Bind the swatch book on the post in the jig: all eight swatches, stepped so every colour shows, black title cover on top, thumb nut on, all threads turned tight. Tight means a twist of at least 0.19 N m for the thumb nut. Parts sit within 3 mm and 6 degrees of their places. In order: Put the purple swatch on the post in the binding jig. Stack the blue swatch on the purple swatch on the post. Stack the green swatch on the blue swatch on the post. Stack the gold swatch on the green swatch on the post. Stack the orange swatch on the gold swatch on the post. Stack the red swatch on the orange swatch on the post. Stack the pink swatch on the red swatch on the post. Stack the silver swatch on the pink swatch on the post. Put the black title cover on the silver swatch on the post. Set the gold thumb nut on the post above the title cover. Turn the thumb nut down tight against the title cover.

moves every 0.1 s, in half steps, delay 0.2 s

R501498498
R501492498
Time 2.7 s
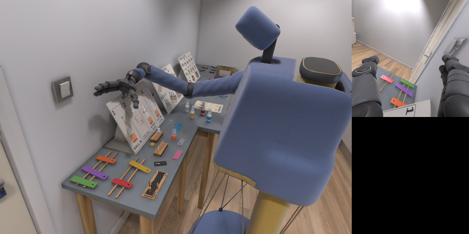C528 R440600477489507401406468508152t500408677i515590678m485590678e535638616

R501478498e501482502
R501462496e500466500
R501450496e500454500
R501448496e500454500
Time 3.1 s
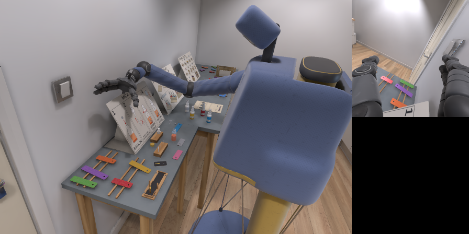C528 R440597477489507401406468508152t500408677i515590678m485590678e535637616

R501450498e501454502
R501462498e502460501
R501478498e507472502
hold
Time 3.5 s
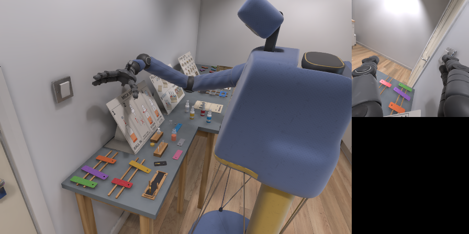C528 R440586476489507401406468508152t500408677i515590678m485590678e535627616

hold
hold
hold
hold
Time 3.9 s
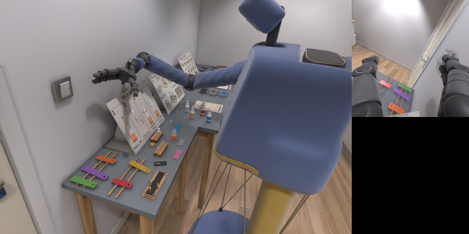C528 R440585477489507401406468508152t500408677i515590678m485590678e536623616

B497504500
B489513500
B479525500
B471535500
B466541500
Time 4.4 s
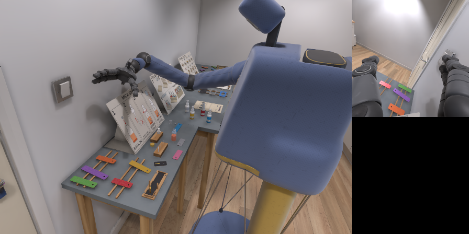C528 R440585475489507401406468508152t500408677i515590678m485590678e536623613

B465542500
B469538500
R498500507 B476529500
B485517500
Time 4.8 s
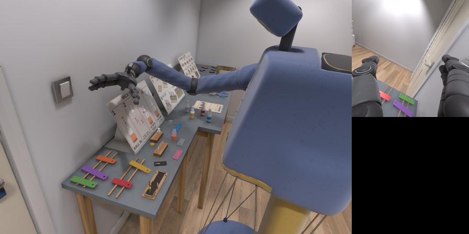C528 R445585452489508401406468508152t500408677i515590678m485590678e540623592

hold
hold
hold
hold
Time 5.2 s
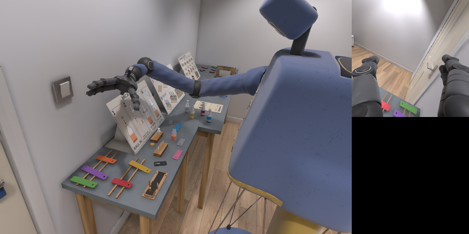C528 R447585442489507401406468508152t500408677i515590678m485590678e543623582

hold
hold
hold
hold
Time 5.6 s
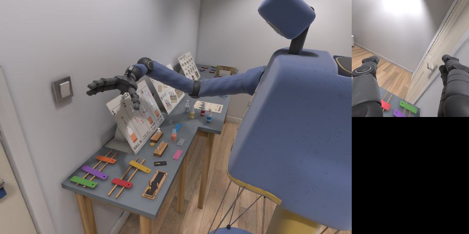C528 R447585442489507401406468508152t500408677i515590678m485590678e542623582

R501498498
hold
hold
R501498496
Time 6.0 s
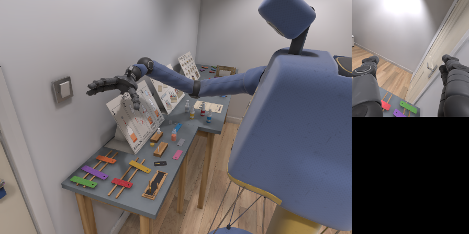C528 R447585443489507401406468508152t500408677i515590678m485590678e542623582

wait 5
R501502496509500508500t500507500i500493500m500493500
R499506496520500517500t500512500i500488500m500488500
R498510494533500526500t500511500i500489500m500489500
R498514492541500534500t500509499i500490499m500490499
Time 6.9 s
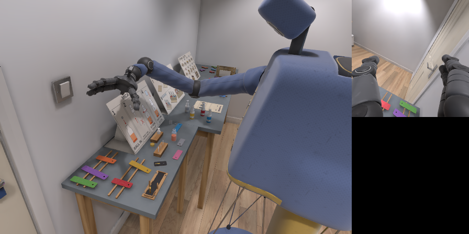C528 R447585442489509401406466507152t500410677i515588679m485588679e542622583

R497518490550496542500t500507499i500489499m500489499
R495522491555492546500t500506500i500489500m500489500
R495522491559488545500t500506500i500488500m500488500e461358501
R495524491558484543500t500507500i500488500m500488500e459362489
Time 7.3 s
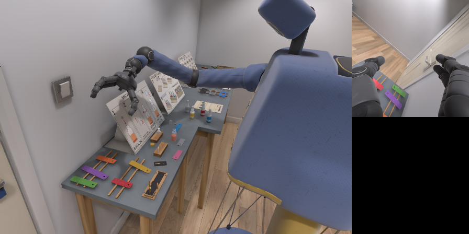C528 R446589442485533407417444494125t500424677i515572678m485572678e537603586

R495524491558480543500t500508500i500488500m500488500e456366477
R495526491558476541500t500508500i500488500m500488500
R495526489559474539500t500509500i500488498m500488498
R495526489559470537500t500509500i500488493m500488493
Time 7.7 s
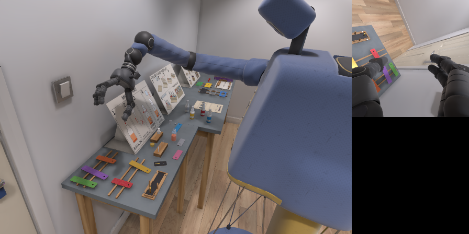C528 R444596441479562425442430458102t500433677i515557678m485557678e528575584

R497528488558466535500t500510500i500488487m500488487
R497530488557462531500t500510500i500488485m500488485
R494532487556460527500t500510497i500489490m500489490e462404426
R494532487553456524500t500512490i500490495m500490495
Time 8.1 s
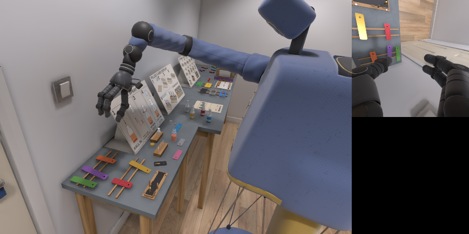C528 R442602440472582450474444421074t500444677i515540671m485540671e519551574

R495534489550454523500t500512485i500498498m500498498
R493536490549452519500t500512486i500496499m500496499e472434427
R493538490546448516500t500509492i500498500m500498500e482416424
R493538490541444513500t500507496e488426431
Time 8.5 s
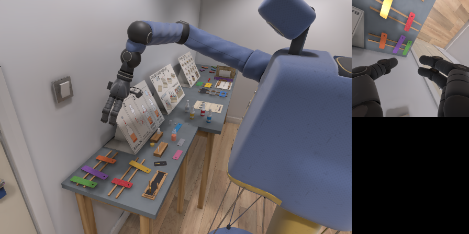C528 R441610439468591475511477403046t500460667i515529660m485529660e511534558

R493538492534442511500t500503501e490460451
R492540494529440508500t500498503i500496499m500496499
R492540494525438507500t500502500i500499500m500499500
R491540492523438508500
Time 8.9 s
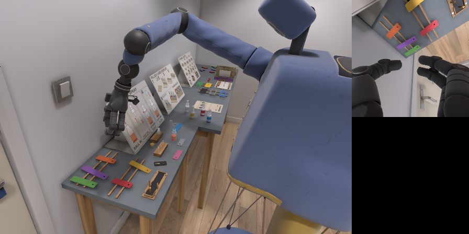C528 R439619438466593490550509414035t500470659i515527660m485527660e508520544

R491538492523438506500
R491538492523438506500i500501500m500501500e487524491
R491540492522438504500
R493542492522438504500
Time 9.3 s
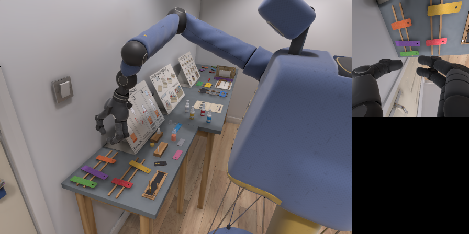C528 R437628437466594492582525449032t500471659i515526660m485526660e506520540

R491540492522436504500
R491540492522436504500
R492540494522436504500
R492540494521436502500e491498476
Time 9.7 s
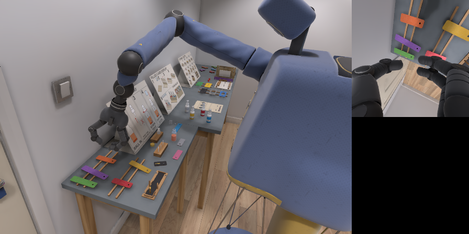C528 R435637436467594492594533496032t500472659i515526660m485526660e503523536

R491538492521438502500
R491538492521438502500
R492540494520438503500
R492536494517440501500
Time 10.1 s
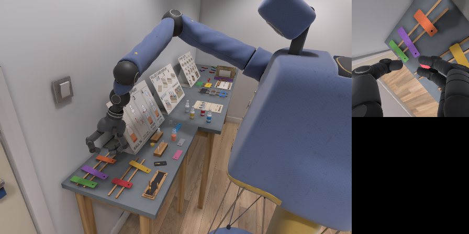C528 R432646435469595492584531544032t500472659i515526660m485526660e501522531

R493530496515448502500
R494524495513458500500
R497518497508470500500e494498481
R498510499506480500500e496498487
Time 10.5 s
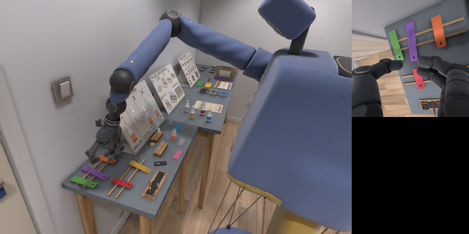C528 R430654434472596493557523579032t500472659i515526660m485526660e499523525

R499502498502490501500e498500494
hold
hold
hold
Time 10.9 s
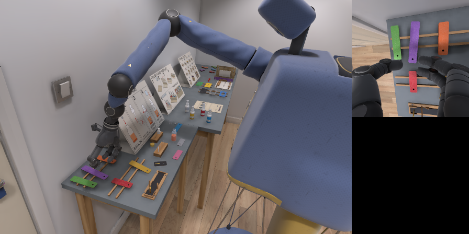C528 R430657434473596493543518588032t500472659i515526660m485526660e498521522

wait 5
R503498497
hold
hold
R501496498
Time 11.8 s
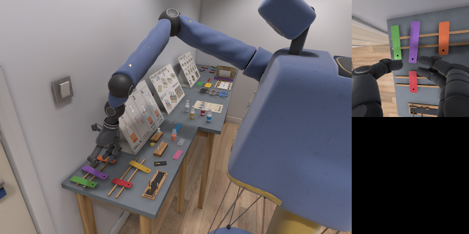C528 R430657434473596493543519588032t500472659i515526660m485526660e499521522

hold
R501500498502500499500t500499500i500502500m500502500
R499512496505500494500
R496528495509500489500
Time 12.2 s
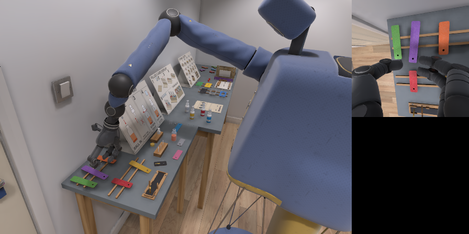C528 R430657434473596493543519588032t500472659i515526660m485526660e499521522

R494548493516502483500
R492562494519502480500
R494564493514500483500
R499556496508500491500
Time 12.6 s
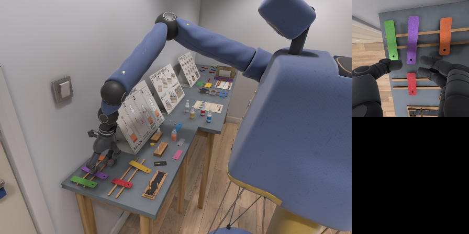C528 R429665433483598501545507589035t500471659i515528660m485528660e495525514

R502538501
R502524501t500505500i500496500m500496500
R502510499t500513500i500488500m500488500
R504504499i500488500m500488500
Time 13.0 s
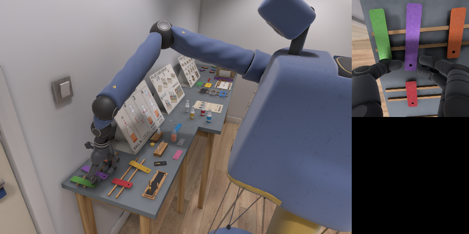C528 R428676433489599506545500589034t500471659i515528660m485528660e491533504

R502500499t500499499i500500499m500500499
Rt500501496i500499497m500499497
Rt500502496
Rt500504498i500496499m500496499
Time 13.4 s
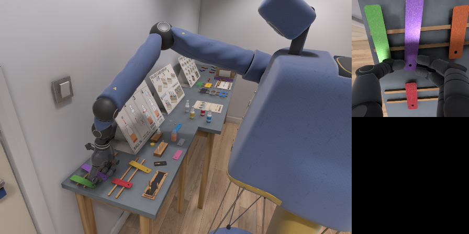C528 R428677433488599506545500589023t500477659i515522660m485522660e490534504

Rt500505499
hold
Rt500506497i500495498m500495498
R502494499t500507497i500494498m500494498
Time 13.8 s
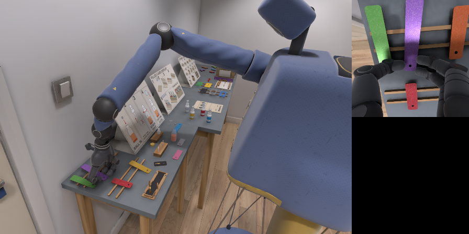C528 R428677433488599506545500589022t500477659i515522660m485522660e490534504

R504476499498502501500
R509458495497506503500
R522446489489520512500t500509496i500493497m500493497
R536444481481534520500
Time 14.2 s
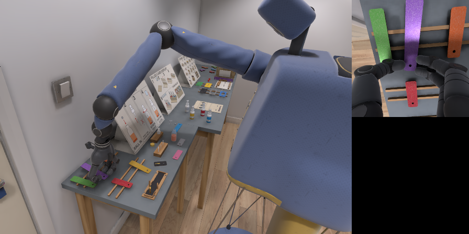C528 R429674433488599505546501589022t500477659i515522660m485522660e491533505

R547452476475544522500
R554464472471550521500e516512577
R556474469469554515500e512520561
R559478466471556506500e506524542
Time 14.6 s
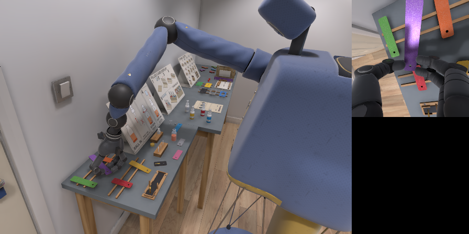C528 R436664428474597496566521572022t500477659i515522660m485522660e494529517

R558482464474558497500e499526519
R558484462478558490500e494524502
R555488461484558482500e488522481
R554494463492558473500e484520465
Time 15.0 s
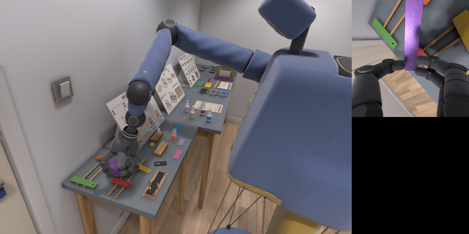C528 R448660421467594489588535533022t500477659i515522660m485522660e496533526

R550498465497556468500e482520451
R546500466503552466500
R538500472505544467500
R531500476507536473500e489498449
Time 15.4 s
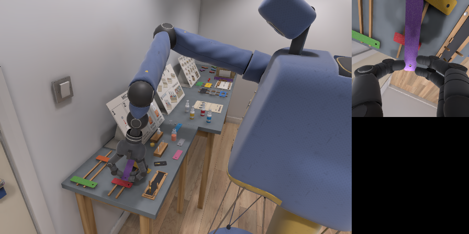C528 R460659414482598493598518491022t500477659i515522660m485522660e493537520

R523502485507524481500e495480456
R514500490505514488500e499478467
R507498494502508493500e499490484
hold
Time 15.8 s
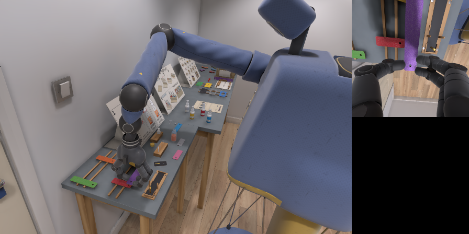C528 R466660410498600499595502469022t500477659i515522660m485522660e491536509

hold
hold
hold
hold
hold
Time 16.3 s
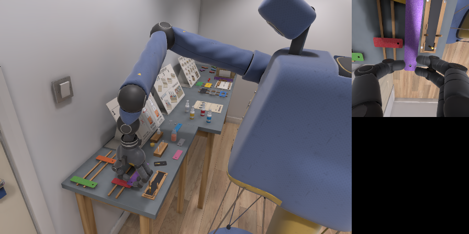C528 R466659409500600500594500467022t500477659i515522660m485522660e491535507

R516502504
R534504509500498500500
R554506515
R566508518
R568514518
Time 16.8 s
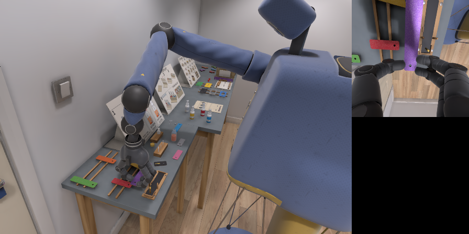C528 R471660411500600500595500468022t500477659i515522660m485522660e491535508

R558520514
R536522508
R515520502
R504512499
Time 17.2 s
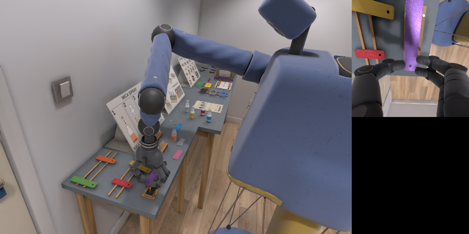C528 R484664414500600500595500468022t500477659i515522660m485522660e491537513

R502504499
hold
hold
hold
hold
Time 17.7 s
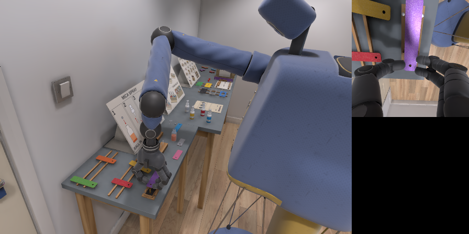C528 R484667415500600500595500468022t500477659i515522660m485522660e491540513

hold
R501500498
R501502496
R498502494
R498502492
R500504494
R501506496
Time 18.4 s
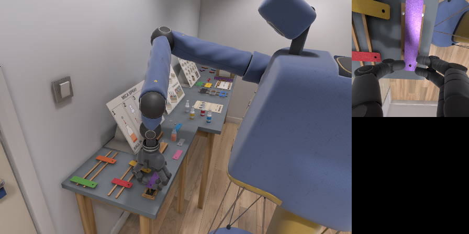C528 R484667414500600500595500468022t500477659i515522660m485522660e491540513

R501508498
R502508499
R502510499
R502510499
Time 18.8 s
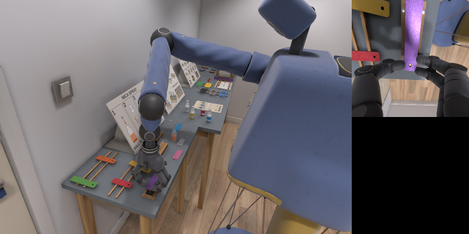C528 R484669413500600500595500468022t500477659i515522660m485522660e490541512

R501510498
R499508498
R500508500e499502498
R502510499
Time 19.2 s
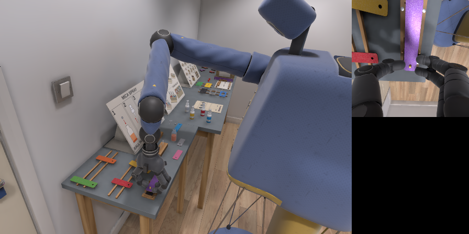C528 R484671413500600500595500468022t500477659i515522660m485522660e490543512

R502510499
R502508499
R502508499
R501510498
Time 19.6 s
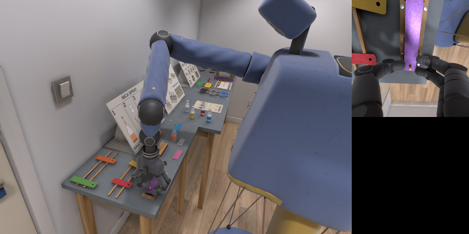C528 R484674413500600500595500468022t500477659i515522660m485522660e489544511

R501510498
R502508499
R502498499
hold
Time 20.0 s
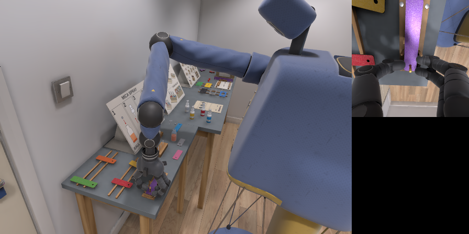C528 R484676413500600500595500468022t500477659i515522660m485522660e489545511

hold
hold
hold
hold
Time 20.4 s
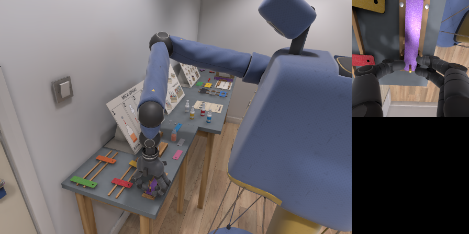C528 R484676413500600500595500468022t500477659i515522660m485522660e489545511

Rt500506497i500495498m500495498
R501496498t500501499i500499499m500499499
Rt500499500i500501500m500501500
Rt500497500i500503500m500503500
Rt500496500i500504500m500504500
Rt500495500i500504500m500504500
Rt500497500
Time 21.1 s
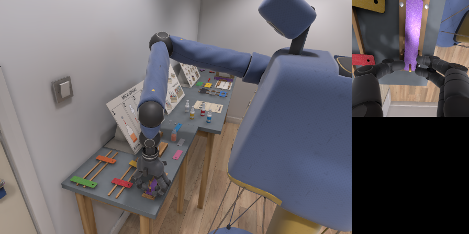C528 R484675413500600500595500468024t500476659i515523660m485523660e489545511

R502494499
R502476499
R502456501
R502440508501506502500
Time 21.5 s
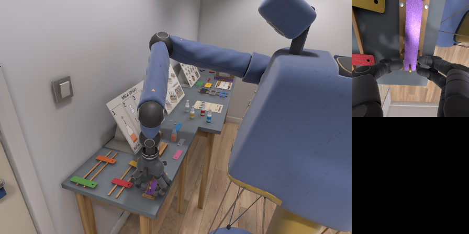C528 R484675413500600500595500468032t500472659i515526660m485526660e489545511

R504436520499514504500
R508448541498530509500
R514466563497546511500
R515478573493554512500e529492585
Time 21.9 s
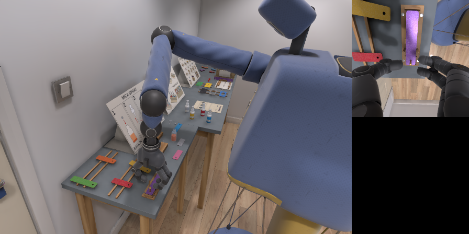C528 R484664415498600500593501463032t500472659i515527660m485527660e491538515

R515486575491556513500e532494589
R515488575491556513500
R517488574491556513500
R515488575489556512500
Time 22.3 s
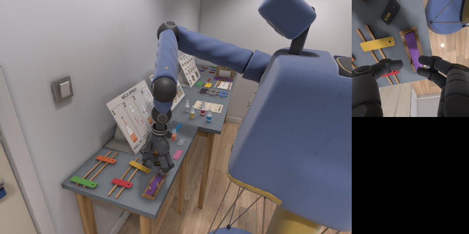C528 R487658430488599497573507432032t500472659i515527660m485527660e497535532

R516490577488556510500
R517490578489556505500
R516488577489554505500e549500582
R514488577488554503500e557474573
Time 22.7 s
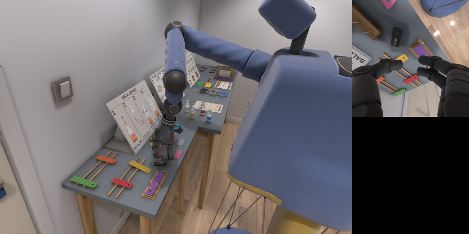C528 R490656447478597496538504408032t500472659i515527660m485527660e506536550

R515488579490554503500e560450564
R515488579490554501500e563462565
R515488579490554501500e565484575
R515490581489554499500e569498578
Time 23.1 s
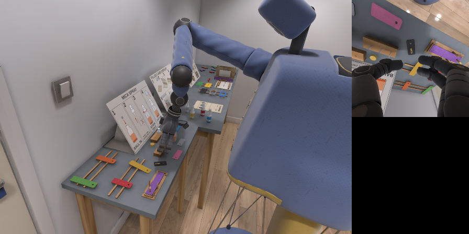C528 R493654464473596497498496400032t500472659i515527660m485527660e517530565

R516490583489554499500e571502573
R517490580491554498500e570502569
R517492578491554498500e573502566
R514494577492554500500e572506562
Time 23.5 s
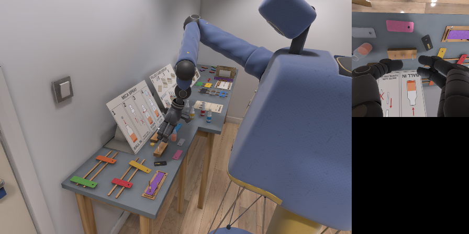C528 R496652482472596499459487410032t500472659i515527660m485527660e532528580

R516496577492554500500e574508560
R519500578492556500500e573510556
R519502578492556500500e574512553
R517504574492556502500e570516548
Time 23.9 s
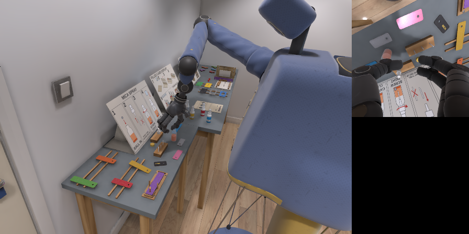C528 R500651500473596503427481434032t500472659i515527660m485527660e547528593

R517506574492556502500e575518549
R519508572491556505500e575520545
R519510572491556505500e574522541
R518512570493554504500e569524538
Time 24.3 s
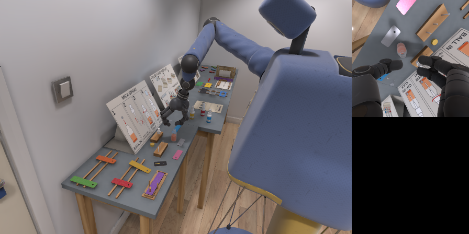C528 R504653517473596507407476471032t500472659i515527660m485527660e562531603

R517512566493552504500e566524533
R516512556493546506500e560524528
R513510544495536506500
R508506529497526503500
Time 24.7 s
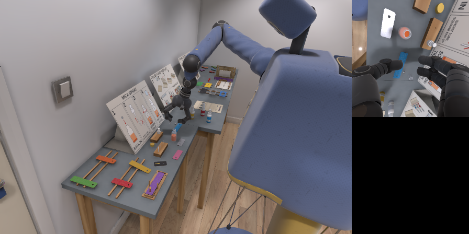C528 R508655532474596511405472512032t500472659i515527660m485527660e577535611

R505502517499516502500
R502500508501508502500
hold
hold
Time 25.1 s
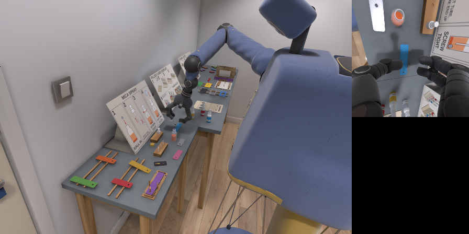C528 R510658540473596513410471533032t500472659i515527660m485527660e584538614

hold
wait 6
R499496496
hold
hold
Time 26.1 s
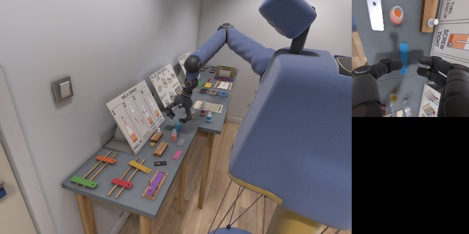C528 R510658541473595513411470533032t500472659i515527660m485527660e584538614

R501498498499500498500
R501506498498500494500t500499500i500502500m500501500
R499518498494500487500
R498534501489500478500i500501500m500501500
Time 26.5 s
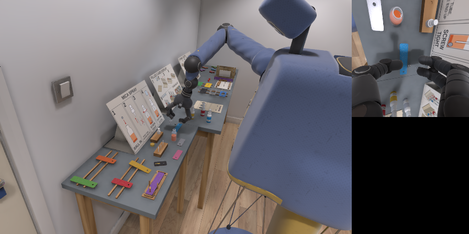C528 R510658540474596513410471533032t500472659i515527660m485527660e584538614

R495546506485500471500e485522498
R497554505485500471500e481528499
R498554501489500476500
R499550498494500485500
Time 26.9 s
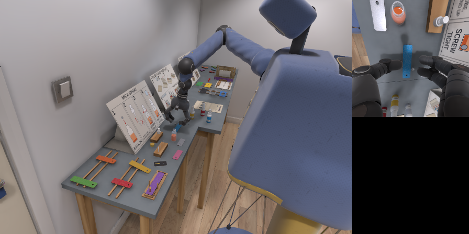C528 R510665541488599506407487535034t500471659i515528660m485528660e581541614

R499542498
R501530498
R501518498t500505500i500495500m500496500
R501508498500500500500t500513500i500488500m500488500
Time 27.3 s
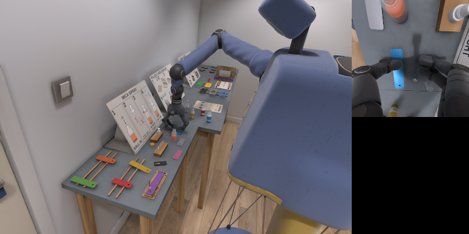C528 R510676541500600500406500535034t500471659i515528660m485528660e576548613

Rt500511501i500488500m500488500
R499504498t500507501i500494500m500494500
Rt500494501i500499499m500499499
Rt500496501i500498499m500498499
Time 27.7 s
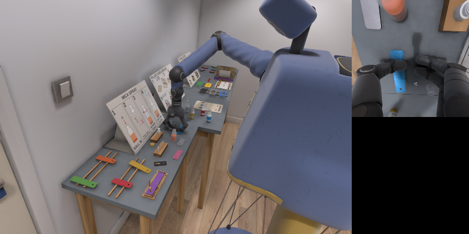C528 R510678541501600500406501535014t500482657i515519661m485518661e575550613

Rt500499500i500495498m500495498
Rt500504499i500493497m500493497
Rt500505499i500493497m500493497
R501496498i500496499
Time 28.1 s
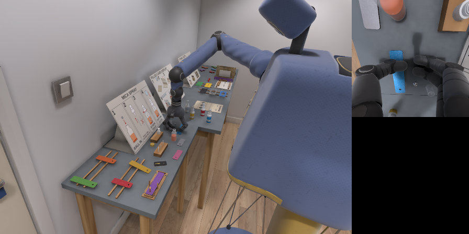C528 R509679542501600500406500535011t500482656i515515659m485515659e575550613

R501478498t500497502i500503501m500503501e509486502
R497462497t500490503i500513503m500513503e508476500
R486452496500496500500t500487504i500517503m500517503e503472497
R481456499499494498500t500490503
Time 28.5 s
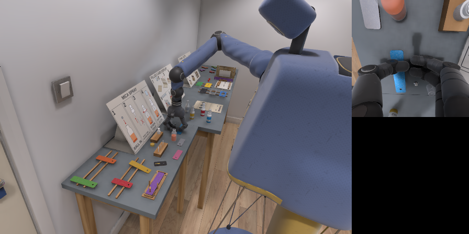C528 R510678542500600500406500535002t500485655i515510657m485509657e576549613

R491468511499492496500
R510482526499492498500t500498500
R535486548499494498500
R555486559502496499500e585498527
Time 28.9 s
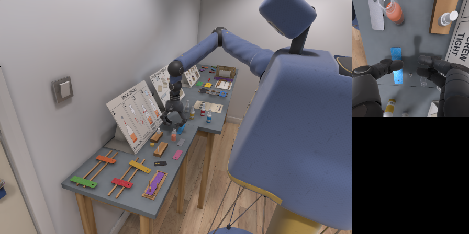C528 R507669542501600500405501531030t500473659i515526660m485526660e576543612

R558488556e589500526
R550492544501498502500e578504519
R536496529e563508517
R523498514501500502500
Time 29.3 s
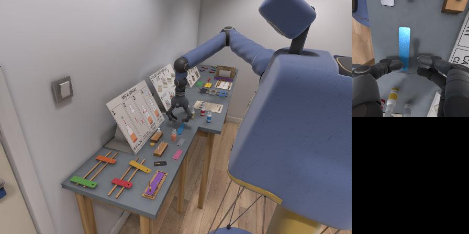C528 R517667554501600500404501528032t500472659i515527660m485526660e592543617

R509500504
R504498499
hold
hold
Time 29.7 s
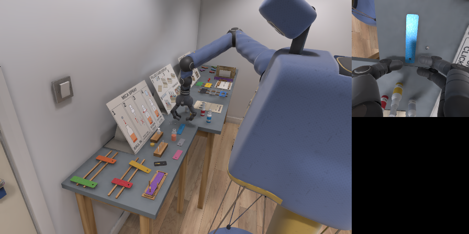C528 R522667558500600500404500528032t500472659i515527660m485526660e601544619

hold
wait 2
R499516498t500499500i500501500m500502500
R499534498
R502546499
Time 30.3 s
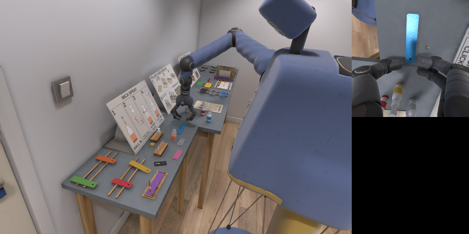C528 R522667558500600500404500528032t500472659i515527660m485526660e601544619

R502544499t500499500
R501534498e497518503
R501520496t500505500i500495500m500496500
R501510498t500512500i500488500m500488500
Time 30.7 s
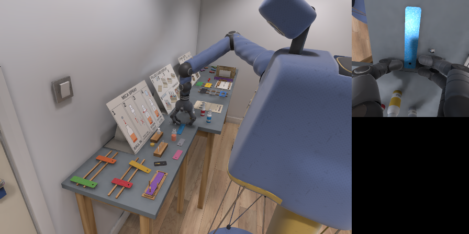C528 R522677559501600500404501528034t500471659i515527660m485528660e599549620

Rt500512500i500488500m500488500
Rt500499499i500499500m500500501
Rt500501497i500498498m500500498
Rt500504496i500496497m500498497
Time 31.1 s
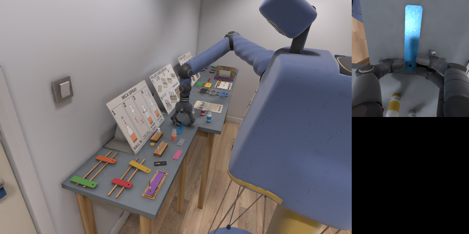C528 R522678558500600500404500528022t500477660i515522661m485522661e598550620

Rt500502498i500499499m500500499
Rt500504499i500497500m500498500
R501500498
R501498498t500504499i500496500m500497500
Rt500505498i500495499
R501496498t500506498m500496499
R502480499501498502500t500506497i500494498
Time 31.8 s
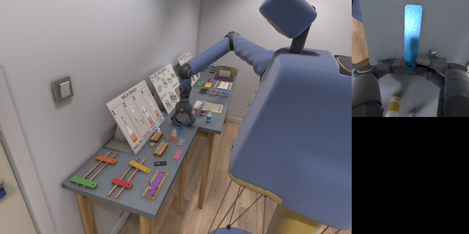C528 R522679559500600500404500528022t500477658i515522660m485522659e598550620

R502462501501494504500t500507497i500493498m500495499
R505450511505484511500
R505448517508472521500t500508496i500492497m500494498
R500454508509462524500t500509495i500491496m500493497e578496509
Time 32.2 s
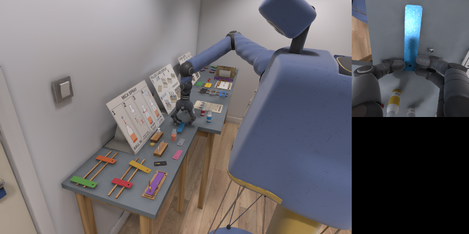C528 R522674559498600501403498525022t500477659i515521660m485522660e601549620

R495464489511454522500e554498505
R486468460511448516500e512490499
R477468436509444510500
R473468422510444505500
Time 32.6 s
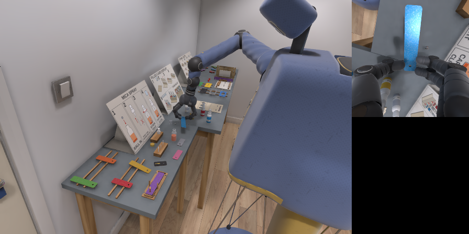C528 R522665560481598504402481494022t500477659i515521660m485521660e614547621

R472470419509446504500
R473470414509448504500e431476485
R472470412507448504500e427472478
R474470410507448502500e424474474
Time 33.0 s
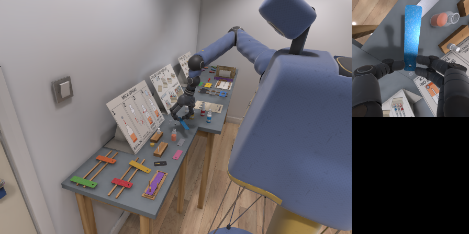C528 R515659544476597503413480454022t500477659i515521660m485521660e603542619

R472472410509450502500e419474472
R471472408509450502500e415474464
R471474408509450502500e415474460
R473478408508450500500e414476456
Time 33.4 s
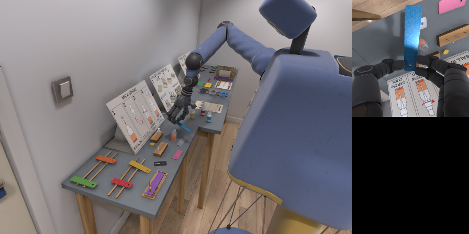C528 R509653525473596500437483424022t500477659i515521660m485521660e583535613

R475480405508450500500e413478450
R474484403510450499500e409478445
R474486403511450501500e409484439
R476490403510450499500e413486436
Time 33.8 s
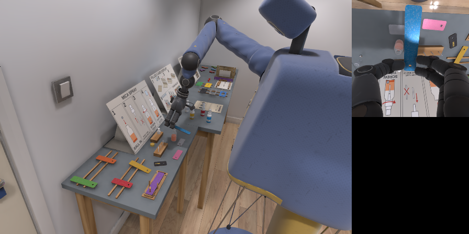C528 R503649505474597497470489405022t500477659i515521660m485521660e562528602

R478494402510450497500e416486433
R477498400510450497500e416488427
R479500400510450497500e416494418
R479504400510452497500e419498415
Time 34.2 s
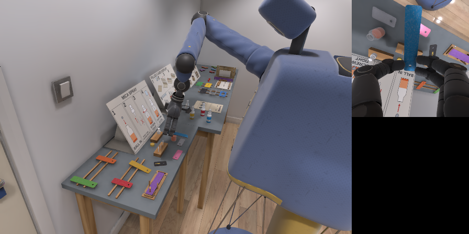C528 R497648485477597496507498400022t500477659i515521660m485521660e541523586

R481510399509452495500e422502410
R481514397508452493500
R481516397508452493500
R485520398508454491500
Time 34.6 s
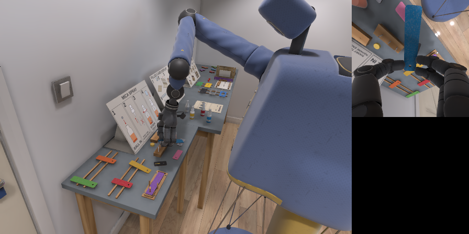C528 R492650463482598496542504409022t500477659i515521660m485521660e522521565

R485522398508454491500e439512397
R485522398508452491500e444510393
R485522398507452490500e450514398
R486524400505454490500e456520398
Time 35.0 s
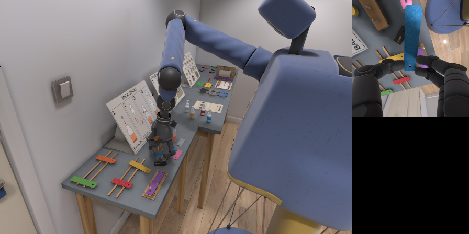C528 R488654442490599498571506430022t500477659i515521660m485521660e506523543

R485524404504456491500e463520402
R489528418502462493500e469522415
R492532436501472496500e475528436
R495534462499484498500e483528463
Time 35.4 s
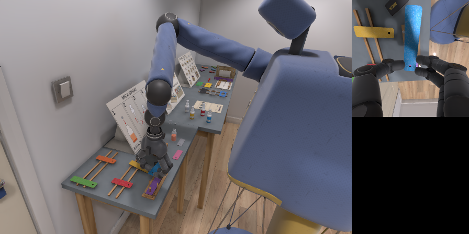C528 R485660421498600500591502458022t500477659i515521660m485521660e496526519

R499530484499494498500
R501516498500498500500
hold
hold
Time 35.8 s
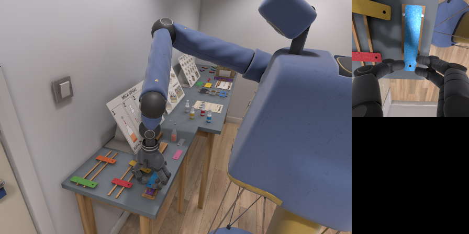C528 R484667414501600501595500467022t500477659i515521660m485521660e492531509

hold
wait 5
R502500501
hold
hold
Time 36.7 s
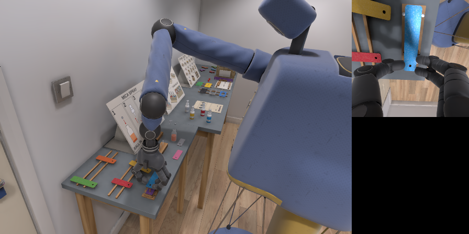C528 R484667415500600501595500468022t500477659i515521660m485521660e492531509

hold
R501498498
R503498495
R502498493
R500498494
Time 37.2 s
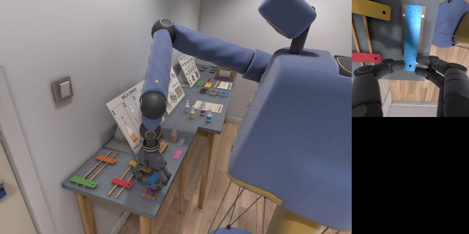C528 R484667415500600501595500468022t500477659i515521660m485521660e492531509

R500502494
R501506498
R502508499
R502508499
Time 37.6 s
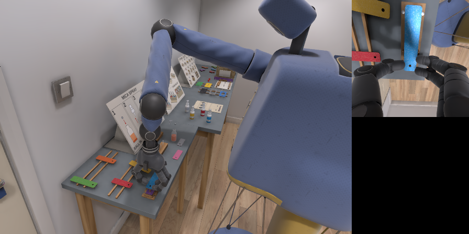C528 R484668414500600501595500468022t500477659i515521660m485521660e492532508

R501508498t500509496
R502508499
R502508499
R502508501
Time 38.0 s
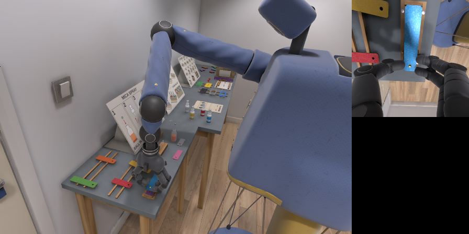C528 R484670414500600501595500468022t500477659i515521660m485521660e491533508

R501508502
R501508502
R502510499
R502510499
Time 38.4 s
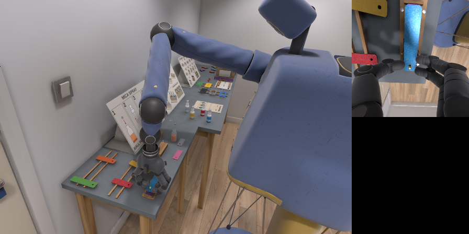C528 R484672414500600501595500468022t500476659i515521660m485521660e491535508

R502510501
R502508501
R502508499
R502510499
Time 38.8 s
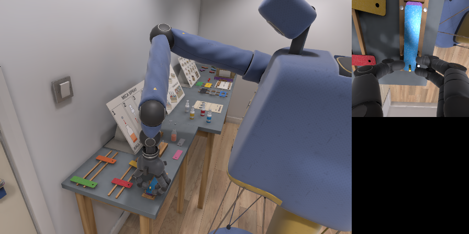C528 R484674414500600501595500467022t500476659i515521660m485521660e490536507

R502508499
R502498499
hold
hold
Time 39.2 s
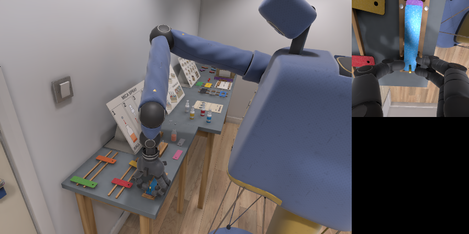C528 R484676414500600501595500467022t500477659i515521660m485521660e490538507

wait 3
R504498499
Rt500507497i500493497m500495498
Rt500502499i500498499m500498499
Rt500499500i500501500m500501500
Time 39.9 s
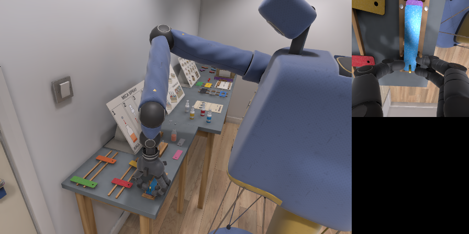C528 R484675414500600501595500467022t500476659i515521660m485521660e490538507

R502496499t500498500i500503500m500503500
Rt500496500i500504500m500504500
Rt500495500i500505500m500505500
hold
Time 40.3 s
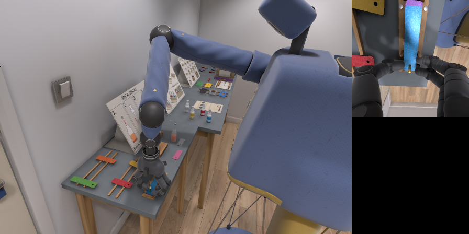C528 R484675414500600501595500468024t500476659i515522660m485522660e490537507

hold
R501480498
R501460498t500501500
R496440501499496502500
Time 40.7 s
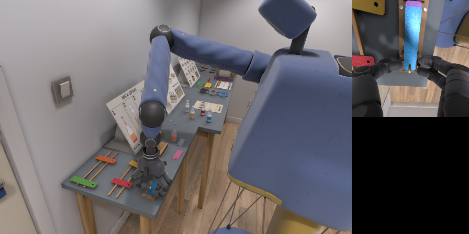C528 R484675414500600501595500468033t500471659i515526660m485527660e490537507

R486432502496490507500
R468438505494476516500
R454452505493464525500e522452533
R442466507492456531500e521462538
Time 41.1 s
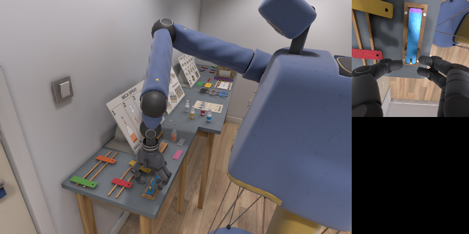C528 R483664414498600499596502471032t500472659i515527660m485527660e493530510

R438474508495452533500e519472538
R433480507500450529500e515480531
R429482506505450526500e511484524
R427488507508450521500e508488514
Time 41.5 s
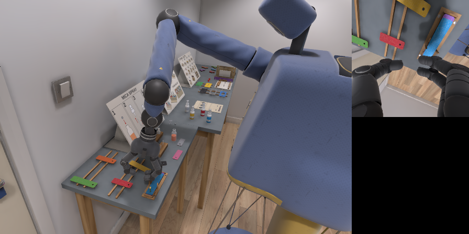C528 R470656415478597491598522501032t500472659i515527660m485527660e497521517

R424490505513448517500
R423492506517448514500
R423494506518448511500
R424500505518448511500
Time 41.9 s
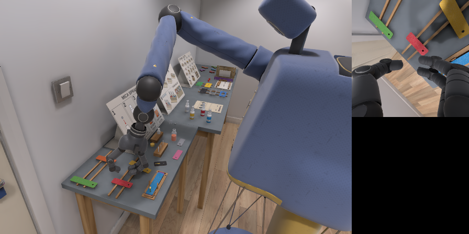C528 R454653417468594488586534538032t500472659i515527660m485527660e499517518

R424504505518448511500e497492474
R426508505520450511500e496490466
R428508504517452510500
R438508503515460508500
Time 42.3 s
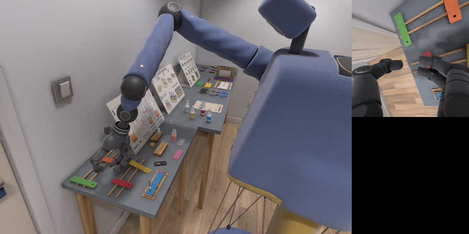C528 R437653419466593488562532572032t500472659i515527660m485527660e499514514

R451506504512468507500e491518492
R467504501510476505500e489528505
R480502502506484505500e491528511
Re495518510
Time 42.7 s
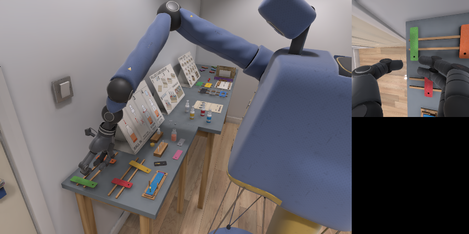C528 R424655420465593489536525590032t500472659i515527660m485527660e498515509

R500500500501498502500
R501498498
hold
hold
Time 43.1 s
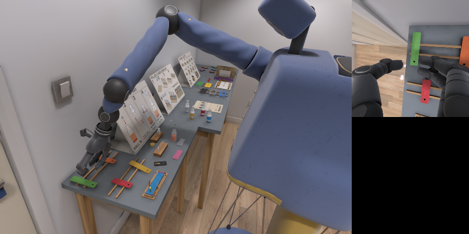C528 R421656421464593488528523593032t500472659i515527660m485527660e497518510

R502498499
hold
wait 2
R501506498505500494500t500498500i500501500m500501500
R499518498509502487500
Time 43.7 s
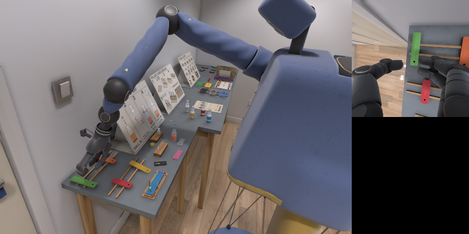C528 R421656421464592488528523593032t500472659i515527660m485527660e496518510

R499534496513502480500
R496546495517502474500e474552439
R496552495517502474500e468582447
R499556496514502477500e468598461
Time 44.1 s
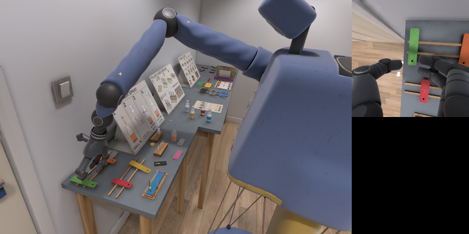C528 R421662421474596495531513594035t500470659i515527661m485528660e494520504

R501550498509502487500e478576473
R504542499505500496500e488544479
R504528499e493528492
R502516499t500506500i500495500m500496500e495522497
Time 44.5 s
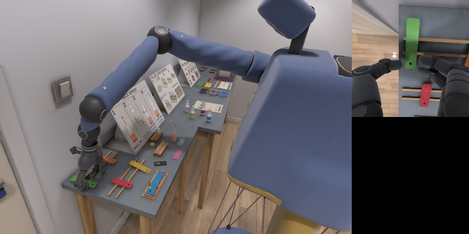C528 R420673420488599503533501594035t500470659i515528661m485528660e489537496

R502508499t500513500i500487500m500488500e498512499
R502504499m500488500
Rt500499498i500500499m500500499
Rt500501496i500500498m500501497
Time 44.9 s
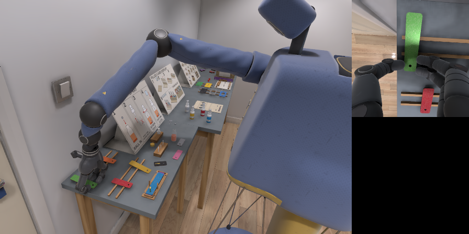C528 R420677421487599504533500594022t500477660i515522661m485522661e488540494

Rt500505496i500496498m500497498
Rt500504499i500496500m500497499
Rt500504499m500496499
Rt500505498
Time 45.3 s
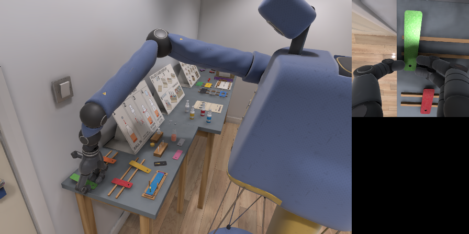C528 R420677420487599504533500594022t500477658i515522659m485522660e488540494

Rt500506497i500495499m500496498
hold
R502496499
R502480499t500507497m500495498
R508464498496504501500
R525450499492516507500t500508496i500493497m500493497
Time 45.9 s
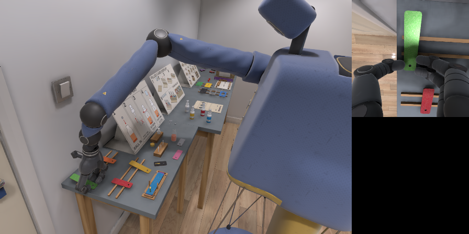C528 R420677421487599504533500594022t500476659i515521660m485521660e488540494

R544446500487528512500
R558450500480536518500t500509495i500492497m500492497
R568462499475542520500
R574472497473546514500
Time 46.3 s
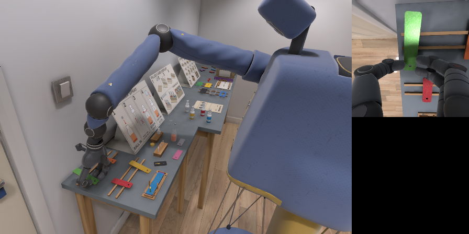C528 R425668420483598500543507590022t500477659i515521660m485521660e490535503

R577478494474548510500
R577482494476550503500e512516555
R579484492477550498500
R577486492479550493500
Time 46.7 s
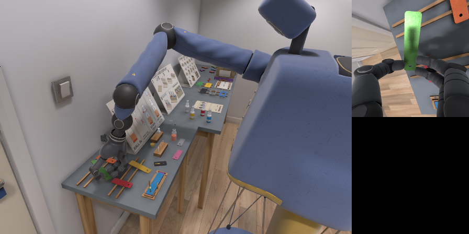C528 R440662419469595490567529568022t500477659i515521660m485521660e493537521

R577490494482552489500
R575494493487552483500
R574496491490550480500
R572500490495550474500
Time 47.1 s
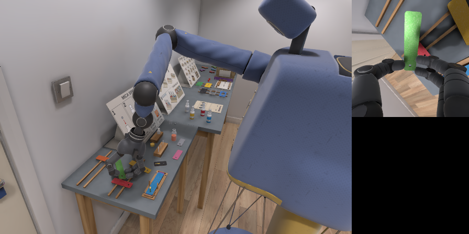C528 R456659418467594487588535533022t500477659i515521660m485521660e495540528

R571504492500548471500e490508472
R566506491505546467500e489496462
R560508491507544467500e492472450
R548518492509538472500e491482455
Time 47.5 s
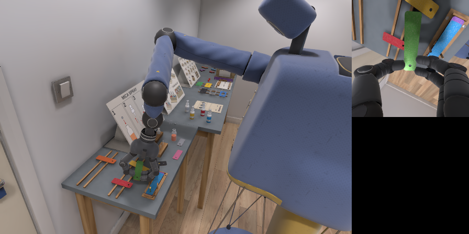C528 R472659416479597491598521497022t500477659i515521660m485521660e493542525

R536526494508528479500e490508465
R522530496504516486500
R508526498502506493500
R504516499
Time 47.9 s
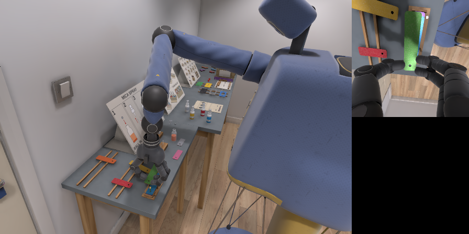C528 R483663415497600499595503470022t500477659i515521660m485521660e491540516

hold
hold
hold
hold
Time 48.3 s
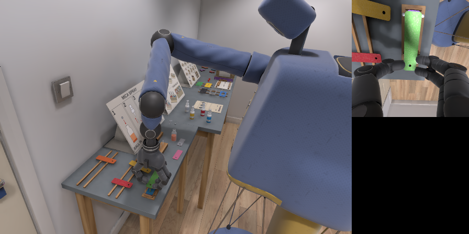C528 R484667415500600500595500467022t500477659i515521660m485521660e490543515

hold
Rt500509496m500492496
hold
hold
R501498498
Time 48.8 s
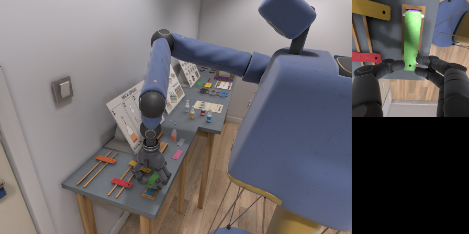C528 R484667415500600500595500467022t500476659i515521660m485521660e490543515

R501498496
R500498494
R500500494
R500502494
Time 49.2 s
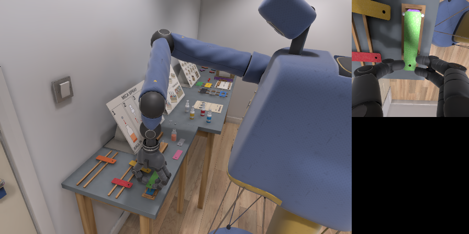C528 R484667415500600500595500468022t500476660i515521660m485521660e490543514

R501506496
R501508498
R502508499
R502508499
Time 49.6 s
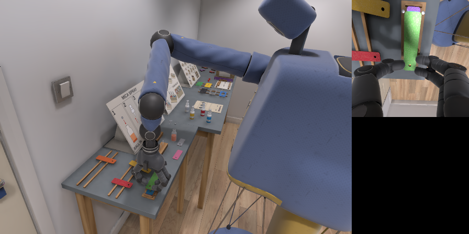C528 R484668414500600500595500468022t500476660i515521660m485521660e490544513

R502510499
R502510499
R500508500
R499508498
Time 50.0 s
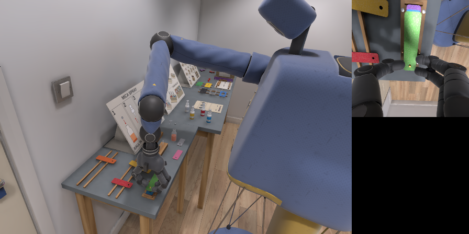C528 R484670414500600500595500467022t500476660i515521660m485521660e490545513

R501508498
R502510499
R502510499
R502508499
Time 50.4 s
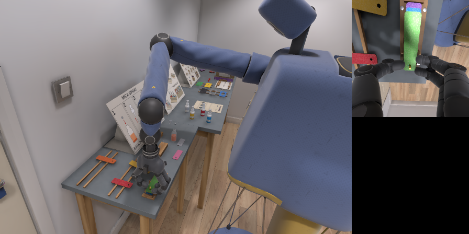C528 R484673414500600500595500467022t500476660i515521660m485521660e489547513

R502508499
R502506499
hold
hold
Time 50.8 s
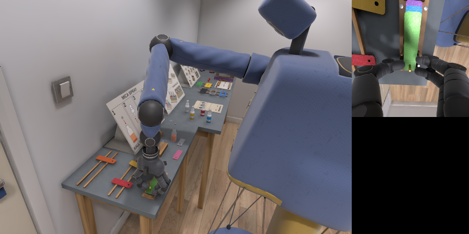C528 R484675414500600500595500467022t500476660i515521660m485521660e489548513

Rt500507496i500495498m500494497
Rt500502499i500498499m500498499
Rt500499500i500501500m500501500
Rt500498500i500502500m500502500
R499498498t500496500i500504500m500504500
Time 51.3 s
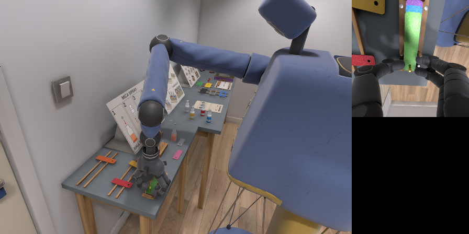C528 R484675414500600500595500467022t500476660i515521661m485521660e489549513

Rt500495500i500505500m500505500
Ri500505500
R502498499t500499499i500503500
R502494499
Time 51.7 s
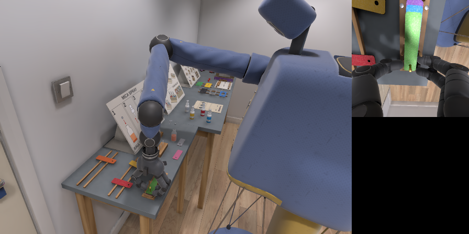C528 R484675414500600500595500467031t500472660i515525660m485525660e489549513

R502480499
R502462499
R501444502499496502500
R500436506498490507500
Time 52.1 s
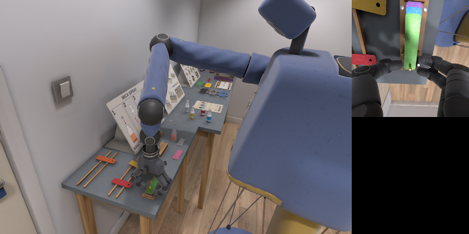C528 R484672414500600500595500467033t500471659i515527661m485526660e489548513

R499442519494476516500
R496456530493462527500e525452557
R495470539494454531500e528462567
R493480542497450532500e529472571
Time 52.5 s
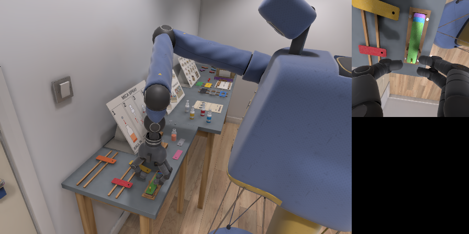C528 R483660417491600496598508480033t500471659i515527661m485526660e492539518

R492486544502446529500
R490488545509444522500
R490492545515444516500
R490494545520444513500
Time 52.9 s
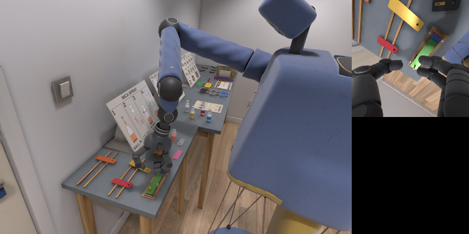C528 R481656426472596489594529517033t500471659i515527661m485526660e498531531

R488496543522444512500
R488500545524444512500e519476522
R490504545527446513500
R491504540527450515500
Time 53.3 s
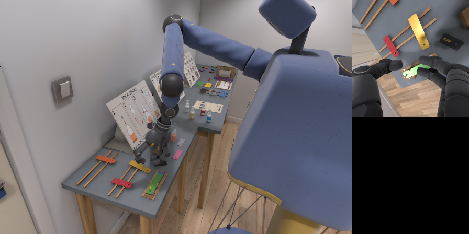C528 R478656436467594491575532558033t500471659i515527661m485526660e503527539

R493506533525458514500
R493504527520468511500
R495504518515478508500
R499502511510486505500
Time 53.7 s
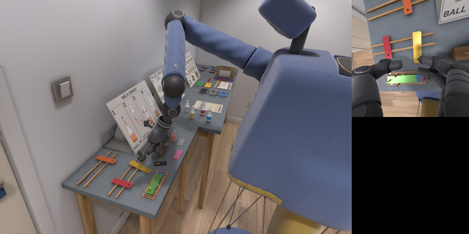C528 R476657445461592496547524585033t500471659i515527661m485526660e505523540

R501500502505492503500
R499498498502498501500
R499498498
R501498498
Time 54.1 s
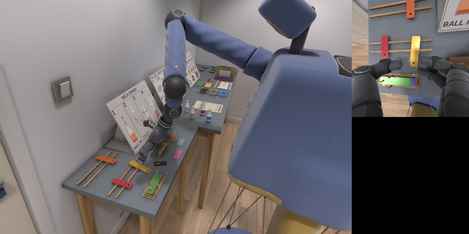C528 R476657447458591497538520590033t500471659i515527661m485526660e505522540

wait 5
R501498496
hold
hold
hold
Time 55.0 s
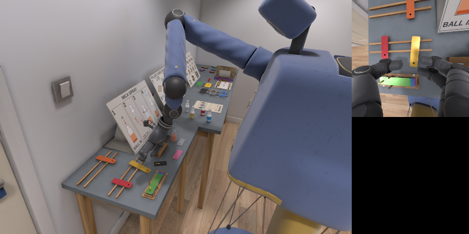C528 R476657447458591498538520590033t500471659i515527661m485526660e505522539

R499508498502500493500t500499500i500501500m500502500
R499520496504502486500
R496534495505502476500
R496544495506502469500e485532490
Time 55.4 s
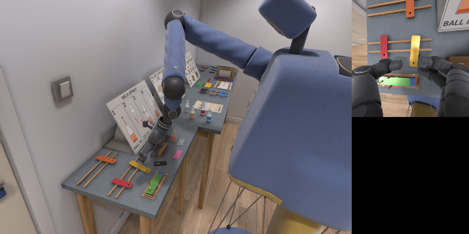C528 R476659447461592499539518590034t500471659i515527661m485527660e505522539

R497550497508502469500e480536483
R497552497507502473500e479540477
R499550496503502482500
R499542496
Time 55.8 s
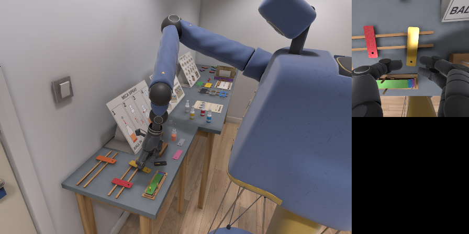C528 R475669447481598503543505590035t500471659i515528661m485528660e501528536

R501530498
R501518498t500505500i500495499m500496500
R501508498t500513500i500487499m500488500
R501504498m500488500
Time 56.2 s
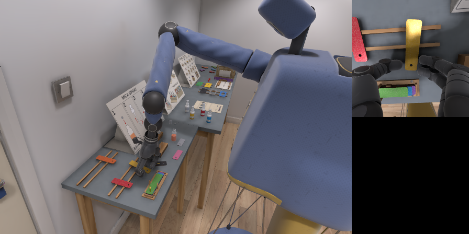C528 R475677447486599504544502590035t500471659i515528661m485528660e498536533

Rt500498499i500500499m500501500
Rt500500497i500499498m500501499
hold
Rt500503499i500497500m500498500
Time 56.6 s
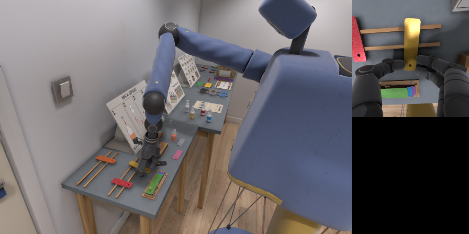C528 R475678447486599504544502590023t500476659i515522660m485522660e498536533

hold
hold
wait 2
R501498498
R501482498
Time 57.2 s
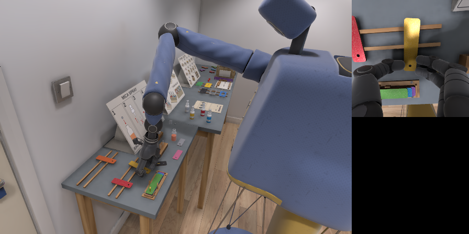C528 R475678447486599504544502590023t500476658i515521660m485522659e498536533

R502462493497506503500
R506448484490520509500t500503498i500496498m500498499
R511446472483534513500
R514456463475546516500t500505498i500495498m500497499
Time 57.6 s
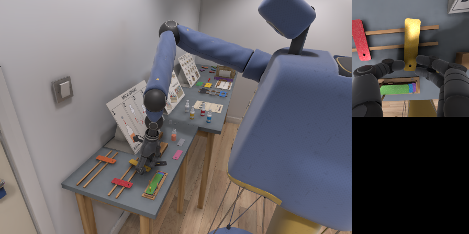C528 R475673446484599503547505588022t500476658i515521660m485522660e499534534

R516468456472554517500e507510523
R515476452472558510500
R514478448474560503500t500506497i500494497m500495498
R514482448476562497500
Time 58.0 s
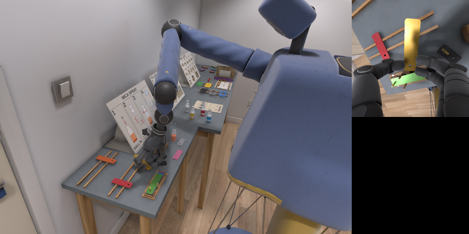C528 R478665438472596493572526564022t500477659i515521660m485522660e501533539

R516486447479562492500
R516488447485562484500t500508497i500493497m500494498e481508458
R512490449491560476500
R508494450497556470500t500509496i500492496m500493497
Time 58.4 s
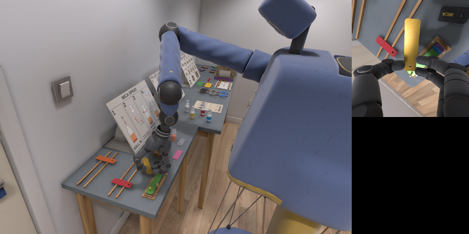C528 R480661428471595489591531526022t500477659i515521660m485522660e498536535

R508500456504552465500
R508508462508544469500
R506520469507534475500e484506444
R505528482506520486500e492482450
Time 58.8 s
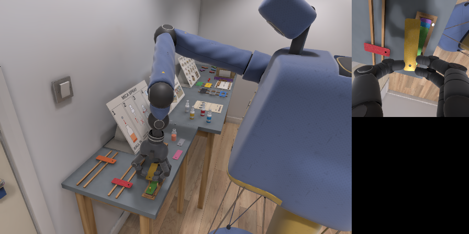C528 R483661417491599496598508480022t500477659i515521660m485521660e493538523

R502526493503508495500e497486474
R503514497
R500504500
R501500502500500500500
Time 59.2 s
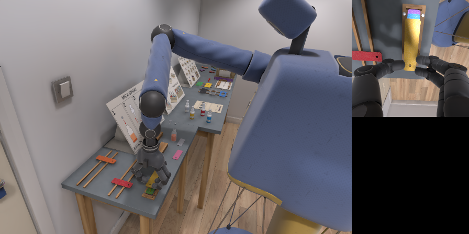C528 R484667414500600500595500468022t500477659i515521660m485521660e491537512

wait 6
R502498499
hold
hold
hold
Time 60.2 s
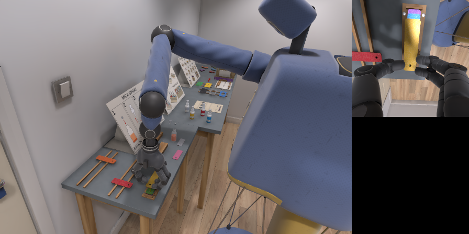C528 R484667415500600500595500468022t500477659i515521660m485521660e491538512

R503500495
R502502493
R502506493
R503508497
R502510499
R502510499
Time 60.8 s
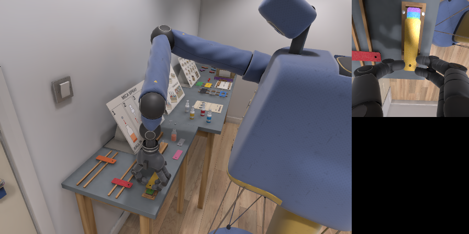C528 R484668414500600500595500468022t500477659i515521660m485521660e491539512

R501510498
R501510498
R501510498
R502508499
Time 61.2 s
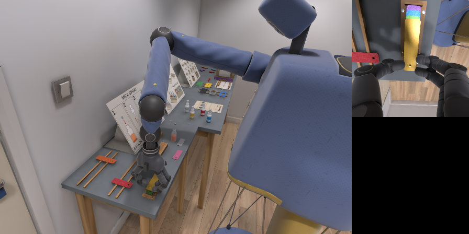C528 R484670414500600500595500468022t500477659i515521660m485521660e490540511

R502508499
R502508499
R501510498
R501510498
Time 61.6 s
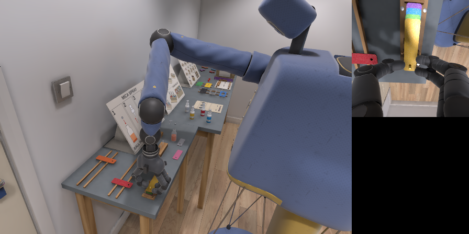C528 R484673414500600500595500468022t500477659i515521660m485521660e490542511

hold
R502500499
hold
hold
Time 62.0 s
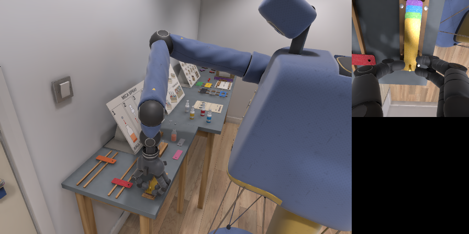C528 R484674414500600500595500468022t500477659i515521660m485521660e489543511

Rt500505498i500496499m500497499
R502498499t500500499i500499500m500499500
Rt500498500i500502500m500502500
Rt500497500i500503500m500503500
Rt500495500i500505500m500505500
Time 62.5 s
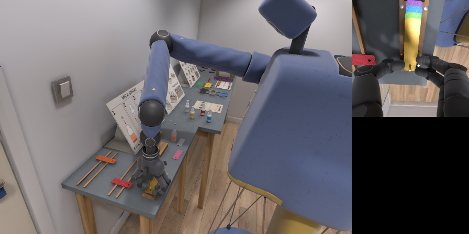C528 R484674414500600500595500468022t500476659i515521660m485521660e489543511

Rm500503500
Rt500498500m500502500
R502494499
R502480499
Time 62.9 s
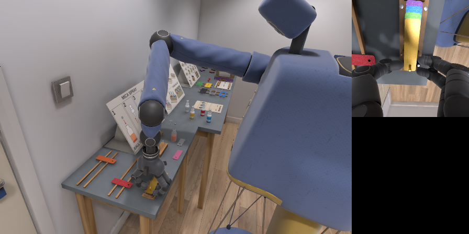C528 R484674414500600500595500468031t500472659i515526660m485526660e489543511

R500462500
R495442504499496502500
R488432510498488507500e518446526
R477440521495474518500
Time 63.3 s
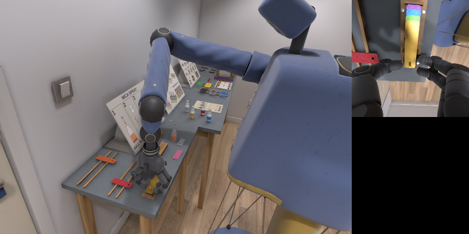C528 R484669414499600500595500468032t500471659i515526660m485526660e490541512

R466454533493464527500
R457468540496456530500
R452476543498452530500
R448480542503450526500
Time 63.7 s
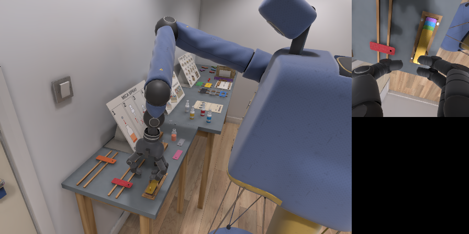C528 R477657419485599495598514488032t500471659i515526660m485526660e495530520

R446484545507450523500e528474552
R444488543512450519500e524474541
R444488543517448516500e520482534
R443494546519448509500e517488528
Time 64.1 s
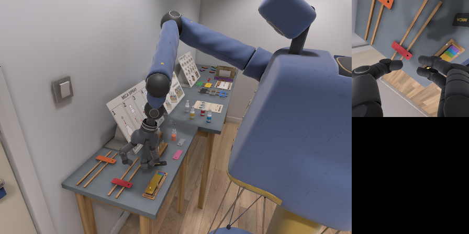C528 R466654429471595490592531525032t500471659i515526660m485526660e501524531

R442496544520448505500
R440500545521448500500
R441504542522448496500
R443506541521448494500
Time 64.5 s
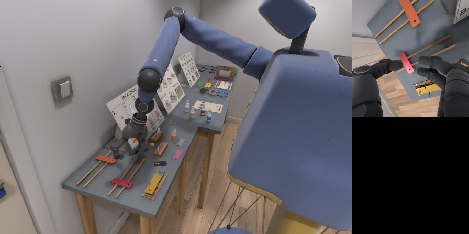C528 R453653439469595492573529562032t500471659i515526660m485526660e504519537

R447506538519452492500e498490486
R454508534514458492500e497490482
R462506528512466492500e494494481
R474504518508476493500
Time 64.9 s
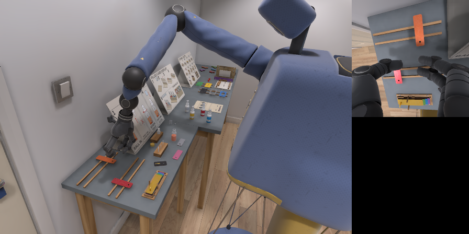C528 R441655449477597496546515587032t500471659i515526660m485526660e505517535

R484502511505486496500
R493500504504494499500
R499498498502498499500
hold
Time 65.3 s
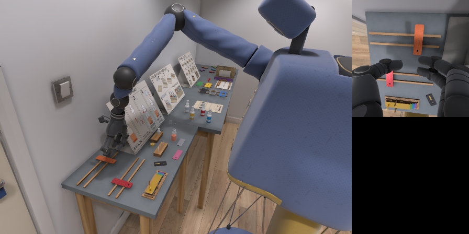C528 R436656453482598498532508594032t500471659i515526660m485526660e504516532

hold
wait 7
R486504487501500496500t500499500i500502500m500502500
R469512478502500491500
R456536471504500486500
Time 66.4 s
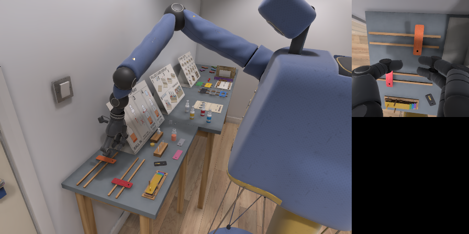C528 R436656453482598498532508594032t500471659i515526660m485526660e504515532

R456556477503500482500
R474556503501500483500
R496542537502500487500
R516534554502500491500
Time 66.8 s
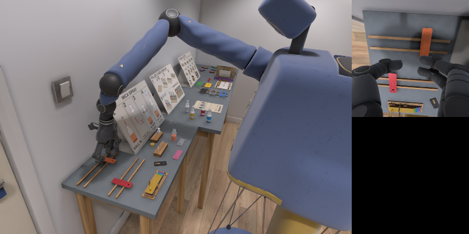C528 R428663449492600499533503595035t500471659i515528660m485528660e497523521

R524532553
R516532535499500498500
R507530510t500505500i500496500m500496500
R501520498t500513500i500488500m500488500
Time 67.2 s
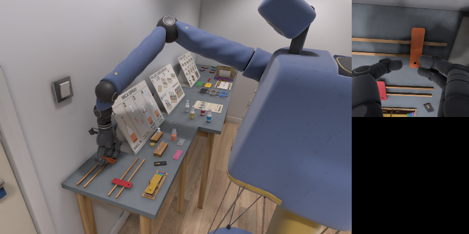C528 R430672458499600500533500595035t500471659i515528660m485528660e496529524

Ri500488500m500488500
Rt500499499i500500501m500500499
Rt500500496i500500498m500500497
Rt500501497
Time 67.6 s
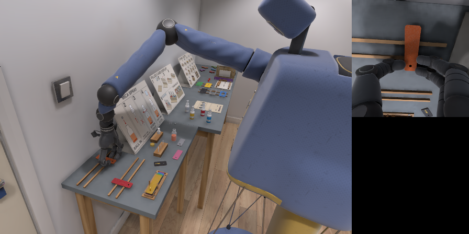C528 R431676460500600500533500595022t500477660i515522661m485522662e496532525

Rt500503499i500498500m500497500
Rm500497500
hold
R501500498t500504499i500497500m500497499
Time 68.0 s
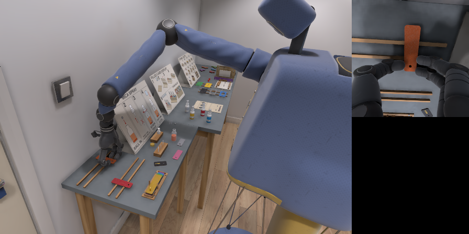C528 R431677460500600500533500595023t500477658i515522659m485522659e496532525

hold
R501498498t500505498m500496498
R501482496500502500500i500496499
R500464487499504504500
R500458463498512513500t500506497i500495498m500494498e507480504
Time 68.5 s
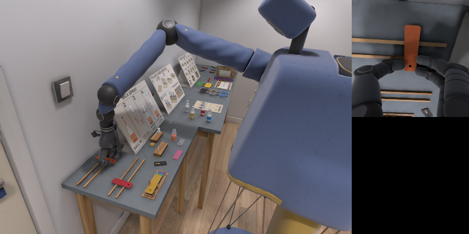C528 R431676460500600500533500595022t500477659i515522660m485522660e496532525

R501468437494520523500e504488501
R503484418489530528500
R512494411487536529500t500508496i500494497m500493497
R533498420486544523500
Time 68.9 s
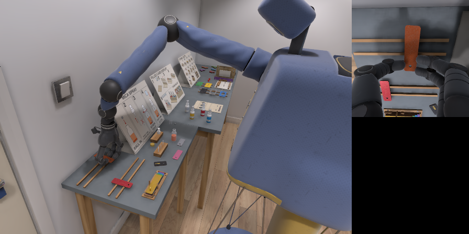C528 R430670452491600498540505591022t500477659i515522660m485522660e497528526

R556494434484550515500
R572490454481552506500
R582488466481552499500
R586488473484552494500e501516518
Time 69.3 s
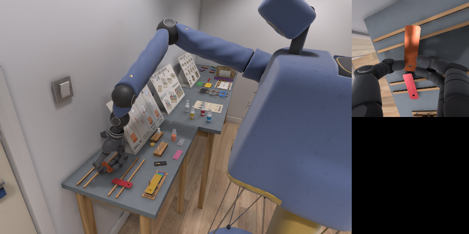C528 R436669436473596494565522573022t500477659i515522660m485522660e496532526

R586486473485552490500e500510508
R583486472487552485500e497508497
R581486470491552482500
R578484467494552479500
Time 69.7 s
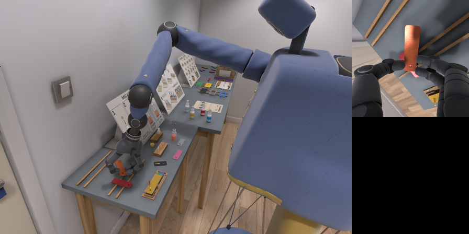C528 R453666429473596492587528540022t500477659i515522660m485522660e497535530

R575486464497552476500
R569484459501552475500
R564486461503550474500
R556496465504542478500
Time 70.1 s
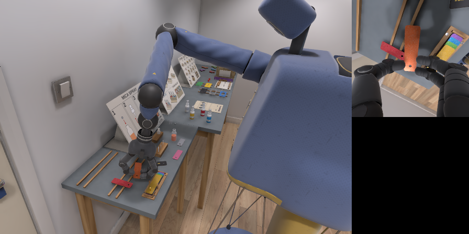C528 R470663423483598494599517502022t500477659i515522660m485522660e495537525

R544508473505534482500
R526520482505520488500
R510526493
R503518497
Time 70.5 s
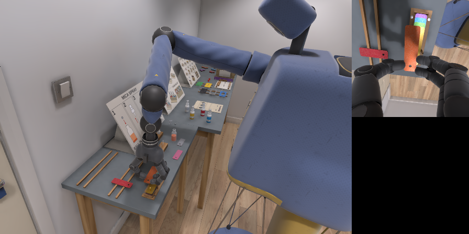C528 R481662416496600498596503473022t500477659i515522660m485522660e491541517

Re500498500
R502498499500500500500
hold
hold
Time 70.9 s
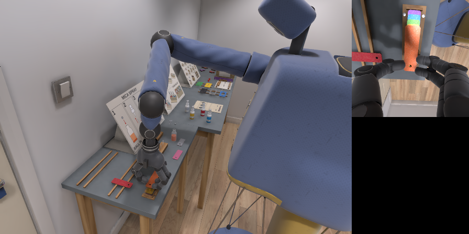C528 R484667415500600500595500468022t500477659i515522660m485522660e490543515

Ri500493497m500492496
hold
hold
R501498496
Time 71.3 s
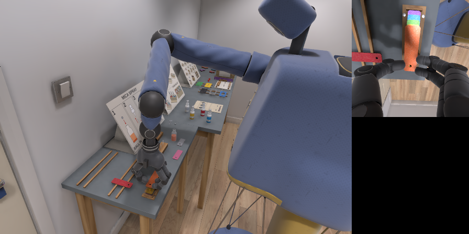C528 R484667415500600500595500468022t500477659i515522660m485522660e490543514

R502502491
R502506491
R501508496
R502508499
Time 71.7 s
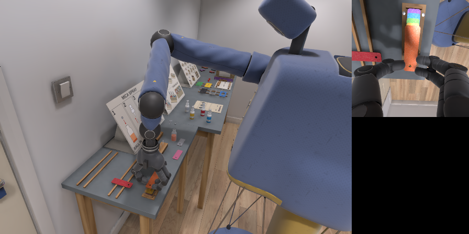C528 R484667414500600500595500468022t500477659i515522660m485522660e490543514

R502508499
R502508499
R502508499
R502508499
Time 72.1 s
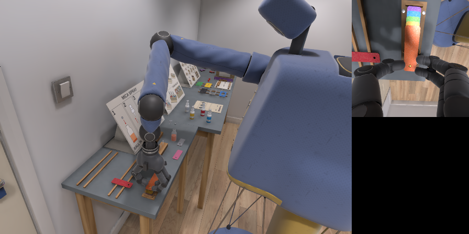C528 R484669414500600500595500468022t500477659i515522660m485522660e490545513

R501508498
R501508498
R501508498
R502508499
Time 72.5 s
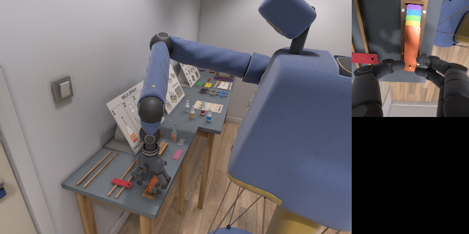C528 R484672414500600500595500468022t500477659i515522660m485522660e489546513

R502508499
R502506499
hold
hold
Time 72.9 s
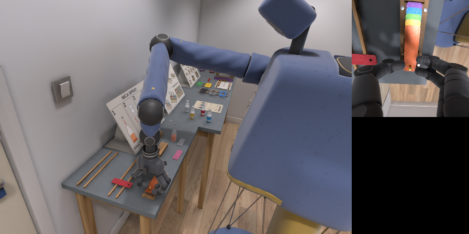C528 R484674414500600500595500468022t500477659i515522660m485522660e489548513

Rt500507497i500495498m500494498
Rt500502499i500498499m500498499
R502498499t500499500i500501500m500501500
Rt500498500i500502500m500502500
Rt500496500i500504500m500504500
Rt500496500i500505500m500504500
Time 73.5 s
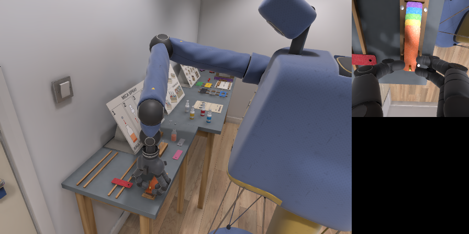C528 R484674414500600500595500468023t500476659i515522660m485522660e489548513

Rt500497500
hold
R501488498t500499500
R501472498
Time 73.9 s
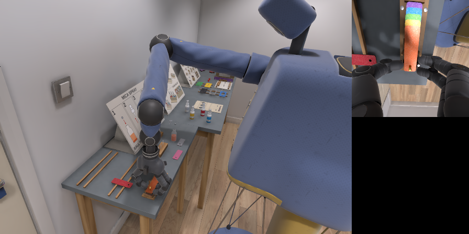C528 R484674414500600500595500468031t500472659i515526660m485526660e489548513

R498454501499498502500
R496440501497492505500
R491442505496480514500
R483454507493464525500
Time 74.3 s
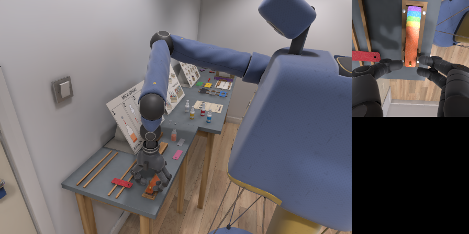C528 R483667414499600499595501469032t500472659i515527660m485526660e490545514

R478468509492452531500
R474478510495448533500e519472544
R472486510500444529500e517476537
R469488509505442526500
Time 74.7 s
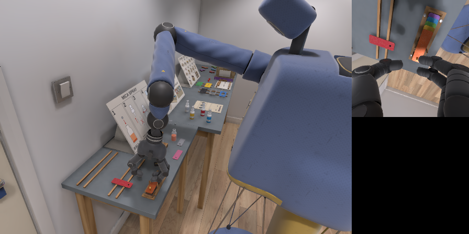C528 R479658415482598492598518496032t500472659i515527660m485526660e493536520

R467488508510442520500
R465492510517440514500
R463494509519440509500
R463496509521440506500e506478500
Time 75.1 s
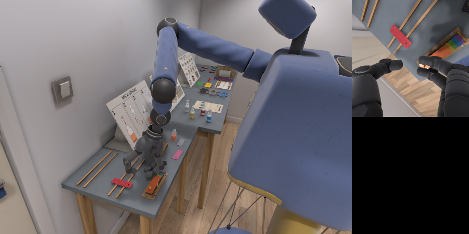C528 R472656418470594487586533538032t500472659i515527660m485526660e496531526

R465498508520440505500e507474494
R465500508520442503500e504480493
R469500507517448501500
R473500506515456500500
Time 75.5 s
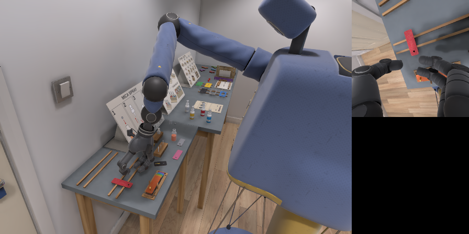C528 R464656420472595489559527576032t500472659i515527660m485526660e498526525

R482500503512466499500
R488500501508478500500
R494498500504488501500
hold
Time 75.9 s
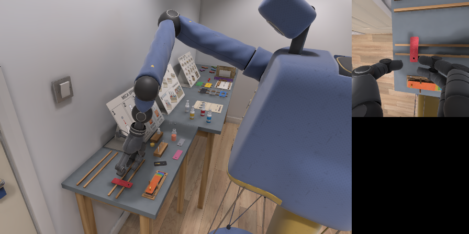C528 R458656422475596491534518592032t500472659i515527660m485526660e498523523

hold
hold
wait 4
R501508498502500493500t500499499i500501500m500502500
R499520498505500488500
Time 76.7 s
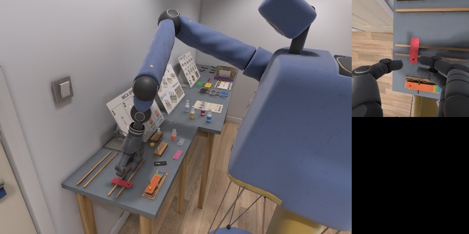C528 R458656422475596491531517594032t500472659i515527660m485526660e498522522

R499536496508500479500t500499500
R497546497511500472500
R497554497511500472500
R498554494508500479500
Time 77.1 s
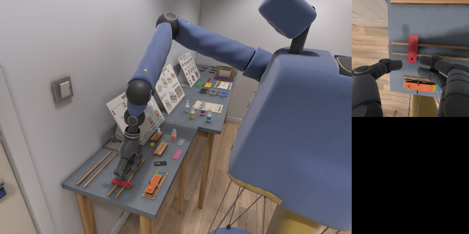C528 R458662422487599495532509594035t500471658i515528660m485528660e496525519

R501550498505500488500
R502540499
R502528499
R502516499t500505500i500496500m500496500
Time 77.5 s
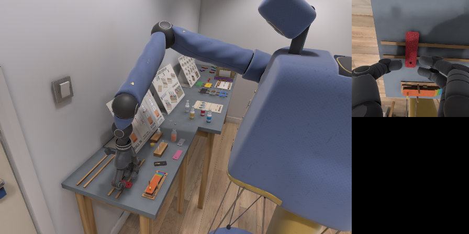C528 R457673422500600500533500594035t500470659i515528660m485528660e491534511

R502508499t500513500i500488500m500488500
R502504499m500488500
Rt500499499i500500501m500500499
Rt500500497i500500498m500500498
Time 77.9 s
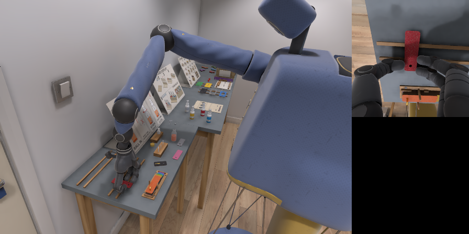C528 R458677422500600500533500594023t500477659i515522660m485522661e491537510

hold
Rt500503499i500498500m500498500
hold
hold
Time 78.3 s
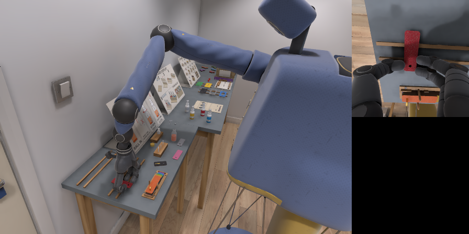C528 R458677422500600500533500594023t500476657i515522659m485522659e490537510

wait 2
R501498498
R501484498
R503466497499504502500e507478510
R512452497495518512500e513472530
R522450498491532519500t500504499i500496499m500497499e516478549
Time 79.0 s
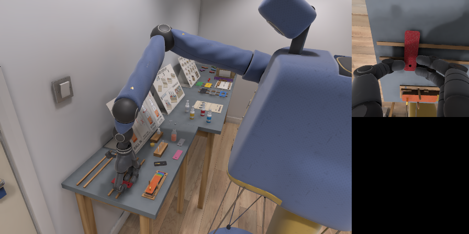C528 R458676422500600500533500594022t500477658i515522660m485522660e491537510

R532460495484542525500m500496498
R536474494481548526500t500505498i500495498
R537480491478554523500t500506497m500495498
R537482491478558517500i500495498
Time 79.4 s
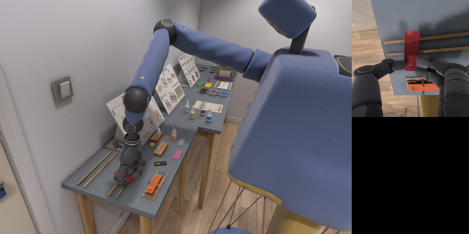C528 R461667421487599495551512585022t500477659i515522660m485522660e494532519

R538484489477560507500i500494497
R538486489479560498500t500507496m500494498e501514512
R536488487483560490500
R536490487485560486500t500508496i500493497m500493498
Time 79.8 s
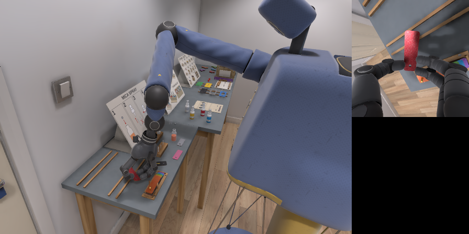C528 R469663419470595488578532554022t500477659i515521660m485521660e495535526

R534492488491560478500
R532494489496558472500
R530496487501554468500
R527500486507550467500t500509496i500492497m500493497
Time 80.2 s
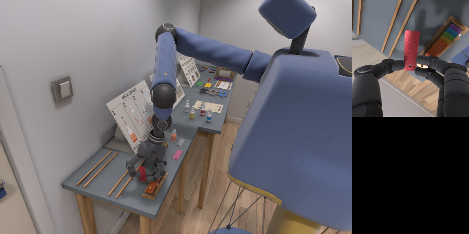C528 R476661417474596489596527511022t500477659i515521660m485521660e494537525

R522510489510542470500e486512460
R516520491508532477500e491498461
R511526495505518488500e495490470
R506526498503506495500e497492484
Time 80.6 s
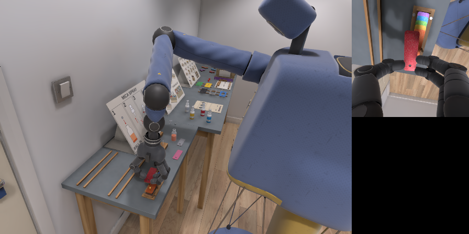C528 R482662415494600497597505475022t500477659i515521660m485521661e492540518

R504516499e499496490
Re500498500
hold
hold
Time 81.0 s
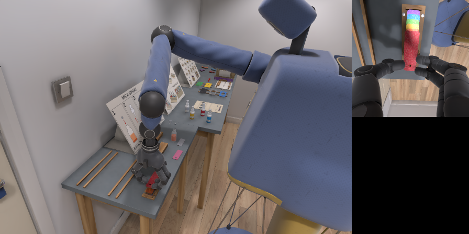C528 R484667415500600500594500467022t500477659i515521660m485521661e491538512

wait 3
R501498498
R502500493
R502504493
R501506496
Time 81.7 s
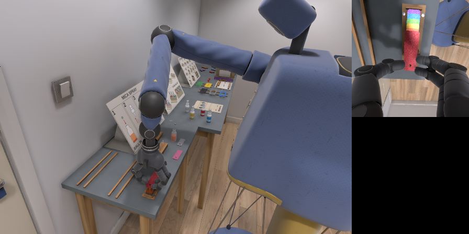C528 R484667414500600500594500467022t500477659i515521660m485521661e491538512

R501508498
R502510499
R502510499
R502510499
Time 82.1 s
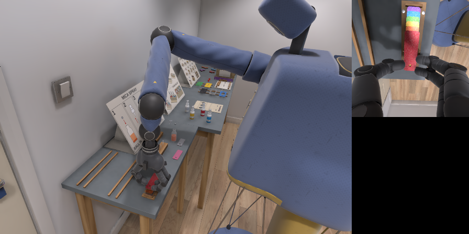C528 R484668414500600500594500467022t500477659i515521660m485521661e490539512

R502510499
R502510499
R501508498
R501508498
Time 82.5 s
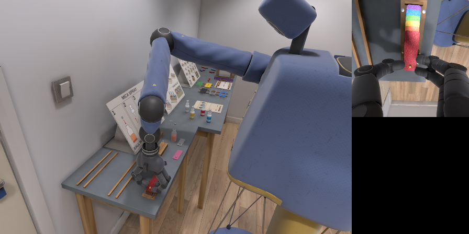C528 R484671414500600500594500467022t500477659i515521660m485521661e490541511

R501506498
hold
hold
R502498499t500507496i500494497m500495498
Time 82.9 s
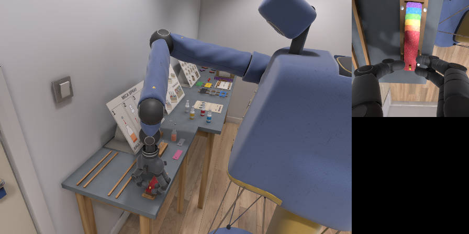C528 R484673414500600500594500467022t500477659i515521660m485521661e490543511

Rt500502499i500498499m500498499
Rt500499500i500501500m500501500
Rt500498500i500502500m500502500
Rt500496500i500504500m500504500
Rt500495500i500505500m500505500
hold
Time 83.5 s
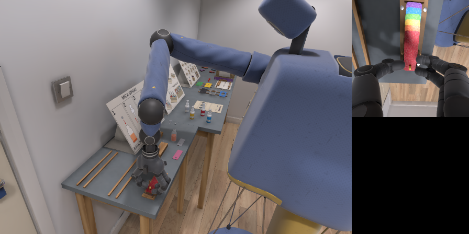C528 R484673414500600500594500467023t500476659i515522660m485522661e490543511

hold
R502478499t500500499
R502456501
R509440516498500507500
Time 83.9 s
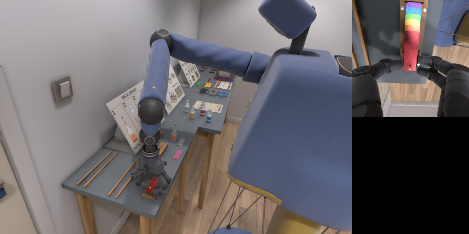C528 R484673414500600500594500467032t500471659i515526660m485526661e490543511

R518434534494502516500
R531442562489502528500e538452593
R541458584487502533500e547460611
R549470602490504530500
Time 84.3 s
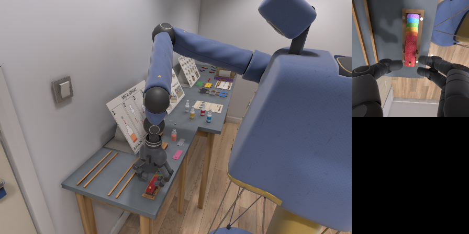C528 R485662417494600498594505467032t500472658i515527661m485527661e493535518

R553478612494504523500
R552488616500504508500
R551496617505504496500e561492611
R547504611508504485500e563494602
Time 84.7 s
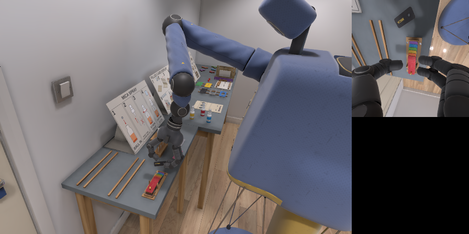C528 R495654438472596491590523464032t500472658i515527661m485527661e504528541

R545510604508502479500e564500592
R537514585510502476500
R530514566508502477500
R519510544507502481500
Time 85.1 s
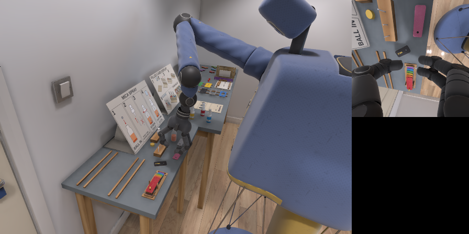C528 R505655462479598495591518462032t500472658i515527661m485527661e517526563

R510506528504502486500
R505502511
hold
hold
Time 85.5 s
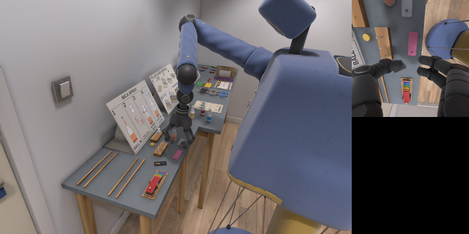C528 R510658474492600499592507462032t500472658i515527661m485527661e523528571

hold
hold
hold
hold
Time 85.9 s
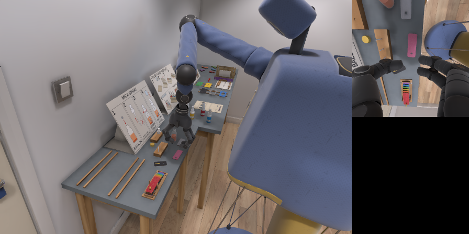C528 R511658474493600499592506462032t500472658i515527661m485527661e524528572

R499516498501500498500
R500536500502500493500
R500558500502500491500e484548501
R500572500502500491500e479558500
R502568499500500494500e484560501
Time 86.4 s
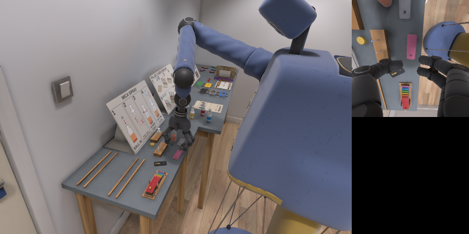C528 R511663475496600500592504462032t500472658i515527661m485527661e522531571

R501554498
R501536498
R501522498t500505500i500495499m500495499
R501510498t500512500i500488499m500488499
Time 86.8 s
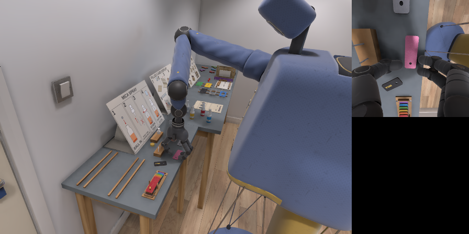C528 R511677475500600500592500462032t500472658i515527661m485527661e518543570

Rt500502499i500498499m500498499
Rt500502499i500499499m500498499
Ri500499498
Ri500499500m500499500
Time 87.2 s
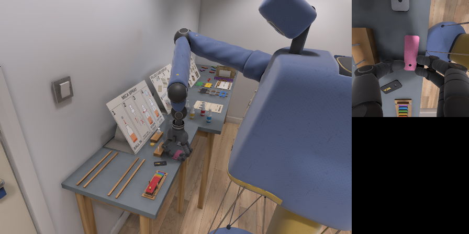C528 R511679475500600500592500462023t500476658i515522660m485522660e517545570

Ri500498500m500498500
hold
Rt500503499i500497500m500497500
R501498498
R501480498t500505498i500496499m500496499
R501458496i500495498m500495498
R494436479498500509500t500506498
R483428455497498520500t500507497i500494498m500494498e499442482
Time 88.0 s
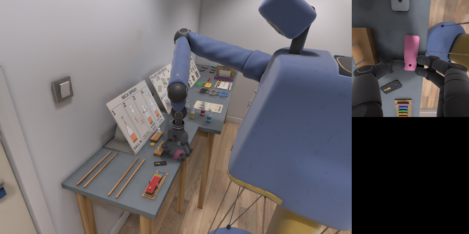C528 R511678475500600500592500462022t500477658i515522660m485522660e517544570

R475438428494498529500t500508497e481452456
R464452406491498534500t500508496i500493497m500493497
R456466390492496529500
R451474381493496521500t500509496i500492497m500492497e444494408
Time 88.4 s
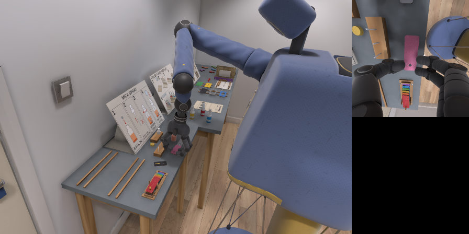C528 R507664466487599497592511462022t500477659i515522660m485522660e516533564

R446482372494496508500e446500401
R444490373498496494500e450504400
R446500380504496478500e453510397
R450508392509496468500e455520396
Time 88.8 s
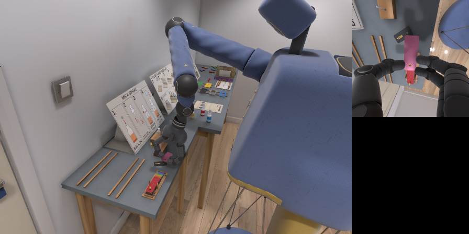C528 R496659442473596492590523464022t500477659i515521660m485521660e504531543

R460520412511498468500e461526401
R470528434509498474500e470532417
R485530463506498486500
R496530485
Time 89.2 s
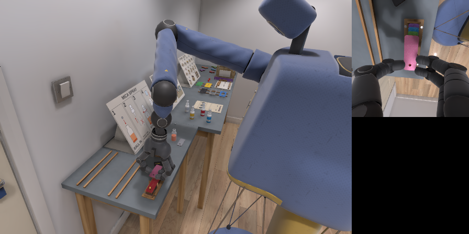C528 R486661419493600498594506467022t500477659i515521660m485521660e494534520

R501518498500500500500
hold
hold
Rt500510494i500493497
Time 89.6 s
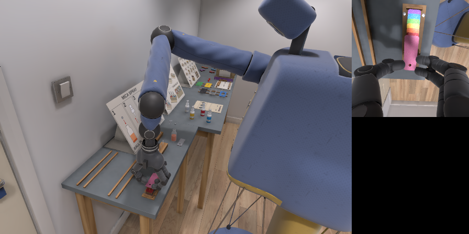C528 R483667414500600501595500468022t500477659i515521660m485521660e491539512

hold
hold
hold
hold
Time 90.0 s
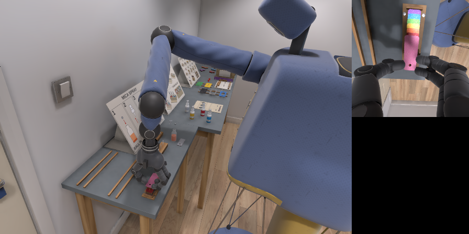C528 R483667415500600500595500468022t500477659i515521660m485521660e491539512

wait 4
R501500498
R502500493
R502500493
R502502493
R503506495
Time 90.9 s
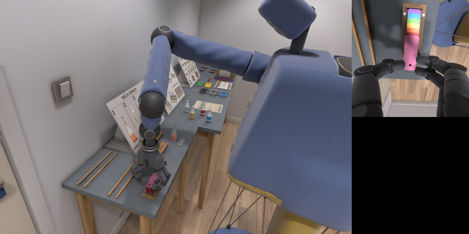C528 R483667414500600500595500468022t500477659i515521660m485521660e491539512

R501508498
R502508499
R502508499
R502508499
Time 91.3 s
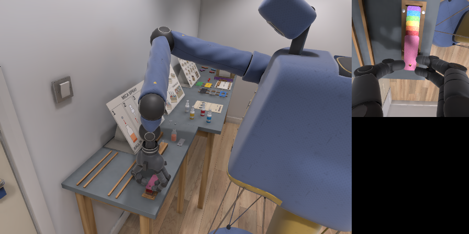C528 R483668413500600500595500468022t500477659i515521660m485521660e490540511

R502508499
R502508499
R502508499
R502506499
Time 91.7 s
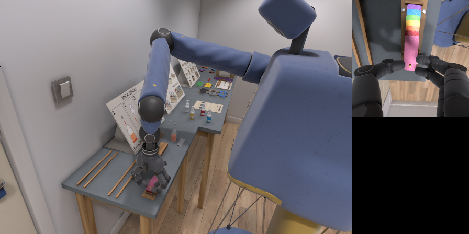C528 R484670414500600500595500467022t500477659i515521661m485521661e490542511

R501504498
hold
hold
hold
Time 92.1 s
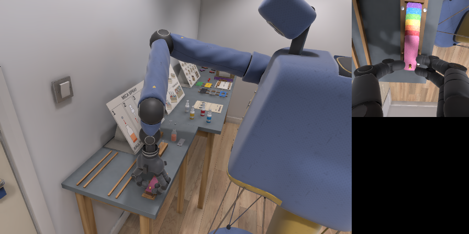C528 R484672413500600500595500468022t500477659i515521661m485521661e490543511

Rt500505497i500496498m500496498
R502498499t500499500i500499500m500499500
Rt500498500i500502500m500502500
Rt500497500i500503500m500503500
Rt500495500i500506500m500506500
Ri500504500
Rt500498500
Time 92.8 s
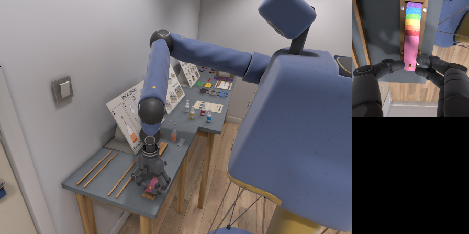C528 R484672413500600500595500468025t500475659i515523661m485523661e490543511

R500494500m500501500
R500478500
R503460503
R511450522499496504500
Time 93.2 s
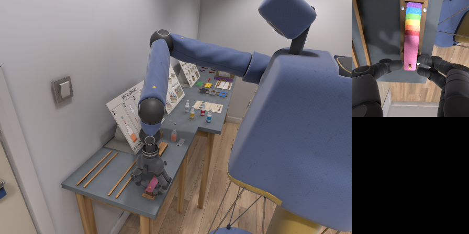C528 R484672414500600500595500468033t500471659i515526661m485527661e490543511

R518450549496492509500
R528464583496488514500e535462600
R535480606495484518500e545470620
R539490618495482520500e555480630
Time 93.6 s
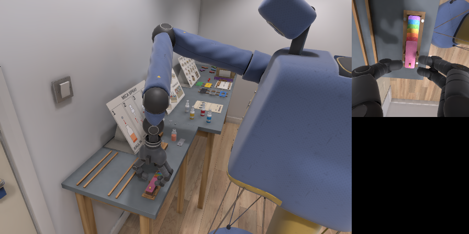C528 R485663419496600499595503470033t500471659i515526661m485527661e493536518

R541494619497482520500e561488630
R543496619499482517500e568498632
R543498619502482514500e574498626
R542500617507484508500
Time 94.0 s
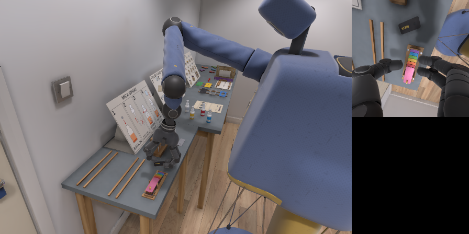C528 R493660443482598495597517482033t500471659i515526661m485527661e504530544

R544502616511486501500
R544498614512484492500e583494599
R543494611512484484500e591486597
R544490608508484479500e600486592
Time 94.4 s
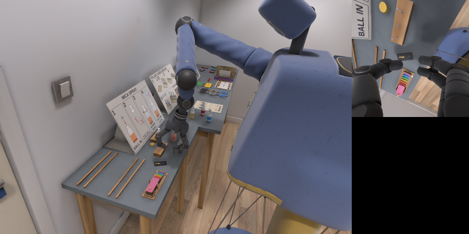C528 R502660469476597495597524495033t500471659i515526661m485527661e520530568

R540490603507484475500
R534490590506484477500
R527492571503488482500
R518492549502492487500
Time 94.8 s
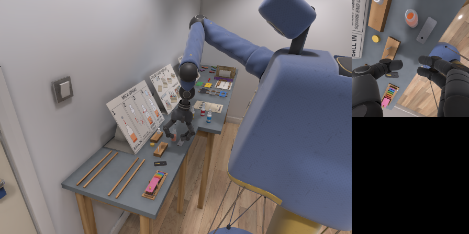C528 R512659492489599499599511508033t500471659i515527661m485527661e541527588

R511494530504494491500
R505496511
R502498501501500498500
hold
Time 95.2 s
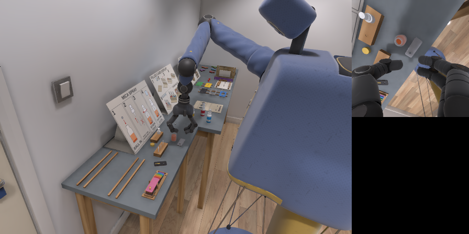C528 R517658505499600499599501516033t500471659i515527661m485527661e552527596

hold
hold
hold
hold
hold
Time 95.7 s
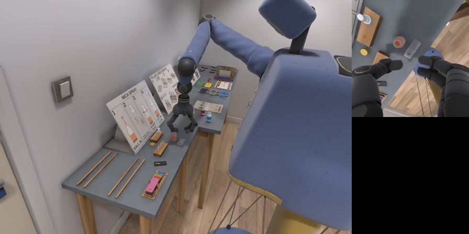C528 R518658505500600500599500516033t500471659i515527661m485527661e552527596

Re505496503
R499498496
hold
hold
hold
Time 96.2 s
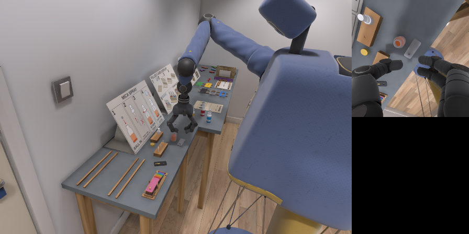C528 R517658505500600500599500516033t500471659i515527661m485527661e552526595

R503500495504504499500t500497499i500504499m500503499
R503502495507506496500t500491503i500512506m500512506
R503506495510510493500t500488511i500518516m500518516
R505508496514512492500t500486516
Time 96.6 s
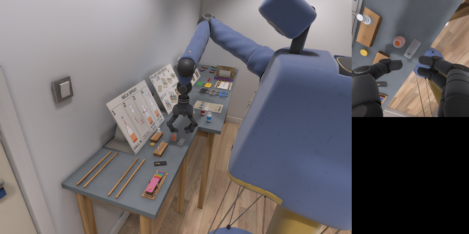C528 R518658505501600501599499514036t500470659i515529660m485529660e550526594

R505510494518514491500t500491511
R507512494520518490500
R507516494520518490500t500497502e434480430
R507520496521516492500t500500499e435466419
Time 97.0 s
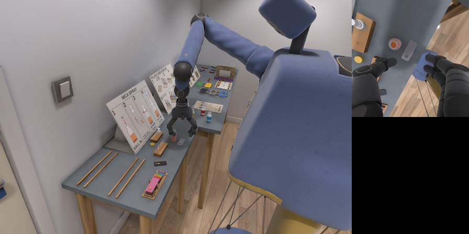C528 R518661505508599511600491504068t500455675i515546676m485546676e540525586

R505520494519514492500t500500499e442480429
R507522496515512494500
R504524499509506495500t500499500
R504526499506502498500
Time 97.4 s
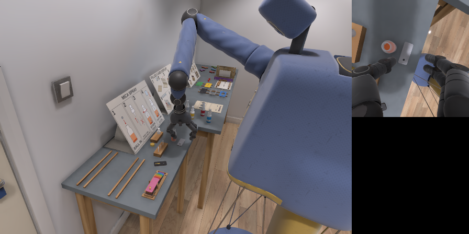C528 R520665504516596523599486491069t500454675i515545676m485546676e526520570

R501522498
R501516496
R501512496500500500500
R503510495
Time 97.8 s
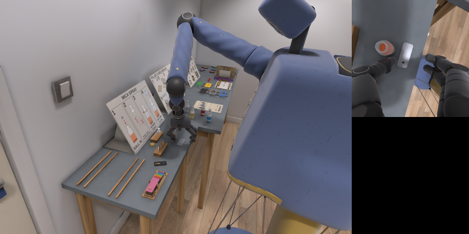C528 R520671505518595526598485488070t500453675i515545676m485546676e520525566

R507506494
R514502492
R525502486t500500501
R533502484t500501501
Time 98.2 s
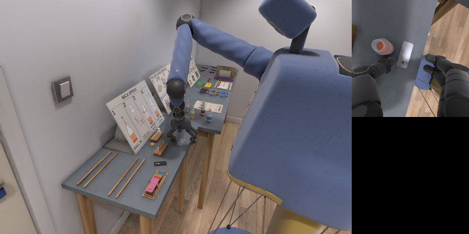C528 R521672504518595526598485488070t500453675i515545676m485546676e519527566

R533502484t500502501e495504497
R528502488
R519502492t500504500
R513502494
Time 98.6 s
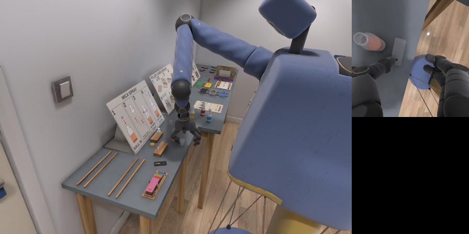C528 R526672501517595526598486488072t500451675i515545676m485546676e518527565

R507500496t500504500
R501494498
R498482501498500499500t500503500
R494470502494498502500t500504495i500496494m500495494
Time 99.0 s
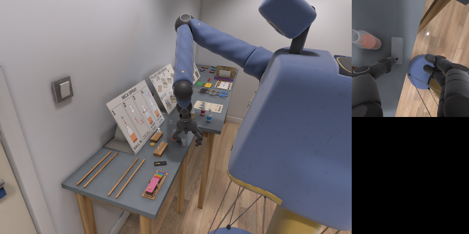C528 R528672501517595526598486488070t500453675i515545676m485546676e518527564

R488466503483494507500t500507490i500488484m500488484
R483470507473488514500t500509484i500489485m500489485
R481476512470488517500t500509488i500490491m500490491
R479482514474490518500i500496497m500496497e609510602
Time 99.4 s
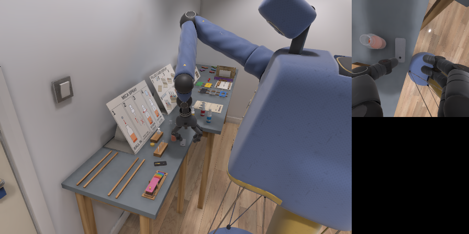C528 R526667501513597518599488492052t500461668i515536665m485536665e525523571

R482488509481494514500t500503498i500495499m500495499e584512574
R488492503488496508500t500503500i500496500m500496500e559514552
R494496500493498504500t500494504i500499500m500499500e536512531
Rt500502499i500496499m500496499
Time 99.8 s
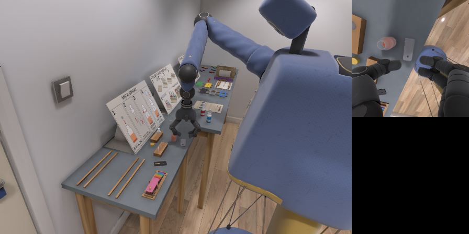C528 R522664504501600502600499500038t500468658i515529660m485529660e545524590

Rt500503499i500499500m500499500
Rt500507497i500497499m500497499
Rt500508497i500495498m500495498
Rt500501501i500501501m500501501
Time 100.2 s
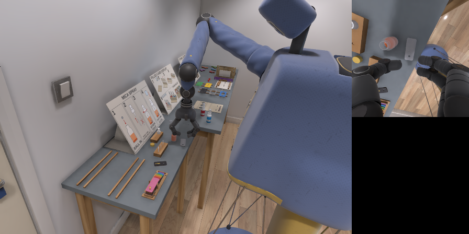C528 R521664504500600500600500501033t500470658i515526660m485526660e549525593

hold
hold
R499510498500504500500t500497500i500503500m500503500
R498524499500510500500
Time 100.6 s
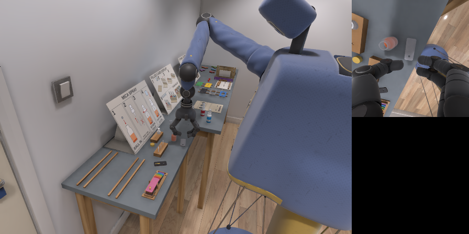C528 R521664504500600500600500500030t500473659i515526660m485526660e549525593

R496540501500512500500
R494550502500512500500
R498548499500508500500
R499538498501504502500e493534504
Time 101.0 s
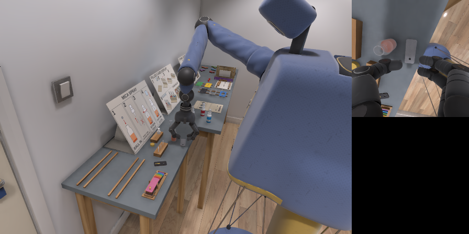C528 R521670505501600500600499494035t500470658i515528660m485528660e547530594

R501526498e497522505
R501518498t500506500i500496500m500496500e499518504
R499508498t500514500i500488500m500488500
R499502498i500488500m500488500
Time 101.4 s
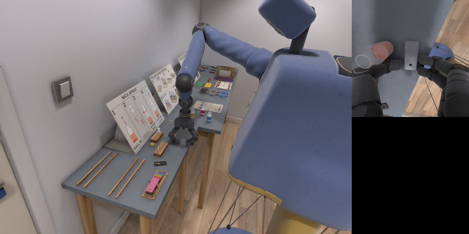C528 R520678505500600500600500491035t500471658i515528660m485528660e544537594

R501502498t500498500i500500499m500500499
Rt500500498i500499498m500499498
Ri500500498m500500498
Rt500502499i500498500m500498500
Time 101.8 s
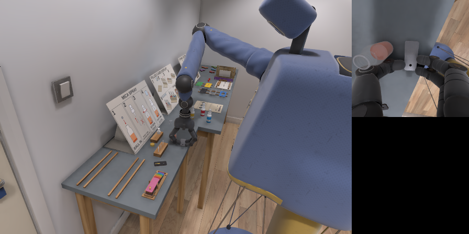C528 R520679505500600500600500491023t500477659i515522660m485522660e544538594

hold
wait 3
R499496498
R499480498
R500462494
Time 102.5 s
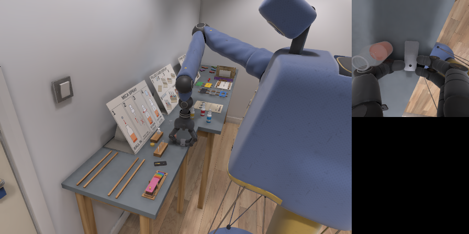C528 R520679505500600500600500491023t500477658i515522659m485522660e544538594

R495448474499500504500t500503499i500497499m500497499
R487446450500502508500t500504499e480460473
R476462417500502515500i500496499m500496499e441470442
R466482389499502519500t500505498e408490414
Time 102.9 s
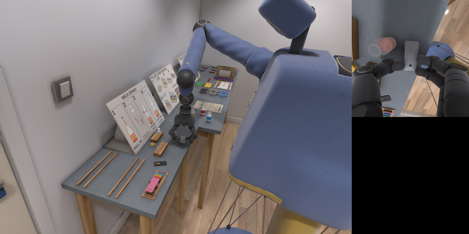C528 R519671502498600499600502491022t500477658i515522660m485522660e545533593

R462494376500504521500t500506497i500495498m500495498e394504400
R461496374498506521500e398510392
R460496376493508519500t500507497i500494498m500494498e417508399
R457492379490510515500e431508407
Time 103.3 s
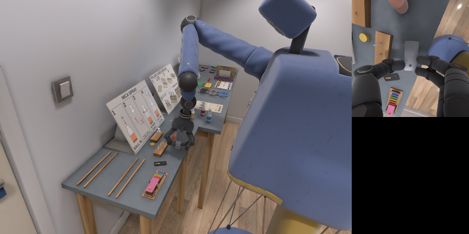C528 R511667479484599500598516488022t500477658i515522660m485522660e526529574

R451488383490512507500e444506414
R447486382491512496500t500509496i500493497m500493497e452506420
R446484380496512487500e453500410
R448482378501510481500e453502401
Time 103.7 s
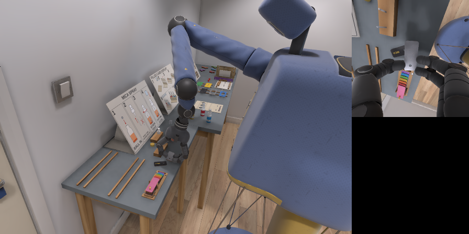C528 R501666454477597496595522479022t500477659i515522660m485522661e508529551

R448482378502510479500e457504396
R452484385504510478500
R459496402503508482500
R469508422502506487500
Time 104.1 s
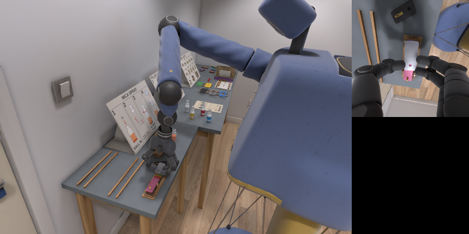C528 R489663428491600498595508471022t500477659i515522660m485522661e498529528

R483520455502504493500
R494524481
R501516496
R502504499498500501500
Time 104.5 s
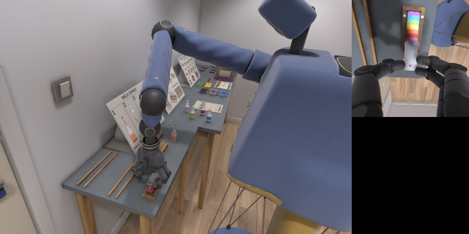C528 R484665414500600500595500467022t500477659i515522660m485522661e492533511

hold
hold
hold
hold
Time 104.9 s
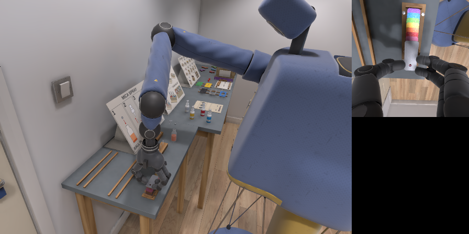C528 R484667414500600500595500467022t500477659i515522660m485522661e491535511

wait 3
R501500502
hold
R502498501
hold
hold
R501498498
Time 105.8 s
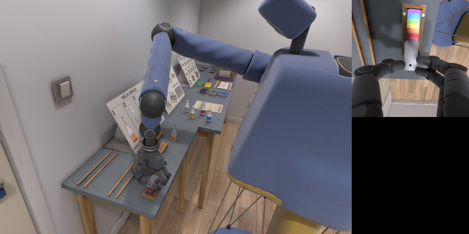C528 R484667415500600500595500467022t500477659i515522660m485522661e491535512

R500500494
R502502491
R502506493
R501508498
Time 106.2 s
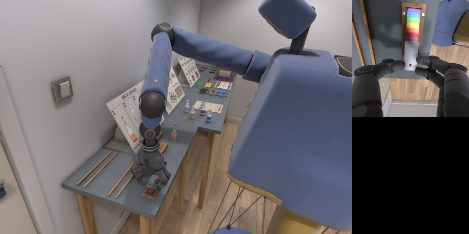C528 R484667414500600499595500467022t500477659i515522660m485522661e491535511

R502508499
R502508499
R501508498
R501508498
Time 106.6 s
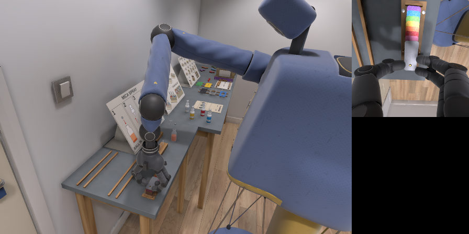C528 R484669414500600500595500467022t500477659i515522660m485522661e491537511

R502508499
R502508499e499500498
Re499500498
hold
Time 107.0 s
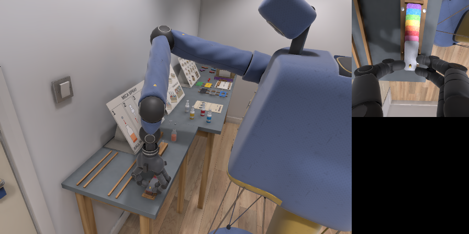C528 R484671414500600500595500467022t500477659i515522660m485522661e490539510

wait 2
Rt500505497i500496498m500496498
R502498499t500500499i500499500m500499500
Rt500498500i500502500m500502500
Rt500497500i500503500m500503500
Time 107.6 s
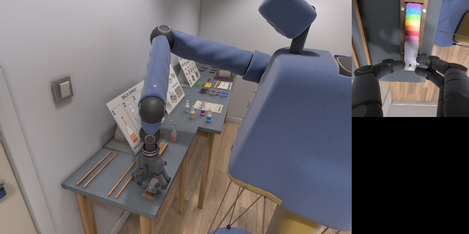C528 R484671414500600500595500467022t500477659i515522660m485522660e490538510

Rt500495500i500505500m500505500
hold
Rt500498500
R499494498
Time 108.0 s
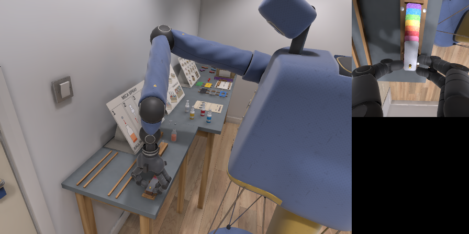C528 R484671414500600500595500467030t500473659i515525660m485525661e490538510

R499480498
R502462501501498502500
R506448513498492507500
R510442528496482516500
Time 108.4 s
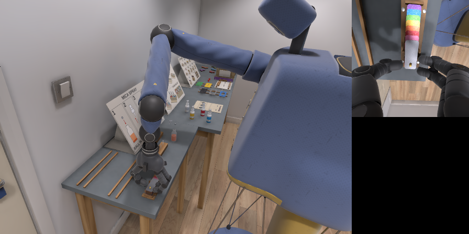C528 R483669414500600500595500468032t500472659i515527660m485527661e491537510

R514450548493472525500
R519462559492462531500e539454584
R520472569497458532500
R521478571502454527500
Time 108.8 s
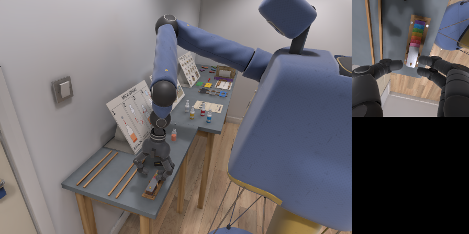C528 R485658421486599495598513483032t500472659i515527660m485527661e495528519

R520486575508452519500
R518492576514452513500
R518496576519452509500e535482563
R518502576521452507500e536484558
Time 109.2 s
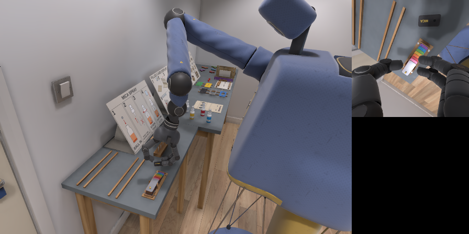C528 R489654437471595490594530517032t500472659i515527660m485527661e504521537

R519508574520454505500e535492563
R519512572520456503500e534502559
R513510561517462501500e530504552
R511510547513470500500e524506541
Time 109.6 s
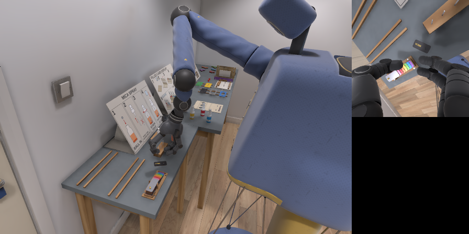C528 R493655454469595493580530552032t500472659i515527660m485527661e512518549

R509508531511478501500
R506504519507486502500
R502500508504494501500
hold
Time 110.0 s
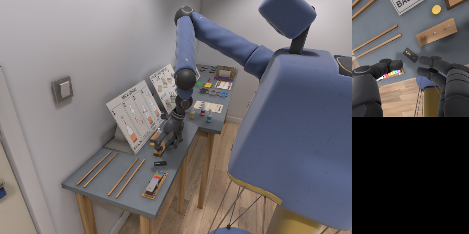C528 R496658463470595495567525570032t500472659i515527660m485527661e517518557

hold
hold
hold
hold
hold
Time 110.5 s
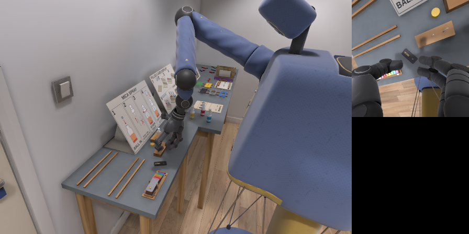C528 R496658464470595496566524571032t500472659i515527660m485527661e517518558

hold
hold
R501498496
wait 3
R497502497503500495500t500493500i500507499m500507499
R493504498507500490500t500489506i500516511m500516511
R491504498513502486500t500485515i500517517m500517517
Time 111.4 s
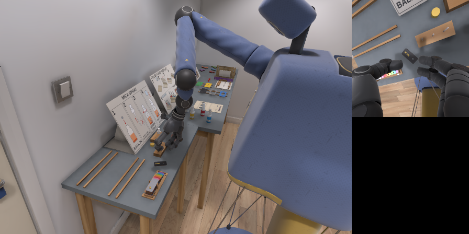C528 R496658464470595496566524571032t500472659i515527660m485527661e517518558

R489504499516502483500t500488514i500512513m500512513
R485508500519502480500t500493509
R484512503522502477500t500496504
R484514503522504475500t500498500
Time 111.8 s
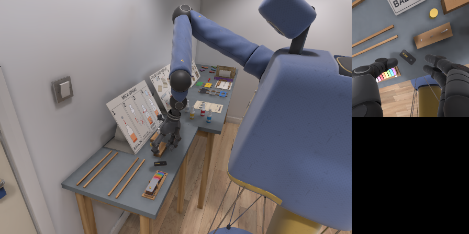C528 R494659464479598503568512572066t500456672i515545675m485545676e513516551

R485514500520504477500t500500499
R487516500519502480500
R490518501518502482500e471508436
R494522500511502488500
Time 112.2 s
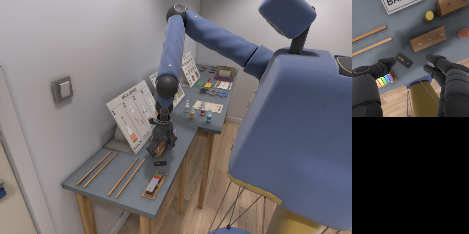C528 R491662466497598518570489571071t500453675i515546676m485546676e506516537

R498526499505500494500
R500526500
R499520498502500499500
R501516498
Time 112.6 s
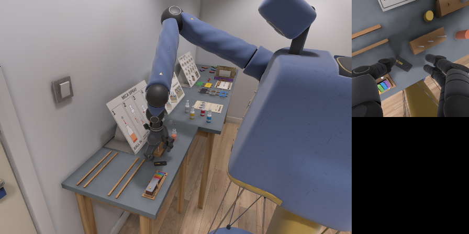C528 R490667466507596526569477569070t500453675i515546676m485546676e501519527

R503512497
R508506498
R514504498
R520504496
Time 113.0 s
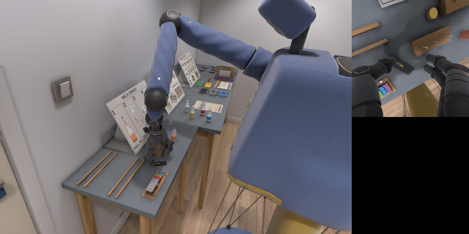C528 R489671466507596527569476568070t500454675i515546676m485546676e499522526

R523502493
R527502492
R528502490t500499501
R526502490t500498501
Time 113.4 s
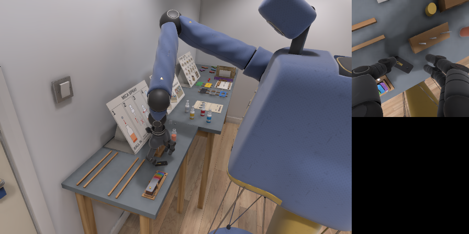C528 R492671466506596526569477568070t500454675i515546676m485546676e499523527

R522502491
R519504492
R515500494
R509488495501494496500
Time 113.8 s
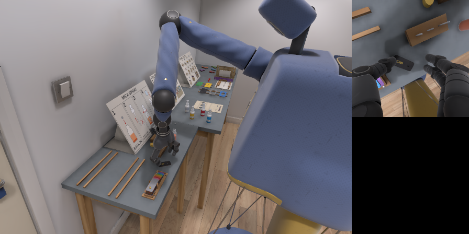C528 R497671464506596526569477568070t500453675i515546676m485546676e499523526

R505476496498486494500t500503495i500495494m500495494
R504472493492470494500t500509490i500487484m500488484
R507478490483454492500t500512484m500488485e522480539
R509482489479444492500t500511488i500490491m500490491e527482548
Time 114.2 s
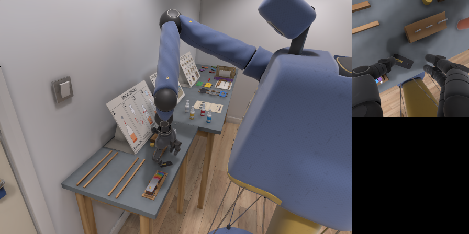C528 R499669464506596526566476572068t500453674i515544675m485544675e500521527

R509484489479438492500i500493497m500496497
R509486487480434495500t500503498i500495499m500495499
R508488485479436498500t500503500
R509490487481446499500t500494505m500498500
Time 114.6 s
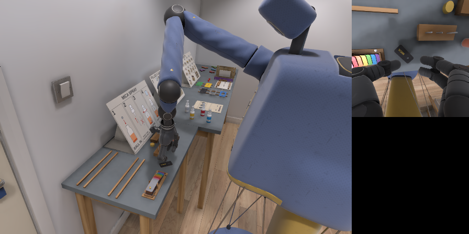C528 R500665461504599515532485594039t500468659i515529660m485530660e505517535

R506492492485456500500t500503500i500499500m500499500
R504494493490468501500m500499500
R502496493494480500500e510500520
R503498495498490501500
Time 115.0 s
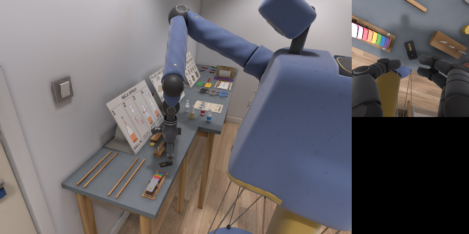C528 R502663459500600503491497600038t500467661i515527660m485527660e509517545

hold
hold
hold
hold
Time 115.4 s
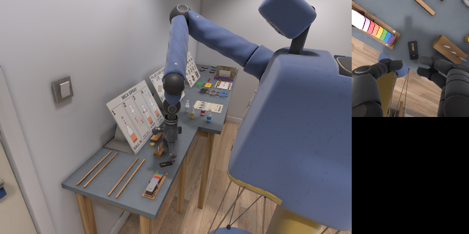C528 R502663458500600501481499598032t500471658i515527660m485527660e510517546

hold
hold
R498504494498498499500t500492501i500509502m500509502
R498508492498494499500t500489508i500518515m500518515
R498510492498492499500t500483516i500512513m500512513
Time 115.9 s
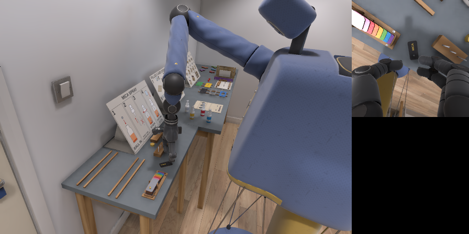C528 R502663458500600500481500598032t500472658i515527660m485527660e510517546

R499510490498492499500t500488514i500505508m500505508
R499512490496492499500i500504505m500504505
R499512490496490499500i500504503
R497514490496490499500
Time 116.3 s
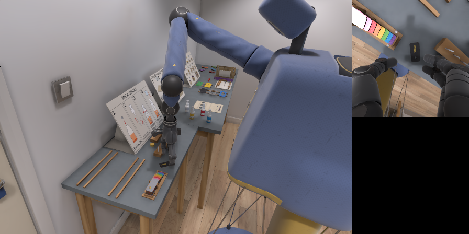C528 R501665457501600498476502597064t500455673i515541673m485541673e510519547

R497514488496490499500
R497512488496490499500
R497510490496490499500
R499512490496492499500
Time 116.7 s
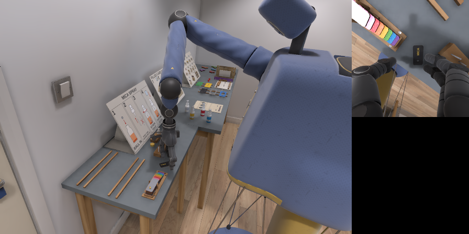C528 R501669455502600495469505595070t500453675i515545676m485546677e509523548

R500512492498492499500
R500510494
R501508496
R501506496
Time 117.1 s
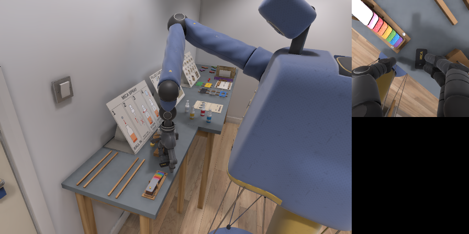C528 R500672454503600493463508593070t500453675i515545676m485546677e508527549

R501506496498498501500
R502504491
R505504488
R508502479i500501501
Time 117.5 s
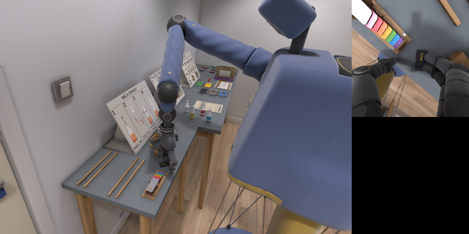C528 R500673453503600492462508592069t500453675i515545676m485546677e507528549

R511502474m500498500
R510502476m500497500
R510500483e496504495
R506488492500500500500i500497500m500499500e502490499
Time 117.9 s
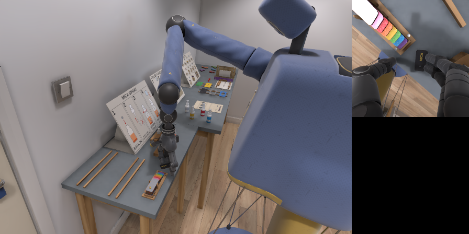C528 R501673450503600493462508592071t500453675i515547677m485547677e506528546

R502476501t500504495i500493494m500496494e510480507
R501472518504500501500t500508489i500487483m500488483
R503478532509500504500t500511485i500489485m500489485
R501488531512500505500t500510489i500490491m500490491
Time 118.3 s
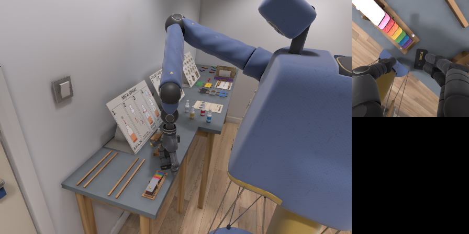C528 R502671449503600493462508592067t500454674i515544675m485544675e506526544

R500496523509500504500i500496498m500497498
R499500511t500503498i500496499m500495499
R501500504t500503499i500496499
Rt500494504i500498499m500498499
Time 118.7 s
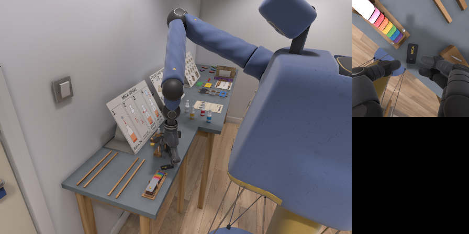C528 R502668455500600499461501592040t500468659i515530661m485530660e507520544

R501498498t500502499i500495499m500495499
Ri500499500m500499500
Rt500508496i500497499m500497499
Rt500503500i500501500m500501500
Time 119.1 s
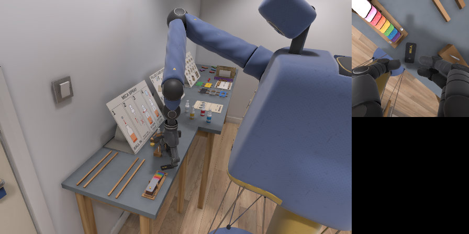C528 R502668456500600500461500592038t500467660i515527660m485527660e507520544

Rt500501500i500499500m500499500
Rt500499501i500501501m500501501
Rm500501501
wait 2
R501514496500504500500t500498500i500502500m500502500
R499530496500506500500
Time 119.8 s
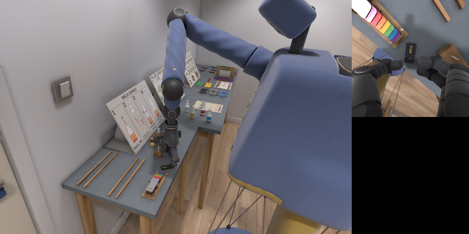C528 R502668456500600500461500592031t500472658i515526660m485526660e507520544

R499538496502506499500
R498538494502506499500
R500530494501506502500
R501520498t500505501i500496500m500496500
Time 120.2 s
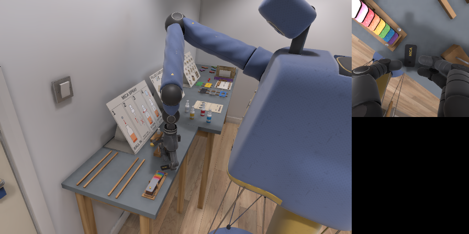C528 R502675456501600500465500594035t500470658i515528660m485528660e505525543

R502510499500500500500t500513501i500488500m500488500
R499504498t500512500i500488500m500488500
Rt500499499i500500499m500500499
Rt500501497i500499498m500499498
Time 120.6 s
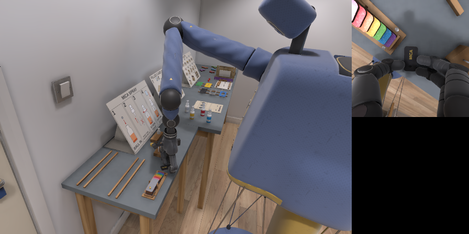C528 R502679456500600500467500594023t500477659i515522660m485522660e503530542

hold
Rt500503499i500498500m500498500
hold
hold
R501500498
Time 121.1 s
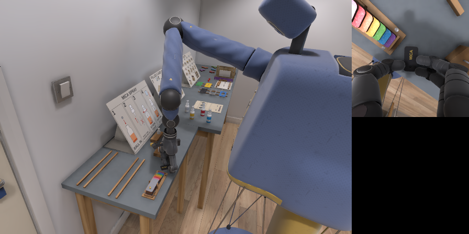C528 R502679456500600500467500594023t500477658i515522659m485522659e503530542

hold
R501498498
R501482496500502500500e507482502
R500462494499506502500
R497450484496520509500
R493450475494538516500t500503499i500496499m500496499
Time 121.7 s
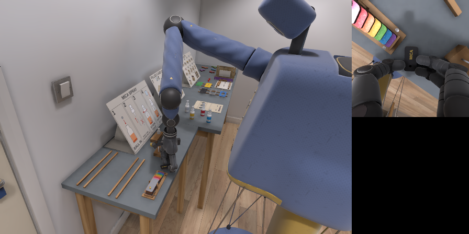C528 R502677455500600500468500595022t500477658i515522660m485522660e504528542

R490460465489550520500t500504499
R487470462486558523500m500495498
R486476460483560520500t500506498i500495498e496500487
R485480456482562516500t500507497m500495498e491500482
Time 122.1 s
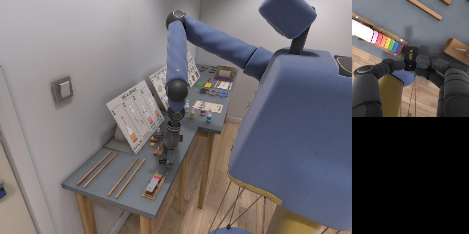C528 R500667450487599496497504600022t500477659i515521660m485521660e506523543

R485482456481564512500i500494498m500494498e489504482
R483484457479564506500e489510484
R483484457478564502500t500508496m500493497e489512484
R483486455479564498500e488510481
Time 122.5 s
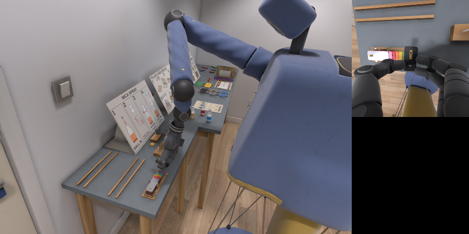C528 R496663441474596492541519589022t500477659i515521660m485521660e504522538

R483490455479564494500t500509495i500493496e488510479
R483490455483562490500
R483490455484562488500
R483494455487564483500
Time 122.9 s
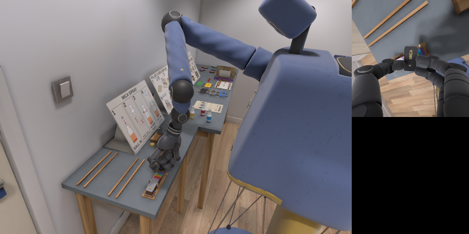C528 R492661432472595490577529557022t500477659i515521660m485521660e501524533

R481496456492564479500
R479498456495562476500
R481500456499560475500
R482504459503558474500e480524454
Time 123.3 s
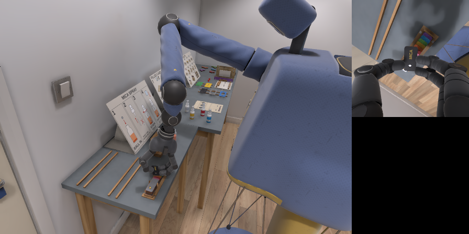C528 R488660423481598493597520513022t500477659i515521660m485521660e498527525

R486512465506550477500e480526454
R488520472505538482500e483530463
R494526485504522491500
R498526494501508498500
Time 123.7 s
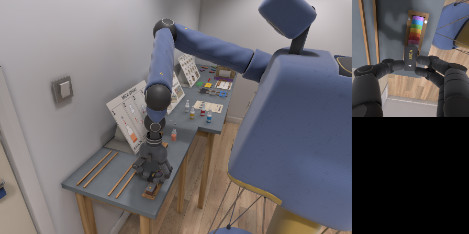C528 R484662416497600499597503474022t500477659i515521660m485521660e493532515

R502516499
R502506499500500500500
hold
hold
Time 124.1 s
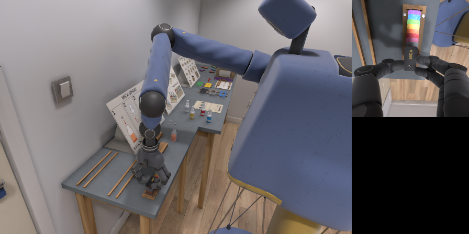C528 R484667415500600500595500468022t500477659i515521660m485521660e491536512

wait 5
R502498499
hold
R502498499
hold
R502498499
hold
R503500495
R504502493
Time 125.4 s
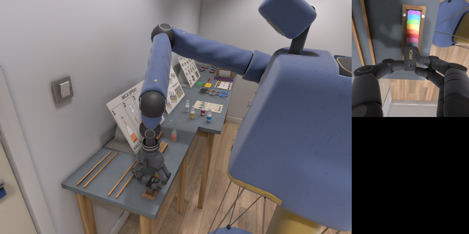C528 R484667415500600500595500468022t500477659i515521660m485521660e491537512

R502506493
R501508496
R501508498
R502508499
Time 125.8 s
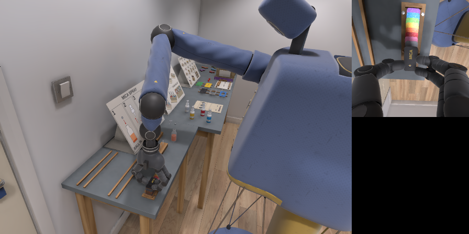C528 R484668414500600500595500468022t500477659i515521660m485521660e491537511

R502510499
R502508499
R501504498
hold
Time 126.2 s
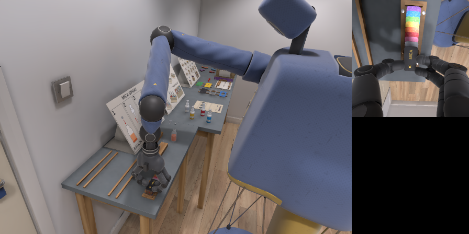C528 R484670414500600500595500468022t500477659i515521660m485521660e490539511

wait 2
R502498499t500505498i500496499m500496499
Rt500500501i500499500m500499500
Rt500498500i500502500m500502500
Rt500497500i500503500m500503500
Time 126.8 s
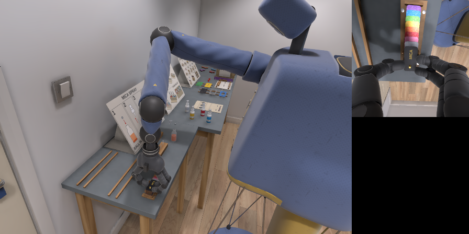C528 R484671414500600500595500468022t500477659i515521660m485521660e490539511

Rt500495500i500505500m500505500
Rt500496500m500504500
Rt500498499
R501494498t500498499i500503500m500503500
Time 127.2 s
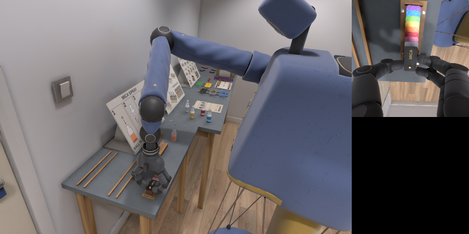C528 R484671414500600500595500468028t500474660i515524660m485524661e490539511

R502478499t500491501i500510502m500510502
R501462504501498502500t500488509i500518515m500518515
R498452521499488504500t500486516i500513514m500513514
R495452541498474509500
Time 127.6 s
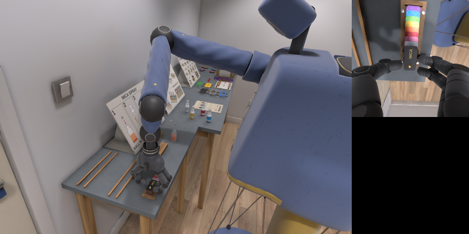C528 R484669414500600500595500468038t500469659i515529661m485529661e491538511

R493462562498462513500i500503504m500503504
R493476575499454517500t500497502e536458579
R492484579499452519500t500500499m500502501
R492486579501450518500t500499499
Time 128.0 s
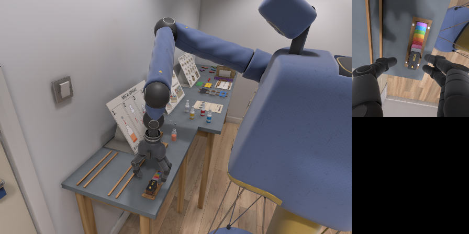C528 R483660422494600499599506484066t500455675i515544675m485544676e495530521

R492488581504450520500
R490486582506450519500
R493484583509452516500e551478583
R493482583511452516500e554476578
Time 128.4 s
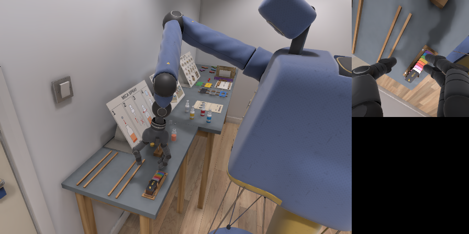C528 R481657440481598495596520521069t500454675i515545677m485546677e504523538

R495480583514452513500
R495480585517454508500
R494488585520454505500
R493498583522454504500
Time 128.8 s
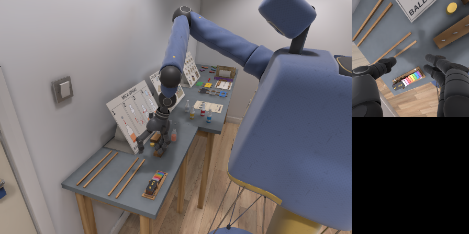C528 R479653458472596494579527555070t500453675i515545677m485546677e515518555

R490508582522454504500e541494547
R489512578520456505500e540500545
R490514565518464503500
R492514552515470502500
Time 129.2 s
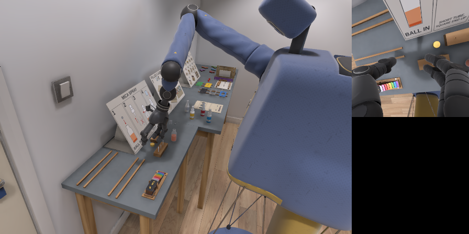C528 R477653477470595498554519582070t500453675i515545677m485546677e526515567

R494510535511478501500
R498506521509488502500
R500502508504494501500
hold
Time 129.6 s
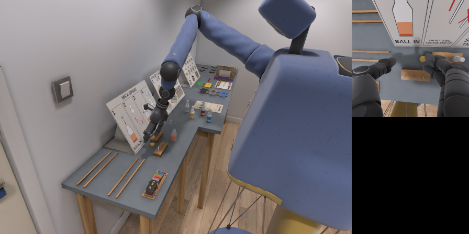C528 R476656489469595501534510594070t500453675i515545677m485546677e531516574

R499498498
hold
hold
hold
hold
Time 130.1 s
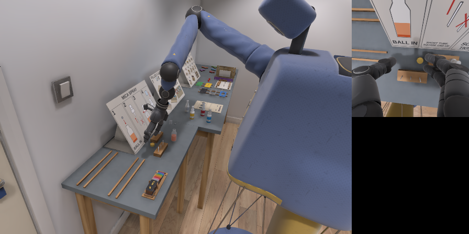C528 R475657491468595502531509595070t500453675i515545677m485546677e532516574

hold
hold
R501498496
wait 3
R499502498500500494500
R497508497499500484500
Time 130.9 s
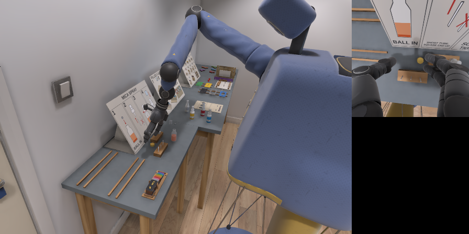C528 R475657491468595502531509595070t500453675i515545677m485546677e531516574

R497516497499500473500
R495524497498500465500
R496532499498500465500e467522474
R495538497499500469500
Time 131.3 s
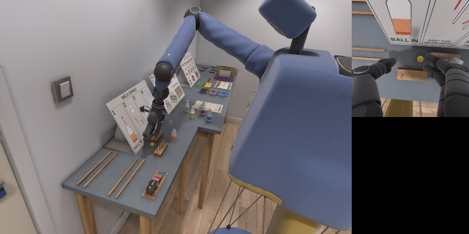C528 R475660490482598501532505595070t500453675i515545677m485546677e529518573

R499538496
R501536498500500494500
R502526499
R501518498
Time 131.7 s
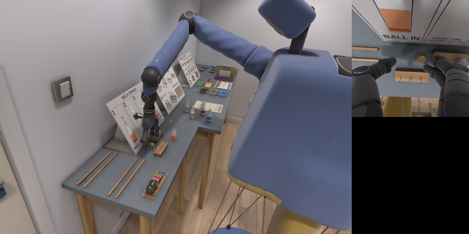C528 R475668490500600500533500595070t500453675i515545677m485546677e523523568

R500508494
R497502488
R494498481
R492498473
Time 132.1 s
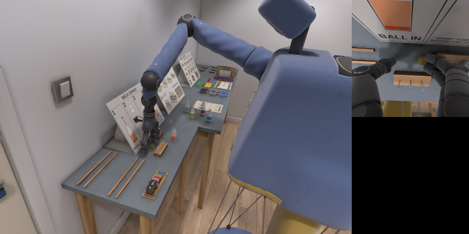C528 R475672490500600500533500595070t500453675i515546677m485546677e521526568

R491496469
R491498467
R491498469
R494498471
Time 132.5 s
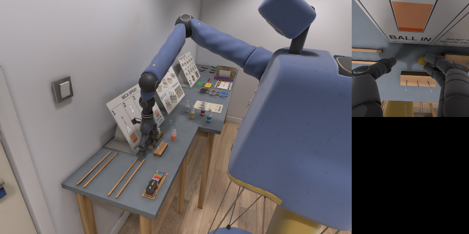C528 R473672485500600500533500595070t500453675i515546677m485546677e518527564

R496498478
R497498488
R501496502
R506496515t500503495i500496494m500496494
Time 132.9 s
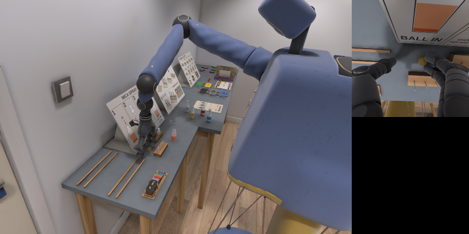C528 R471672480500600500533500595070t500453675i515546677m485546677e514528560

R511494522t500508489i500488483m500488483e516494518
R511492524t500512485i500489485m500488485
R510492520t500510489i500490491m500490491
R507496517t500506494i500496497m500496497
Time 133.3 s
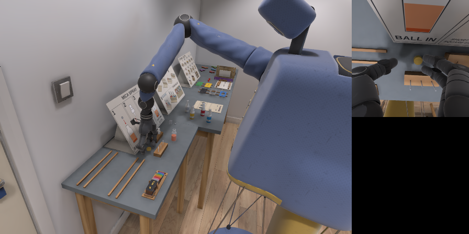C528 R472671484500600500533500595053t500460667i515536665m485536665e516527562

R503498510t500503498i500495499m500495499
Rt500503500i500496500m500496500
Rt500494504i500498500m500499500
R501496498t500502499i500496499m500496499
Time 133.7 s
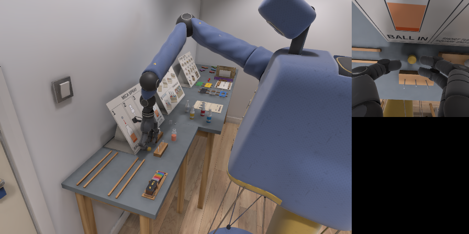C528 R473671487500600500533500595038t500469658i515529660m485529660e519526565

Rt500503499i500499500m500499500
Rt500508497i500497499m500497499
Rt500509497i500495498m500495498
Rt500501500i500501500m500501500
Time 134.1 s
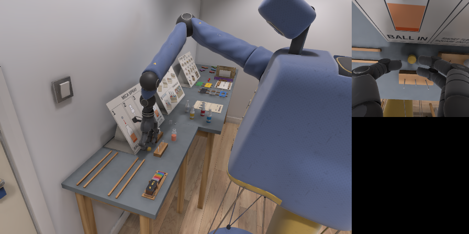C528 R474670487500600500533500595033t500470658i515526660m485526660e519526565

Rm500502501
hold
hold
R499510498
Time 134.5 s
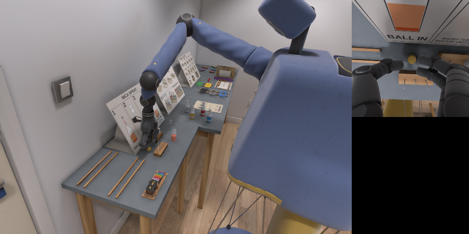C528 R474670487500600500533500595030t500473658i515526659m485525659e519526565

R500524500
R500530500
R500526500
R501520498
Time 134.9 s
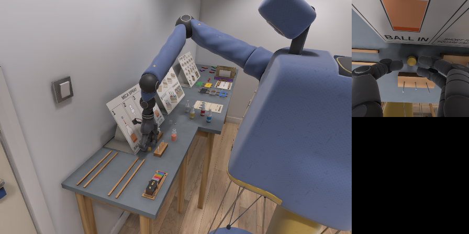C528 R473674487500600500533500595031t500472658i515526660m485526660e518528565

R501514498t500505500i500496500m500496500
R501508498t500506500
Ri500496500m500495500
Rt500503500i500496500m500496500
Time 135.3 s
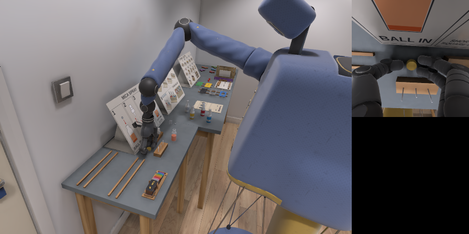C528 R473678487500600500533500595027t500475658i515524660m485524660e517532565

Ri500496500m500496500
Rt500502500i500496500m500496500
Rt500503500i500496500m500499500
R499500498t500498500i500496500m500501500
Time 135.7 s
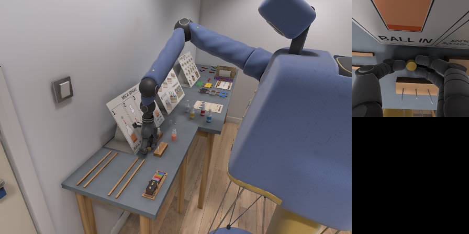C528 R473679487500600500533500595018t500479658i515520659m485519660e517532565

Ri500496500
Rt500501499i500499500m500498499
Rt500506498i500499499m500496499
Rt500508497i500498498m500494498
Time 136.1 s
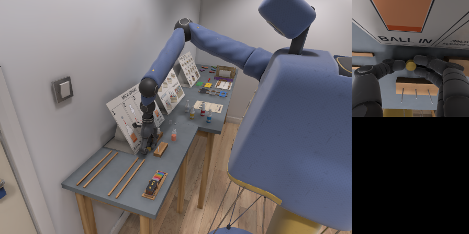C528 R473679488500600500533500595017t500478658i515516660m485519660e517532565

hold
R501498498i500496499m500494498
Rt500505498
hold
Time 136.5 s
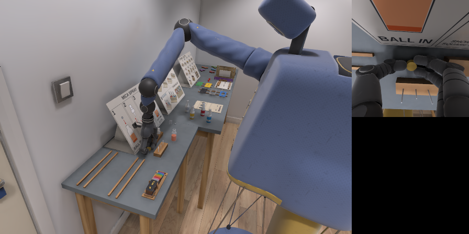C528 R473679487500600500533500595014t500481657i515516659m485518659e517532565

R501496498
R501480496500502500500
R499460490501504502500e508474500
R492446473499516511500e510466497
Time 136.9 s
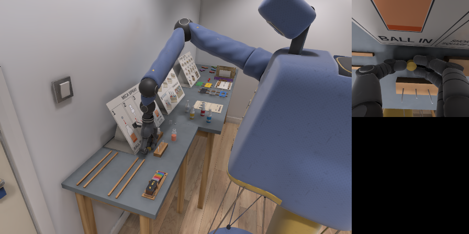C528 R473678487500600500533500594013t500481658i515516659m485518660e517532565

R485444450497528518500
R481452435494538521500
R480462425492546523500
R485474419490548522500
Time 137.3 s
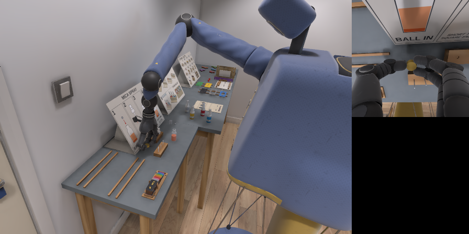C528 R471668480491600499546505589013t500481658i515516659m485518660e518526564

R494482414487548520500
R510492412484550515500e469520463
R524502410481550508500e465526460
R533510411482548501500e462536457
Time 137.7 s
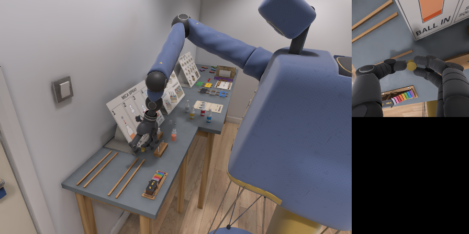C528 R468663463475597497572521566013t500481658i515516659m485518660e513527558

R537512412482546495500e463534450
R536508410484548488500
R533500411489550482500
R525492414494550479500
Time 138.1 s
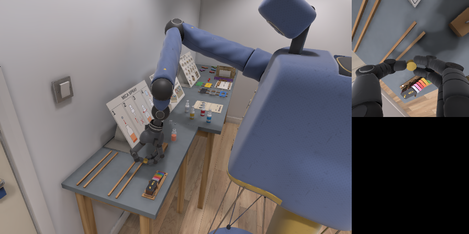C528 R473665447473596493589527538013t500481658i515516659m485518660e505532547

R521486415498550478500
R520484417502550477500
R518484420503548476500
R513494432503540480500
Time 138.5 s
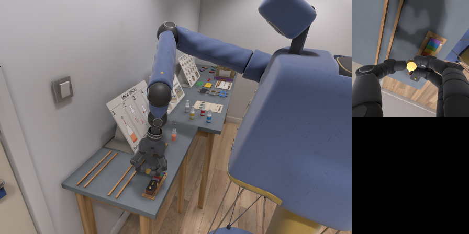C528 R480664426487599496599513496013t500481658i515516659m485518660e497536530

R510508447504532486500e481520443
R508520469502520491500e488520460
R504524486e494520485
R501514498e498516499
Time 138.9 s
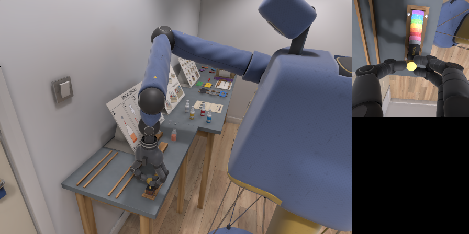C528 R482664413499600500595501469013t500481658i515516659m485518660e491539514

R502504499500500500500e499510502
hold
hold
R502498499
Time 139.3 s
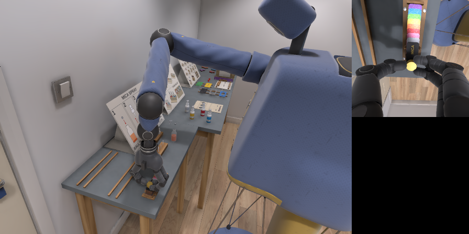C528 R482667413500600500594500467013t500481658i515516659m485518660e490542512

hold
R502498501
R502498501
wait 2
R502500499
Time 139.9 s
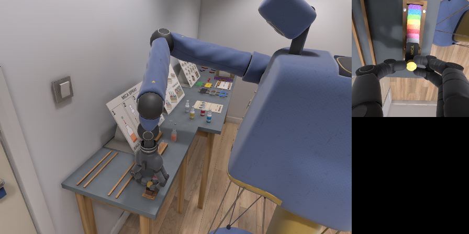C528 R483667413500600500594500467013t500481658i515516659m485518660e490542512

Rt500505498m500493497
R502502499
R502504499
R502506499
R501504498
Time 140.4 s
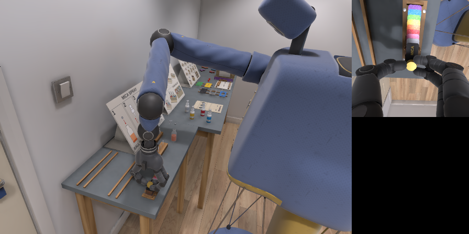C528 R483668413500600500594500467013t500481658i515516659m485518660e490542512

R501504498
R502504499
R502504499
R502498499
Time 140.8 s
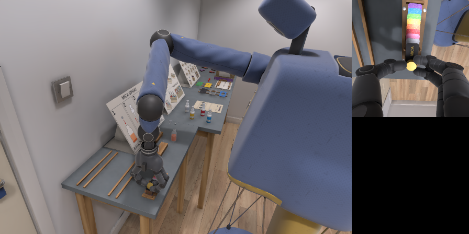C528 R483669413500600500594500467013t500481658i515516659m485518660e490543512

hold
hold
hold
hold
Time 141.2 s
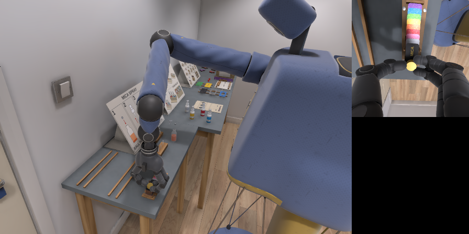C528 R483669413500600500594500467013t500481658i515515659m485518660e490543512

hold
R502498499500522500500
R502498499501548502500
R501500498501574502500
R501500498500590500500
R502498499500598500500e498534509
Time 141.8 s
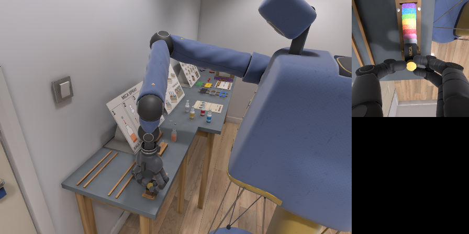C528 R483669413500600500588500452013t500481658i515515659m485518660e490545513

R502500499502600499500
R501500498502600499500
R501498498500600500500e500530506
R501500498500598500500e500516508
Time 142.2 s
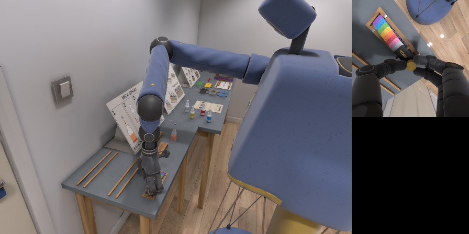C528 R483669413500600500536500407013t500481658i515515659m485517660e489552514

R501500498500594500500e501486498
R501500498502590499500e500484494
R501500498502592499500
R501500496500596500500t500504499m500494497
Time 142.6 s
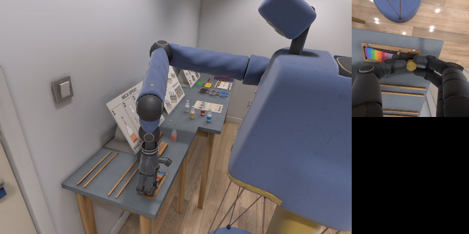C528 R483669413500600500466500406013t500481658i515515659m485517660e489554515

R499500498500586500500t500502500i500499500m500497499e501500502
R499500498500568500500t500500499i500501500m500501500e503454489
R499500498501542502500t500498500i500502500m500502500e503454489
R500500500500518500500t500497500i500503500m500503500
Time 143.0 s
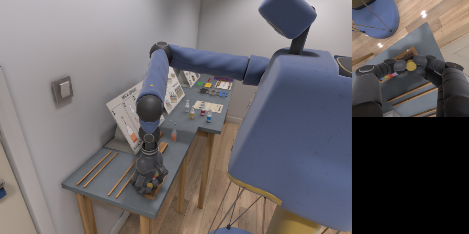C528 R483669412500600500415500447014t500480658i515515659m485517659e489556515

Rt500496500i500504500m500504500
Ri500504500
Rt500497500
R503496497501498502500t500499500i500502500
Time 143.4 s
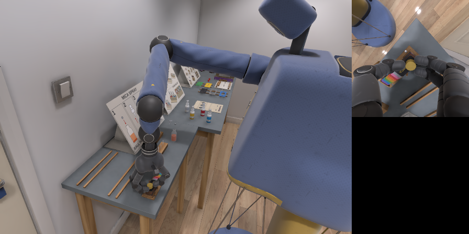C528 R483670412500600500406500465020t500477658i515518659m485521660e489550513

R504494499501480502500i500502500m500501500
R502490501500456500500i500502500
R501492502500430500500e504472499
R501494502500412500500e505464494
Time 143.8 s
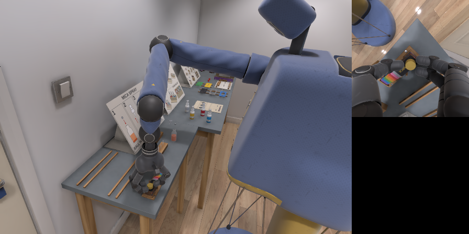C528 R483669412499600500409499459025t500474658i515522659m485523660e489549513

R502496499500404500500
R501496498499402498500
R499498498500400500500e505464488
R499498498500400500500
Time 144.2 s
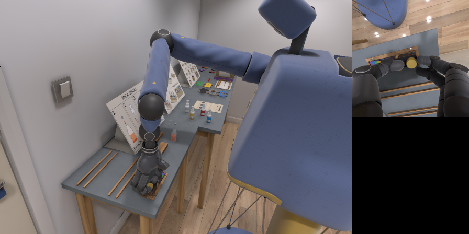C528 R483668413499600500447500415026t500474658i515523659m485523660e490542512

R500498500500402500500
R500498500499402498500e506468492
R500498500498402501500
R499498498498400501500e508464485
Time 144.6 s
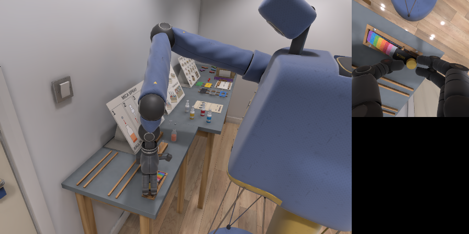C528 R483668413500600500518501402026t500474658i515523659m485523660e491535508

R499498498500400500500
R499498498500402500500
R501498498500402500500e508464479
R501498498500402500500
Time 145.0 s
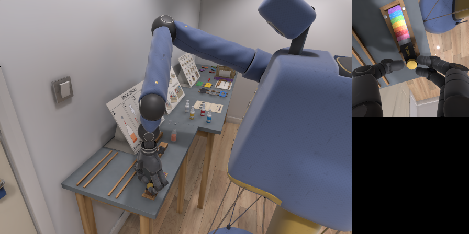C528 R483668413500600500580500440026t500474658i515523659m485523660e492527505

R501498498500402500500e510462478
R501498498498398499500
R501498498498398499500e512462476
R501498498500398500500
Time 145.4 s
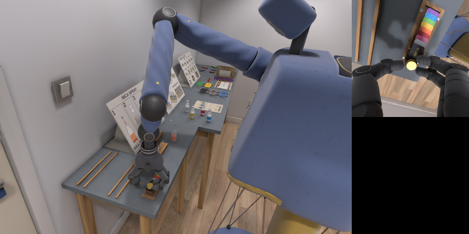C528 R483668412500600501600500508026t500474658i515523659m485523660e494519499

R504498499500398500500
R504498499498402501500
R502498499498410501500
R502498499500414500500e502496499
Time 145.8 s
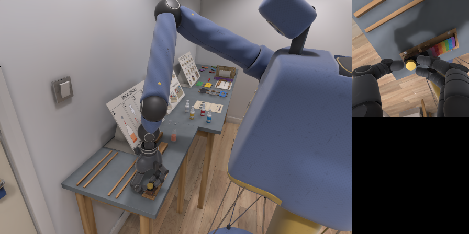C528 R483668412500600501567500575026t500474658i515523659m485523660e497511492

R504498499499416498500
R504498499499416498500e502496499
R504496499498416501500t500506500i500496500m500495500e497508511
R504498499498416501500
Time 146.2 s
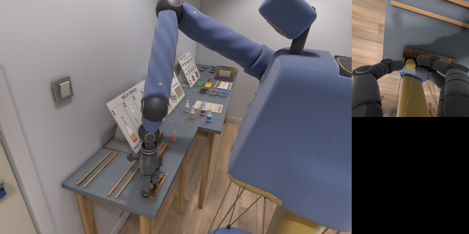C528 R483668412500600500508500600026t500474658i515523659m485523660e498508490

R502498501500416500500i500496500m500495500e500500500
R502498501500416500500t500498500i500496500m500495500e496510509
R502498501500416500500i500496501m500495500
R502498501500414500500i500496501m500501500e503492495
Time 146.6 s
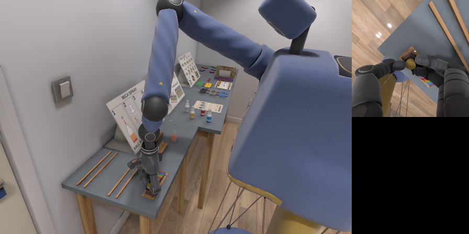C528 R483668412500600500448500585018t500478658i515519659m485519660e498507490

R502500499500422500500i500495500m500502500e495510510
R502504499500432500500t500502500i500499499m500499500
R502504501500470500500t500505499i500498498m500496499
R504500499500518500500t500507498i500497498m500494498
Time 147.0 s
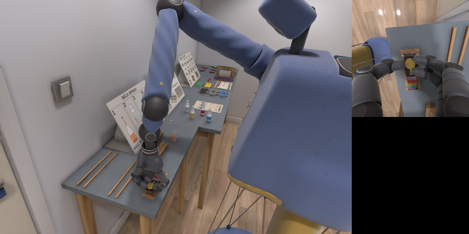C528 R483668412500600500408500540018t500476658i515515661m485517660e498508490

R501498498500562500500t500507497i500495498m500495498
R499498498500588500500
R500500500500600500500t500506497i500494498m500494498
R501500498500604500500
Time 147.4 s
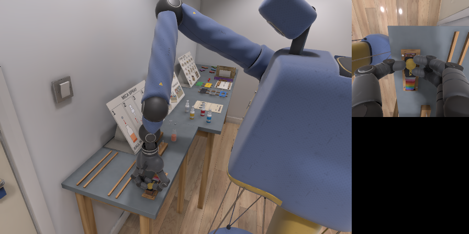C528 R483669412500600500411500545014t500479658i515515660m485515660e497510492

R501498498502604501500
R499498498502600501500
R499500498502600499500
R499500498500600500500e490538524
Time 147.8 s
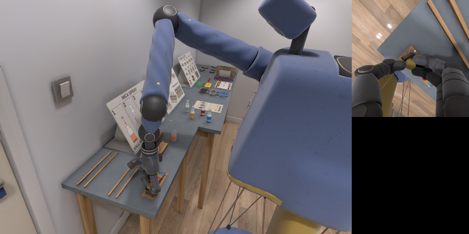C528 R483669412500600500466500594013t500479658i515515660m485514660e494519499

R499500498501598502500
R500500500502598501500
R498500501502600499500
R498500501500600500500
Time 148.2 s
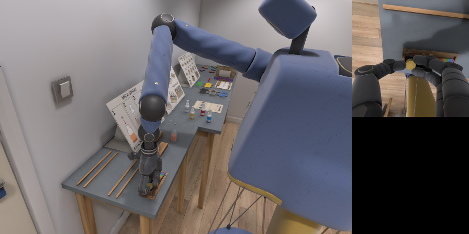C528 R483669412500600500537500593013t500479658i515515660m485514660e492527504

R500498500501598502500e495536518
R502500499501598502500
R500500500502596499500e497522511
R501500502502594499500e498512509
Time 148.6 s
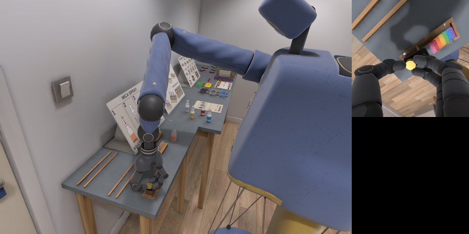C528 R483669412500600500590500544013t500479658i515515660m485514660e491536508

R501500502500590500500
R501500502501590502500e498526513
R501500502502594501500
R502500501502598499500
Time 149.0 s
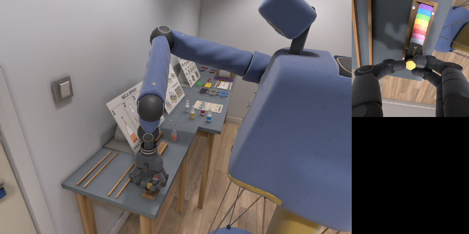C528 R483669412500600500597500476013t500479658i515515660m485514660e490540511

R502500501500600500500
R502500501501600502500e498532515
R502498501501598502500
R502500501502598499500
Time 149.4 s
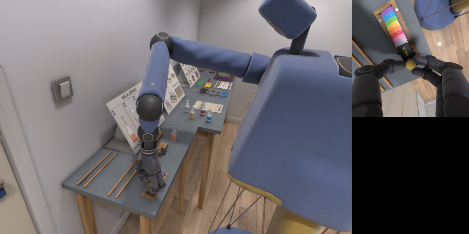C528 R483669413500600500557500418013t500479658i515515660m485514660e489547513

R502500501502600499500
R502498501500600500500e500528508
R504498501501598502500e500512508
R504500501500594500500e502484499
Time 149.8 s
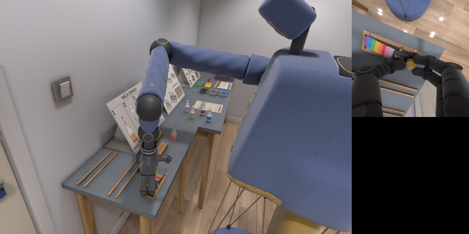C528 R483669413500600500488500401013t500479658i515515660m485514660e489554515

R504500499502590499500
R502498499502582499500t500503499i500497499m500497499e501484496
R502500499500570500500t500501500i500499500m500499500e505446488
R502498499500552500500t500499500i500501500m500501500e506432486
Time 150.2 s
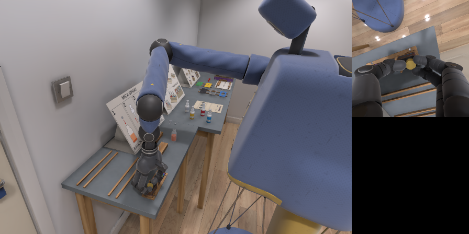C528 R483669413500600500427500432013t500479658i515515660m485514660e489554515

R502498499500526500500t500497500i500503500m500503500
Rt500496500i500504500m500504500
Rt500494501i500507500m500509500
Rt500498500i500507500
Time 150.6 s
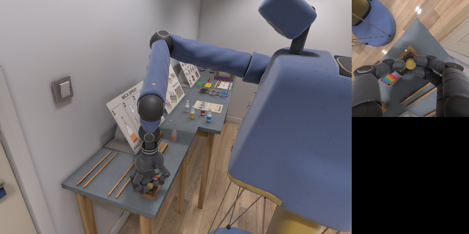C528 R483669413500600500406500465016t500477659i515517660m485516660e490544512

Rt500501500i500504500m500505500
Rm500501500
R504498499500486500500e501490498
R504496499500464500500
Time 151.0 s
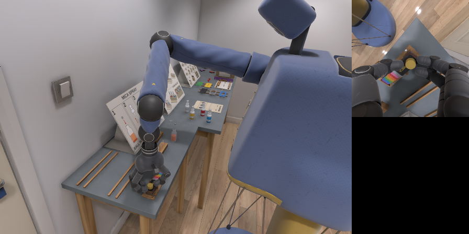C528 R483669413500600500406500465028t500474659i515524660m485524660e490544512

R502494499500438500500
R500494500500416500500e505470494
R500496500498406501500
R500498500500402500500e506464492
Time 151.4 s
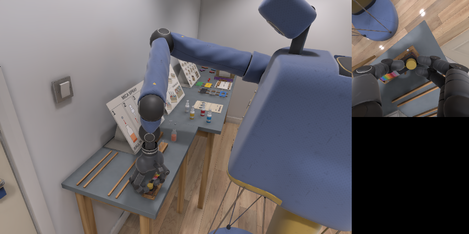C528 R484669413500600500418500442026t500475659i515524660m485524660e490541511

R500498500500400500500
R500496500500402500500e507464488
R498498501500402500500
R498498499498402501500e509462481
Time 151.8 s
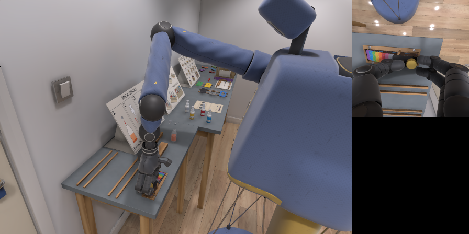C528 R483668413500600500477500403026t500475659i515524660m485524660e491533508

R499498498498402499500
R499498498500400500500
R499498498500400500500e508466477
R501498498500402500500
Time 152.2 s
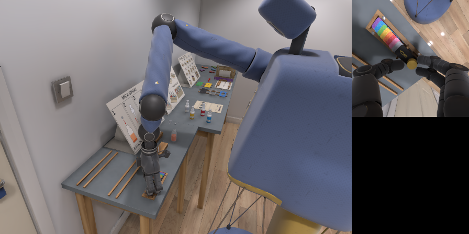C528 R483668413500600500547500412026t500475659i515524660m485524660e493525504

R501498498498402501500e512464476
R501498498500398500500
R501498498500396500500
R501498498499398498500e513464471
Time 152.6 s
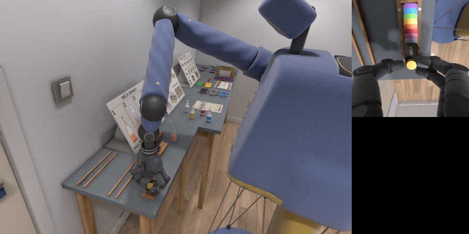C528 R483669413500600500594500466026t500475659i515524660m485524660e495517498

R502498499498398499500
R501498498498404501500
R502498499498412501500e500502500
R503498497500414500500
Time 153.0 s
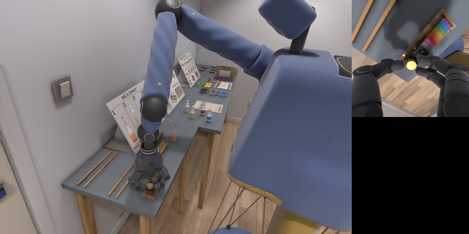C528 R483668412500600500591500541026t500475659i515524660m485524660e498509491

R504498499500416500500e497506505
R504496499500416500500e495512512
R504498499498416499500
R504498499500416500500e497504505
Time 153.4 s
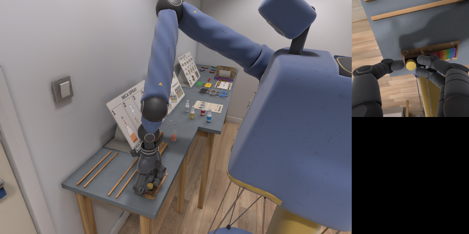C528 R483668412500600500548500588026t500475659i515524660m485524660e498508490

R504498499500416500500e497506505
R504498499500416500500t500505500i500495500m500495500
R502498501500416500500e501496498
R504498499498416501500t500505500i500495500m500495500e496508509
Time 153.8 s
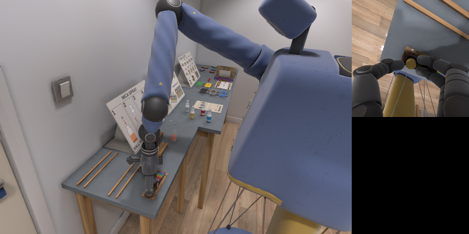C528 R483668412500600500487500599026t500475659i515524660m485524660e498509491

R502500501498416499500t500498500i500495500m500495500
R502498501500414500500i500495500m500495500e498504507
R502498501500416500500i500495500m500495500e496514514
R502500499500426500500t500501499i500499499m500499499e489530526
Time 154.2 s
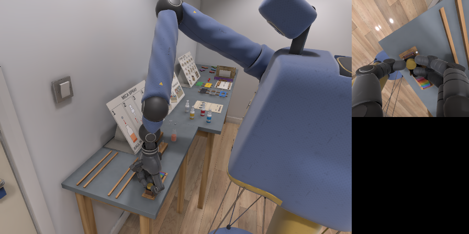C528 R483669412500600500432500573017t500478659i515518660m485518660e498507490

R502502501500440500500t500505498i500499499m500499499e489526520
R502502499500484500500t500507497i500497498m500498498
R501500498500532500500t500508497i500494497m500496498
R501500498500570500500t500506497
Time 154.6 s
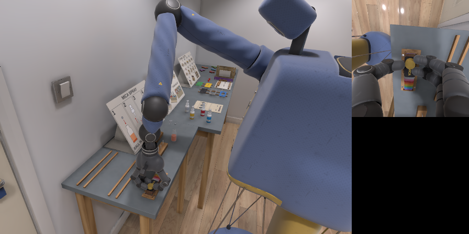C528 R483669412500600500404500527016t500477659i515516660m485514660e497512493

R501500498500592500500t500507497i500493497m500495498
R499500498502602499500
R499498498502602501500t500506498
R499498496502600501500e490538522
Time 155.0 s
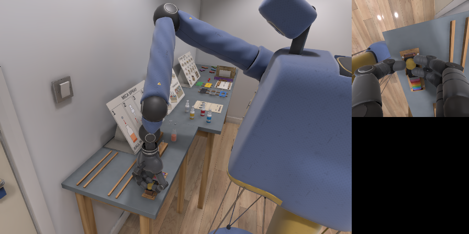C528 R484669412500600500423500564013t500479658i515516660m485514659e495517498

R499500496501598502500
R499500498500598500500
R500500500500598500500e493536519
R498498499502598499500
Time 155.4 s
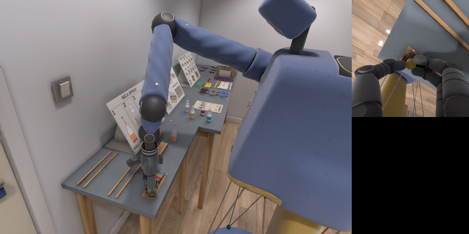C528 R483669412500600500487500599013t500479658i515516660m485514659e492526503

R498500499502600499500
R500500500502600501500
R500500500502598501500
R500500500500594500500e497528511
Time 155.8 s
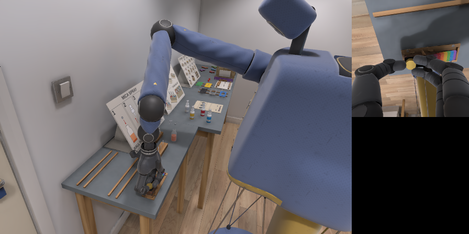C528 R483669412500600500557500582013t500479658i515516660m485514659e491533507

R500500500500590500500e499512511
R501500502502590499500
R501500502502594499500e497526511
R501500502501598502500
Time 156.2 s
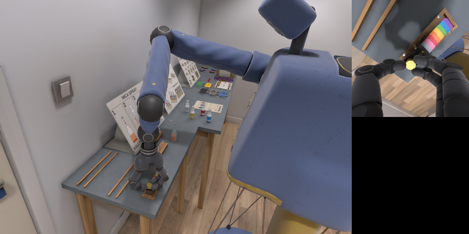C528 R483669412500600500597500526013t500479658i515515660m485513659e490539510

R501500502501598502500
R503500503502598499500
R503500503502600499500e498532513
R502500501500598500500
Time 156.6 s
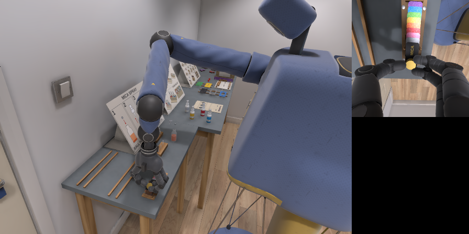C528 R482669412500600500590500457013t500479659i515515660m485514659e489545512

R504500501501598502500
R503498503502600499500
R502498501502600499500e499528511
R504500501500596500500e501520510
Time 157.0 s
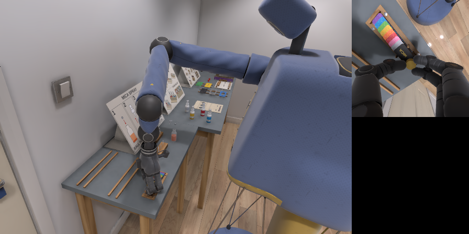C528 R483669413500600500538500408013t500479658i515515660m485514659e489552514

R504500501501590502500e502484499
R504498501500588500500e502480501
R504498499500592500500
R504500499500596500500
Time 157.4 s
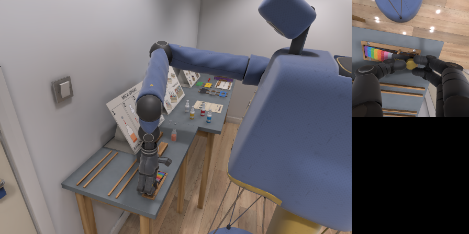C528 R483669413500600500469500405013t500480658i515516660m485514660e489555515

R502498499500588500500t500503499i500497499m500498499e501496498
R504498499502572499500t500499500i500500501m500501500e503438482
R504498499500548500500t500498500i500502500m500502500e505434482
Rt500497500i500503500m500503500
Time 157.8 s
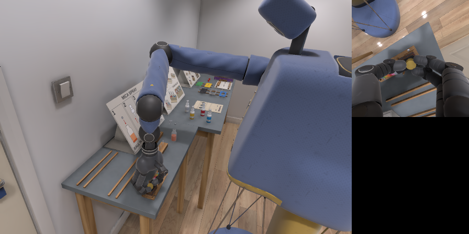C528 R483669413500600500416500445013t500479658i515516660m485514660e489555515

R502500499500504500500t500496500i500504500m500503500
Rt500496500i500507500m500508500
Rt500499500i500505499
hold
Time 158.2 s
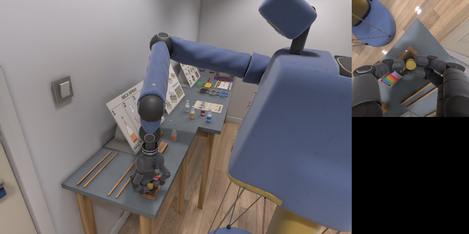C528 R484669413500600500407500464020t500476659i515519661m485517660e489547512

Rm500501500
R502496499500482500500
R502494499500458500500
R500494500500434500500e503474497
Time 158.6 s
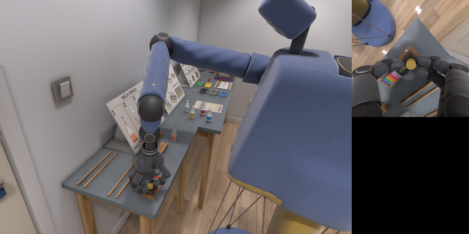C528 R484669413500600500407500464026t500475659i515524660m485524660e489546512

R500496500500414500500
R500496500498404501500e507466494
R500498500498402501500
R500498500499402498500e505466490
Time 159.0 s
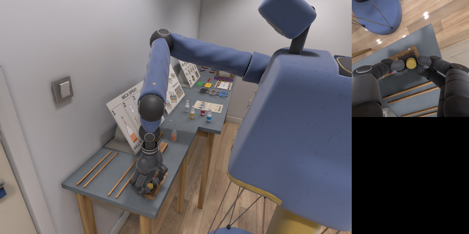C528 R483669413500600501432500427026t500475659i515524660m485523660e490542511

R500498500499400498500
R498498499500400500500e506464486
R498498499500402500500
R499498498498402501500e508464483
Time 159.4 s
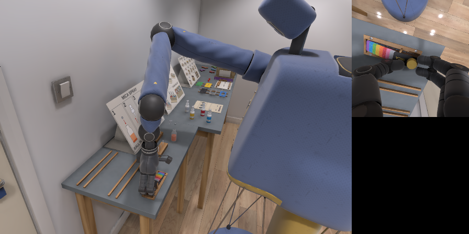C528 R483669413500600500489500401026t500475659i515524660m485523660e491534508

R499498498498402501500
R499498498500402500500
R499498498500402500500e508466479
R501498498500400500500
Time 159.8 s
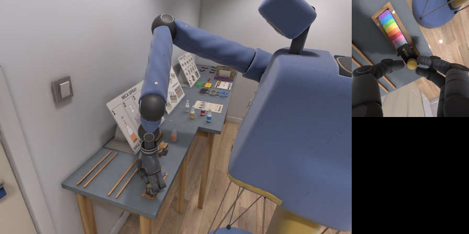C528 R483669413500600500566500424026t500475659i515524660m485523660e493526504

R501498498498400501500e512462478
R501498498498400501500
R501498498500400500500
R501498498500400500500e512464471
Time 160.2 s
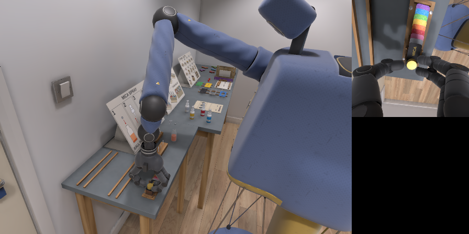C528 R482669412500600500599500488026t500475659i515524660m485523660e495518498

R503498497499406498500
R503496497499412498500
R502498499498414501500e502496499
R502498499498416501500e498504507
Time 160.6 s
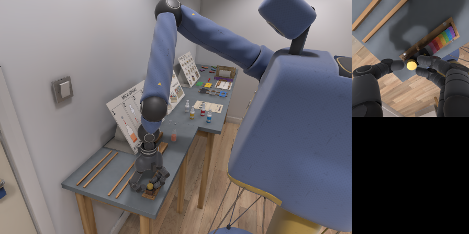C528 R483669412500600500582500557026t500475659i515524660m485523660e497510491

R504498499500416500500
R504498499500416500500e496508507
R505498496500416500500
R504498499498416499500t500501500e501500502
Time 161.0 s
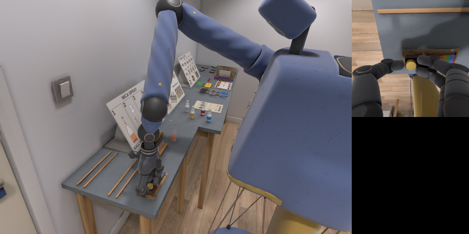C528 R483669412500600500540500592026t500475659i515524660m485523660e498508489

R504498501500414500500t500505500i500495500m500495500e503494497
R504498501500414500500t500505500e496508509
R502498499500416500500t500504500i500495500m500495500e495512512
R502498501498416501500t500498500i500495500m500495500
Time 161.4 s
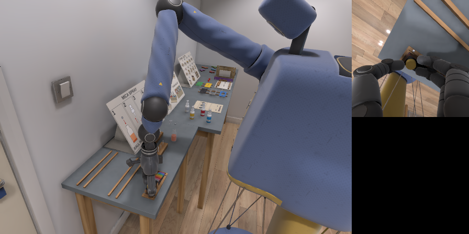C528 R483669412500600500470500595024t500476659i515523660m485522660e498508490

R503500503500416500500i500495500m500495500e505490494
R502498501500418500500i500495500m500501500e501496498
R502500499499426498500t500502499i500500499m500500499e488526524
R502502499500442500500t500506498i500499499m500498499e483540534
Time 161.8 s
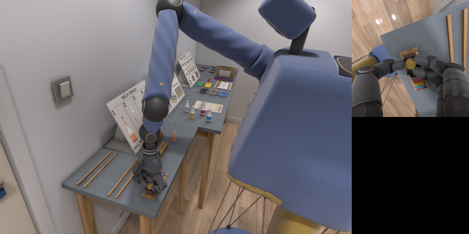C528 R483669412499600500420499560017t500477659i515517660m485516660e498507489

R502502499500488500500t500508497i500497498m500495498
R502500499500538500500i500496498
R501500498500574500500t500506498i500495498m500495498
R501500498501594502500i500495498m500494498
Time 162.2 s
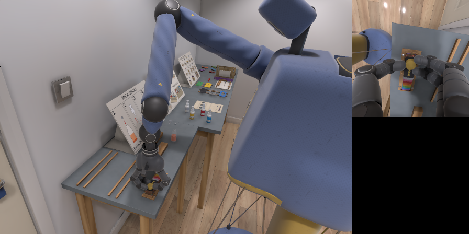C528 R483669412500600500404500527014t500479658i515517660m485516659e496512494

R499500498502602499500
R499498498502600499500
R499500496501598502500e490538522
R499500496501600502500
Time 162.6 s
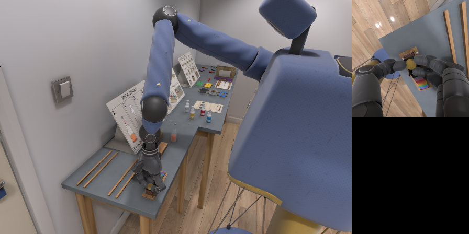C528 R483669412500600500439500579013t500480658i515516659m485515659e494520499

R499498498500600500500
R498500499502598499500
R498500499502598499500e492536517
R500500500502600501500
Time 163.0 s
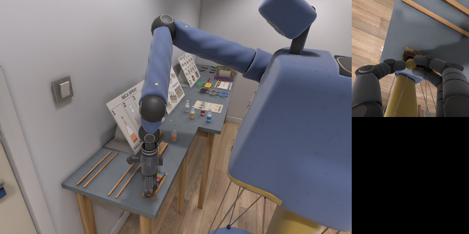C528 R483669412500600500507500600013t500480658i515516659m485515660e492528505

R500500500501600502500
R500500500500598500500
R500500500500594500500e498526513
R501500502502590499500e499508504
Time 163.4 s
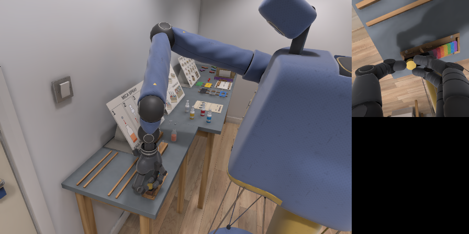C528 R483669412500600500572500569013t500480658i515516660m485515659e490536508

R501500502502590499500
R501500502502594501500
R501500502502596501500e496532516
R501500502500598500500
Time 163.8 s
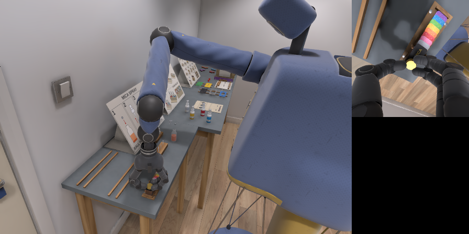C528 R483669412500600500600500508013t500480658i515516659m485515659e490541510

R502500501500598500500
R502500501502598499500e498528509
R502500501502600499500
R502498501502600501500
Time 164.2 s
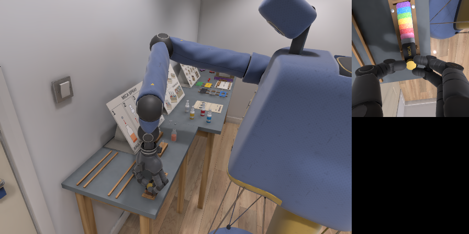C528 R483669413500600500580500440013t500480658i515516659m485515659e489548513

R502498501501598502500
R502500501500598500500
R504500499500596500500e501498502
R504500499502592499500e501472496
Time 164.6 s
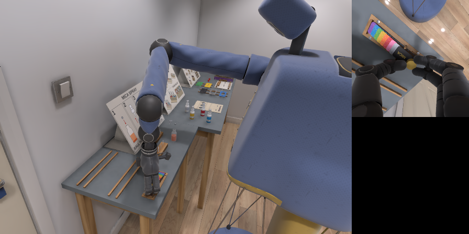C528 R483669413500600500519500402013t500480658i515516659m485515660e489554515

R504498499502588499500
R504498499500592500500
R502500499500596500500e500526508
R501500498502588499500t500502499i500498499m500498499e499486498
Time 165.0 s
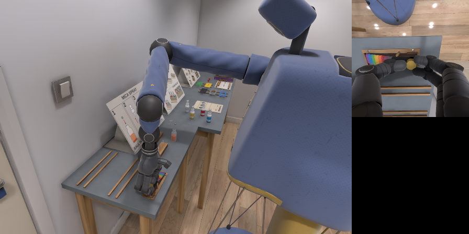C528 R483669413500600500452500412013t500480658i515516660m485515660e489554515

R503498497502570499500t500499500i500501500m500501500e503438480
R503498497501544502500t500498500i500502500m500502500e504436486
R502500499501518502500t500497500i500503500m500503500
Rt500496500i500504500m500504500
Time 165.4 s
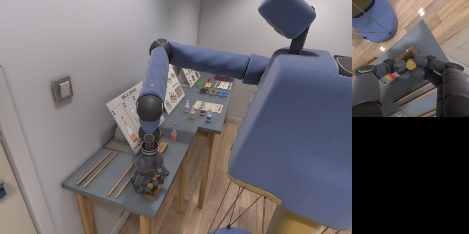C528 R484669413500600500410500457014t500479658i515516660m485516660e489550513

Rt500496500i500506500m500507500
Rt500499500i500505500
Rm500503500
R501496498500498500500i500501500
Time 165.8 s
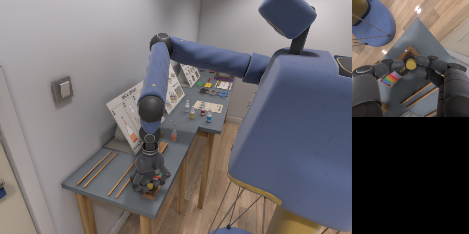C528 R483670413500600500407500464023t500475658i515521660m485520660e489547512

R501496498500478500500
R502494499500454500500
R502494499500428500500e504472499
R501494502500410500500
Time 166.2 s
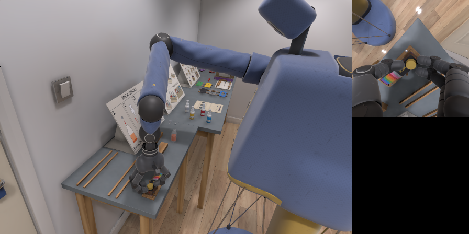C528 R484669413500600500409500459026t500475658i515524660m485523660e489546512

R500496500499404498500e505468494
R498498501499402498500
R500500500498400501500e507464488
R500498500498400501500
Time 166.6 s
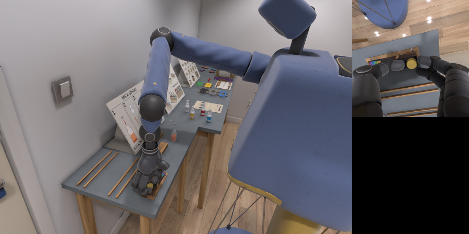C528 R483669413500600500449500414026t500475658i515524660m485523660e490540510

R499496498500402500500
R498498499500402500500e506466484
R499498498500402500500
R499498498500402500500e508464483
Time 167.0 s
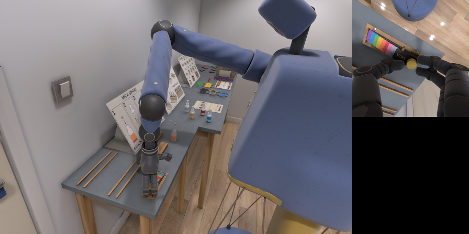C528 R483669413500600500520500402026t500475658i515524660m485523660e491532507

R499500498500402500500
R499498498498400499500e510466483
R501498498498400499500
R501496498500402500500e510462478
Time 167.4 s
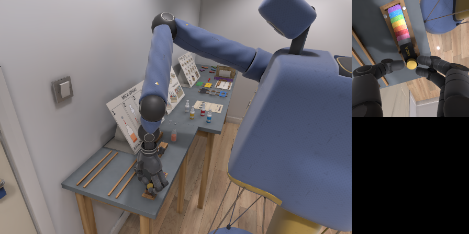C528 R483669413499600501580501440026t500475658i515524660m485523660e493524502

R501498498500400500500
R501498498500398500500e513462471
R501498498498398501500
R503498497498398501500e514462469
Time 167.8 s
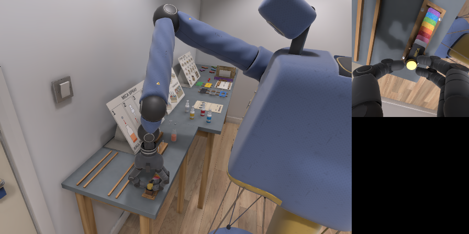C528 R483669412500600501599500510026t500475658i515524660m485523660e495516497

R503498497498398499500
R502498499500404500500e501496498
R504498499500410500500
R504498499500414500500e500500500
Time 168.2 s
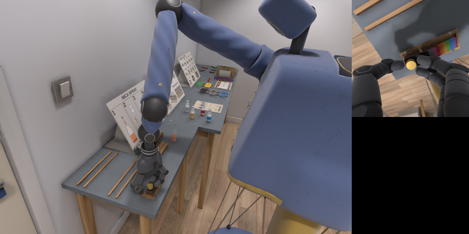C528 R483669412500600500565500576026t500475658i515524660m485523660e498508489

R503498497498416501500e495510512
R504498499498416499500
R504498501499416498500t500505500i500496500m500495500e504492493
R504498499500416500500e499506504
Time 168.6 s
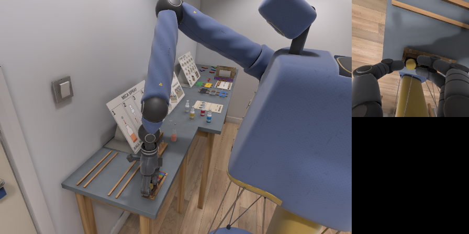C528 R483669412500600500506500600026t500475658i515524660m485523660e498508490

R504498499500416500500t500504500i500496500m500495500
R502498501500416500500t500498500i500496500m500495500
R502498501500416500500i500496500m500495500e496504509
R504498501498416501500i500496500m500501500e494512516
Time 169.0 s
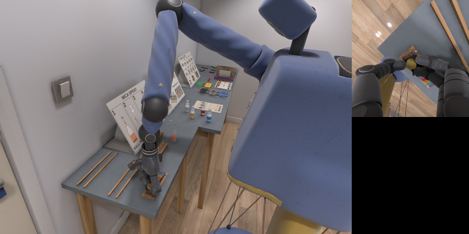C528 R483669412500600500446500584018t500479659i515520660m485519660e498508489

R502500501498422501500i500499500e490522524
R502502501500434500500t500503499m500499499e490520517
R502502499500474500500t500506498i500497499m500495499
R502500499500524500500t500507497i500495498m500493498
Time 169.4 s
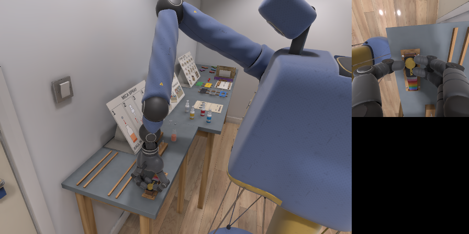C528 R484669412500600500408500538018t500476659i515517660m485518660e498508491

R501500498500564500500t500505498i500496498m500496499
R499500498502590499500t500504498
R499500498502600499500i500496498
R499498496502604501500t500505498m500497498
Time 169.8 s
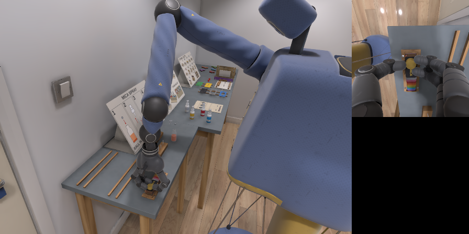C528 R484669412500600500411500546014t500479658i515517660m485514659e496513494

R499498496501604502500
R499500496501602502500t500506498i500494498m500495498e490538524
R498500501500600500500
R498498499502598499500
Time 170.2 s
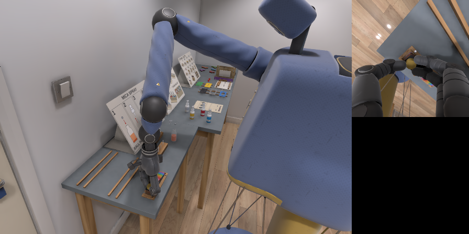C528 R483669412500600500467500595013t500480658i515517659m485514659e493522500

R498500499502598499500
R499500498502598501500
R500500500501600502500
R500500500500598500500e495534518
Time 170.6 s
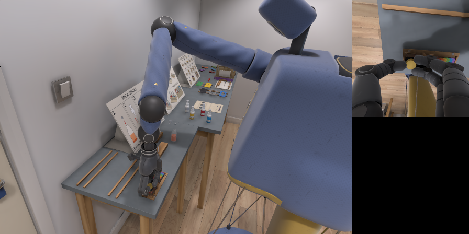C528 R483669412500600500539500592013t500480658i515517660m485514659e492530505

R501500502502594499500
R501500502502590499500
R501500502500590500500e499518511
R501500502501594502500
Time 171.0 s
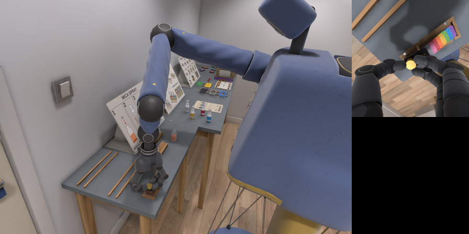C528 R482669412500600500590500543013t500479658i515516660m485514659e490537508

R503500503502596501500e497524511
R503500503502598499500
R501500502500600500500
R503500503500600500500e499534517
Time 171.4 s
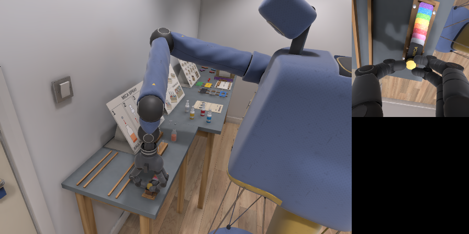C528 R483669412500600500597500476013t500479658i515516660m485514659e490542511

R505500503500598500500
R505498503502598499500
R504498501502598499500
R502500501500598500500e500532513
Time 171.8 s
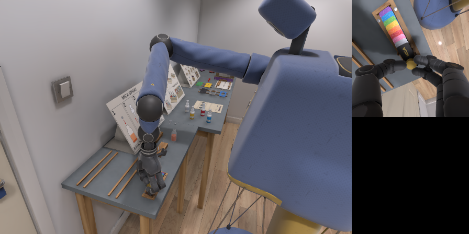C528 R483670413500600500556500417013t500480658i515516660m485514660e489549514

R504500501501596502500
R504498501501592502500
R504500499502590499500e501488502
R504498499500592500500e502476493
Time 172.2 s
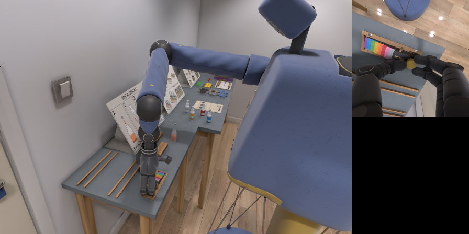C528 R483670413500600500496500400013t500480658i515517660m485514660e489555515

R504498499500596500500
R503498497500590500500t500503499i500497499m500497499e501496502
R501500498500574500500t500500499i500499500m500499500e503444482
R503498497502550499500t500499500i500501500m500501500e504432478
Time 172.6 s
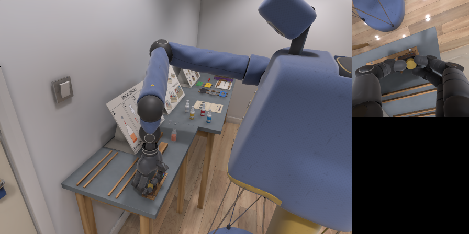C528 R484670413500600500427500432013t500480658i515517660m485514660e489555515

R504498499500524500500t500498500i500503500m500503500
Rt500497500i500504500m500504500
R500500500t500495501i500506500m500508500
Rt500497500i500506500m500508500
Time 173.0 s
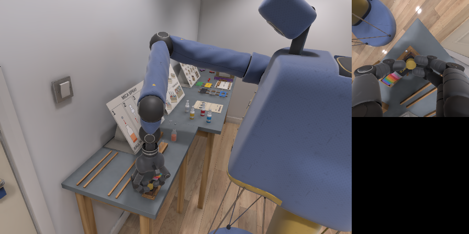C528 R484670413500600500407500464016t500478658i515518660m485516660e489546512

Rt500499500i500503500m500505500
hold
R502496499500486500500e502490499
R502496499500464500500
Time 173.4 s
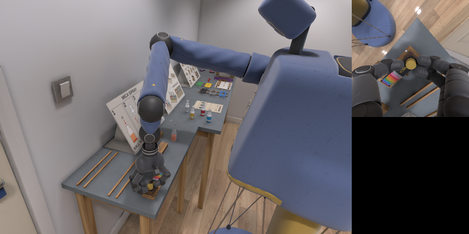C528 R484670413500600500407500464027t500474659i515524660m485524660e489546512

R500496500500438500500
R500496500500418500500e504470493
R500494500500406500500
R500496500500402500500
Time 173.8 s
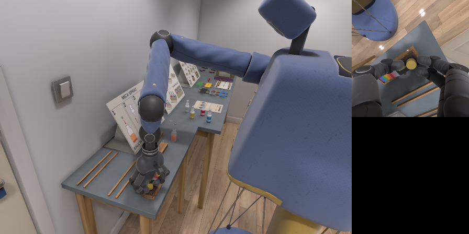C528 R484669413500600500418500442027t500474659i515524660m485524660e490543511

R498498501500402500500e505466490
R498498501498402501500
R499498498498402501500e507464490
R500498500500402500500
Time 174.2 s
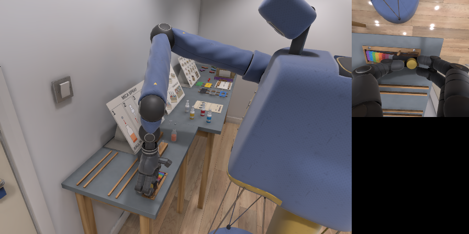C528 R483669413500600501476500403027t500474659i515524660m485524660e491535508

R499498498500402500500e507464481
R499498498499402498500
R499498498500402500500e508464479
R499498498500402500500
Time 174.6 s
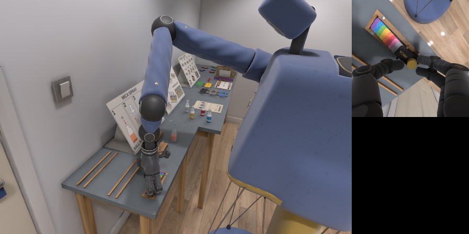C528 R483669413500600500547500412027t500474659i515524660m485524660e492527504

R501498498500400500500e510464476
R501498496498398499500
R501498498498398501500e513462473
R501498498500398500500
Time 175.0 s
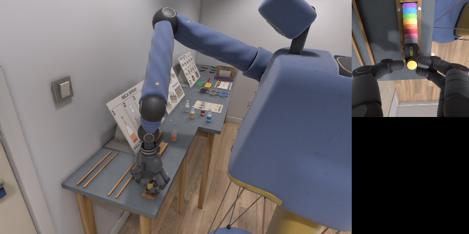C528 R483669413500600501594500466027t500474659i515524660m485524660e494519499

R501498498500398500500
R501498498498404499500e513468473
R502498499498412501500e507484488
R504496499500416500500e497504505
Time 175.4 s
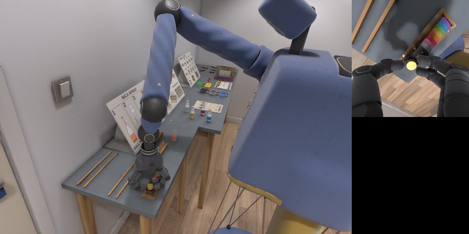C528 R482669412500600500592500540027t500474659i515524660m485524660e497511492

R504498499500416500500
R502498499498416501500e498508507
R503498497498416501500e498506509
R506498498500416500500
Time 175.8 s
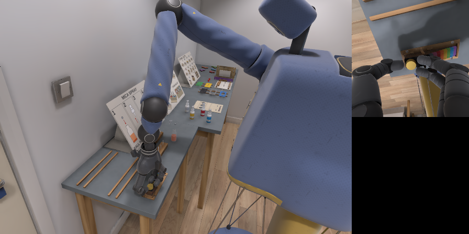C528 R483669412500600500549500587027t500474659i515524660m485524660e498508490

R504498499500416500500e497506505
R504498499500416500500t500507500i500495500m500495500e495512512
R502500501499416498500
R502498501500416500500i500495500m500495500e500498500
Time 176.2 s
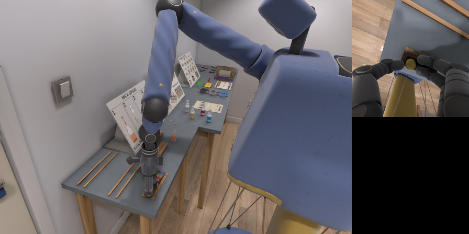C528 R483669412500600500489500599027t500474659i515524660m485524660e498508490

R504498499500416500500t500498500i500495500m500495500e496506509
R504498501500416500500i500495500m500495500
R502498501498416501500i500495500m500501500e501500504
R504500501498424501500t500503498i500498499m500499499e496512514
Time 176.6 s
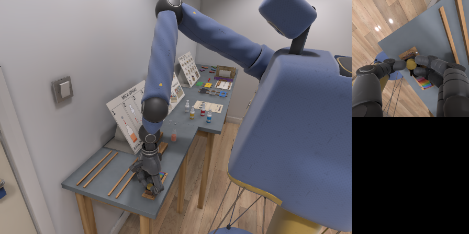C528 R483669412500600500433500574017t500479659i515518660m485518660e498509490

R502502501500438500500t500510495i500495496m500494497
R502502499500462500500t500515492i500490494m500489495
Rt500515492i500488493m500489494
Rt500512495i500489495m500490496
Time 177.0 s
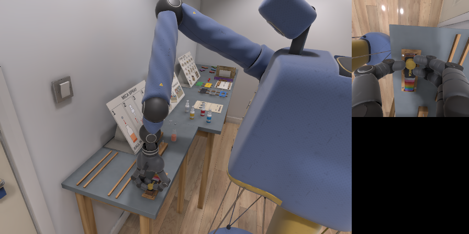C528 R484669412499600500404500528014t500479658i515516660m485516659e498508490

Rt500510496i500491496m500492496
Rm500491496
R502498499502514499500i500490496
R500498500502530499500t500511495
R501498498500548500500m500490495e483542536
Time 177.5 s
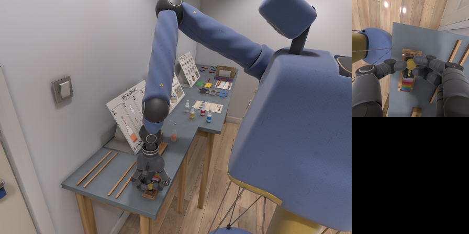C528 R484670412499600500402499522012t500481658i515516659m485515659e498508490

R501498498500564500500e476566555
R500498500500572500500t500512493i500489494m500489494
R499498498500572500500t500514492i500487493m500488493
R501498496502572501500
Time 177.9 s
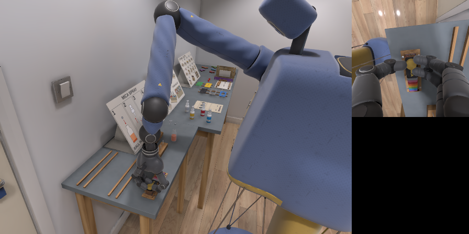C528 R483669412500600500415500553012t500481658i515516660m485515660e495516496

R501498498502572501500t500514493i500487494
R499498498500574500500
R499498498500574500500
R499498498500572500500
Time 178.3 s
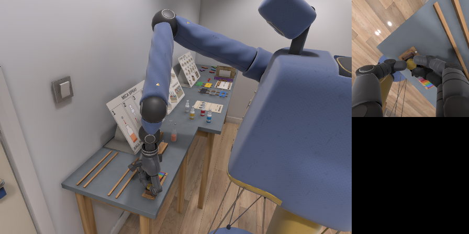C528 R483669412500600501454499589011t500481658i515515660m485515659e493523500

R499498498500572500500
R500498500500572500500
R500498500502572501500
R502498499502572501500e495524512
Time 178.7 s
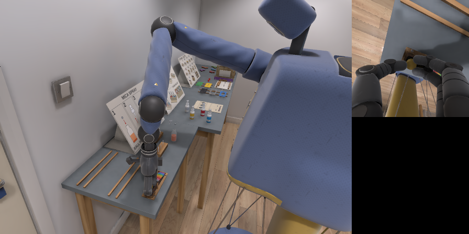C528 R483669412500600500507500600011t500481658i515515660m485515659e492530505

R502498499500574500500
R500498500500574500500
R500498500500572500500
R500498500500564500500
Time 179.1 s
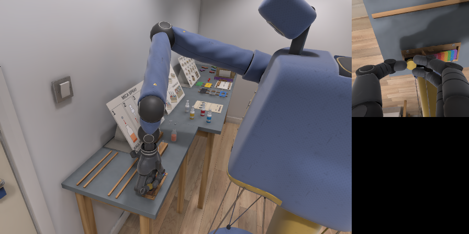C528 R483669412500600500557500582011t500481658i515515660m485515659e491535508

R500498500500554500500e499512504
R502500499502550499500e501490496
R502500499500548500500
R500498500501548502500
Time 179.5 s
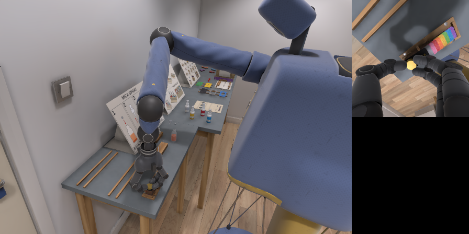C528 R482669412500600500588500547011t500481658i515515660m485515659e490540510

R501498502500548500500
R501498502500550500500
R501498502500548500500
R502498499500536500500m500486493
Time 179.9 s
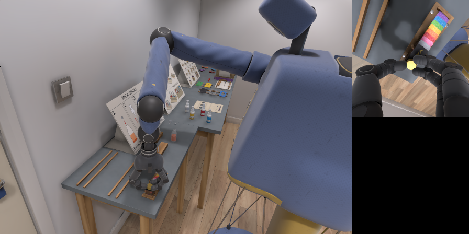C528 R482669412500600500598500518011t500481658i515515660m485515659e490541510

R501498498500524500500
R501498498500518500500
R501498498500518500500e501500502
R501498498502518499500
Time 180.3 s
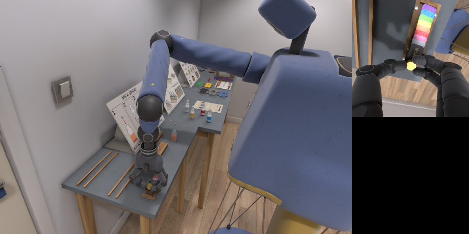C528 R482670413500600500599500487011t500481658i515513660m485516660e490544512

R502498499502516499500t500513493i500491494m500485491
R500498500500516500500
R500498500500518500500
R501498498501518502500
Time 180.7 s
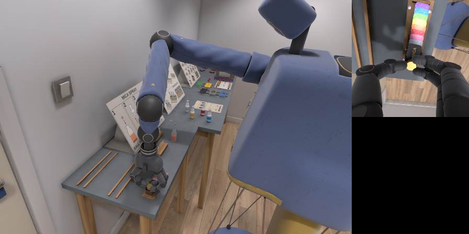C528 R483670413500600500597500475011t500481658i515512660m485516660e490544512

R502498499500494500500
hold
hold
hold
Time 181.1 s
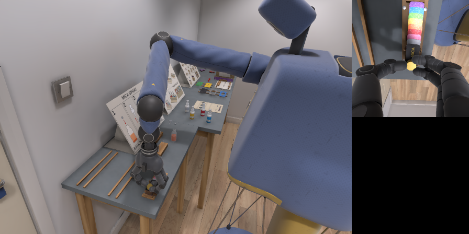C528 R483670413500600500595500470011t500481658i515512659m485517659e490545513

hold
Rt500507497i500495497m500491496
Rt500501500i500499500m500499500
Rt500499500i500501500m500501500
Rt500498500i500503500m500502500
Rt500497499i500504499m500503499
Rt500494500i500509500m500505500
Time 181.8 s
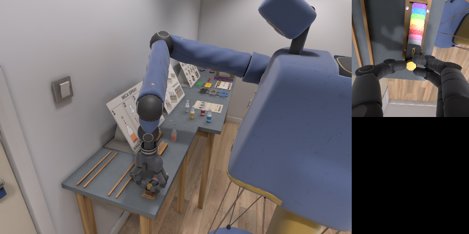C528 R483669413500600500596500472014t500480658i515513660m485518660e490545513

Ri500510500m500506500
Rt500498500i500507500m500505500
Rt500501500i500502500m500501500
Rm500499500
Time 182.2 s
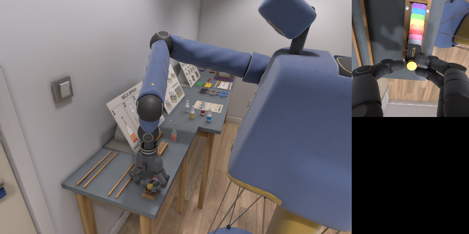C528 R483670413500600500596500472026t500474658i515522660m485523660e490545513

R501498498500494500500
R501498496500480500500
R501498496501470502500t500504500i500495500m500495500
R501498498501468502500
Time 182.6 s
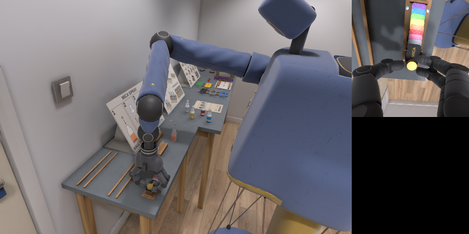C528 R483670413500600500596500473026t500475658i515524660m485524660e490545512

R501498498500474500500i500495500m500495500
R499498498500486500500t500503500i500495500m500495500
Ri500495500m500495500
R502498499t500500499i500499500m500499500
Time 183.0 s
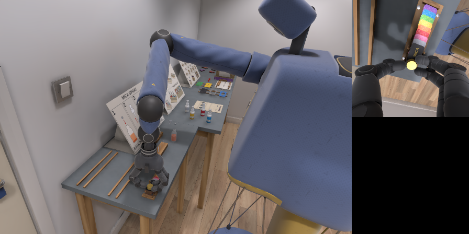C528 R482670412500600500600500494018t500479658i515519660m485520660e490543511

Rt500506496i500495497m500495497
Rt500512493i500491494m500491494
Rt500514493i500489494m500489494
Rt500511495i500490496m500490496
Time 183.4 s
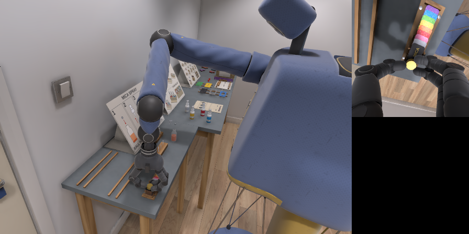C528 R482670413500600500600500496014t500480657i515517659m485517659e490543511

Rt500508497i500491497m500491497
hold
hold
R502498499500504500500
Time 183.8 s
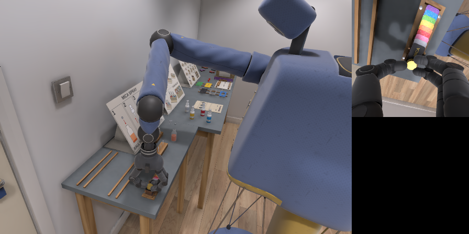C528 R482670412500600500600500496012t500481657i515516660m485516660e490543511

R500498500500512500500
R500498500500514500500
R502498499500516500500t500510495i500491495m500490495
R502500499500516500500t500512493i500489494m500489494
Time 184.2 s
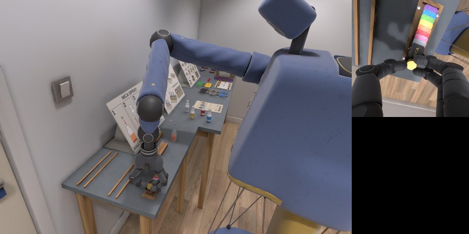C528 R482670413500600500600500491012t500481658i515516660m485516660e490543511

R502500499502516499500t500513492i500488493m500488493
R502498499502514499500t500513493
R501498498500514500500i500489494
R501498498500516500500
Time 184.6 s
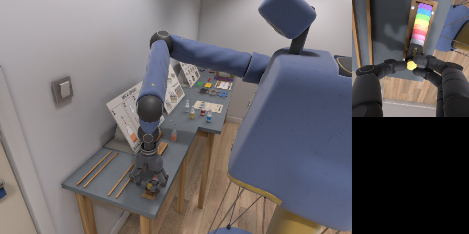C528 R482670413500600500598500480011t500482657i515515660m485516659e489544512

R500498500500516500500
R499498498500512500500
R501498498500508500500
R501498498500506500500
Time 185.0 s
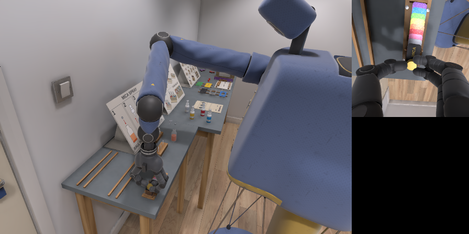C528 R482670413500600500595500470011t500482657i515515659m485517659e489546512

R499498498500506500500e501498502
R499498498502506499500
R501498498502506499500
R501498498500506500500
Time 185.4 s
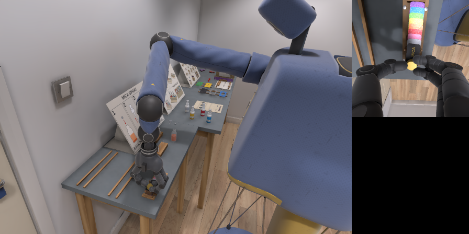C528 R482670413500600500594500467011t500482657i515514659m485517660e489546513

R501498498500500500500
hold
hold
hold
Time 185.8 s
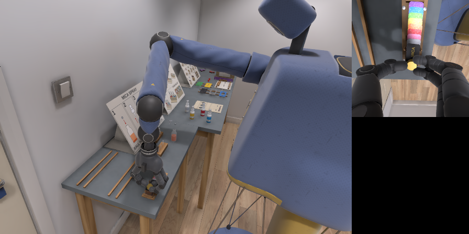C528 R482670413500600500594500466011t500482657i515514659m485517660e489545512

Rm500486493
hold
R502498499500508500500
R502498499499514498500
R502498499499512498500
hold
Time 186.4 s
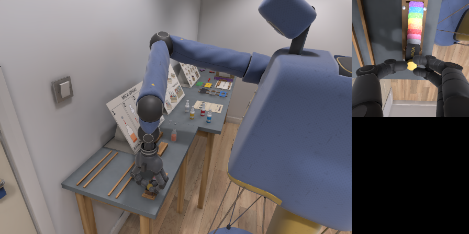C528 R482670413499600500593501464011t500482657i515514659m485517660e489545512

hold
Rt500509496i500493495m500489494
Rt500503499i500497499m500496499
Rt500499500i500501500m500501500
Rt500498500i500502500m500502500
R499500498t500497500i500503500m500502500
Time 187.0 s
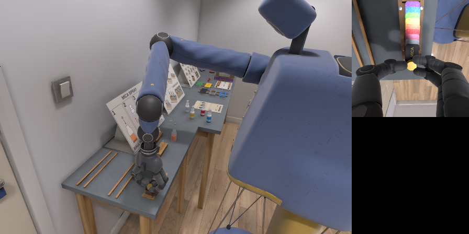C528 R482670413500600500592500460012t500482657i515514660m485518660e489546513

Rt500496500i500504499m500503499
Rt500495501i500509500m500504500
Rt500497501i500509500
Ri500508500m500501500
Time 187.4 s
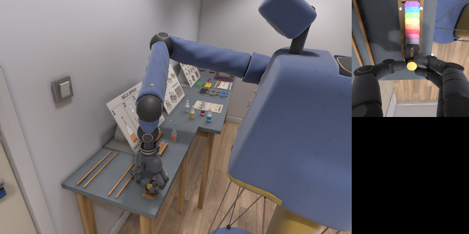C528 R482670413500600500591500460018t500478657i515517660m485521660e489546513

R502498499i500502501
R502494499t500496501i500502501m500503500
R502478499t500488502i500510502m500512502
R502458499499498504500t500486508i500513508m500515508e509452504
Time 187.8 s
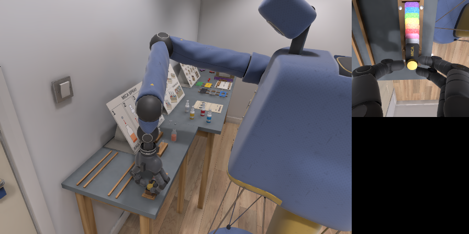C528 R482670413500600500591500460027t500475658i515526660m485524660e489546513

R502444499496486514500t500488509e517430514
R506440500491472526500t500493506i500506505m500507505
R507452502487458535500i500502502
R507464502490446538500t500497502i500501501m500501501
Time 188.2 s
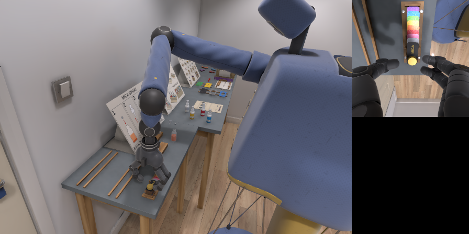C528 R482662413496600498593503463055t500461665i515538667m485538667e491537513

R504466501499438532500t500499500
R504464499509436522500t500501499
R503462497515434516500e517454508
R503464497518436511500
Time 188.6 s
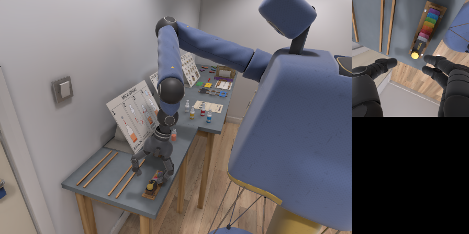C528 R483653413474596488596526499061t500457669i515540669m485541669e495529521

R501468498517444508500
R501474498512454507500
R501480498510466505500
R501488498507480502500
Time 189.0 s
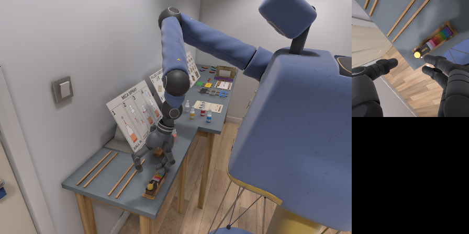C528 R483646413471595486583532545059t500459667i515540669m485541669e499519521

R501494498502490501500
hold
hold
hold
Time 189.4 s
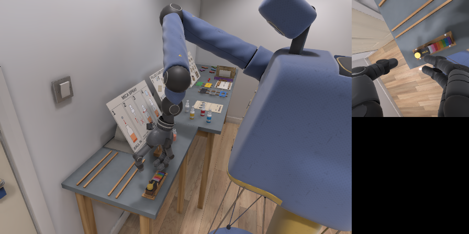C528 R483643413471595486573532561059t500459667i515540669m485541669e500517521

hold
hold
hold
hold
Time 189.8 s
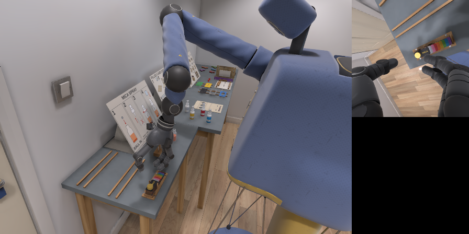C528 R483643413471595486573532561059t500459667i515540669m485541669e500517522

hold
hold
hold
hold
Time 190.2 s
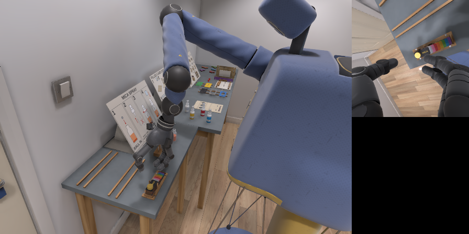C528 R483643413471595486573532561059t500459667i515540669m485541669e500517522

done
